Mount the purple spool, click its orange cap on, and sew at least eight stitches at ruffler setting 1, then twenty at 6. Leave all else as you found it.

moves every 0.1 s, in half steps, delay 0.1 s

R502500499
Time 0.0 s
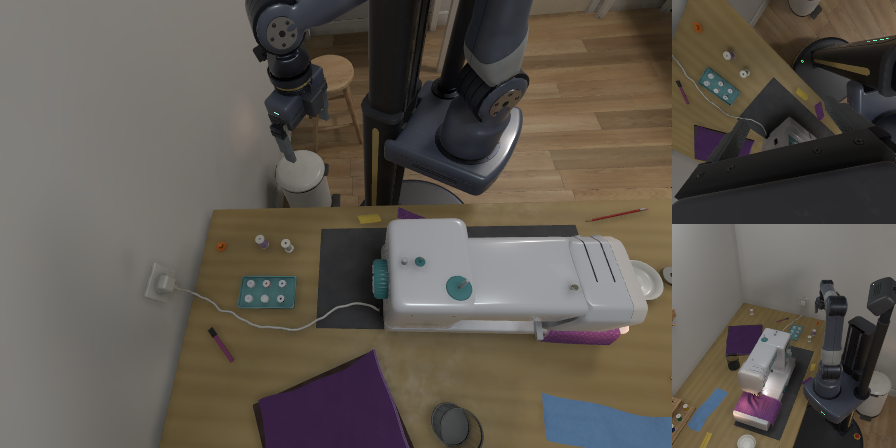C564 R471616352499600500553500585110e548531377

B497497499
B490489495
B481479490
B473469485
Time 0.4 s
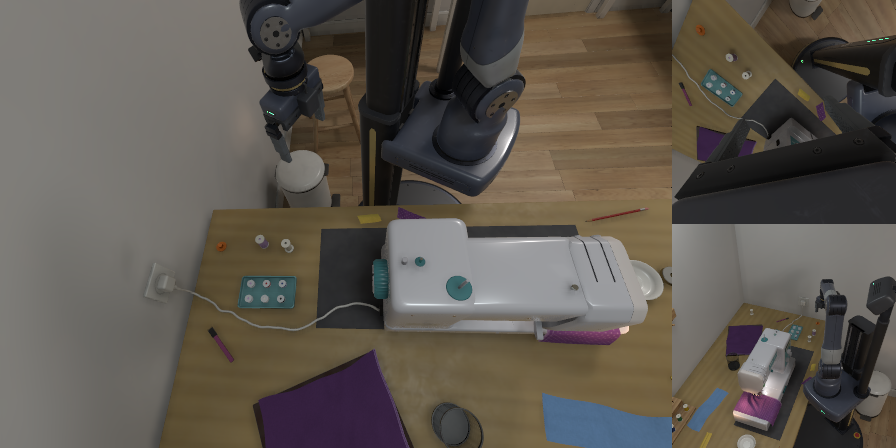C564 R467615352499600500553501585110e545531376

B466462482
B462458480
B459455479
B461456479
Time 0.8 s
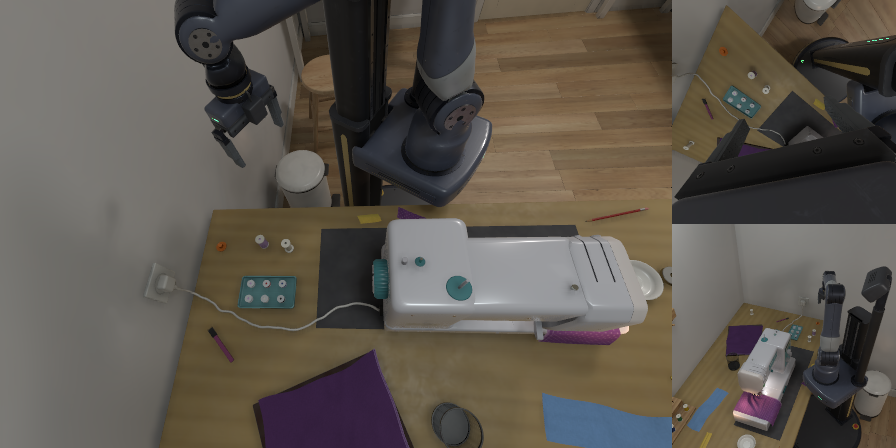C564 R443616351499600500558500581110e524531371

R503498500 B463459481
B468465484
B476474487
B485484491
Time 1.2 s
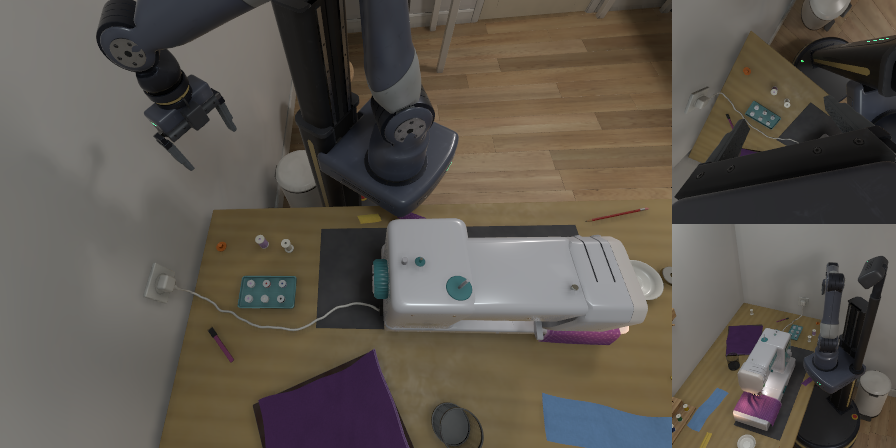C564 R420616351500600500562500578110e500531366

B494493497
hold
hold
hold
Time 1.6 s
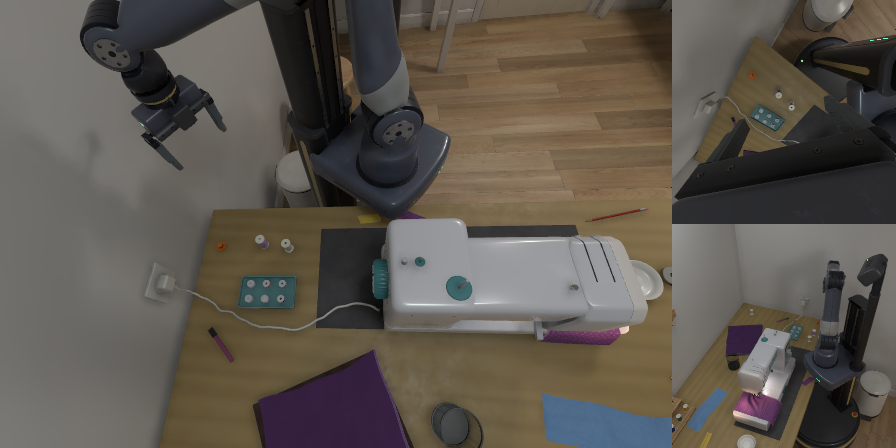C564 R415615351499600500563500577110e494531365

hold
hold
hold
R505534489500514500460
R506568478500528500460
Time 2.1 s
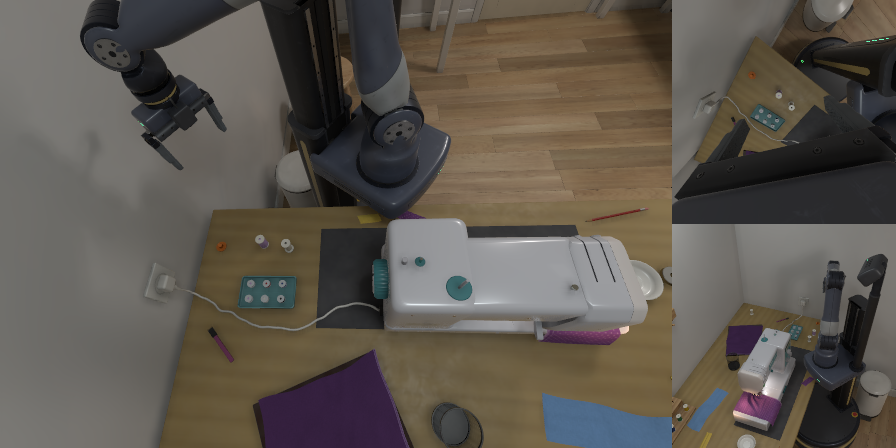C564 R415616352499600500563500577110e494531365

R507580475500534500460
R505578476500534500460
R507578475500534500460
R507576475501532502465
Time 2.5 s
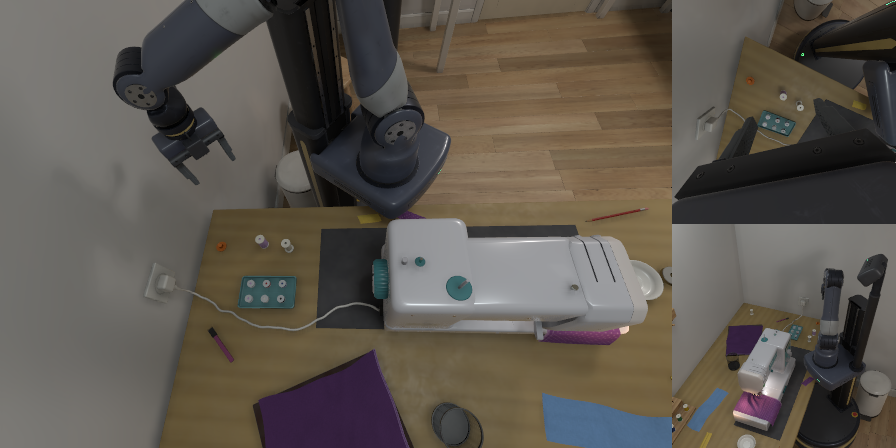C564 R416632347500600500580500560079e488533363

R508578477500534500500
R508578477500534500500
R508578477500532500500
R511578477500532500500
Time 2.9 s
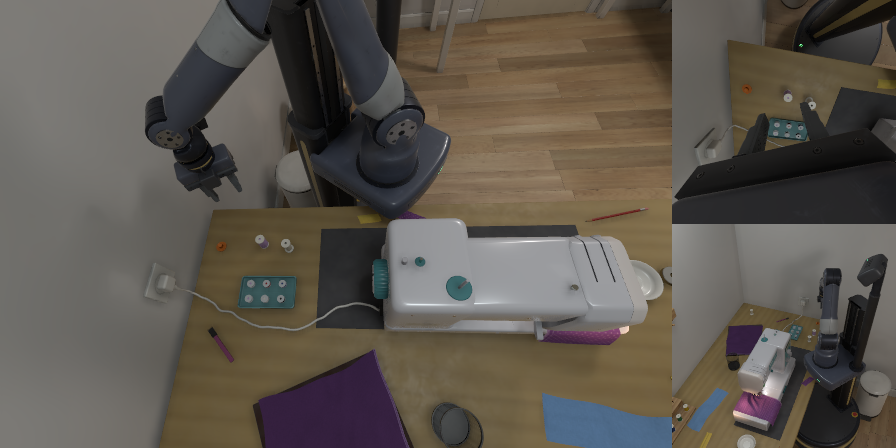C564 R417649342500600500593500538044e479537359

R511576477500534500500
R511578477500534500500
R508578477501532502500
R508578477500532503500
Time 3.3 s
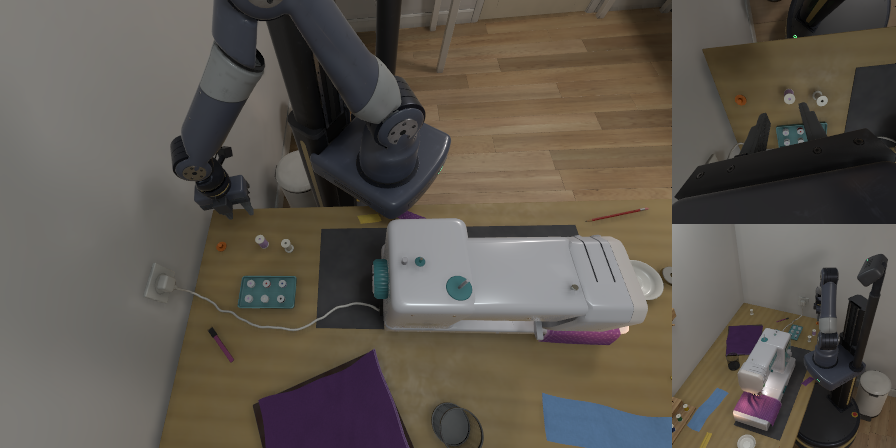C564 R418667337501600500599499513044e469543353

R511578477498534501500
R510572480500532500500
R506542488500518500500
R504512495
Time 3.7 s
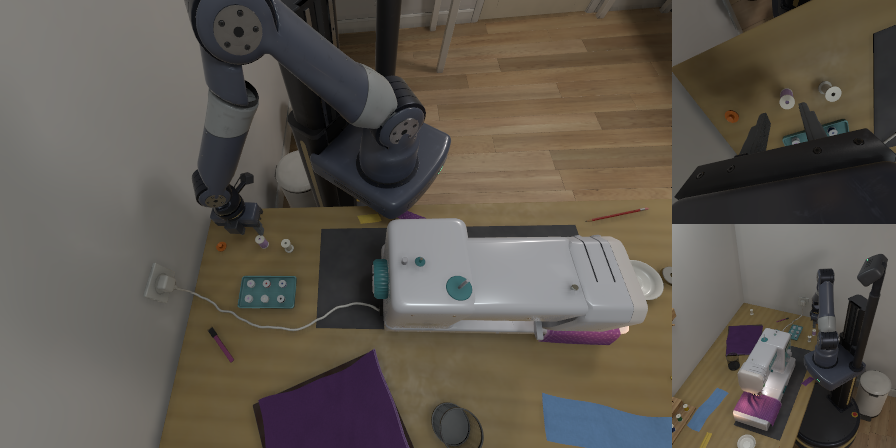C564 R420682332500600500600500491044e458552347

hold
R503498500500500500500
hold
R501506502
R504540502
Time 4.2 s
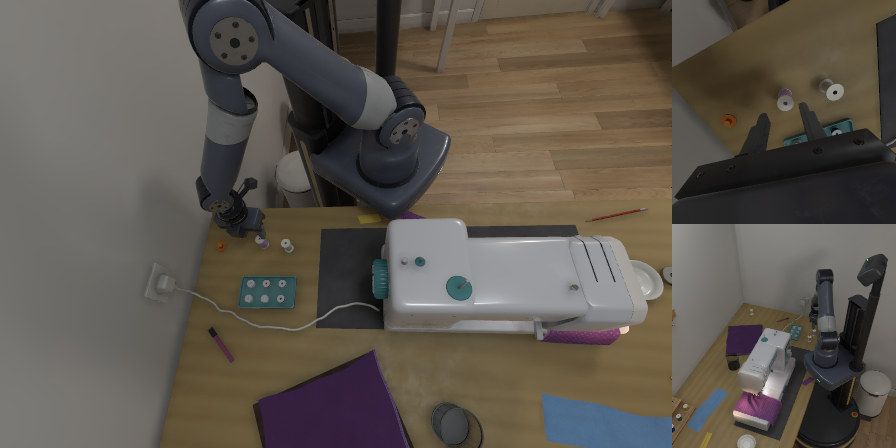C564 R420686331500600500599500486044e457553346

R507574503
R506568501
R503542500
R503522500
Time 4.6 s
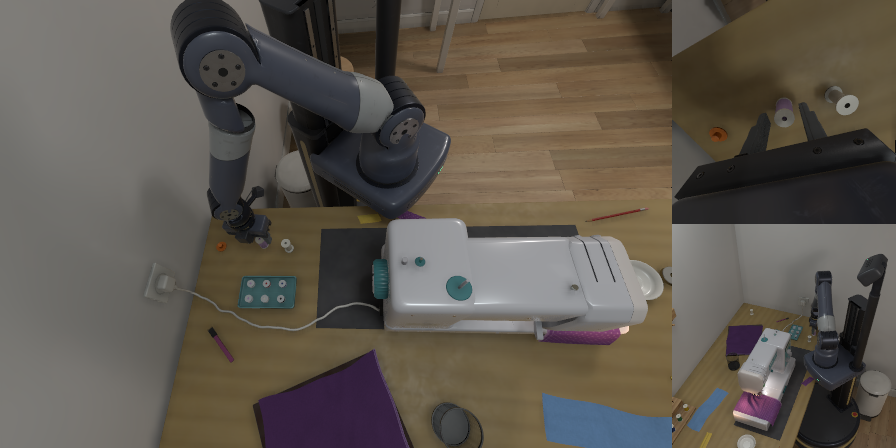C564 R421697332500600500599500486044e450561343

R503510500
hold
R500500500
R500500500500500500460
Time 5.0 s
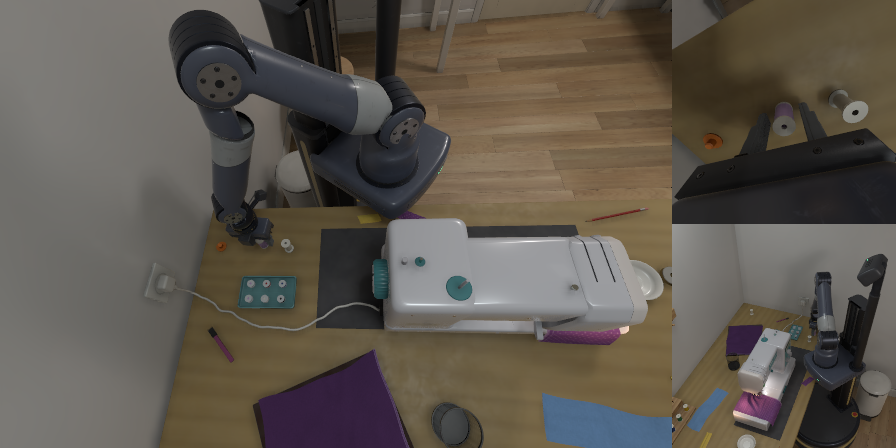C564 R421701332500600500599500486044e448564342

R502500499500500500460
R502498499500500500460
hold
hold
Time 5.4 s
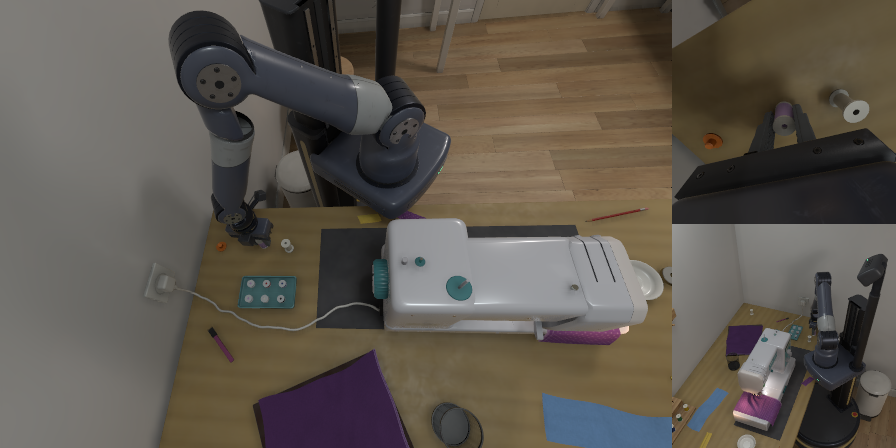C564 R421701331500600500599500486025e448564342

hold
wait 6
R504498499
hold
R503498500
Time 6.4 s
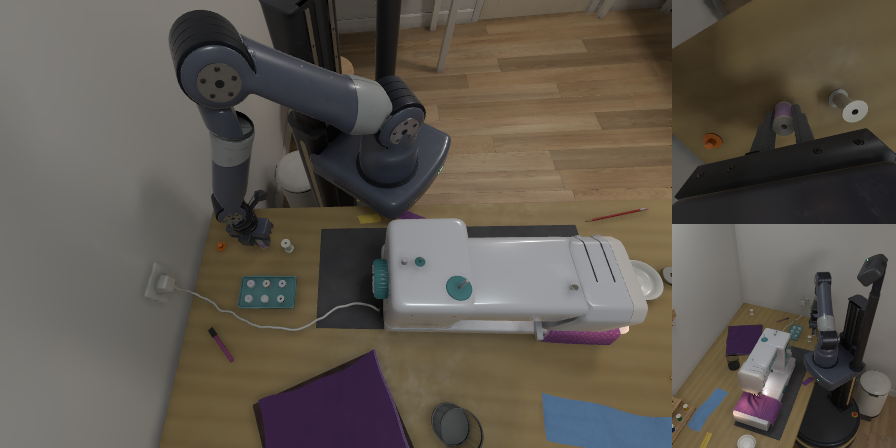C564 R421701331500600500599500486024e448564342

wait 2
R502454499
R502410496
R510398483
R519406469500498500500
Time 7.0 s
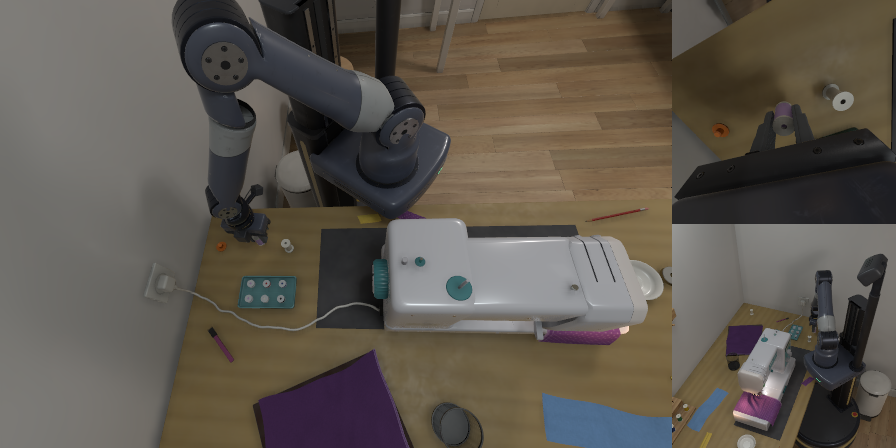C564 R421694331500600500599500486024e454556344

R526414451500496500500
R535422440500494500500
R540426436500494500500
R543428440500494500500
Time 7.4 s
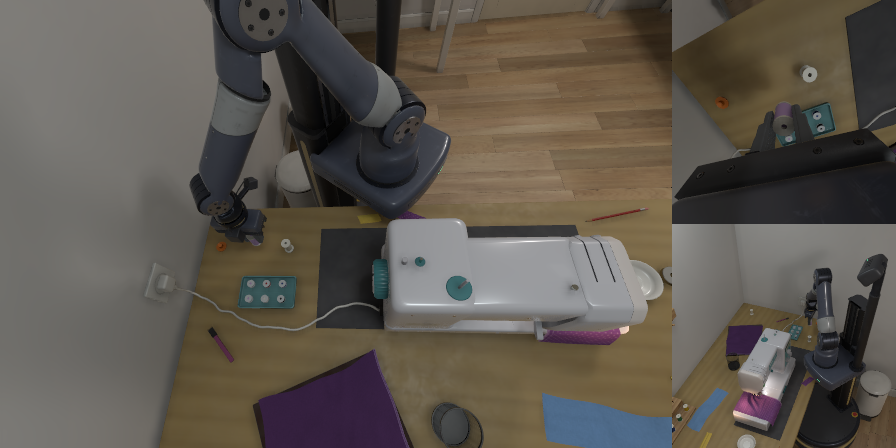C564 R427672321499600500599501489024e470545344

R545428440499494498500
R548426440499494498500
R551426444
R551428448500496500500
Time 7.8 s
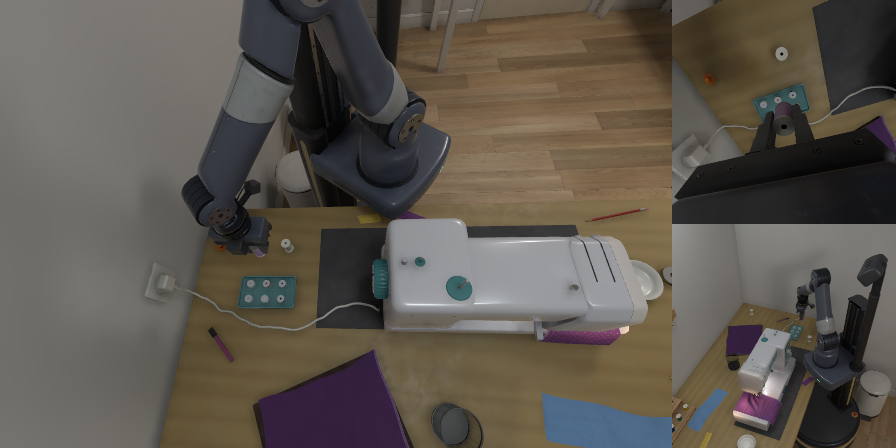C564 R436656308500600500600500493024e484538345

R554426448500494500500
R555426450500494497500
R559426452500494497500
R559428455500494500500
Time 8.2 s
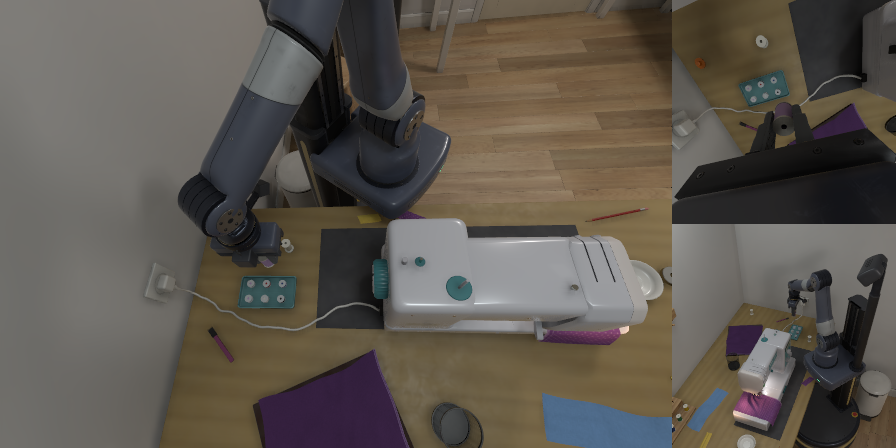C564 R447642298499600500600501496024e495534347

R561426458500494500500
R563428461499494498500
R566428462499494498500
R570430464500494500500
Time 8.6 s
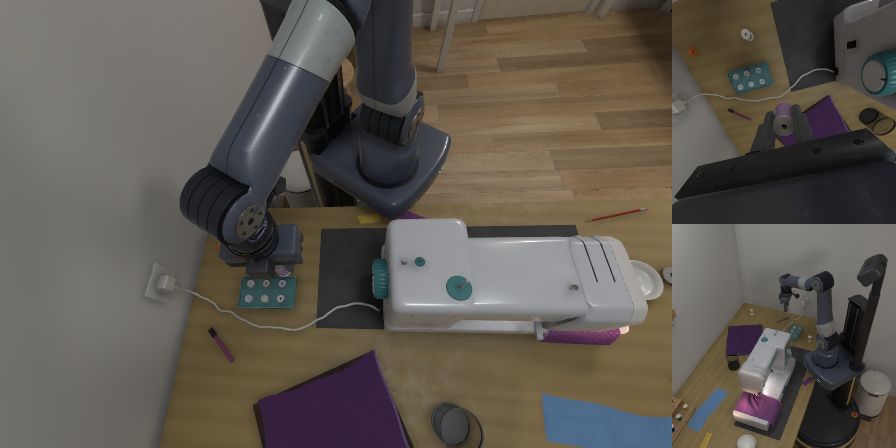C564 R462623287500600500600500501024e504531351

R576436465500494500500
R581444469500494500500
R588452471500494497500
R593460475500494497500
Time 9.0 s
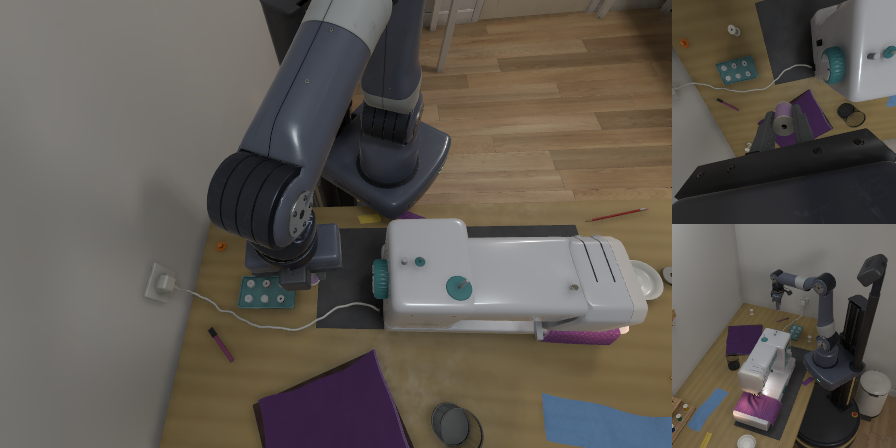C564 R478609279499600500600501506024e509530354

R598468478500492500500
R600476484500492500500
R602486491499492498500
R604494497499492498500
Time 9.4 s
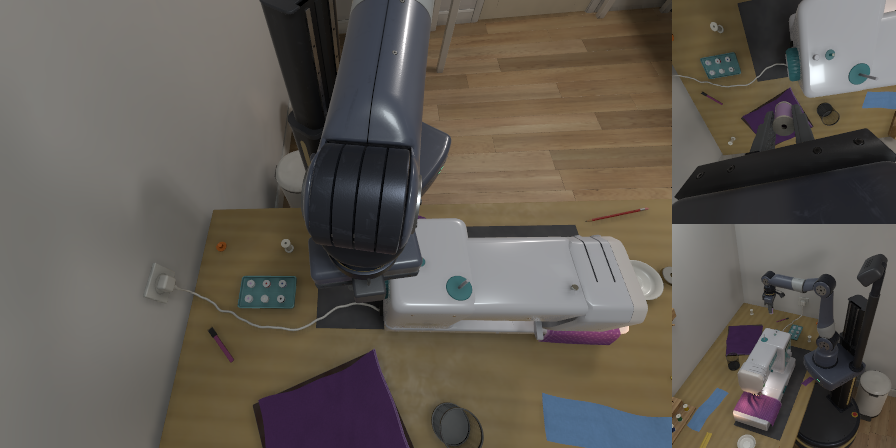C564 R499602274499600500599501511024e513530356

R606500503502492499500
R605502508502492499500
R604504514499490498500
R596502520499492498500
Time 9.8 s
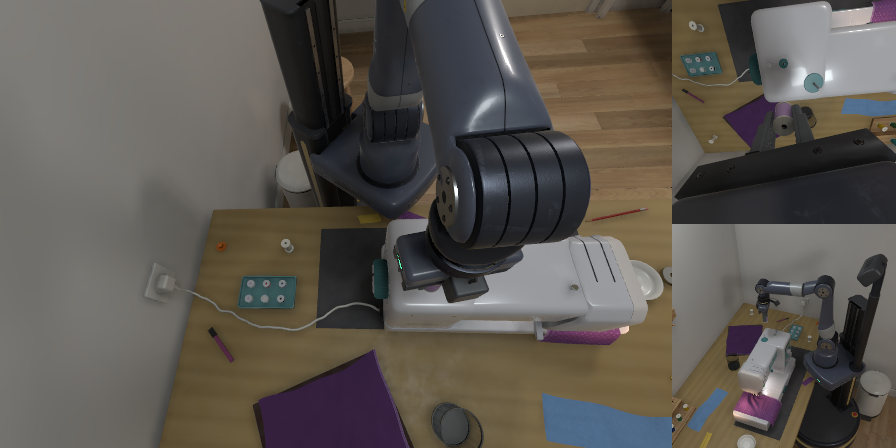C564 R522601274499600501598501517024e516530356

R559500514
R518500504
hold
hold
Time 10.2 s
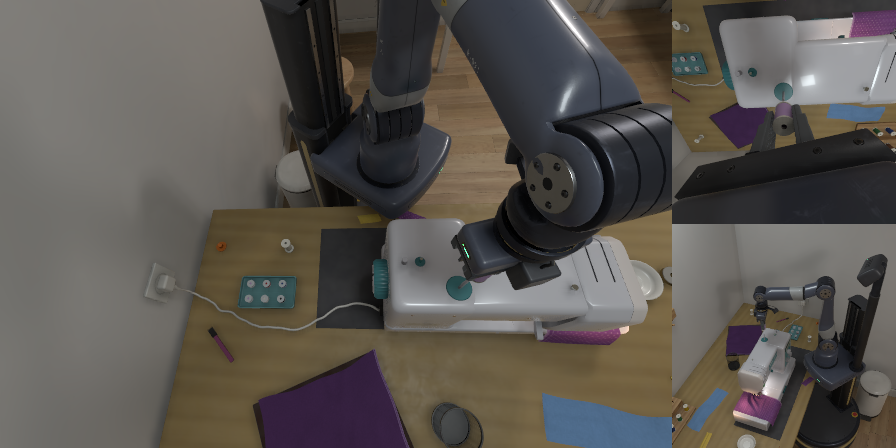C564 R536602277500600500598500521024e518530357

R498500501500498500500
hold
R500518500
R500548500
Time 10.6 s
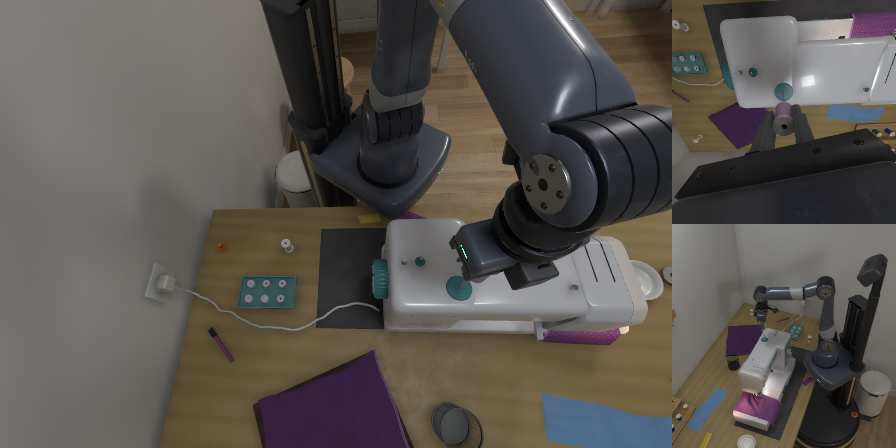C564 R535602277500600500598500522024e518530358

R498558501
R498544501
R498532501
R500534500
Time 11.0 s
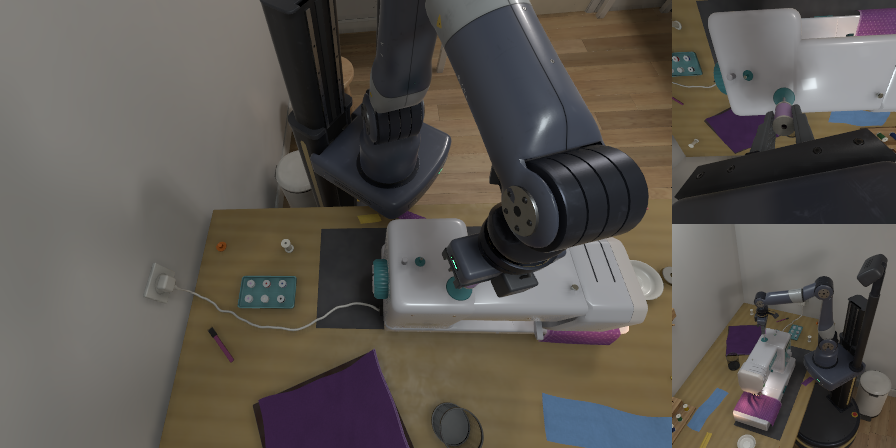C564 R535612277500600500598500522024e518530355

R500540500
R500540500
R498534501
R498524501
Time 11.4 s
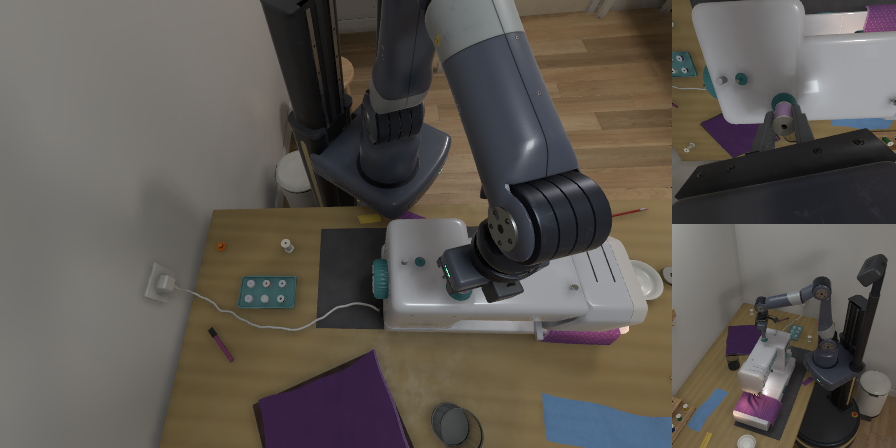C564 R535620277500600500598500522024e519530353

R500514500
hold
hold
R500504500500500500515
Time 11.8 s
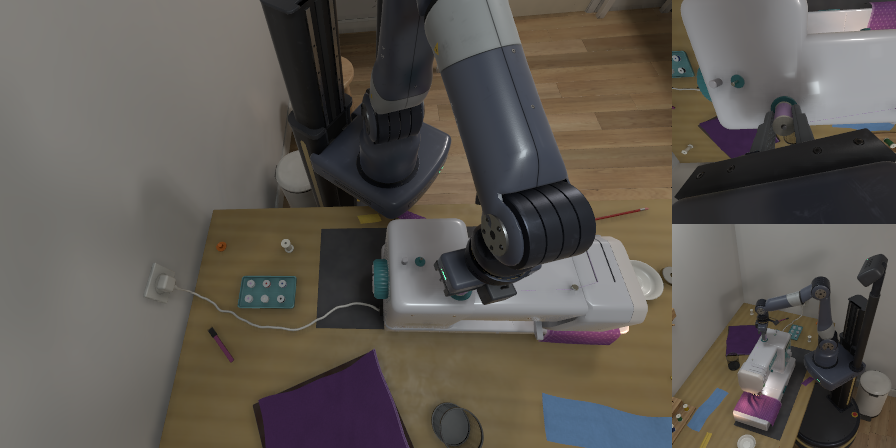C564 R535623277500600500598500522024e519531352

hold
R500500500
R500496500
R500486500
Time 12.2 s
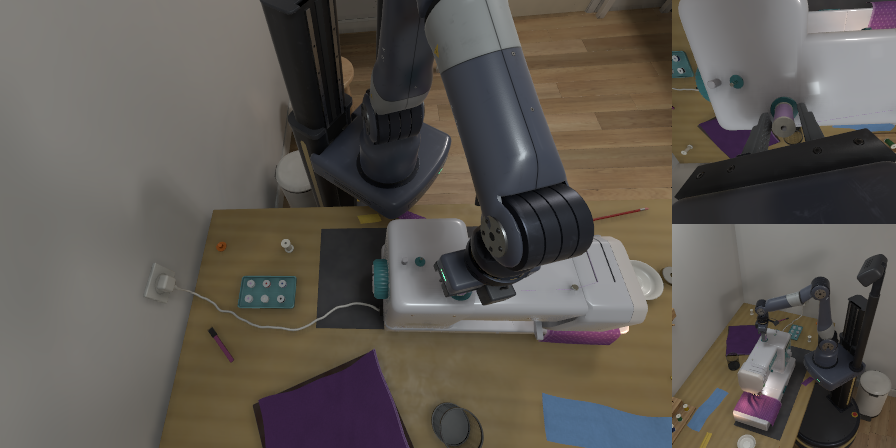C564 R535624277500600500598500522039e519531351

R500472500
R500448500
R493434497500504500493
R457446482500516500500
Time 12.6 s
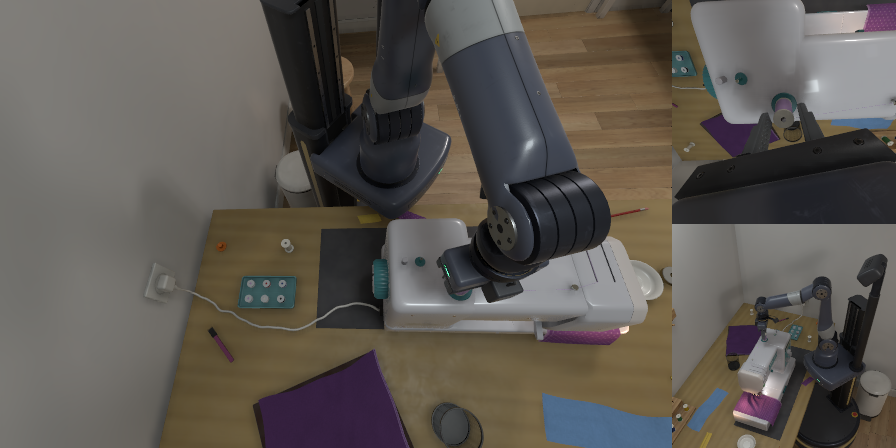C564 R535618277500600500598500522039e518530354

R420468464502526499500
R405484460502532499500
R402490467500534500500
R405494475500534503500
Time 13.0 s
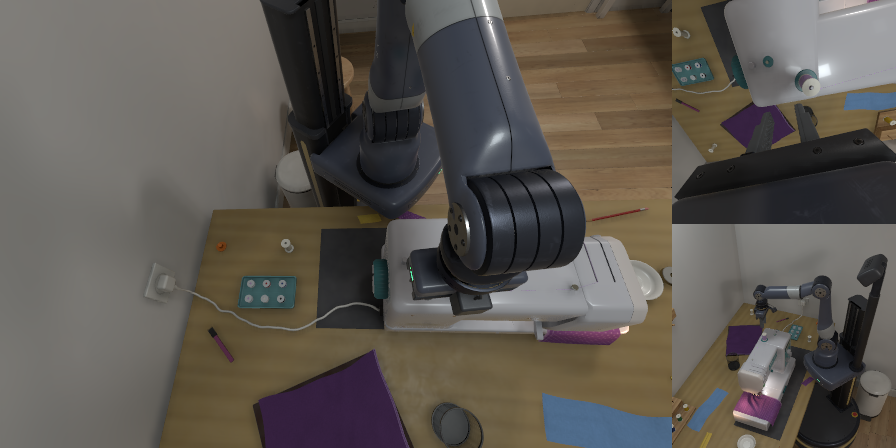C564 R521609271501600500600499504032e516530352

R403496479500536503500
R398500485501538502500
R394500490500538500500
R389500497498536501500
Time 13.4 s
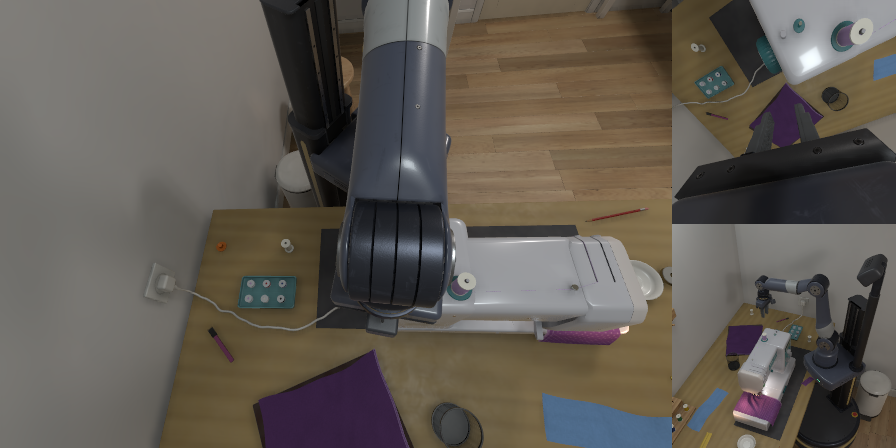C564 R499608266500600501597500477032e512532347

R391502503500536503500
R391508510501536502500
R395516515500534500500
R396524521498534501500
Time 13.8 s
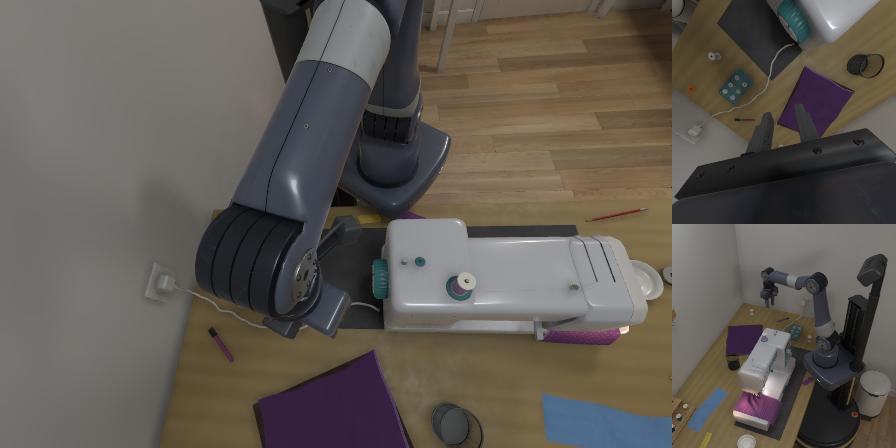C564 R475609267501600501587500451032e505533343

R398530527500534503500
R402538532501532502500
R407544535501528502500
R414552538501526502500
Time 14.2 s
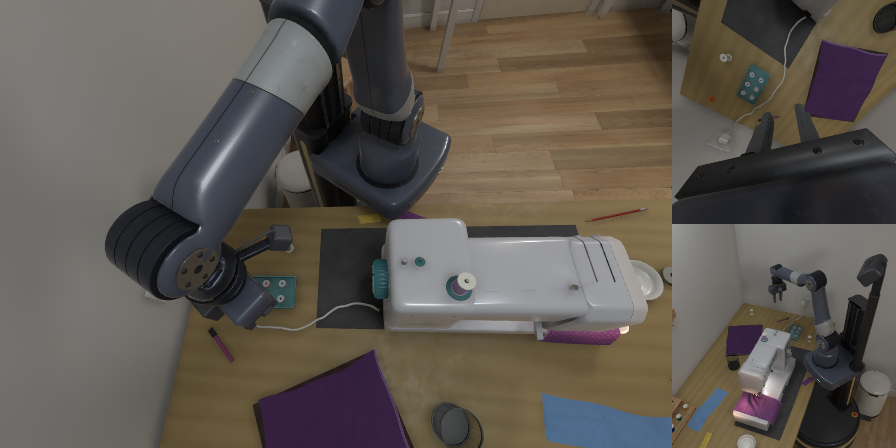C564 R452616272501600500572500430032e496536340

R418558540498526501500
R423562544498526501500
R425564547501526502500
R426564548501524502500
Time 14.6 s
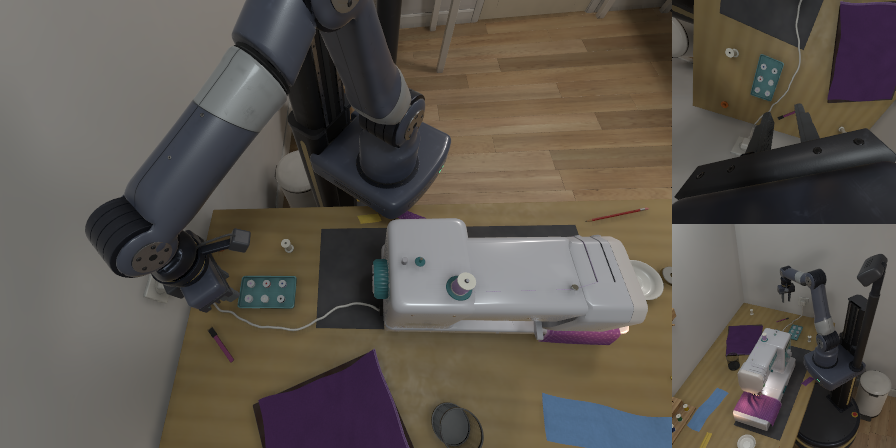C564 R434628281501600500556499417032e487539339

R429564552501524502500
R433564554500526500500
R435564557498526501500
R437564560500524503500
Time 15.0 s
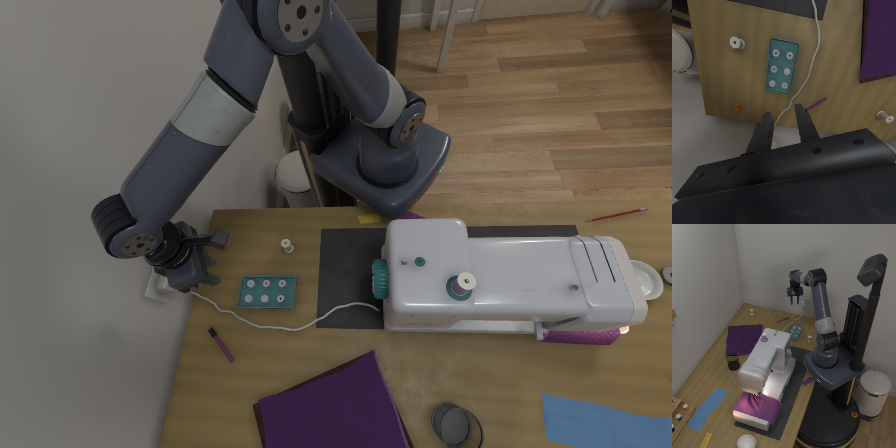C564 R417643293501600500539500408032e475544338

R439564562501524502500
R441562565501524502500
R443562568501524502500
R447562570500524500500
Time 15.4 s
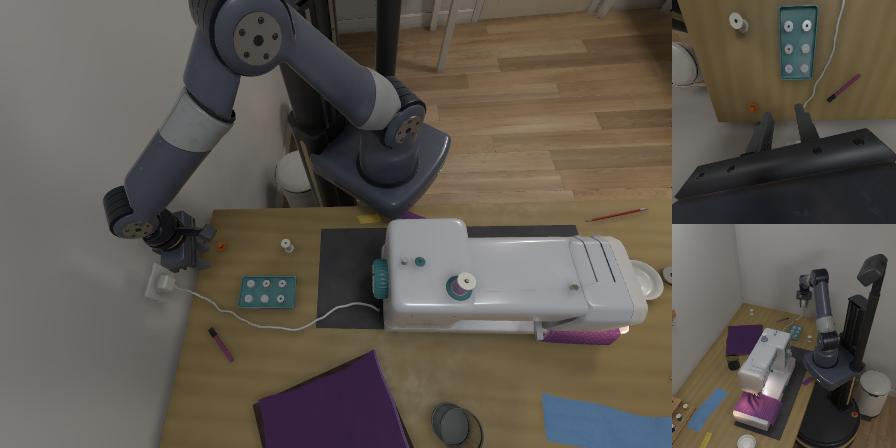C564 R403657307501600500521500402032e463551340

R447564573500524500500
R451562572500524503500
R459566569501524502500
R472580553501516502500
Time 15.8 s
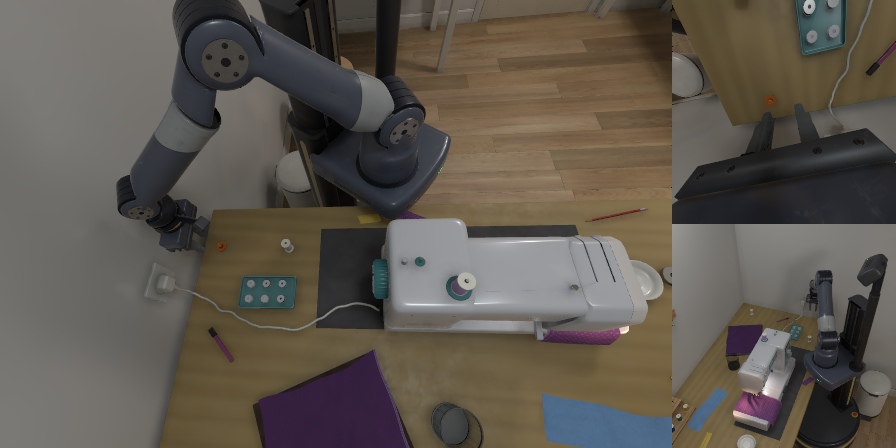C564 R391672323501600500503500400032e452559345

R483590535501508502500
R495558516
R501518504500502500500
hold
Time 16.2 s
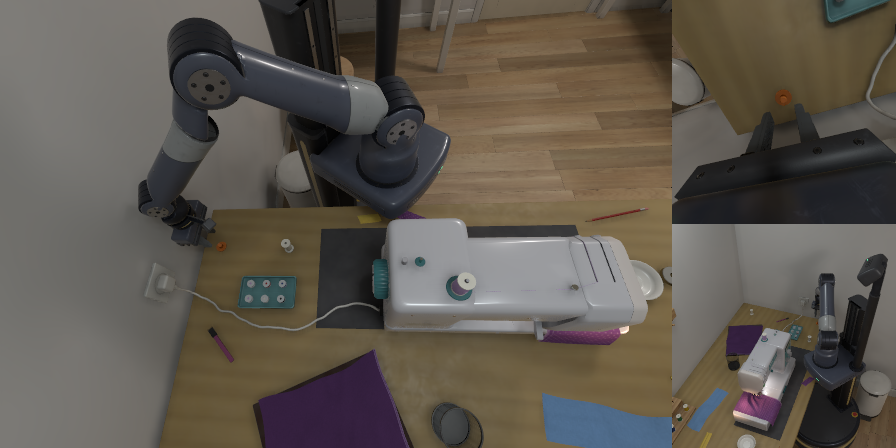C564 R387688331501600500495501400032e443569348

hold
hold
hold
R503540500
R504578502
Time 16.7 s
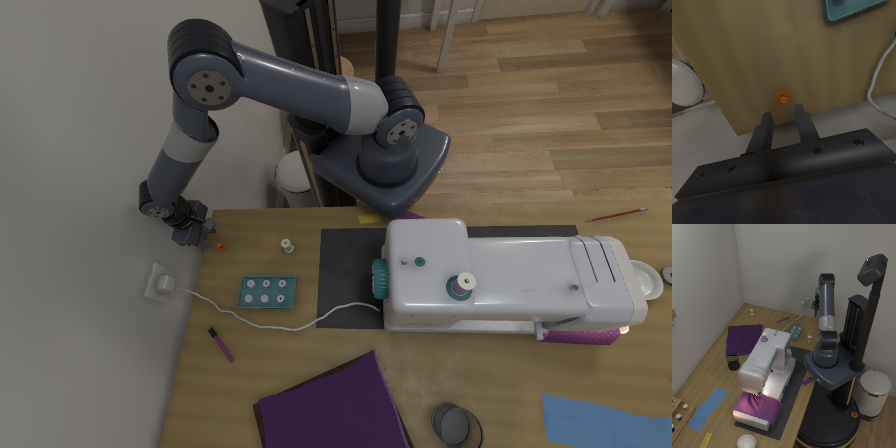C564 R387688331501600500494500400032e443569348

R504574502
R503544500
R502522499
R502508499
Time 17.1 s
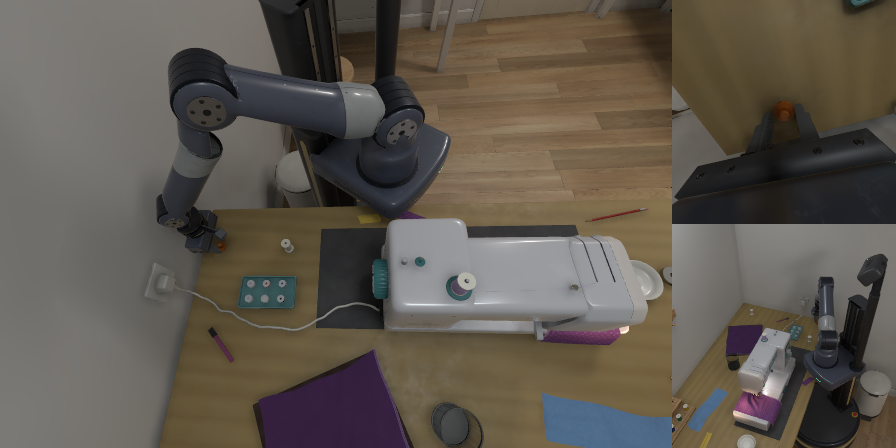C564 R387702331501600500494500400032e437578346

hold
hold
R503498500498500501467
hold
hold
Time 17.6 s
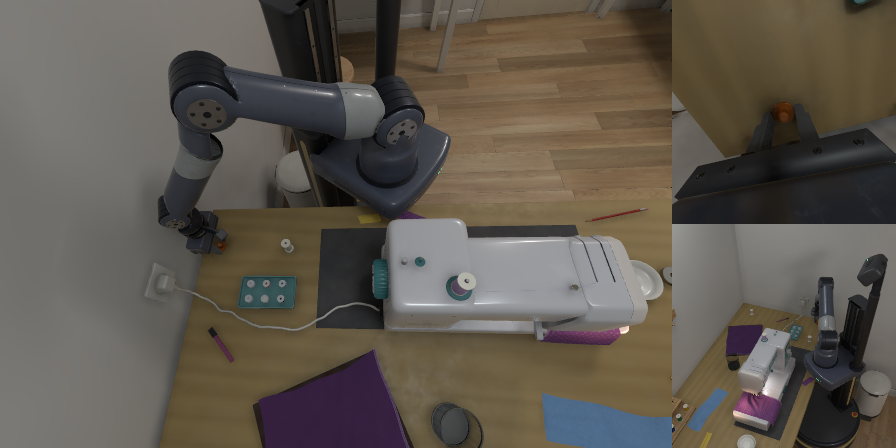C564 R387703331501600500494500400027e437579346

hold
hold
hold
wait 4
R502454499
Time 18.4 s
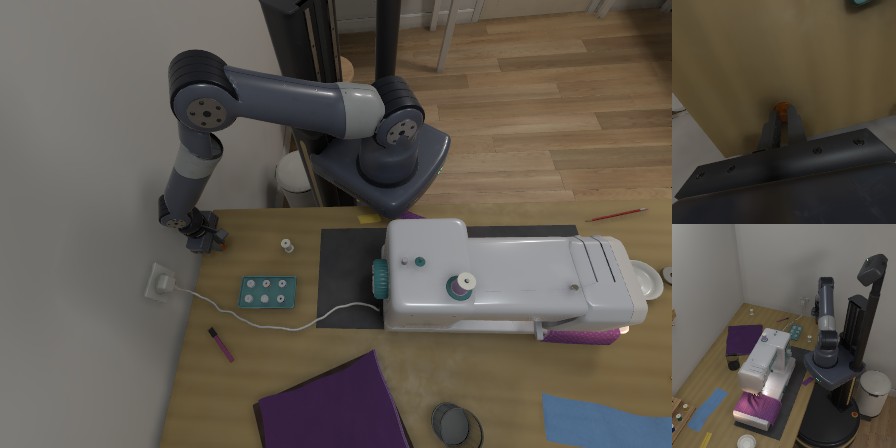C564 R387703331500600500494500400012e437579346

R502410499
R505392494
R513398483502498499500
R522406462502490499500
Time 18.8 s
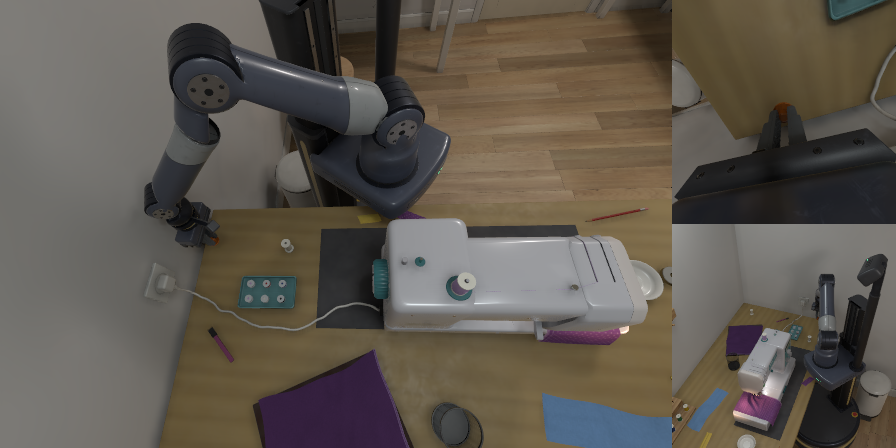C564 R387688331500600500494500400012e443568348

R535420445500480500500
R545434436500476500500
R550440429500476500500
R554442429500476500500
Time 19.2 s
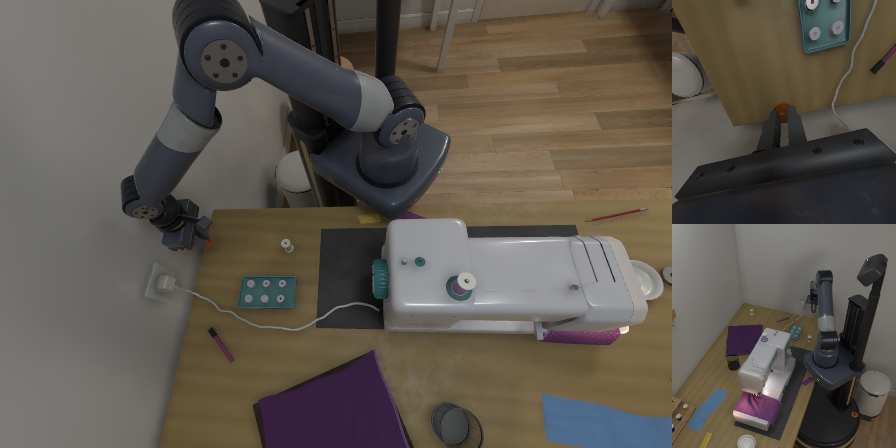C564 R394670320500600500507500400012e454557344

R557442429500476500500
R560442432500476500500
R562442435499476498500
R565442440499476498500
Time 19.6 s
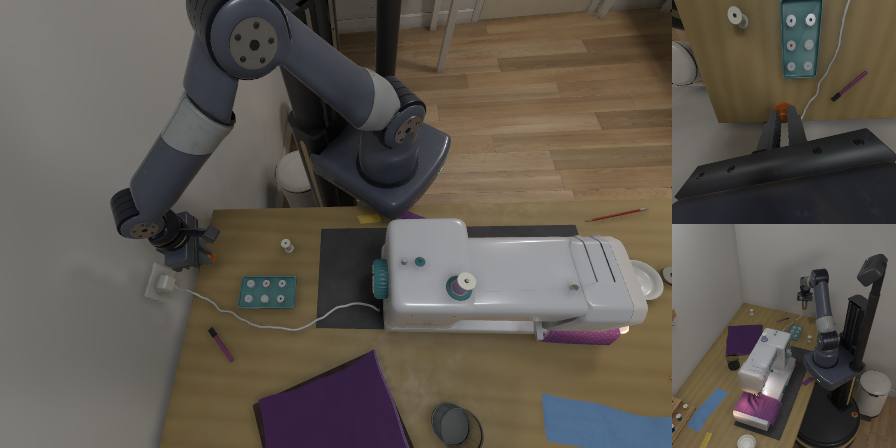C564 R404659306499600501522501403012e465550339

R568442441500476500500
R568442444500476500500
R570442447500476500500
R571440451499476498500
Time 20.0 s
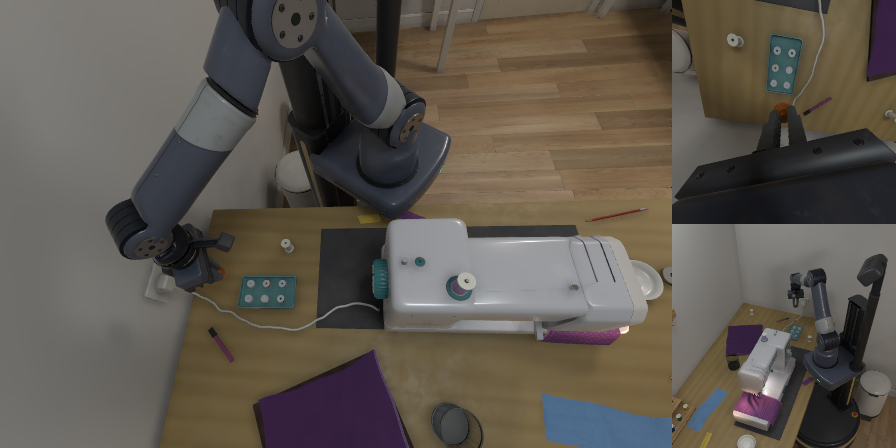C564 R420645291499600501542501409012e476544337

R575440453499474498500
R576440455500474500500
R577440459500476500500
R577440464499476498500
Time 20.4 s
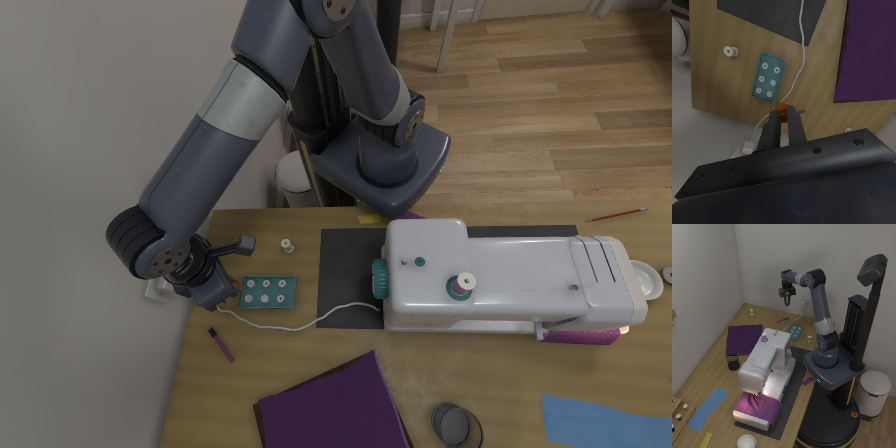C564 R436632280499600500559501419012e487539338

R579440465499476498500
R583440467500474500500
R584442473500474500500
R588448475502474499500
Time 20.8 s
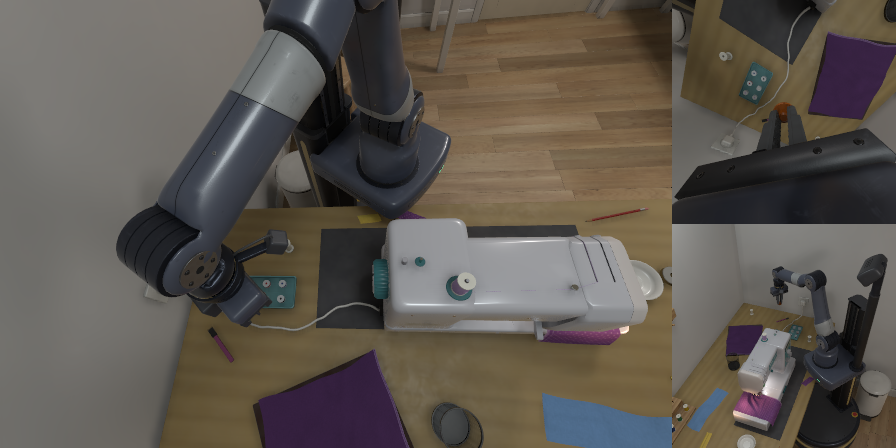C564 R451620273499600500571500430012e497535340

R592452478502472499500
R593460482499470498500
R598466488499470498500
R601474493500468500500
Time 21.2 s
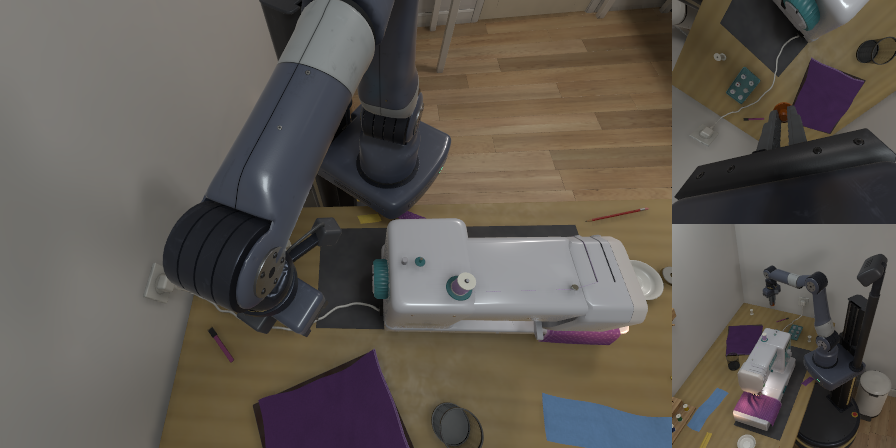C564 R471609268499600500584501446012e505533344

R604480497500466500500
R603488502500466497500
R605494508500466497500
R605500515500464500500
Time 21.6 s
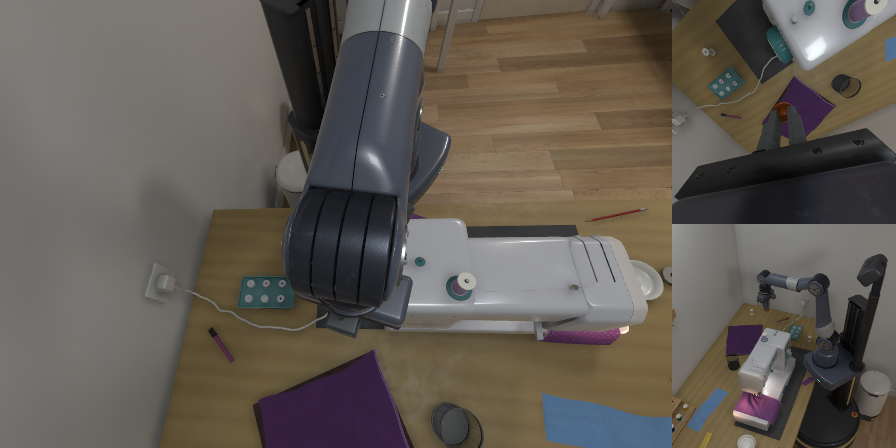C564 R493604266499600500595501469012e511531348

R603500519500464500500
R600502526500464497500
R598502530500464497500
R594502538500464500500
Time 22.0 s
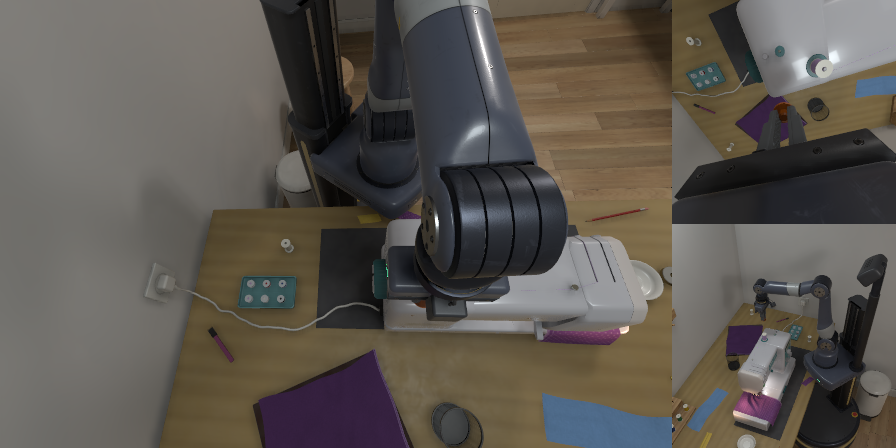C564 R519604270499600500600501499012e516530353

R584502538500468500500
R552500524500480497500
R516500508
hold
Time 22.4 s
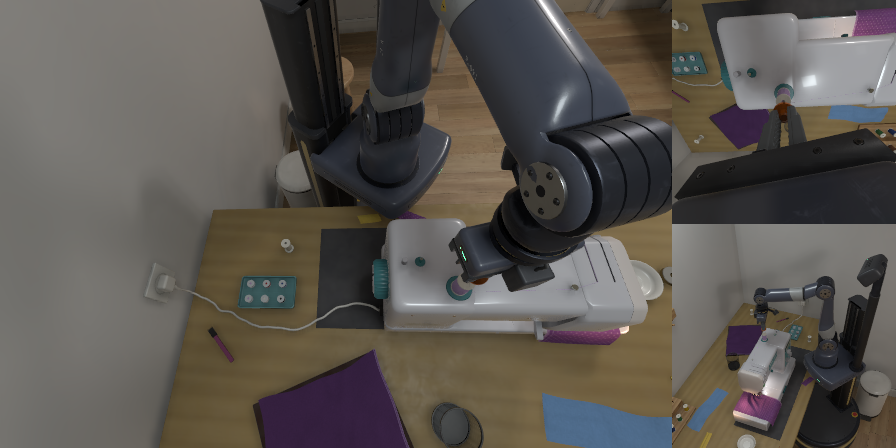C564 R536604277499600500598501522012e518530357

hold
hold
hold
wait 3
R494532499
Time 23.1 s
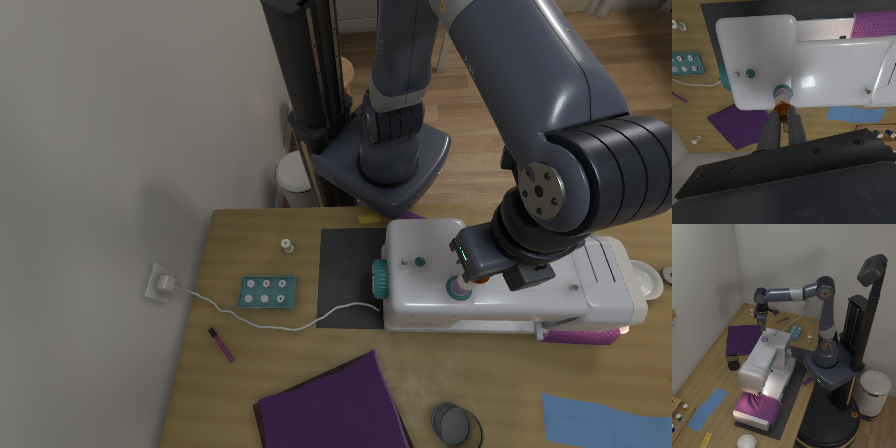C564 R536604277500600500598500522012e518530357

R490560497
R493550497
R500528500
R501514502
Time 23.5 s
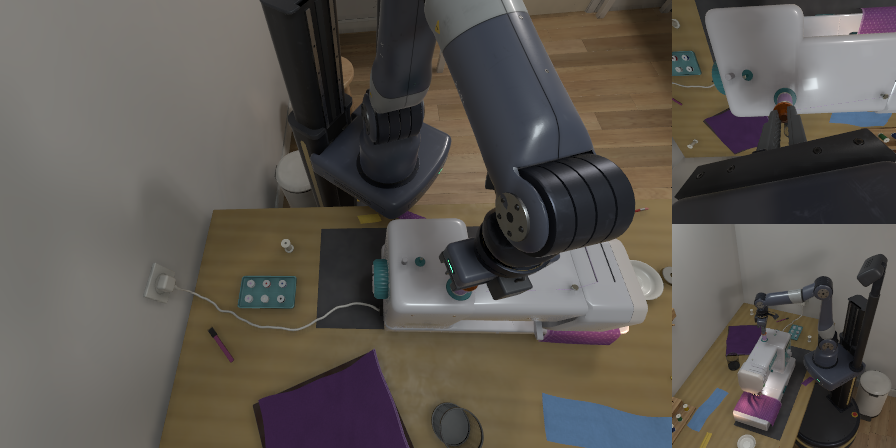C564 R535614276500600500598500522013e518530355

R501516502
R501520502
R501524502
R501528502
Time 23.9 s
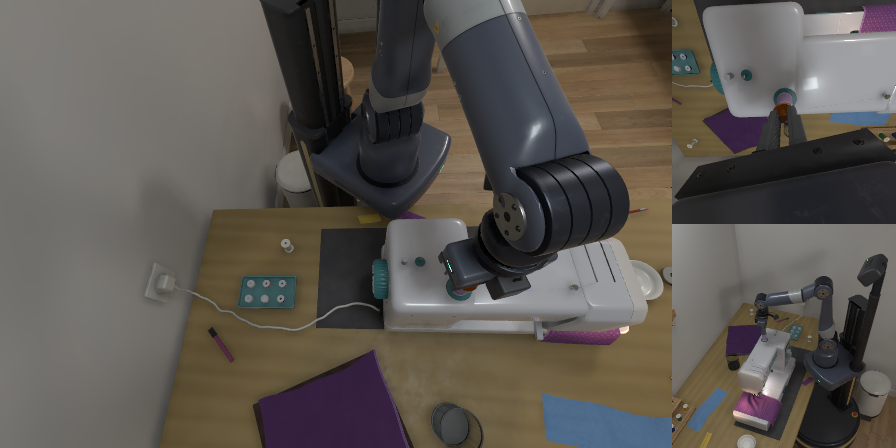C564 R535614276500600499598500522013e518530355

R500532503
hold
R501530502
R501520502
R501510502
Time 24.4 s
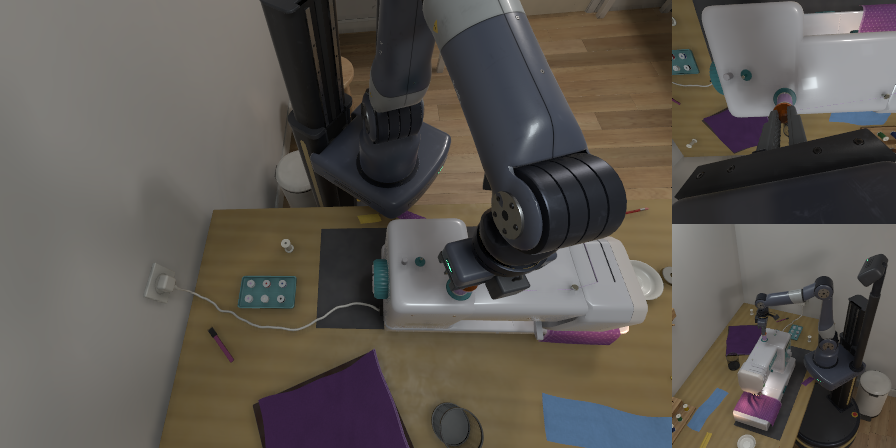C564 R535614276501600499598500522013e518530355

R501506502
R501504502
R501502502
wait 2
R500498500
R500496500
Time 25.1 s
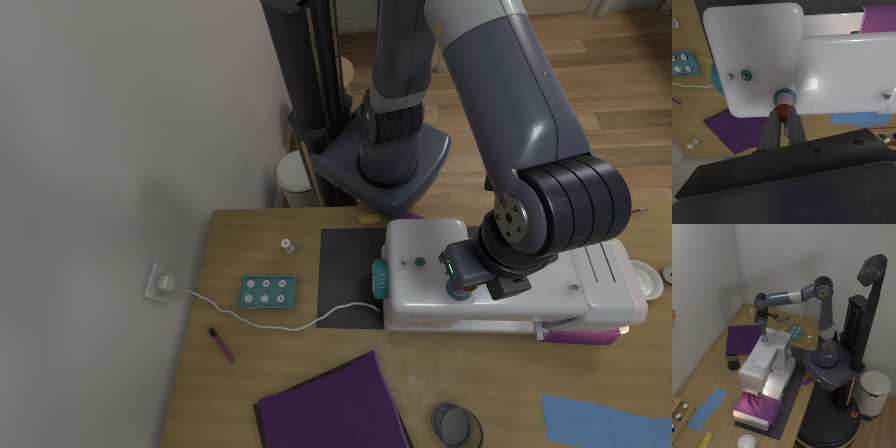C564 R535614276500600500598500522013e518530355

R501496502
hold
hold
hold
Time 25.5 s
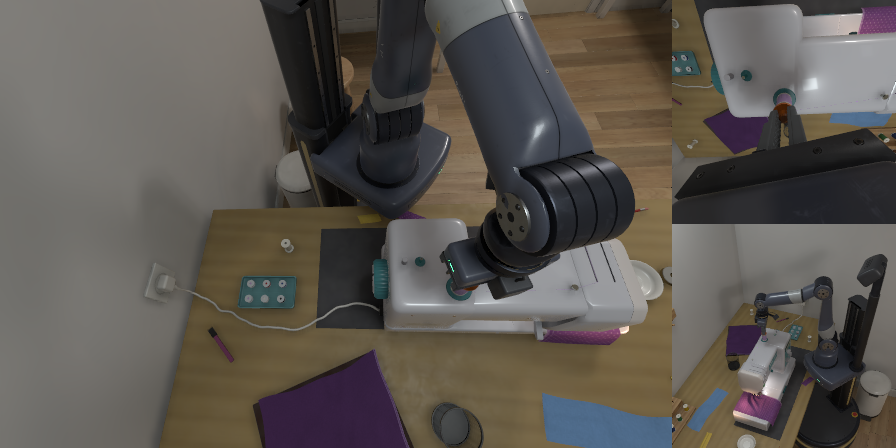C564 R535614277500600500598500522013e518530355

R501500502
R501502502
R501504502
R500508500
R500510500
R498512501
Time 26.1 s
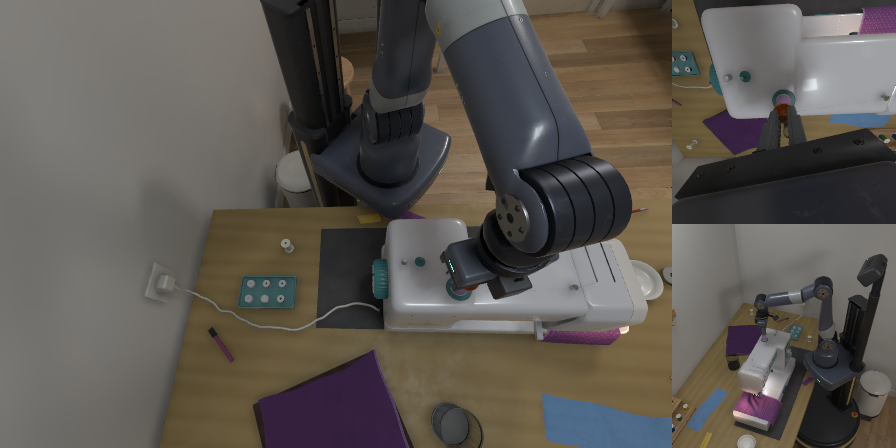C564 R535615277500600500598500522013e518530355

R498516501
R498522501
R498526501
R498530501
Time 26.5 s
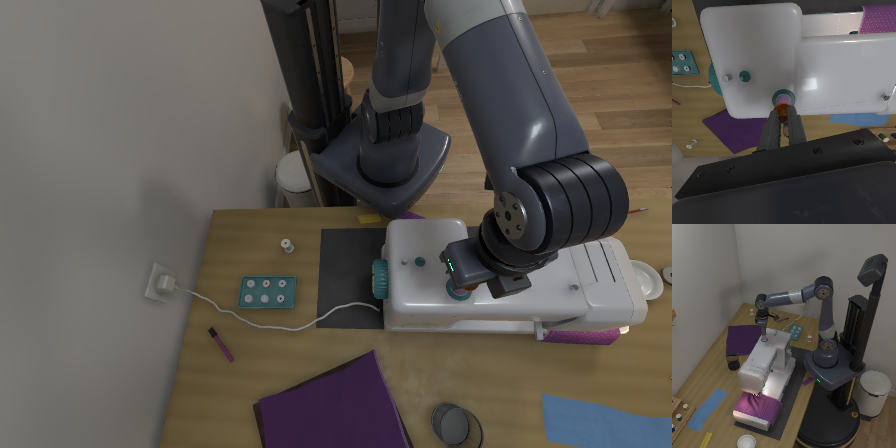C564 R535615277500600499598500522013e518530355

R498530501
R500528500
R500518500
R500506500
R500500500
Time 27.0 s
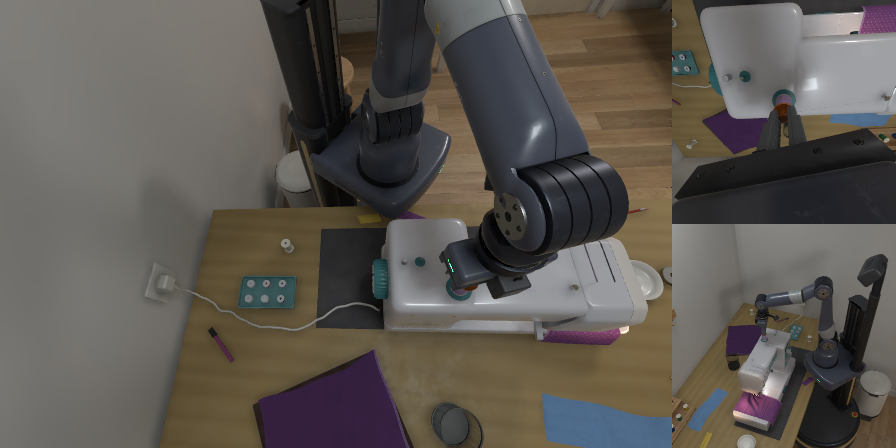C564 R535615277500600499598500522013e518530355

R500498500
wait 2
R500498500500500500511
hold
R498500501
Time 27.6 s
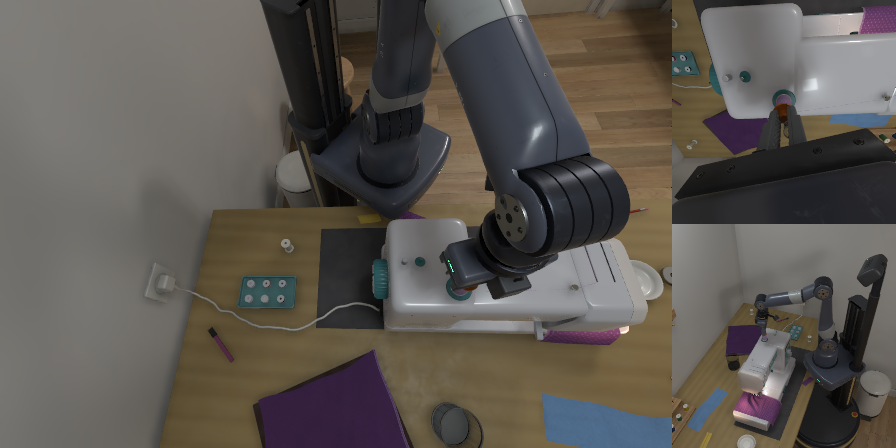C564 R535615277500600500598500522013e518530355

R498500501
R500490500
R500478500
R500468500
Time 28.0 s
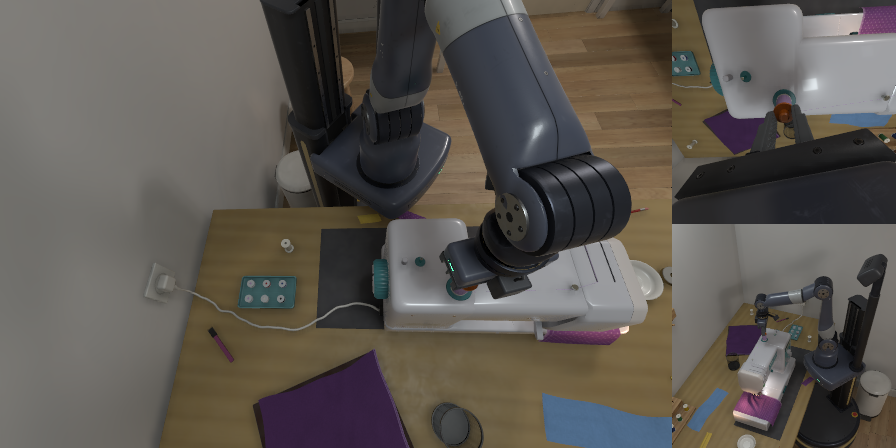C564 R535614277500600500598500522024e518530355

R504466505498498501482
R524480522491490509500
R548500542483482515500
R559508551478478518500
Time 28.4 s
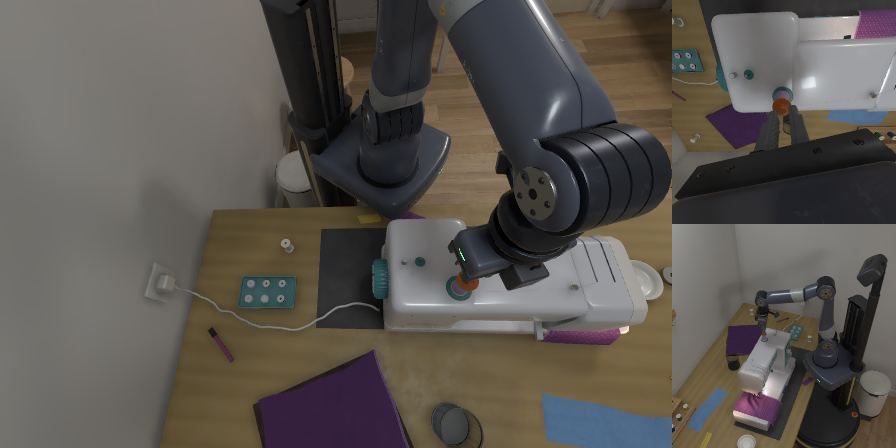C564 R538608279497600497597503525012e518529359

R559508554477478519500
R558508552478478518500
R559510551480476517500
R560508548480478517500
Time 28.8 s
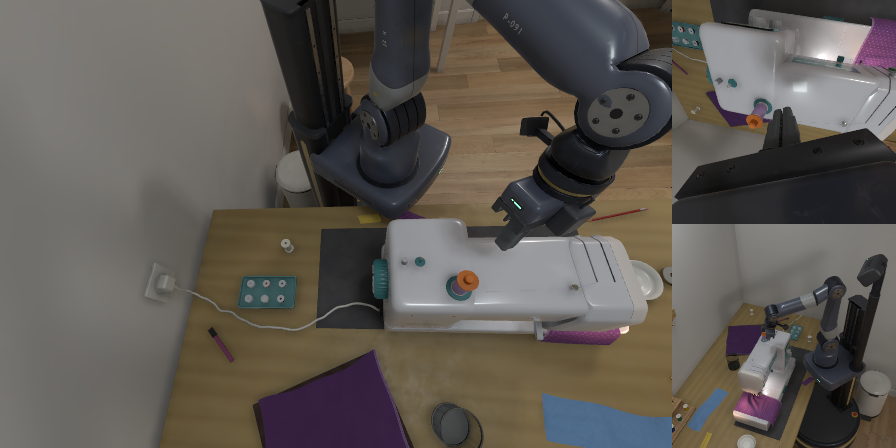C564 R551610290485597479590523538001e515529369

R560508548477478516500
R561508550477476516500
R559508551480476517500
R558512547480478517500
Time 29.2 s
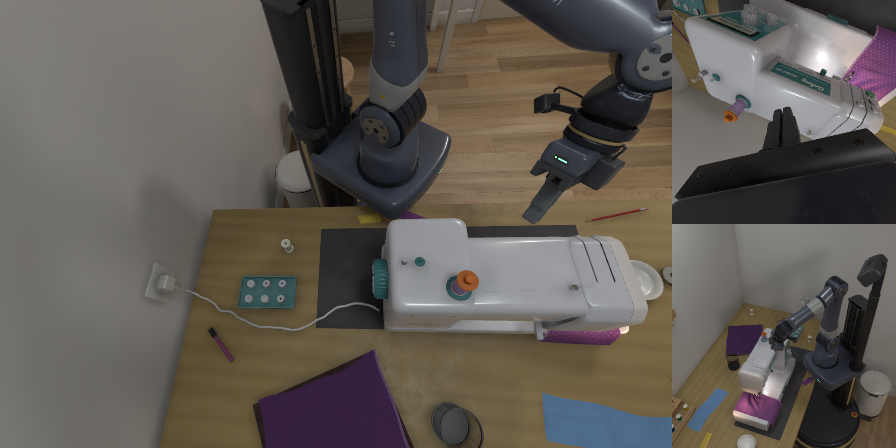C564 R563611299478590462579539547001e514529370

R557518541478478518500
R553522533478478518500
R550528525480478517500
R545532517480478517500
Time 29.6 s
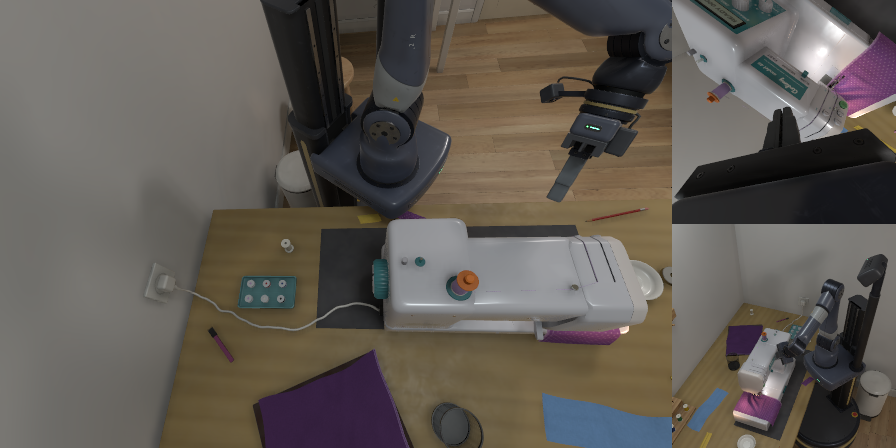C564 R577615310474577442562559551001e522529367

R537534510480478517500
R534538505478476518500
R530540501478476518500
R528544494478478518500
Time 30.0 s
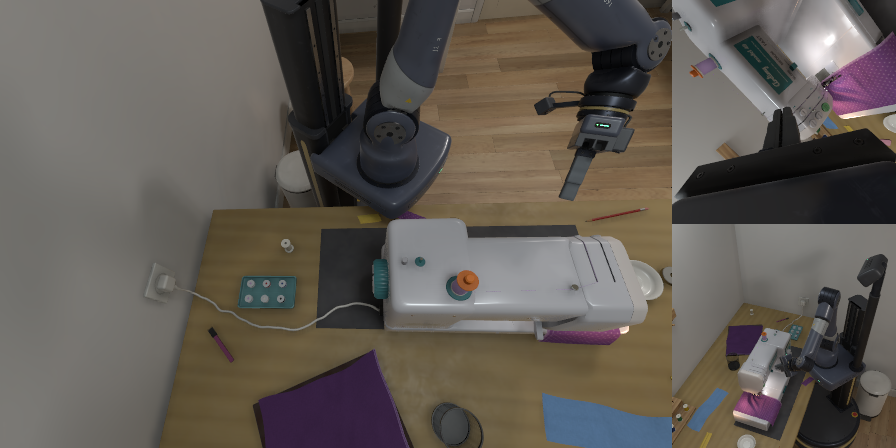C564 R586623313476563426544575549001e537532366

R527548490479478515500
R526550488479478515500
R525552487478478518500
R525554487478478518500
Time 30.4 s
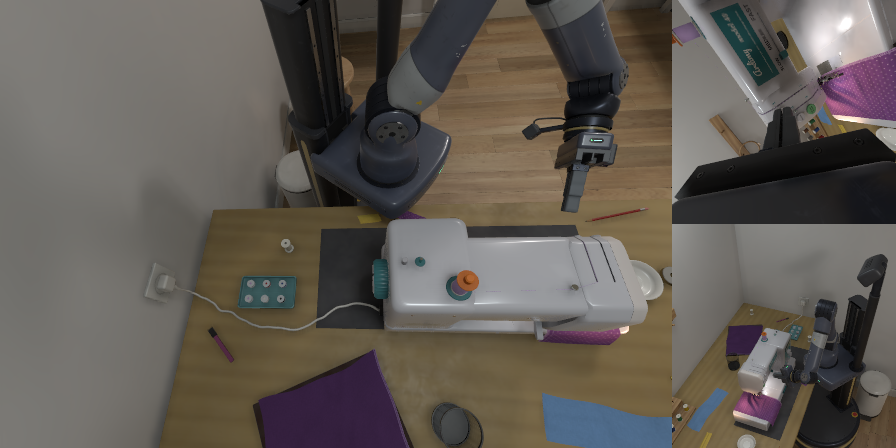C564 R593633311482547413525587542001e554538366

R525554487480476517500
R525554487480476517500
R525552487480478517500
R514532492487486509500
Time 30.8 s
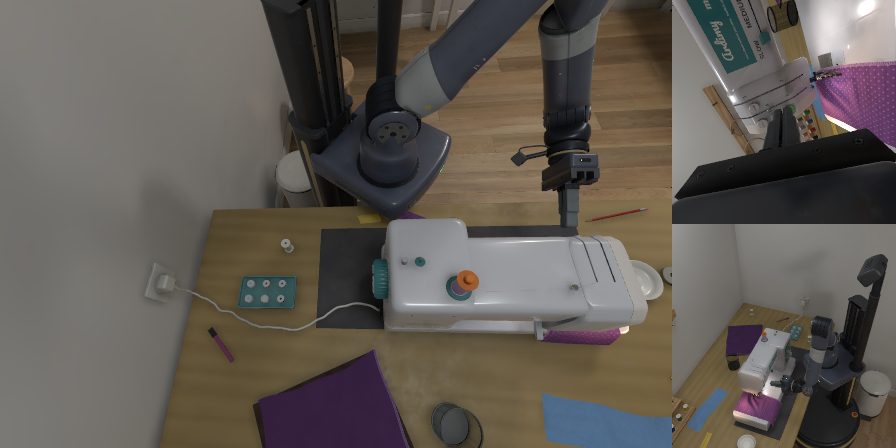C564 R599645308493530405506595530001e573549366

hold
R497498500
hold
hold
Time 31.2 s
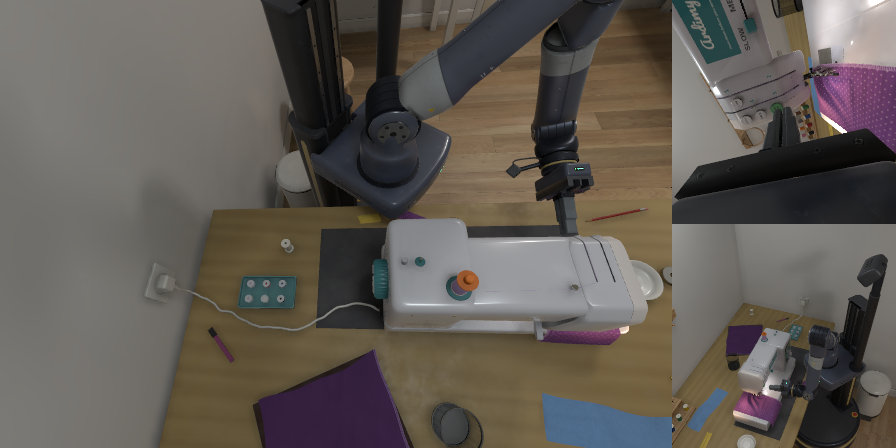C564 R601649308497524403500597524001e579555366

hold
R496498498
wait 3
R500496480
R502496462
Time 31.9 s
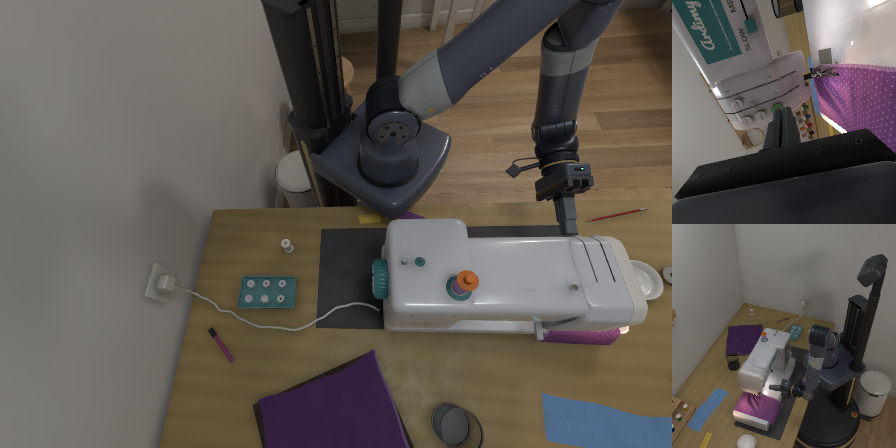C564 R601649307497524403500597524001e578554366

R501496460499500498500
R499498471
hold
hold
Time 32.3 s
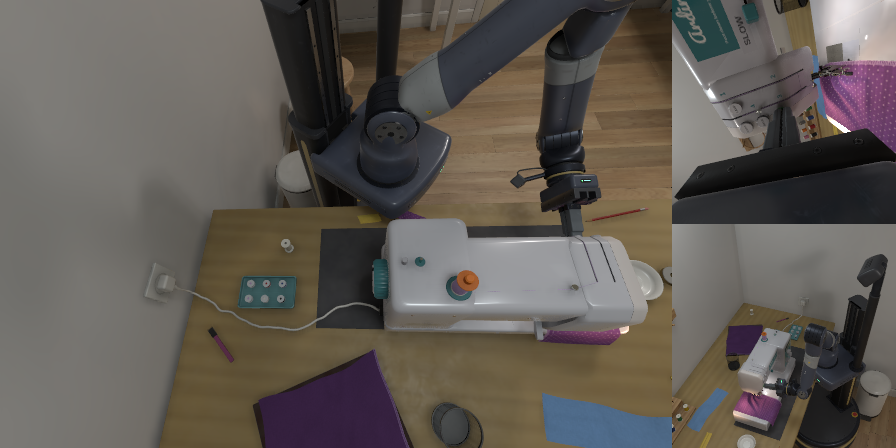C564 R601649300497524403501597524001e578555361

R499500506
R498500514
R498500511
hold
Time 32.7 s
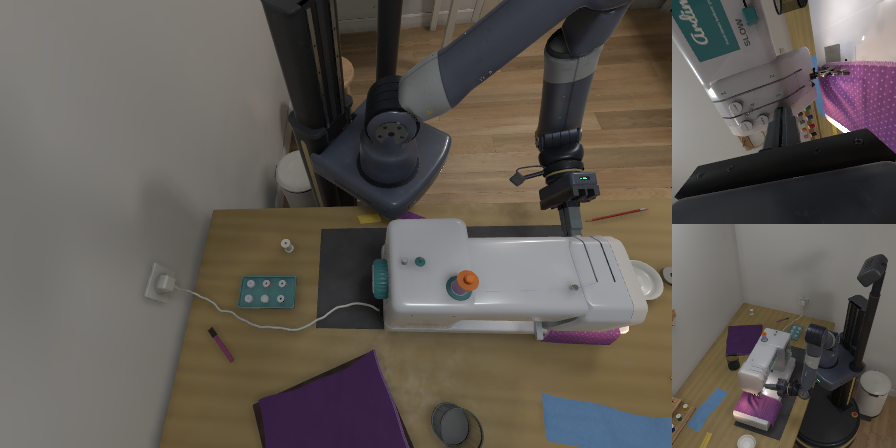C564 R601649302497524403501597524001e578555362

hold
hold
hold
hold
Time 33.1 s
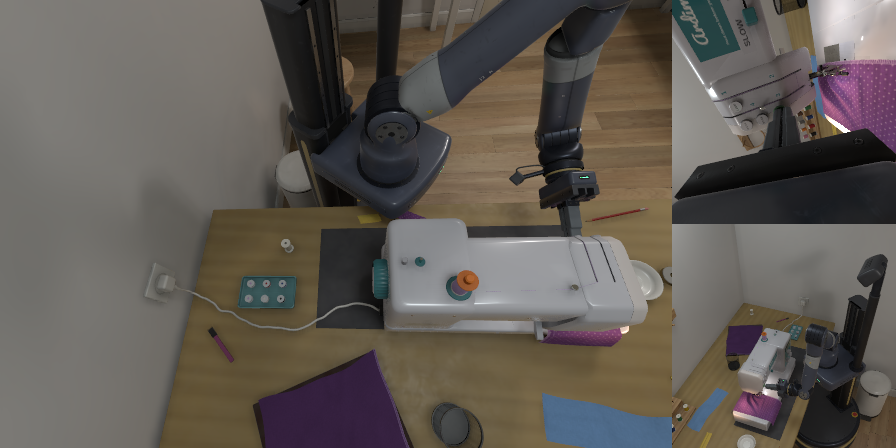C564 R602649302497524403501597524001e578555362

hold
hold
hold
hold
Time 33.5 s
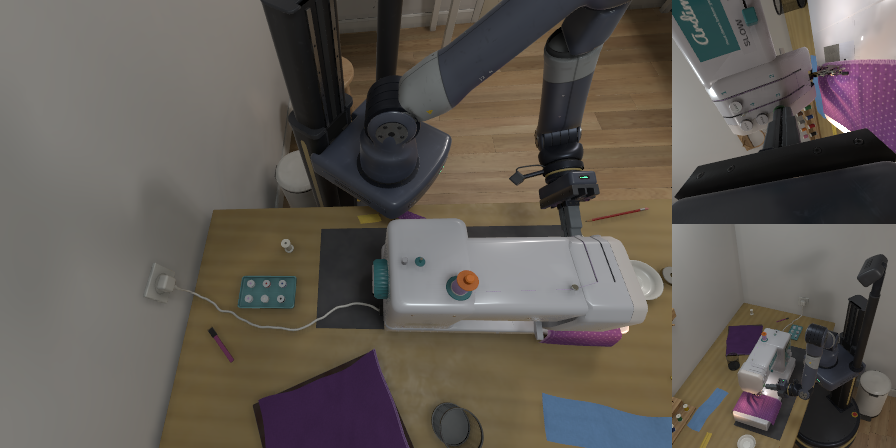C564 R602649302497524403501597524001e578555362

hold
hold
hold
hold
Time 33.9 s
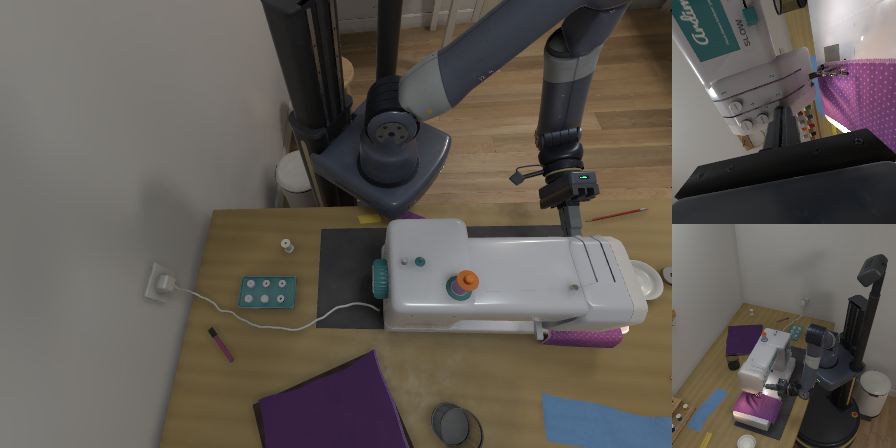C564 R602649302497524403501597524001e578555362

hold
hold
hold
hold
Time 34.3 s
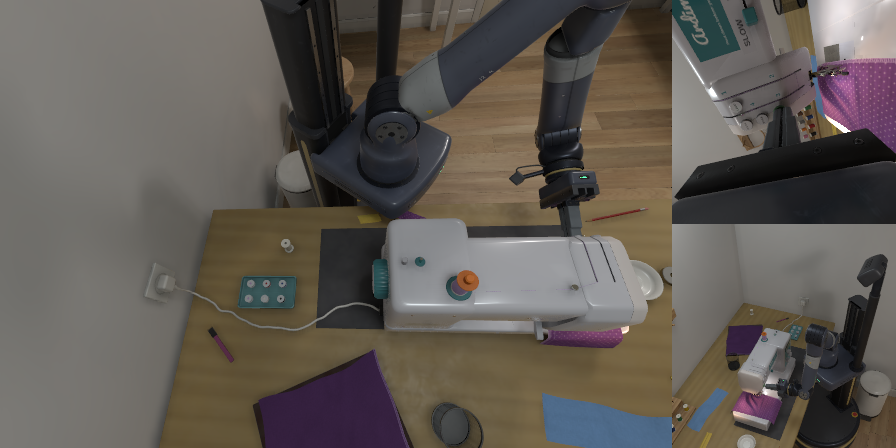C564 R602649302497524403501597524001e578555362

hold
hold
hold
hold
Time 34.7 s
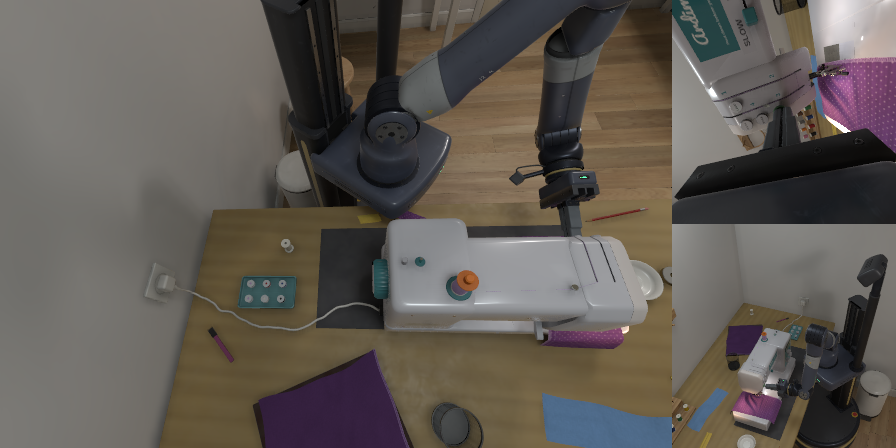C564 R602649302497524403501597524001e578555362

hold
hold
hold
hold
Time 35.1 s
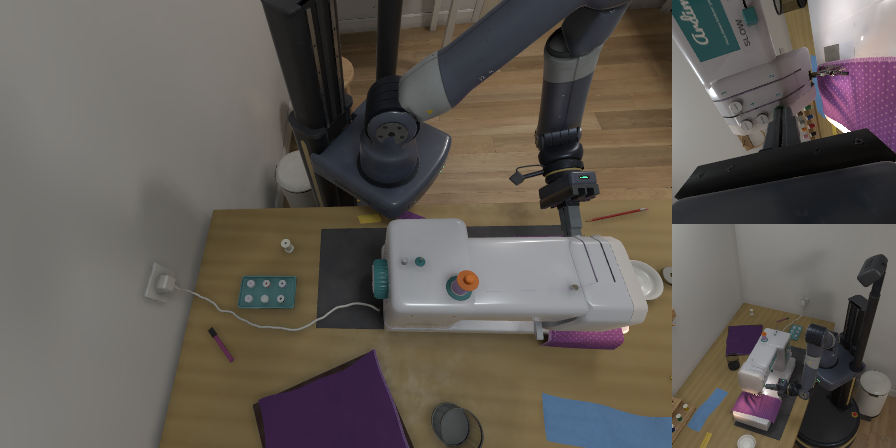C564 R602649302497524403501597524001e578555362

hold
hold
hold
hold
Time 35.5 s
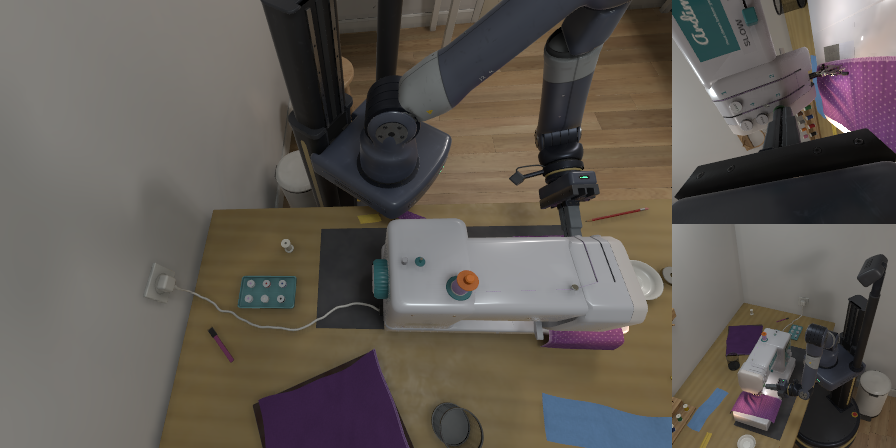C564 R602649302497524403501597524001e578555362

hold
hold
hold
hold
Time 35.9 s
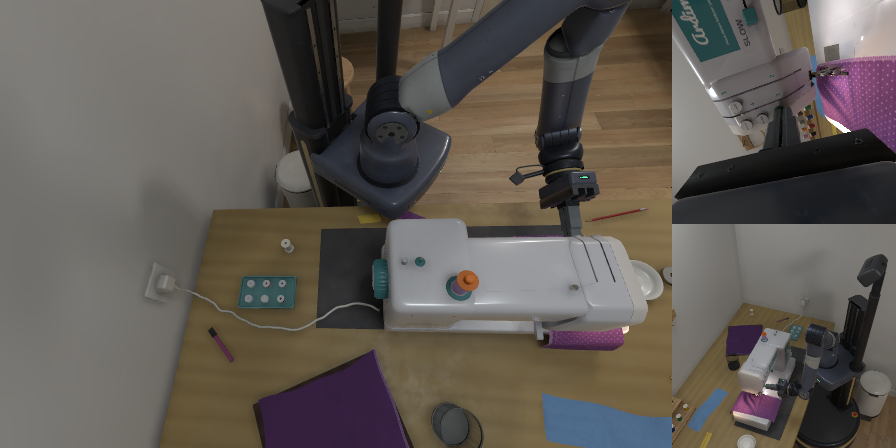C564 R602649302497524403501597524001e578555362

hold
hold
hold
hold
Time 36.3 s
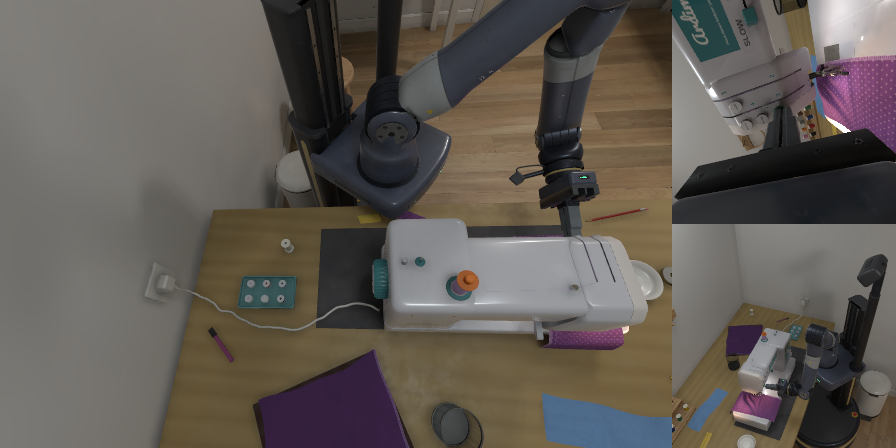C564 R602649302497524403501597524001e578555362

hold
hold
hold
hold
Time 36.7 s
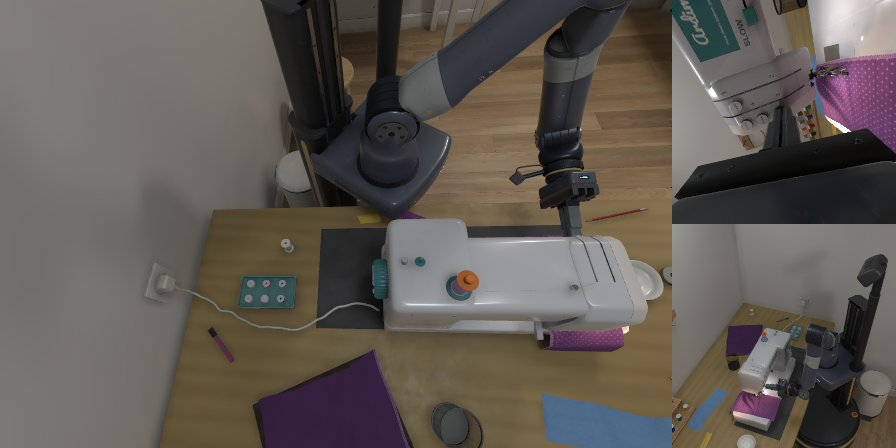C564 R602649302497524403501597524001e578555362

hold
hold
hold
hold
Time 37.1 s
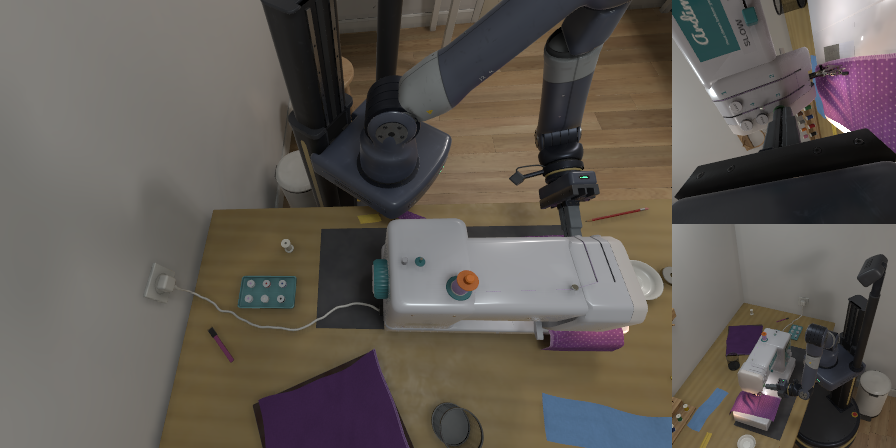C564 R602649302497524403501597524001e578555362

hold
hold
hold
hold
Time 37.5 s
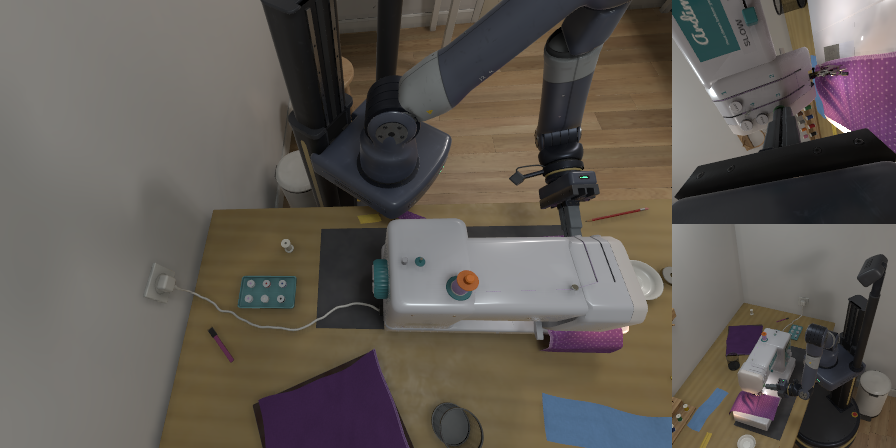C564 R602649302497524403501597524001e578555362

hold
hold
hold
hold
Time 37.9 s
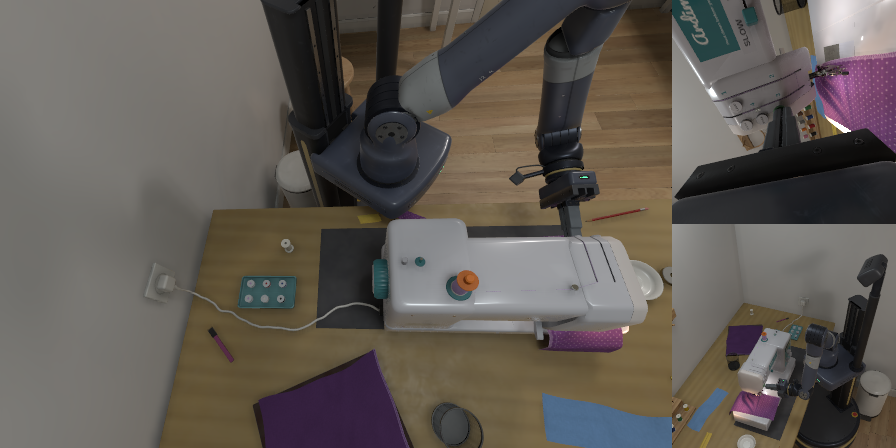C564 R602649302497524403501597524001e578555362

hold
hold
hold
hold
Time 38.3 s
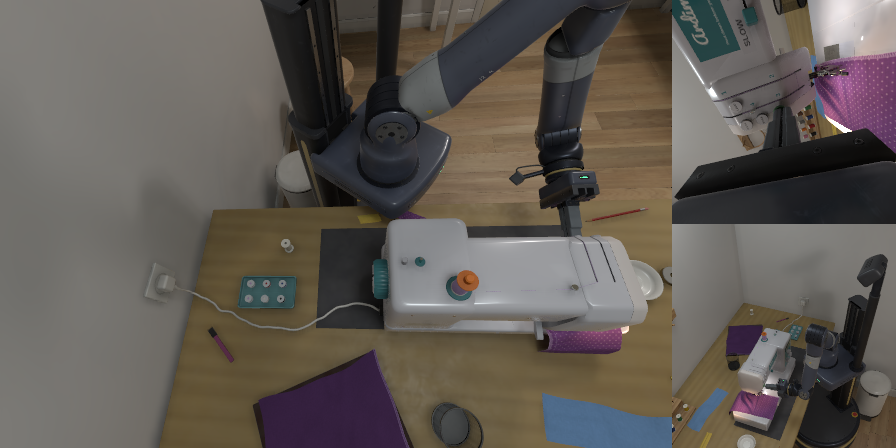C564 R602649302497524403501597524001e578555362

R499498498
R497498490
R496498481
R497500485
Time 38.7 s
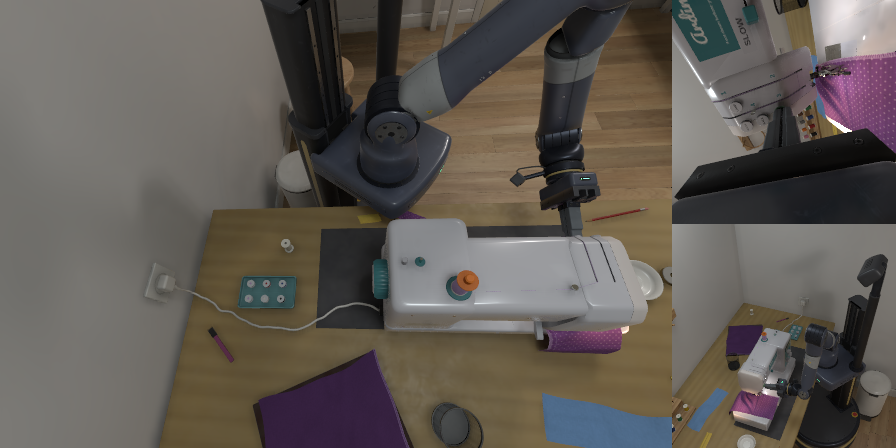C564 R601649301497524403501597524001e578555361

R499500496
R499500506
R496506515500500500513
R485540521
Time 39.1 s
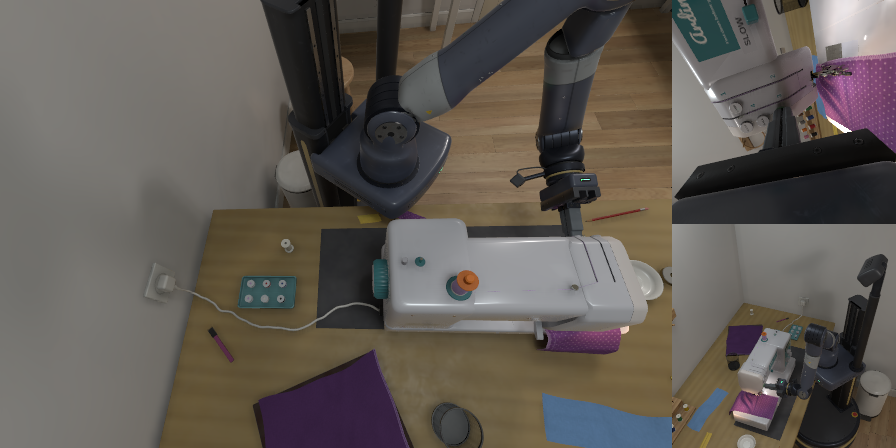C564 R601649301497524403501597524001e578555361

R475576520
R472594506
R474590492
R480558490
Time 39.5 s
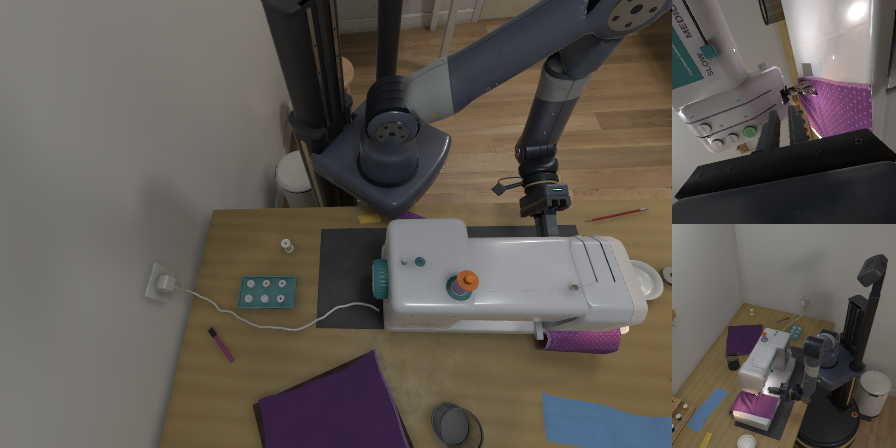C564 R597665304497523403501597523014e588566362

R492520496
hold
hold
R498504480
R497512462502502499500
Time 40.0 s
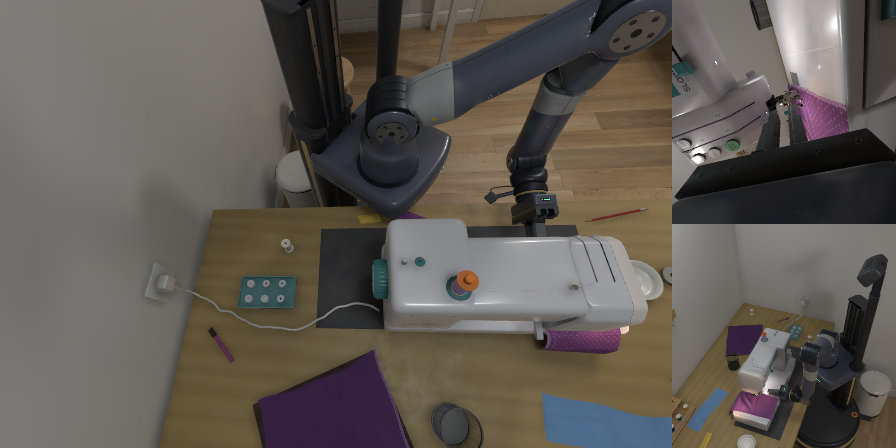C564 R596670303497524403501597524014e592573360

R497512462
R498506474
R499504481
R499502486
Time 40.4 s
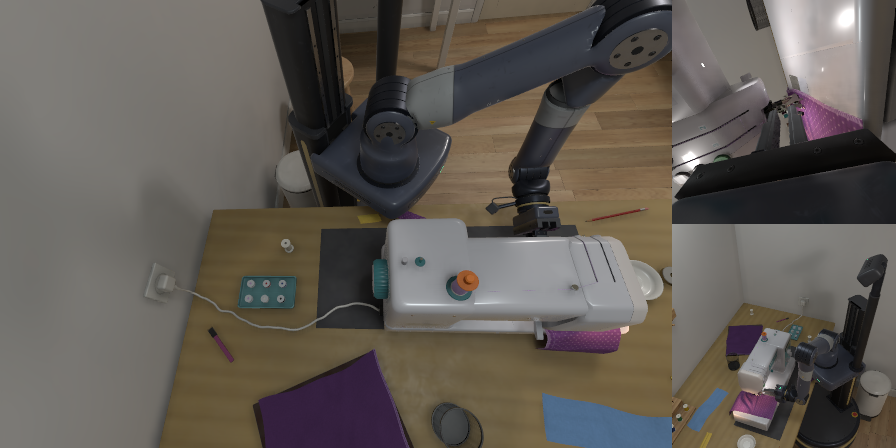C564 R595673296496524403501597524014e593574354

R497492490503498500500
R496484495504498499500
R496484498509500499500
R499486498513500501500
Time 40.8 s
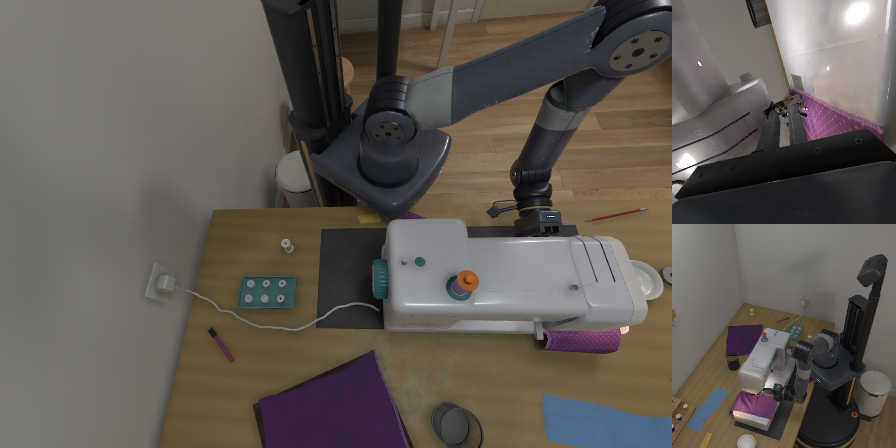C564 R595671293497526403501597526014e591572352

R498490501514500499500
R497494507519502499500
R497496510524500500500
R497496510529500499492
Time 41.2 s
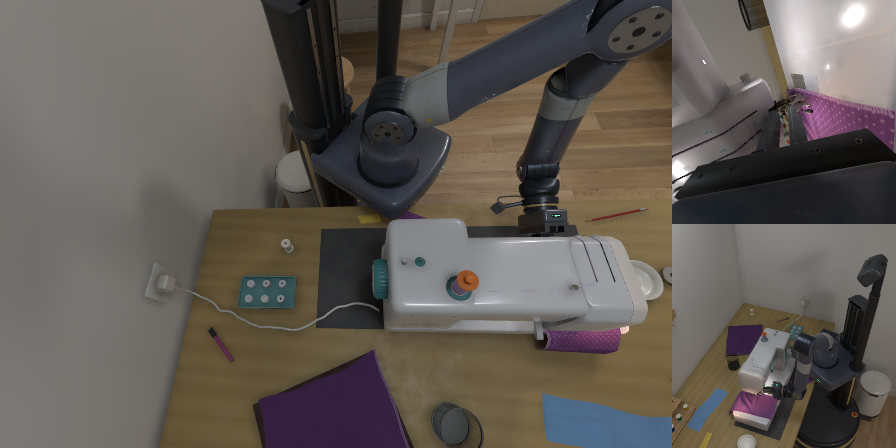C564 R595669294497537407502593537014e585565351

R498500504532500499500
R500504500530500498500
R499504498519500499500
R498502497507500500500
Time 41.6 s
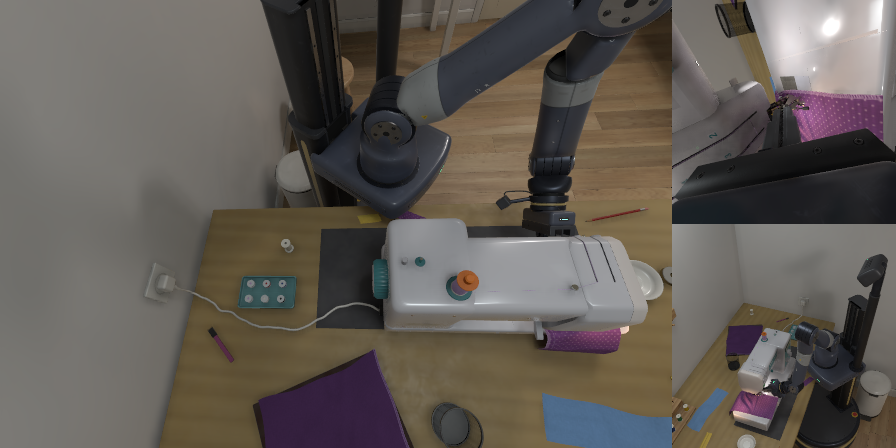C564 R595670295498556417502583556003e576555350

R499502496
R500500493
R499500491
R497500492
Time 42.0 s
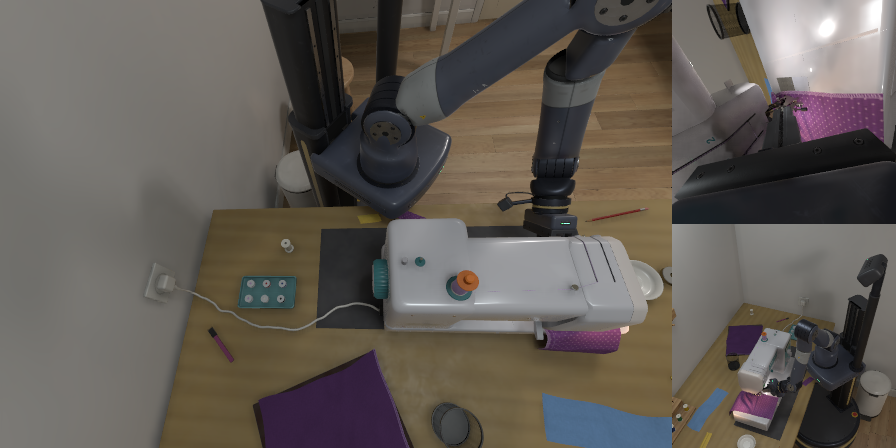C564 R595670294498559419502581559003e575554349

hold
hold
hold
R499504491
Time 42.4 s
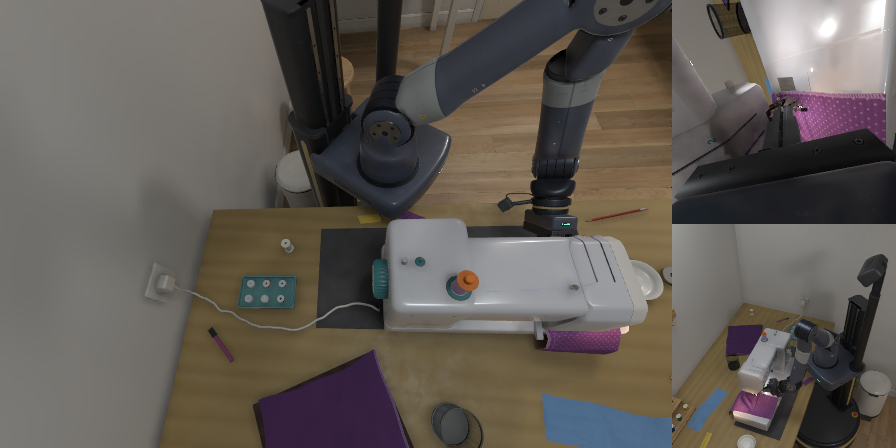C564 R595670294498559419502581559003e575554349

R499504488
R498506487
R498506487500500500506
R499506486
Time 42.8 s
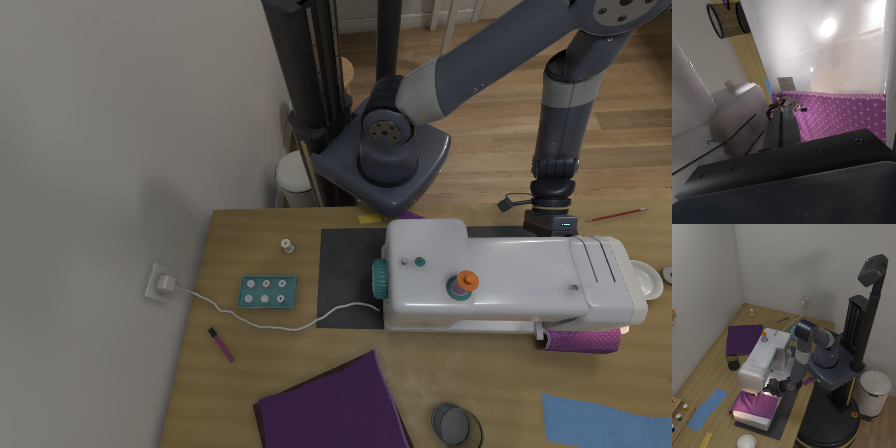C564 R595670294498559419502581559003e575554348

hold
hold
hold
hold
R499498498
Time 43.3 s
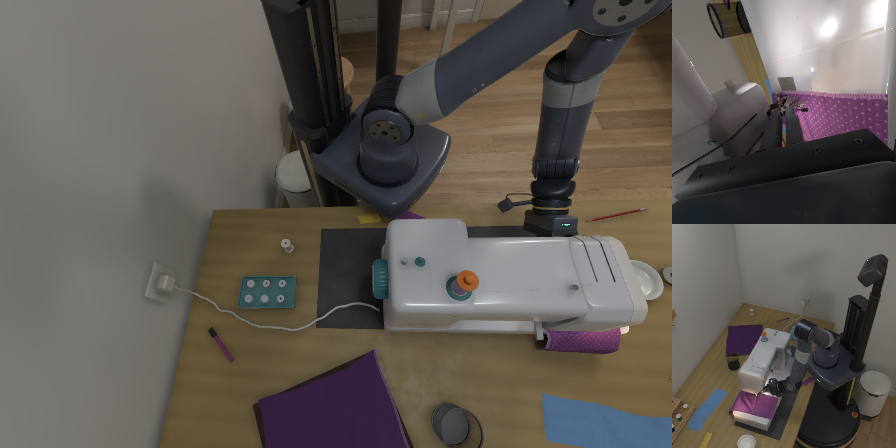C564 R595670294498559419502581559008e575554348

R498490511497500500503
R502478520486500501503
R509472526473500500503
R510472527467500502495
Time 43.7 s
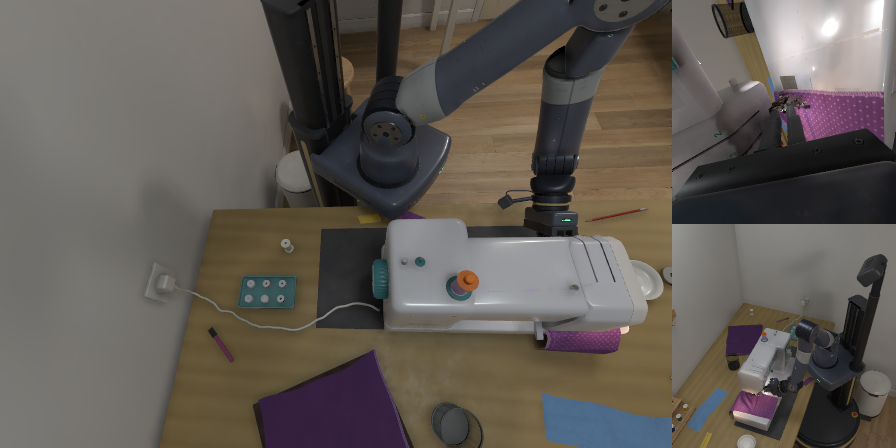C564 R595668295498557418502582557011e575554351

R510470527466500500500
R509470526466500500500
R509472523468500501500
R505482514481500501500
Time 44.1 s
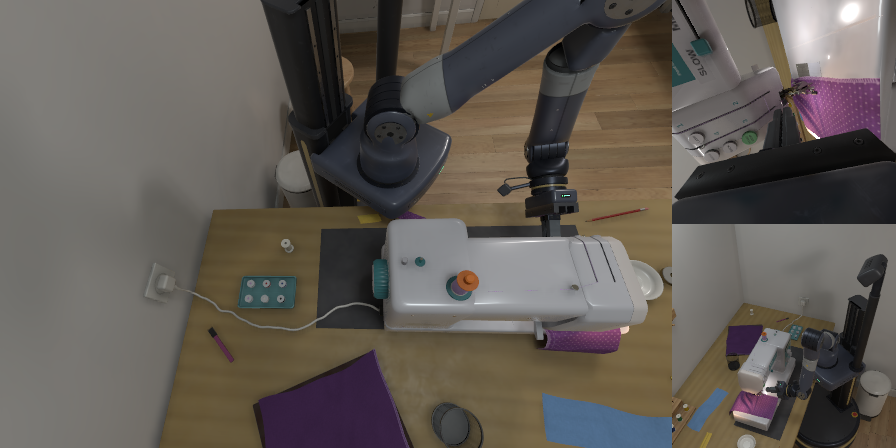C564 R598661302497532405502595532001e583560360

R499494506
hold
hold
R504474502499500498500
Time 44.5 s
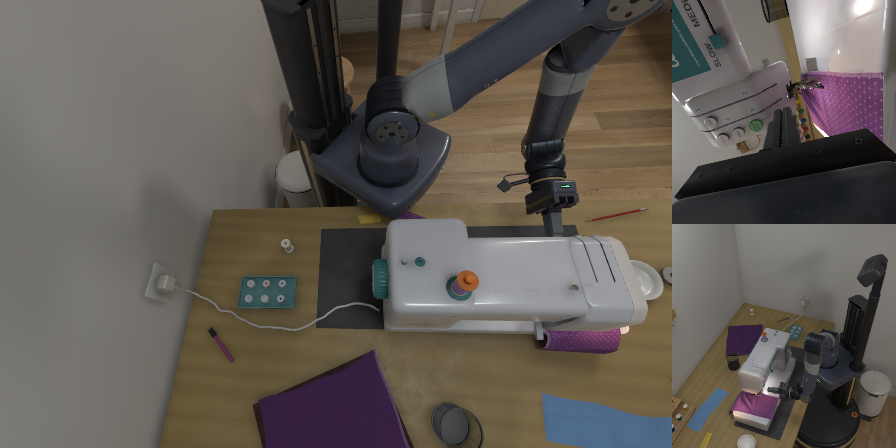C564 R599659304497524403501597524001e585562362

R510450503
R510450493
R507462483
R504480478
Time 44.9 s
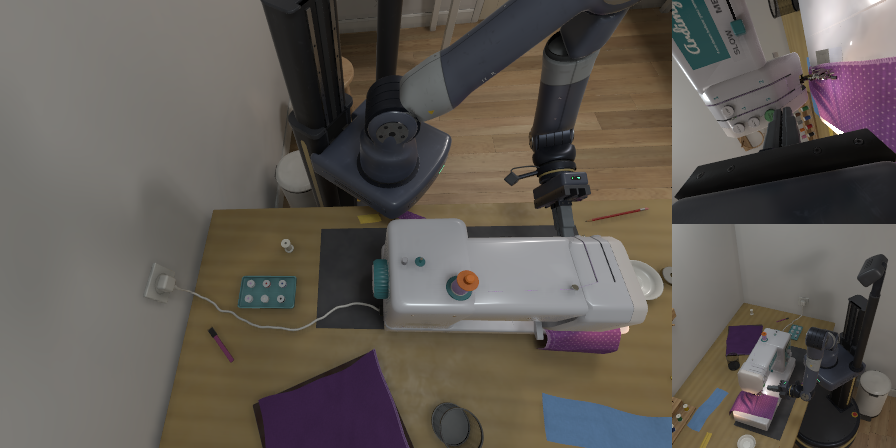C564 R601651304497524403501597524001e580556363

R500492476
R498498484
hold
R499500506
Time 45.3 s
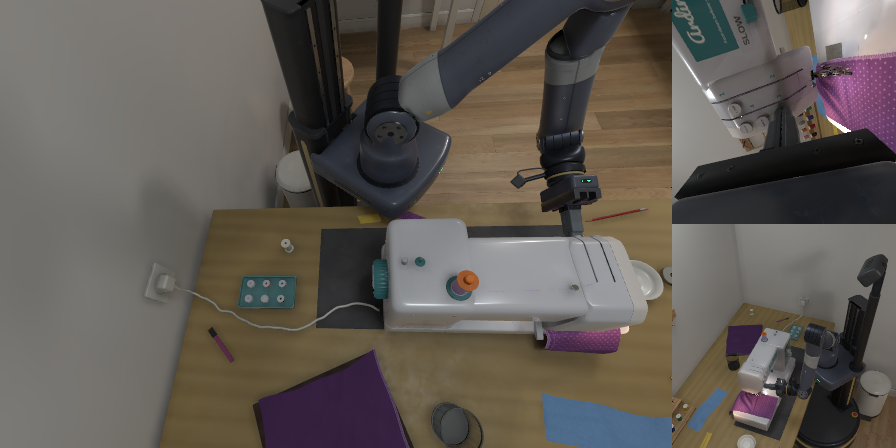C564 R602649300497524403501597524001e578555360

R498500514
R498498511
hold
hold
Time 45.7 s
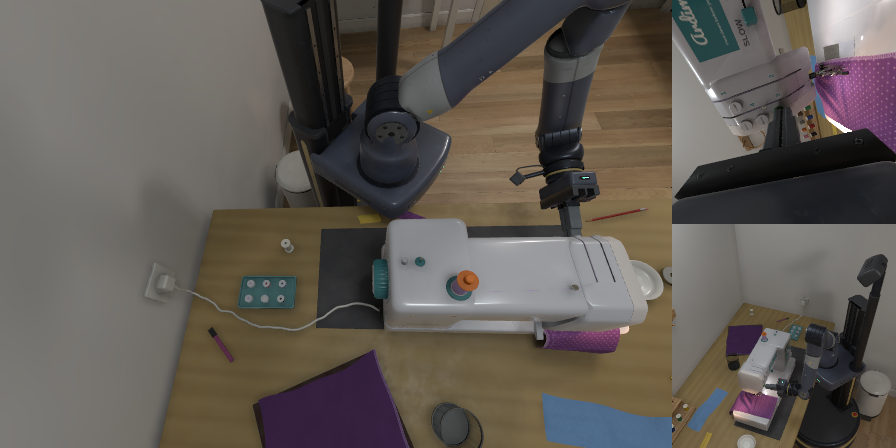C564 R602649302497524403501597524001e578554362

hold
hold
hold
hold
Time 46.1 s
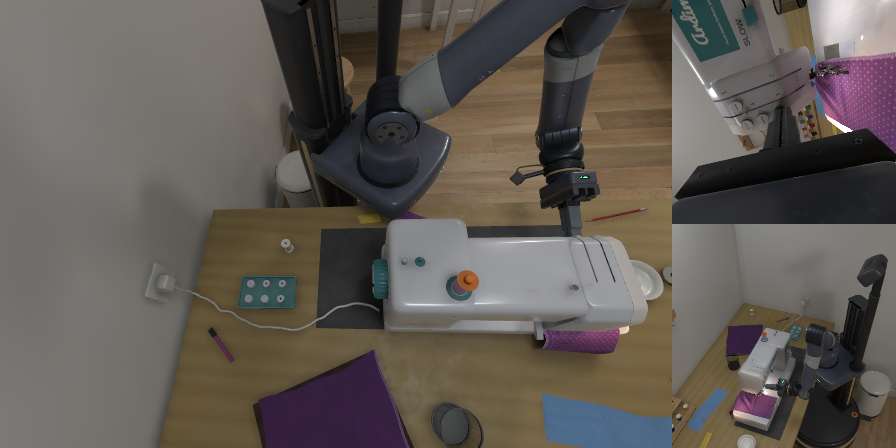C564 R602649302497524403502597524001e578554362

hold
hold
hold
hold
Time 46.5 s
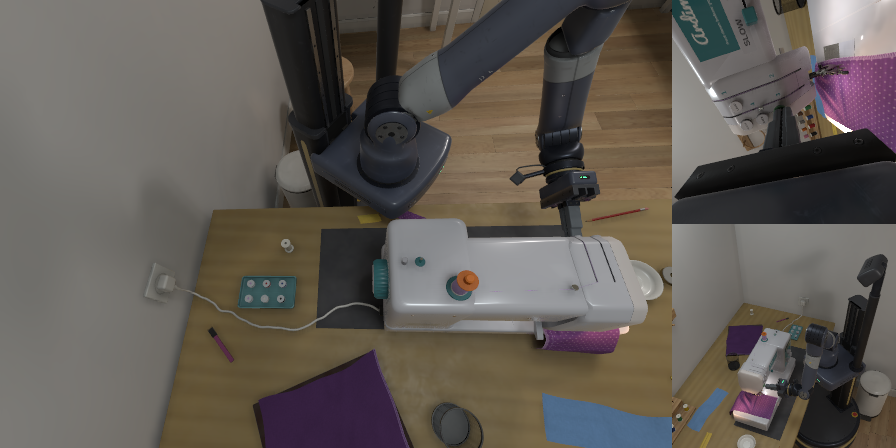C564 R602649302497524403502597524001e578554362

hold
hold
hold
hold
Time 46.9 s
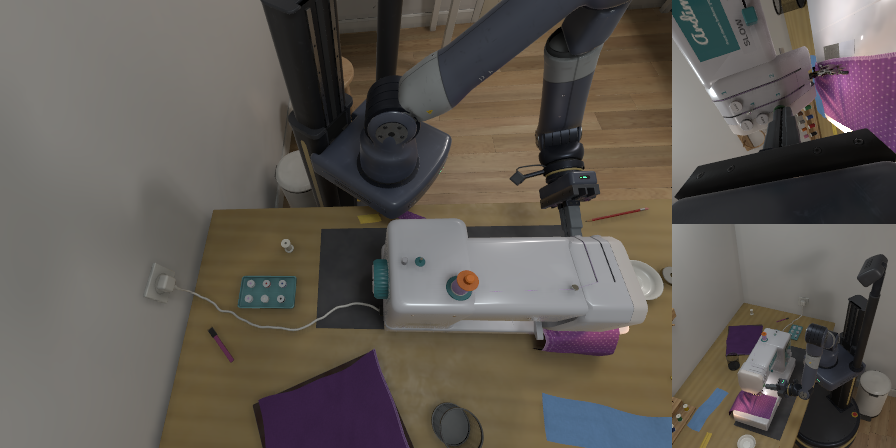C564 R602649302497524403502597524001e578554362

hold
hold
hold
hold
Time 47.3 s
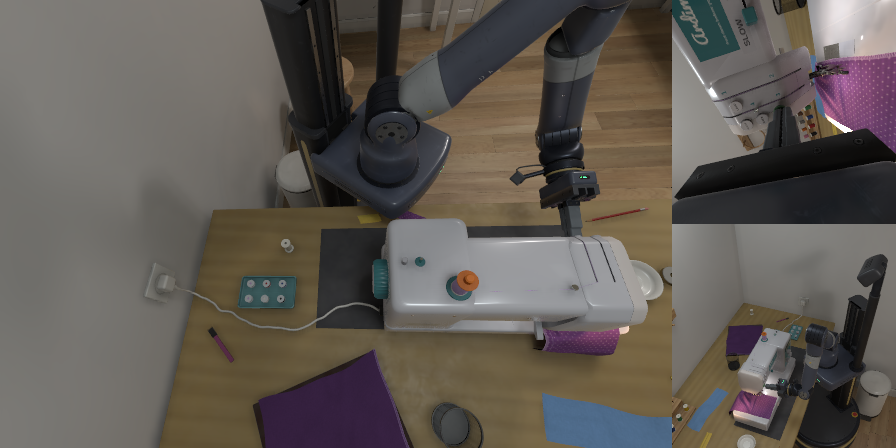C564 R602649302497524403502597524001e578554362

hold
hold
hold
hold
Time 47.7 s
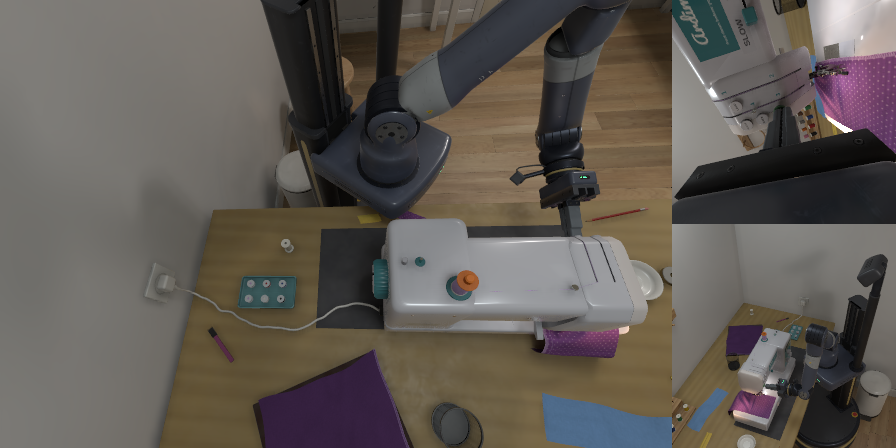C564 R602649302497524403502597524001e578554362

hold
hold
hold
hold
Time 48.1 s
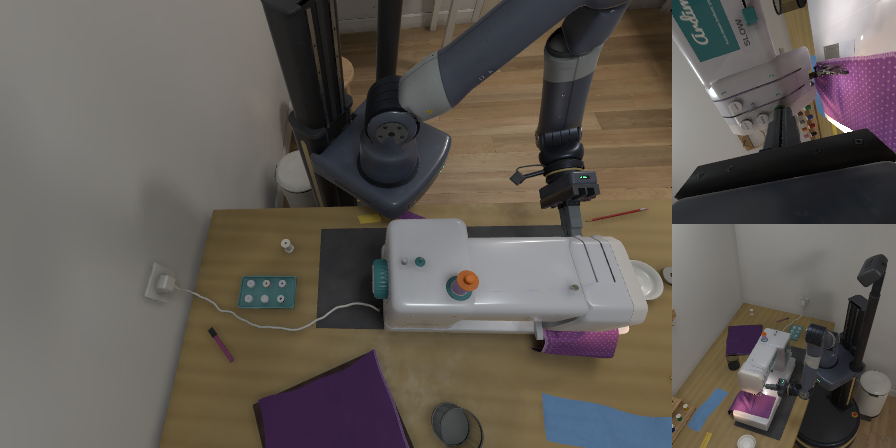C564 R602649302497524403502597524001e578554362

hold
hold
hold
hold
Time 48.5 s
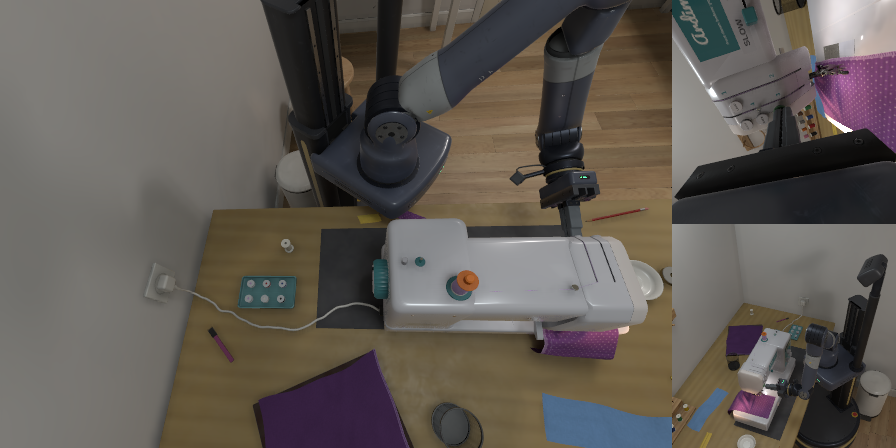C564 R602649302497524403502597524001e578554362

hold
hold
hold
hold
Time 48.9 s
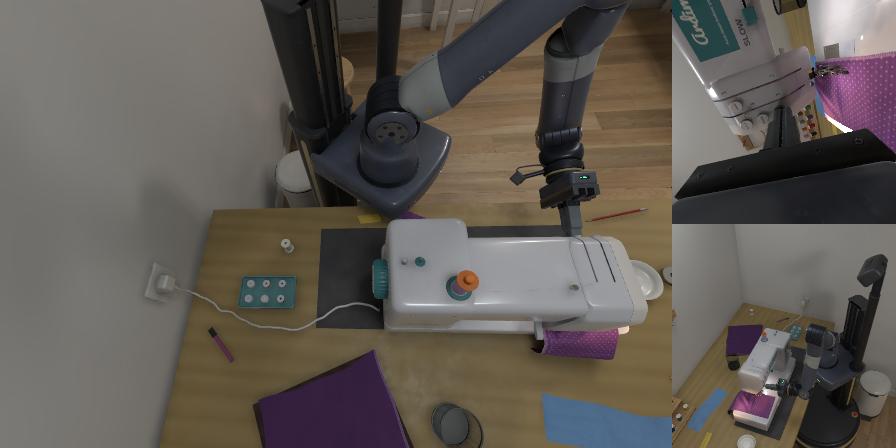C564 R602649302497524403502597524001e578554362

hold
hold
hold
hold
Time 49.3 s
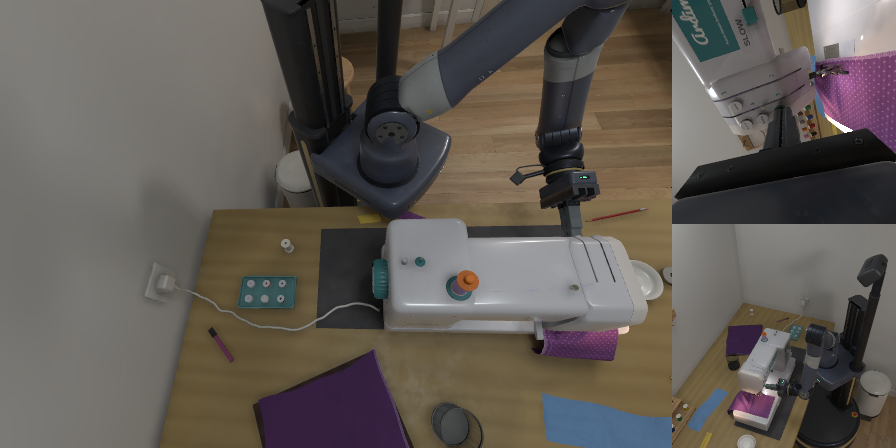C564 R602649302497524403502597524001e578554362

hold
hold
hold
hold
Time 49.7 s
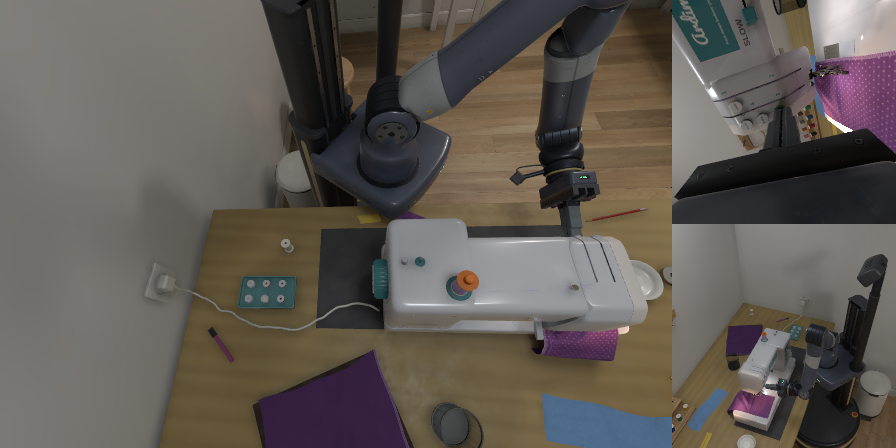C564 R602649302497524403502597524001e578554362

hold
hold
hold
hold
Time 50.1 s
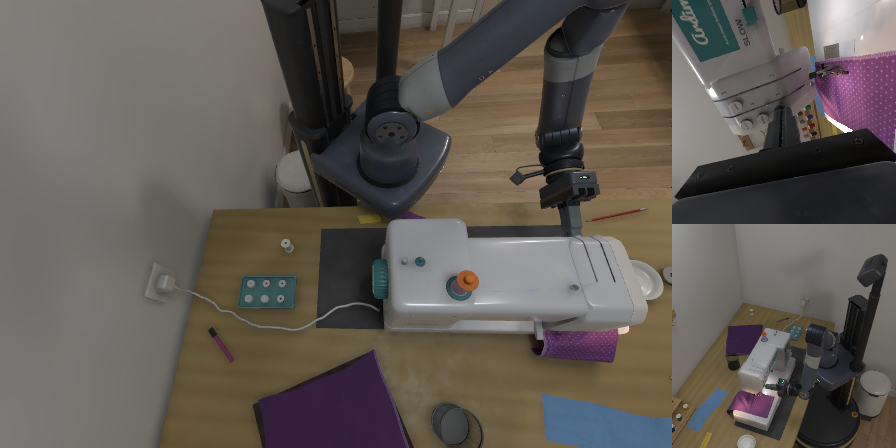C564 R602649302497524403502597524001e578554362

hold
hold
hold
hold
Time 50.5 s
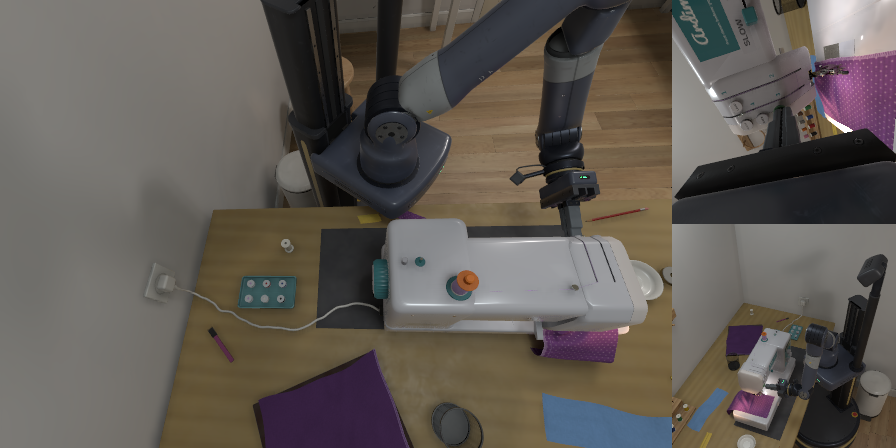C564 R602649302497524403502597524001e578554362

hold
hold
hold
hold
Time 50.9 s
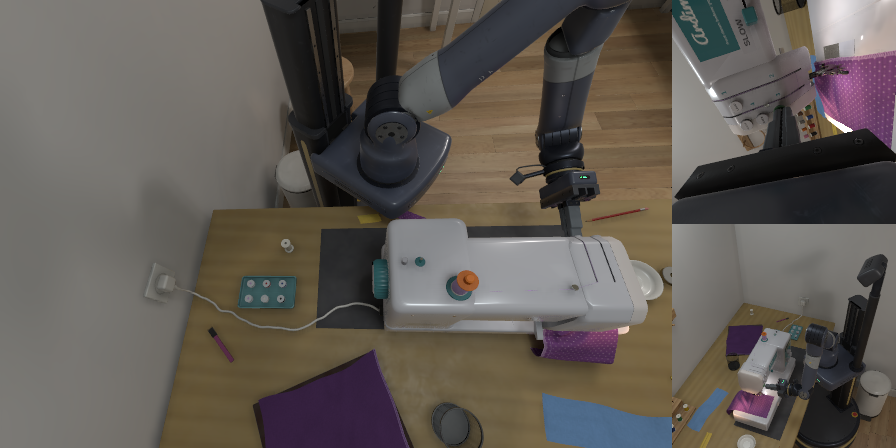C564 R602649302497524403502597524001e578554362

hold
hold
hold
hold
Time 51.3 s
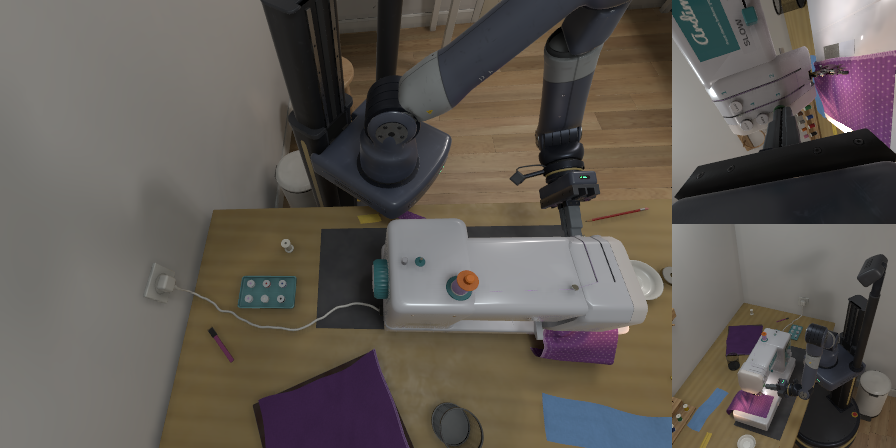C564 R602649302497524403502597524001e578554362

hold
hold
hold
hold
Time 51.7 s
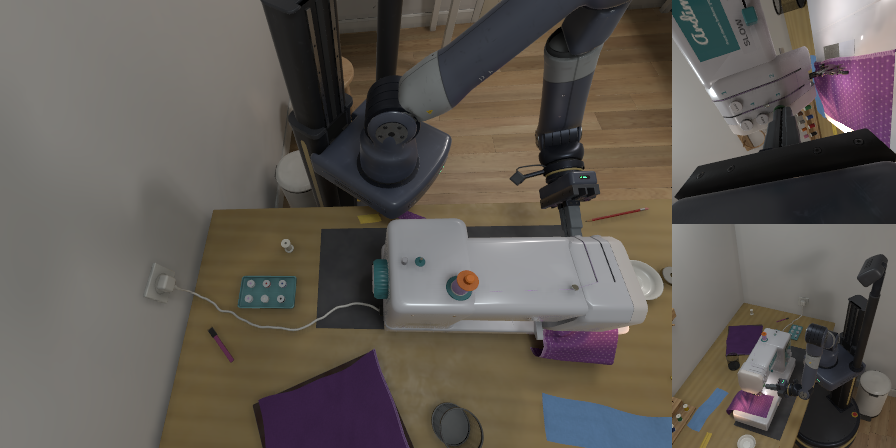C564 R602649302497524403502597524001e578554362

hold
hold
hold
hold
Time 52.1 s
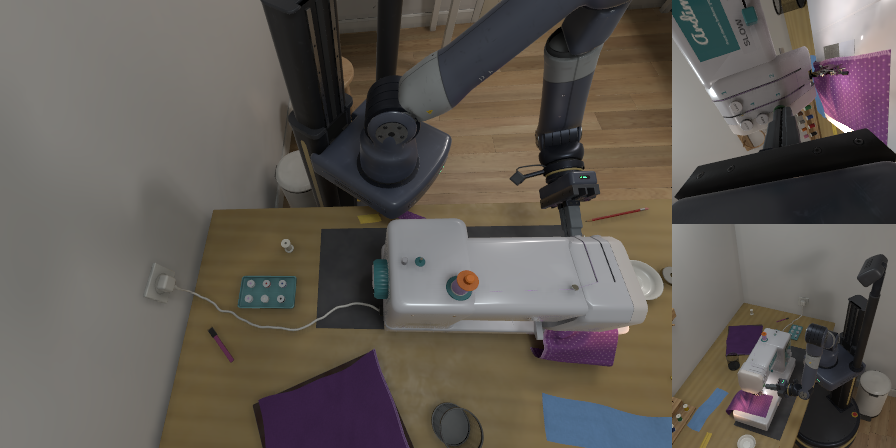C564 R602649302497524403502597524001e578554362

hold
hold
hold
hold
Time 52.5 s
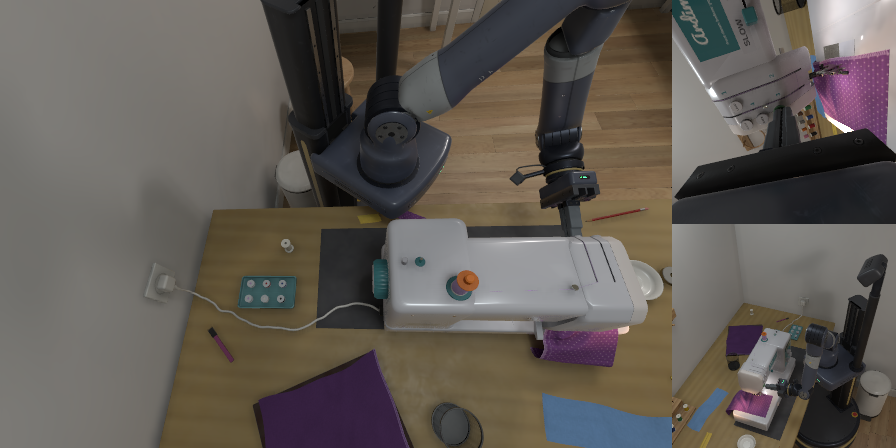C564 R602649302497524403502597524001e578554362

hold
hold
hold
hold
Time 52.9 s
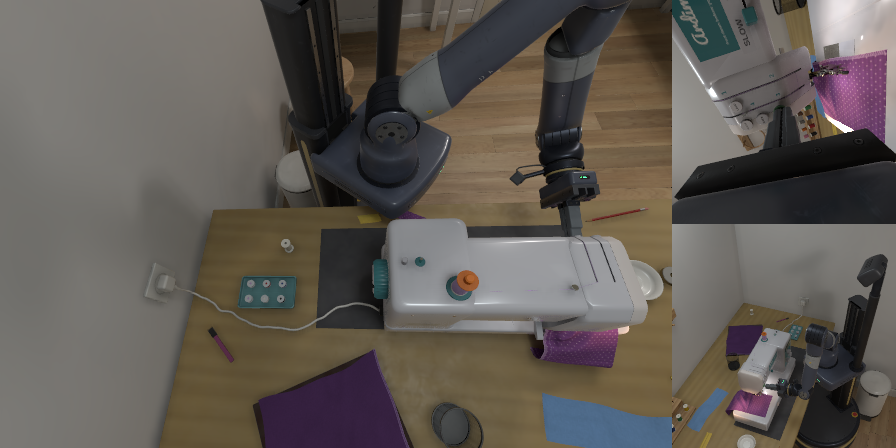C564 R602649302497524403502597524001e578554362

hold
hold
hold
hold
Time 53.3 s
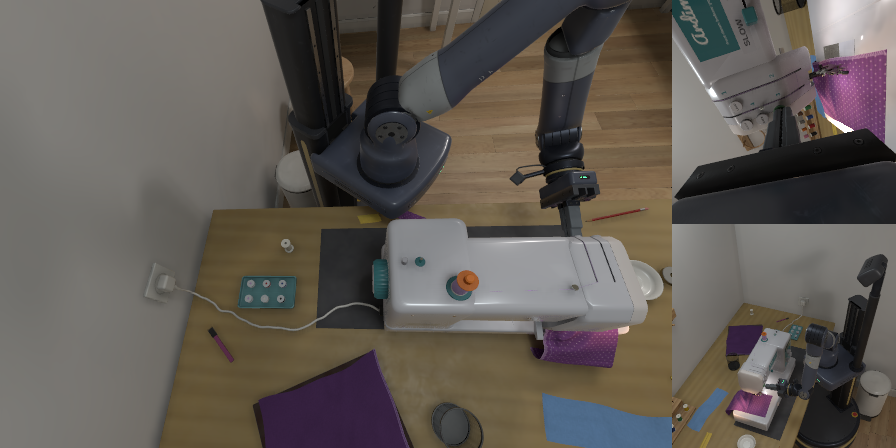C564 R602649302497524403502597524001e578554362

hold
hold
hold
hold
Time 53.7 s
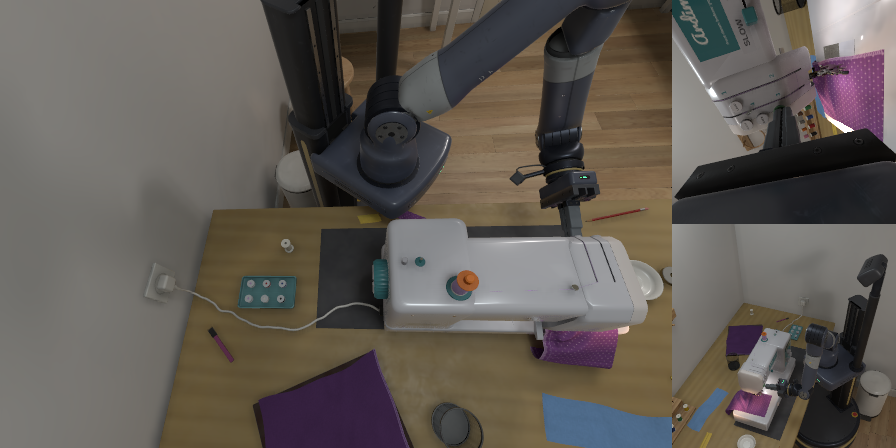C564 R602649302497524403502597524001e578554362

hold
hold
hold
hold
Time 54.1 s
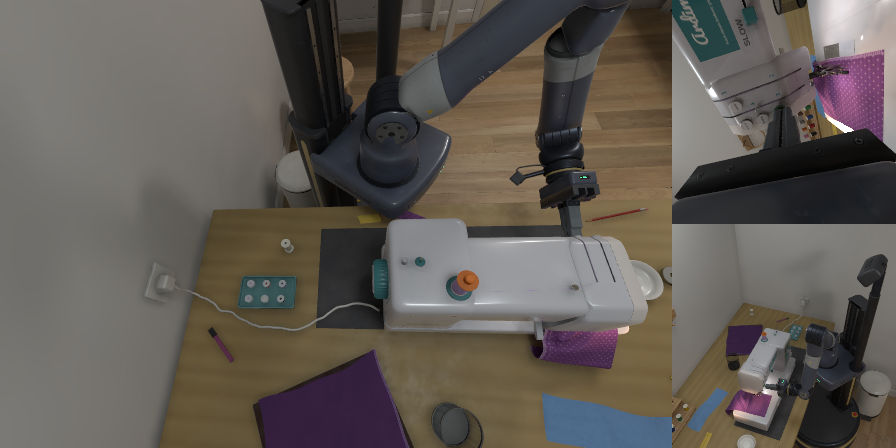C564 R602649302497524403502597524001e578554362

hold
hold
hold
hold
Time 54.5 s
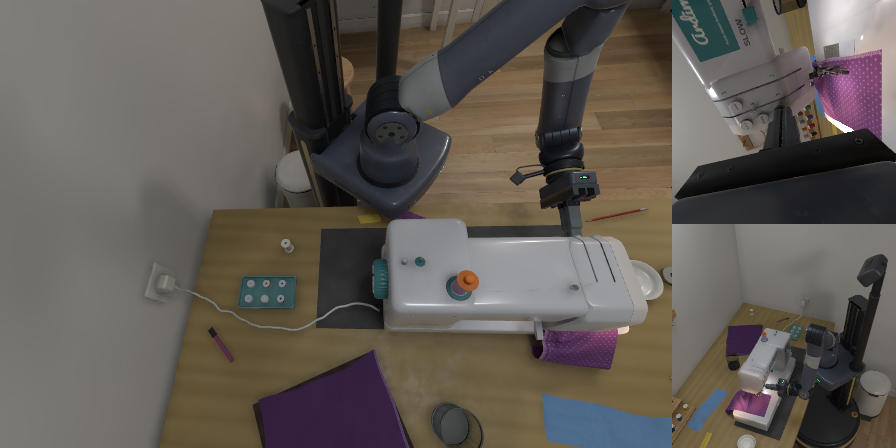C564 R602649302497524403502597524001e578554362

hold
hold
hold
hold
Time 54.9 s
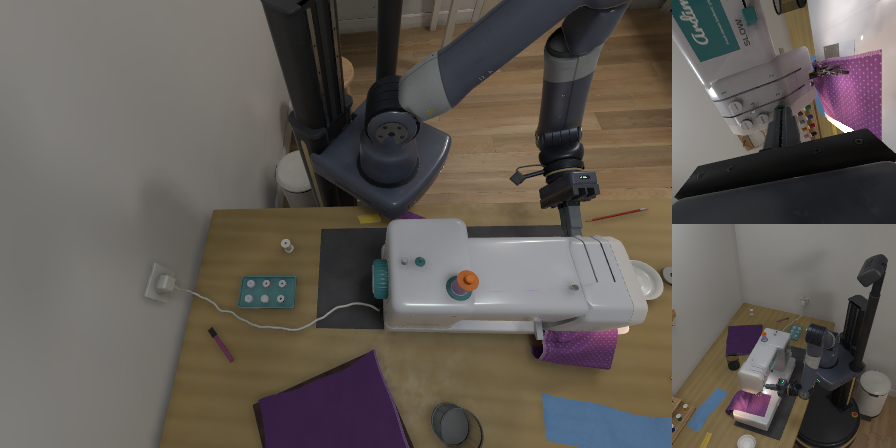C564 R602649302497524403502597524001e578554362

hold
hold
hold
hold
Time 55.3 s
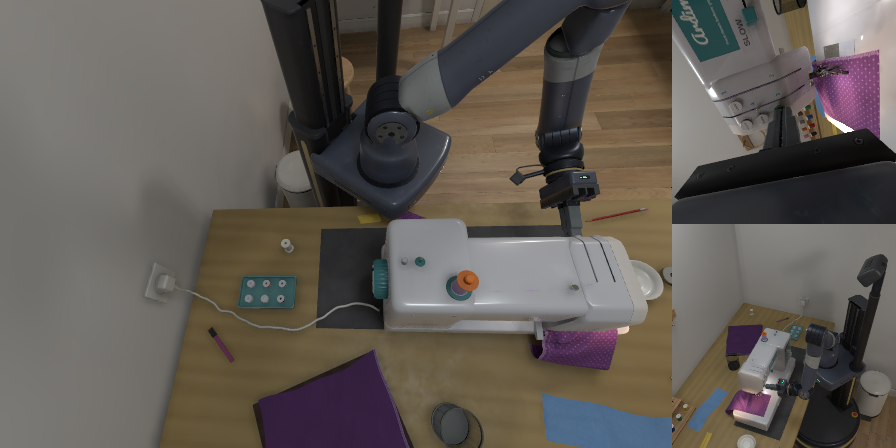C564 R602649302497524403502597524001e578554362

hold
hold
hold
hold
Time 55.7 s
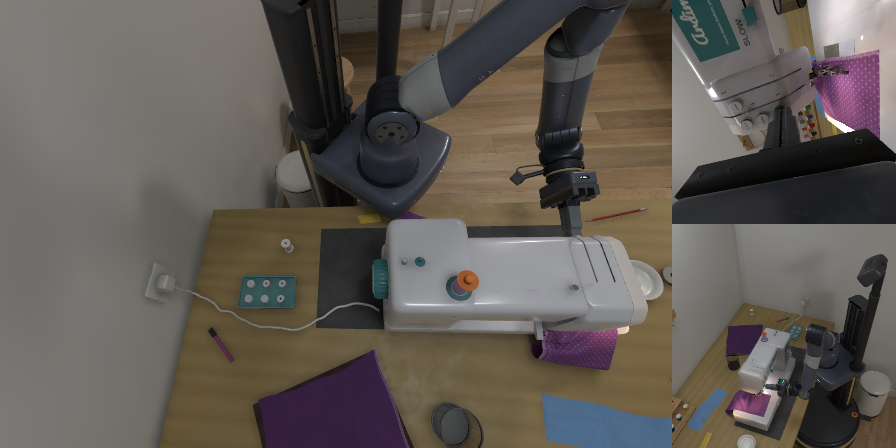C564 R602649302497524403502597524001e578554362

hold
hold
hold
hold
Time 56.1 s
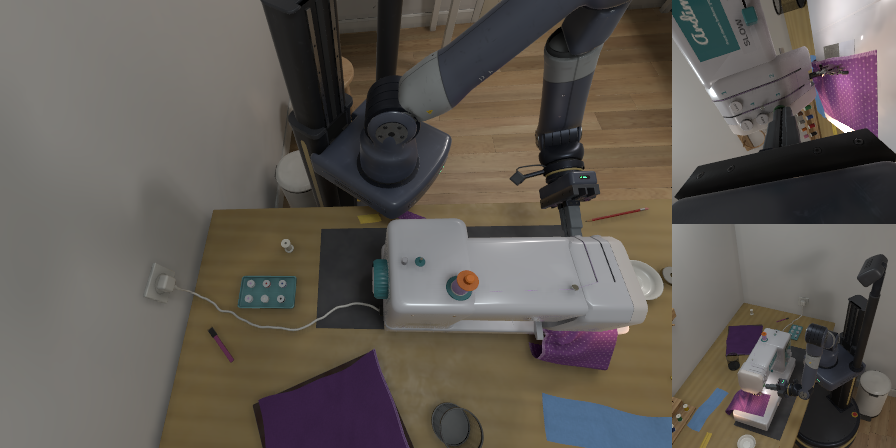C564 R602649302497524403502597524001e578554362

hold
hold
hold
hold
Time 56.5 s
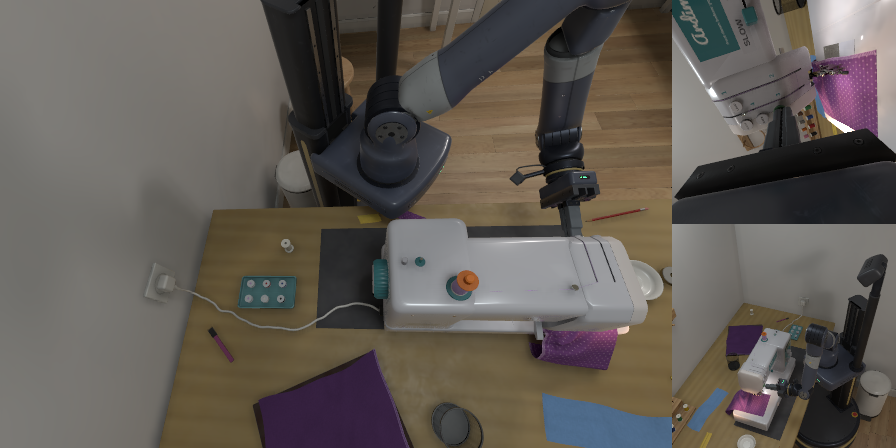C564 R602649302497524403502597524001e578554362

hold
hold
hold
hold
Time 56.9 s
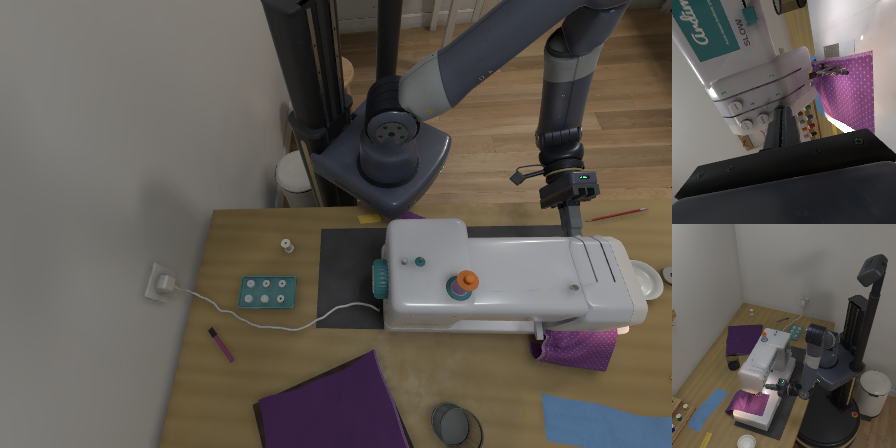C564 R602649302497524403502597524001e578554362

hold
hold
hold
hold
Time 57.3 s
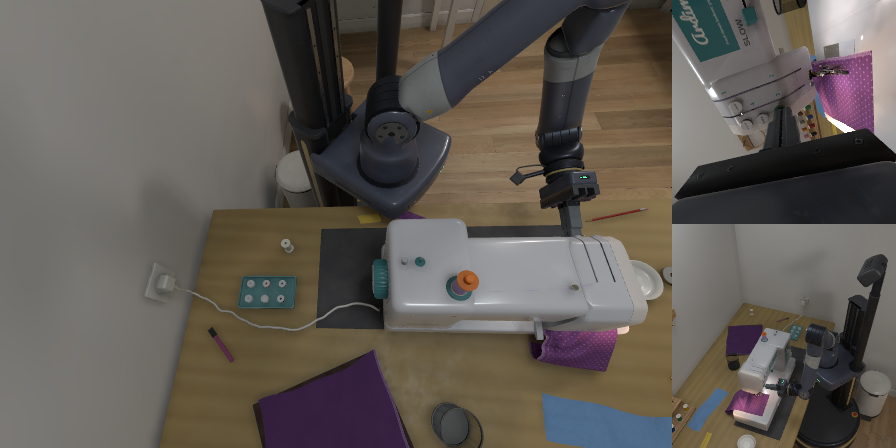C564 R602649302497524403502597524001e578554362

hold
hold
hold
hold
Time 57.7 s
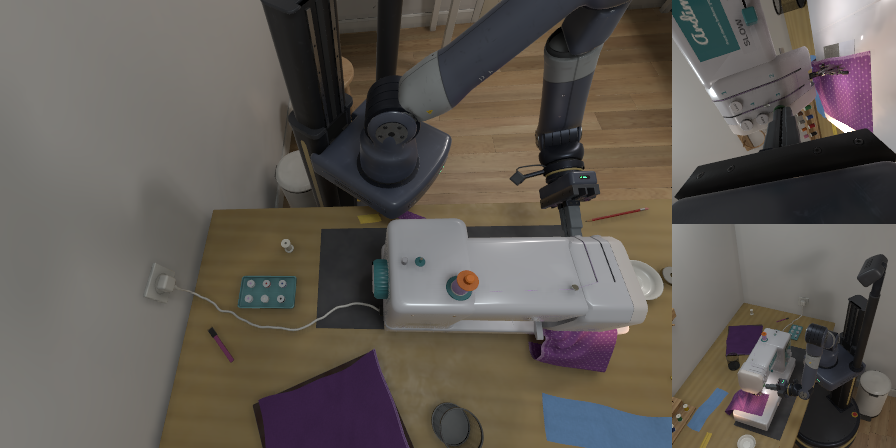C564 R602649302497524403502597524001e578554362

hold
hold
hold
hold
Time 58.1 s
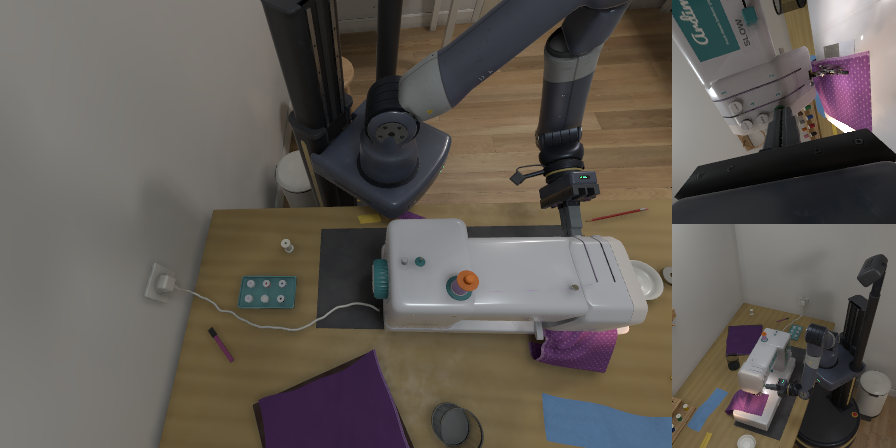C564 R602649302497524403502597524001e578554362

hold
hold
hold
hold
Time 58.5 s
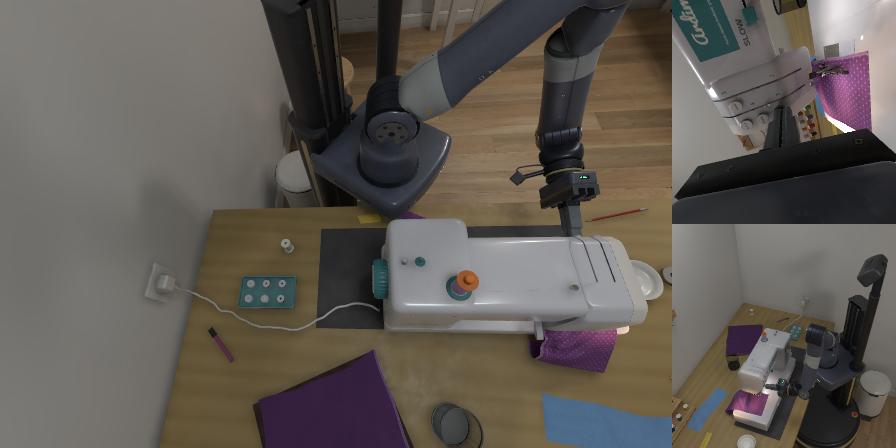C564 R602649302497524403502597524001e578554362

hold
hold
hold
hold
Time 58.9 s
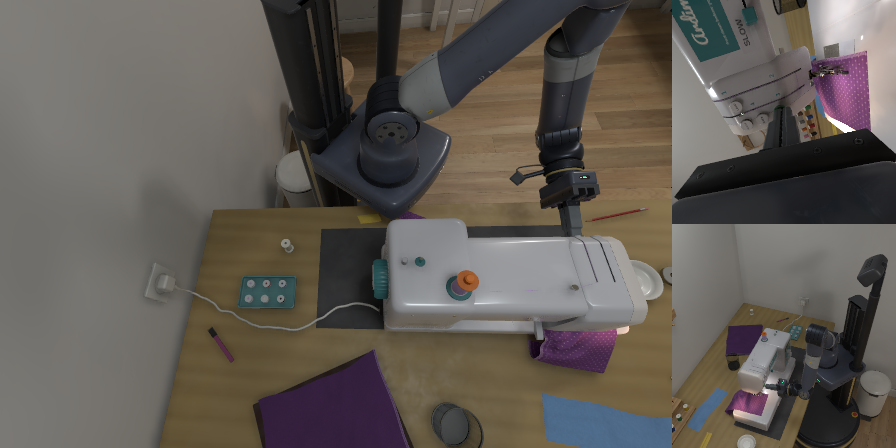C564 R602649302497524403502597524001e578554362

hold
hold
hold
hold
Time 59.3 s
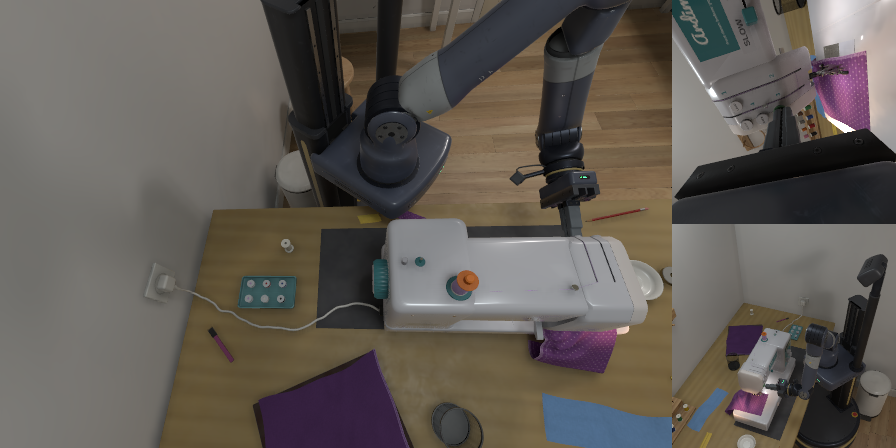C564 R602649302497524403502597524001e578554362

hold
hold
R499500498
R497500490
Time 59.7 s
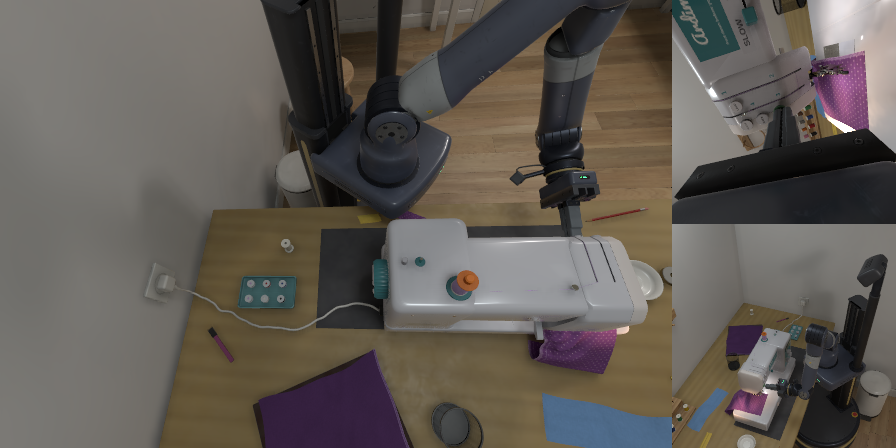C564 R602649302497524403502597524001e578554362

R496500481
R497500485
R498500497
R499500506
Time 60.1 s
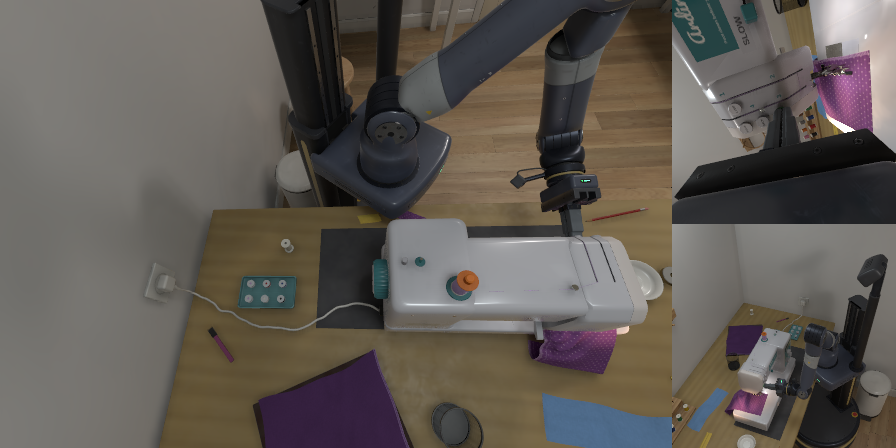C564 R602649300497524403501597524001e578555360

R500500520500502500539
R500504547
R500508572
R500516582
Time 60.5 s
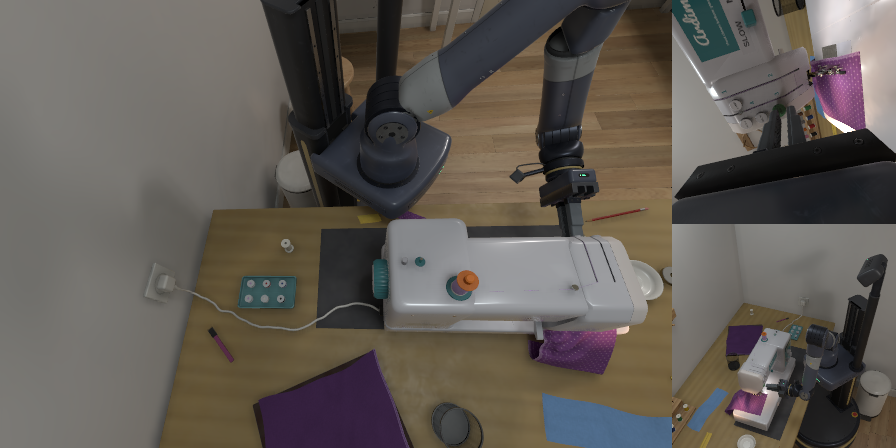C564 R602649305497524403502597524016e579555364

R498522576
R498516546
hold
R497500500
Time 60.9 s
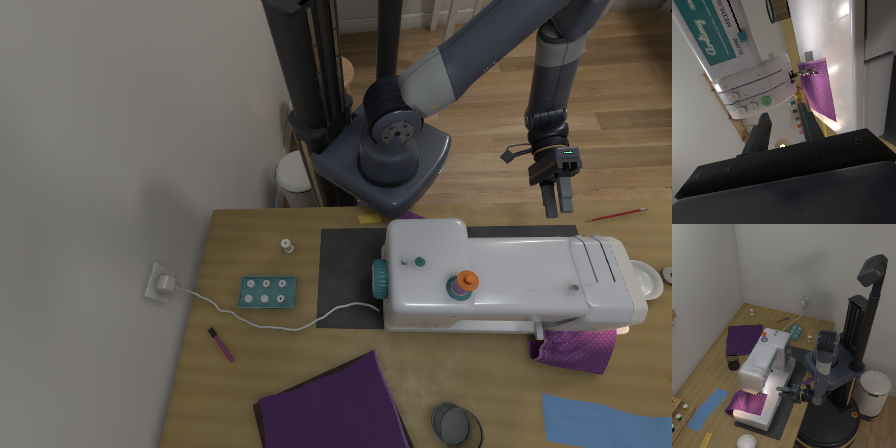C564 R602653321497524403502597524040e582558375

hold
hold
hold
hold
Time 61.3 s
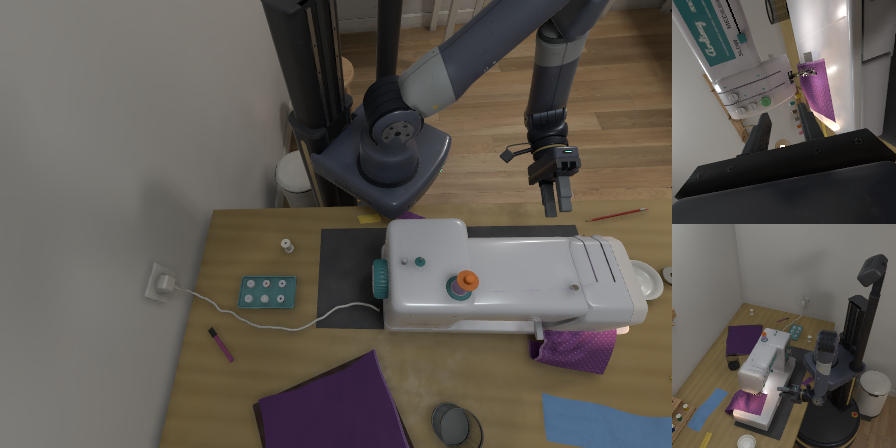C564 R602653321497524403502597524040e582558375

hold
hold
hold
hold
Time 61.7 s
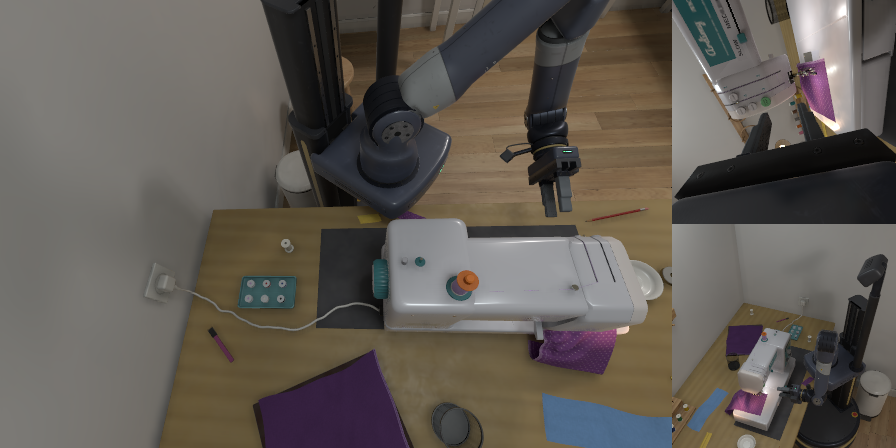C564 R602653321497524403502597524040e582558375

done
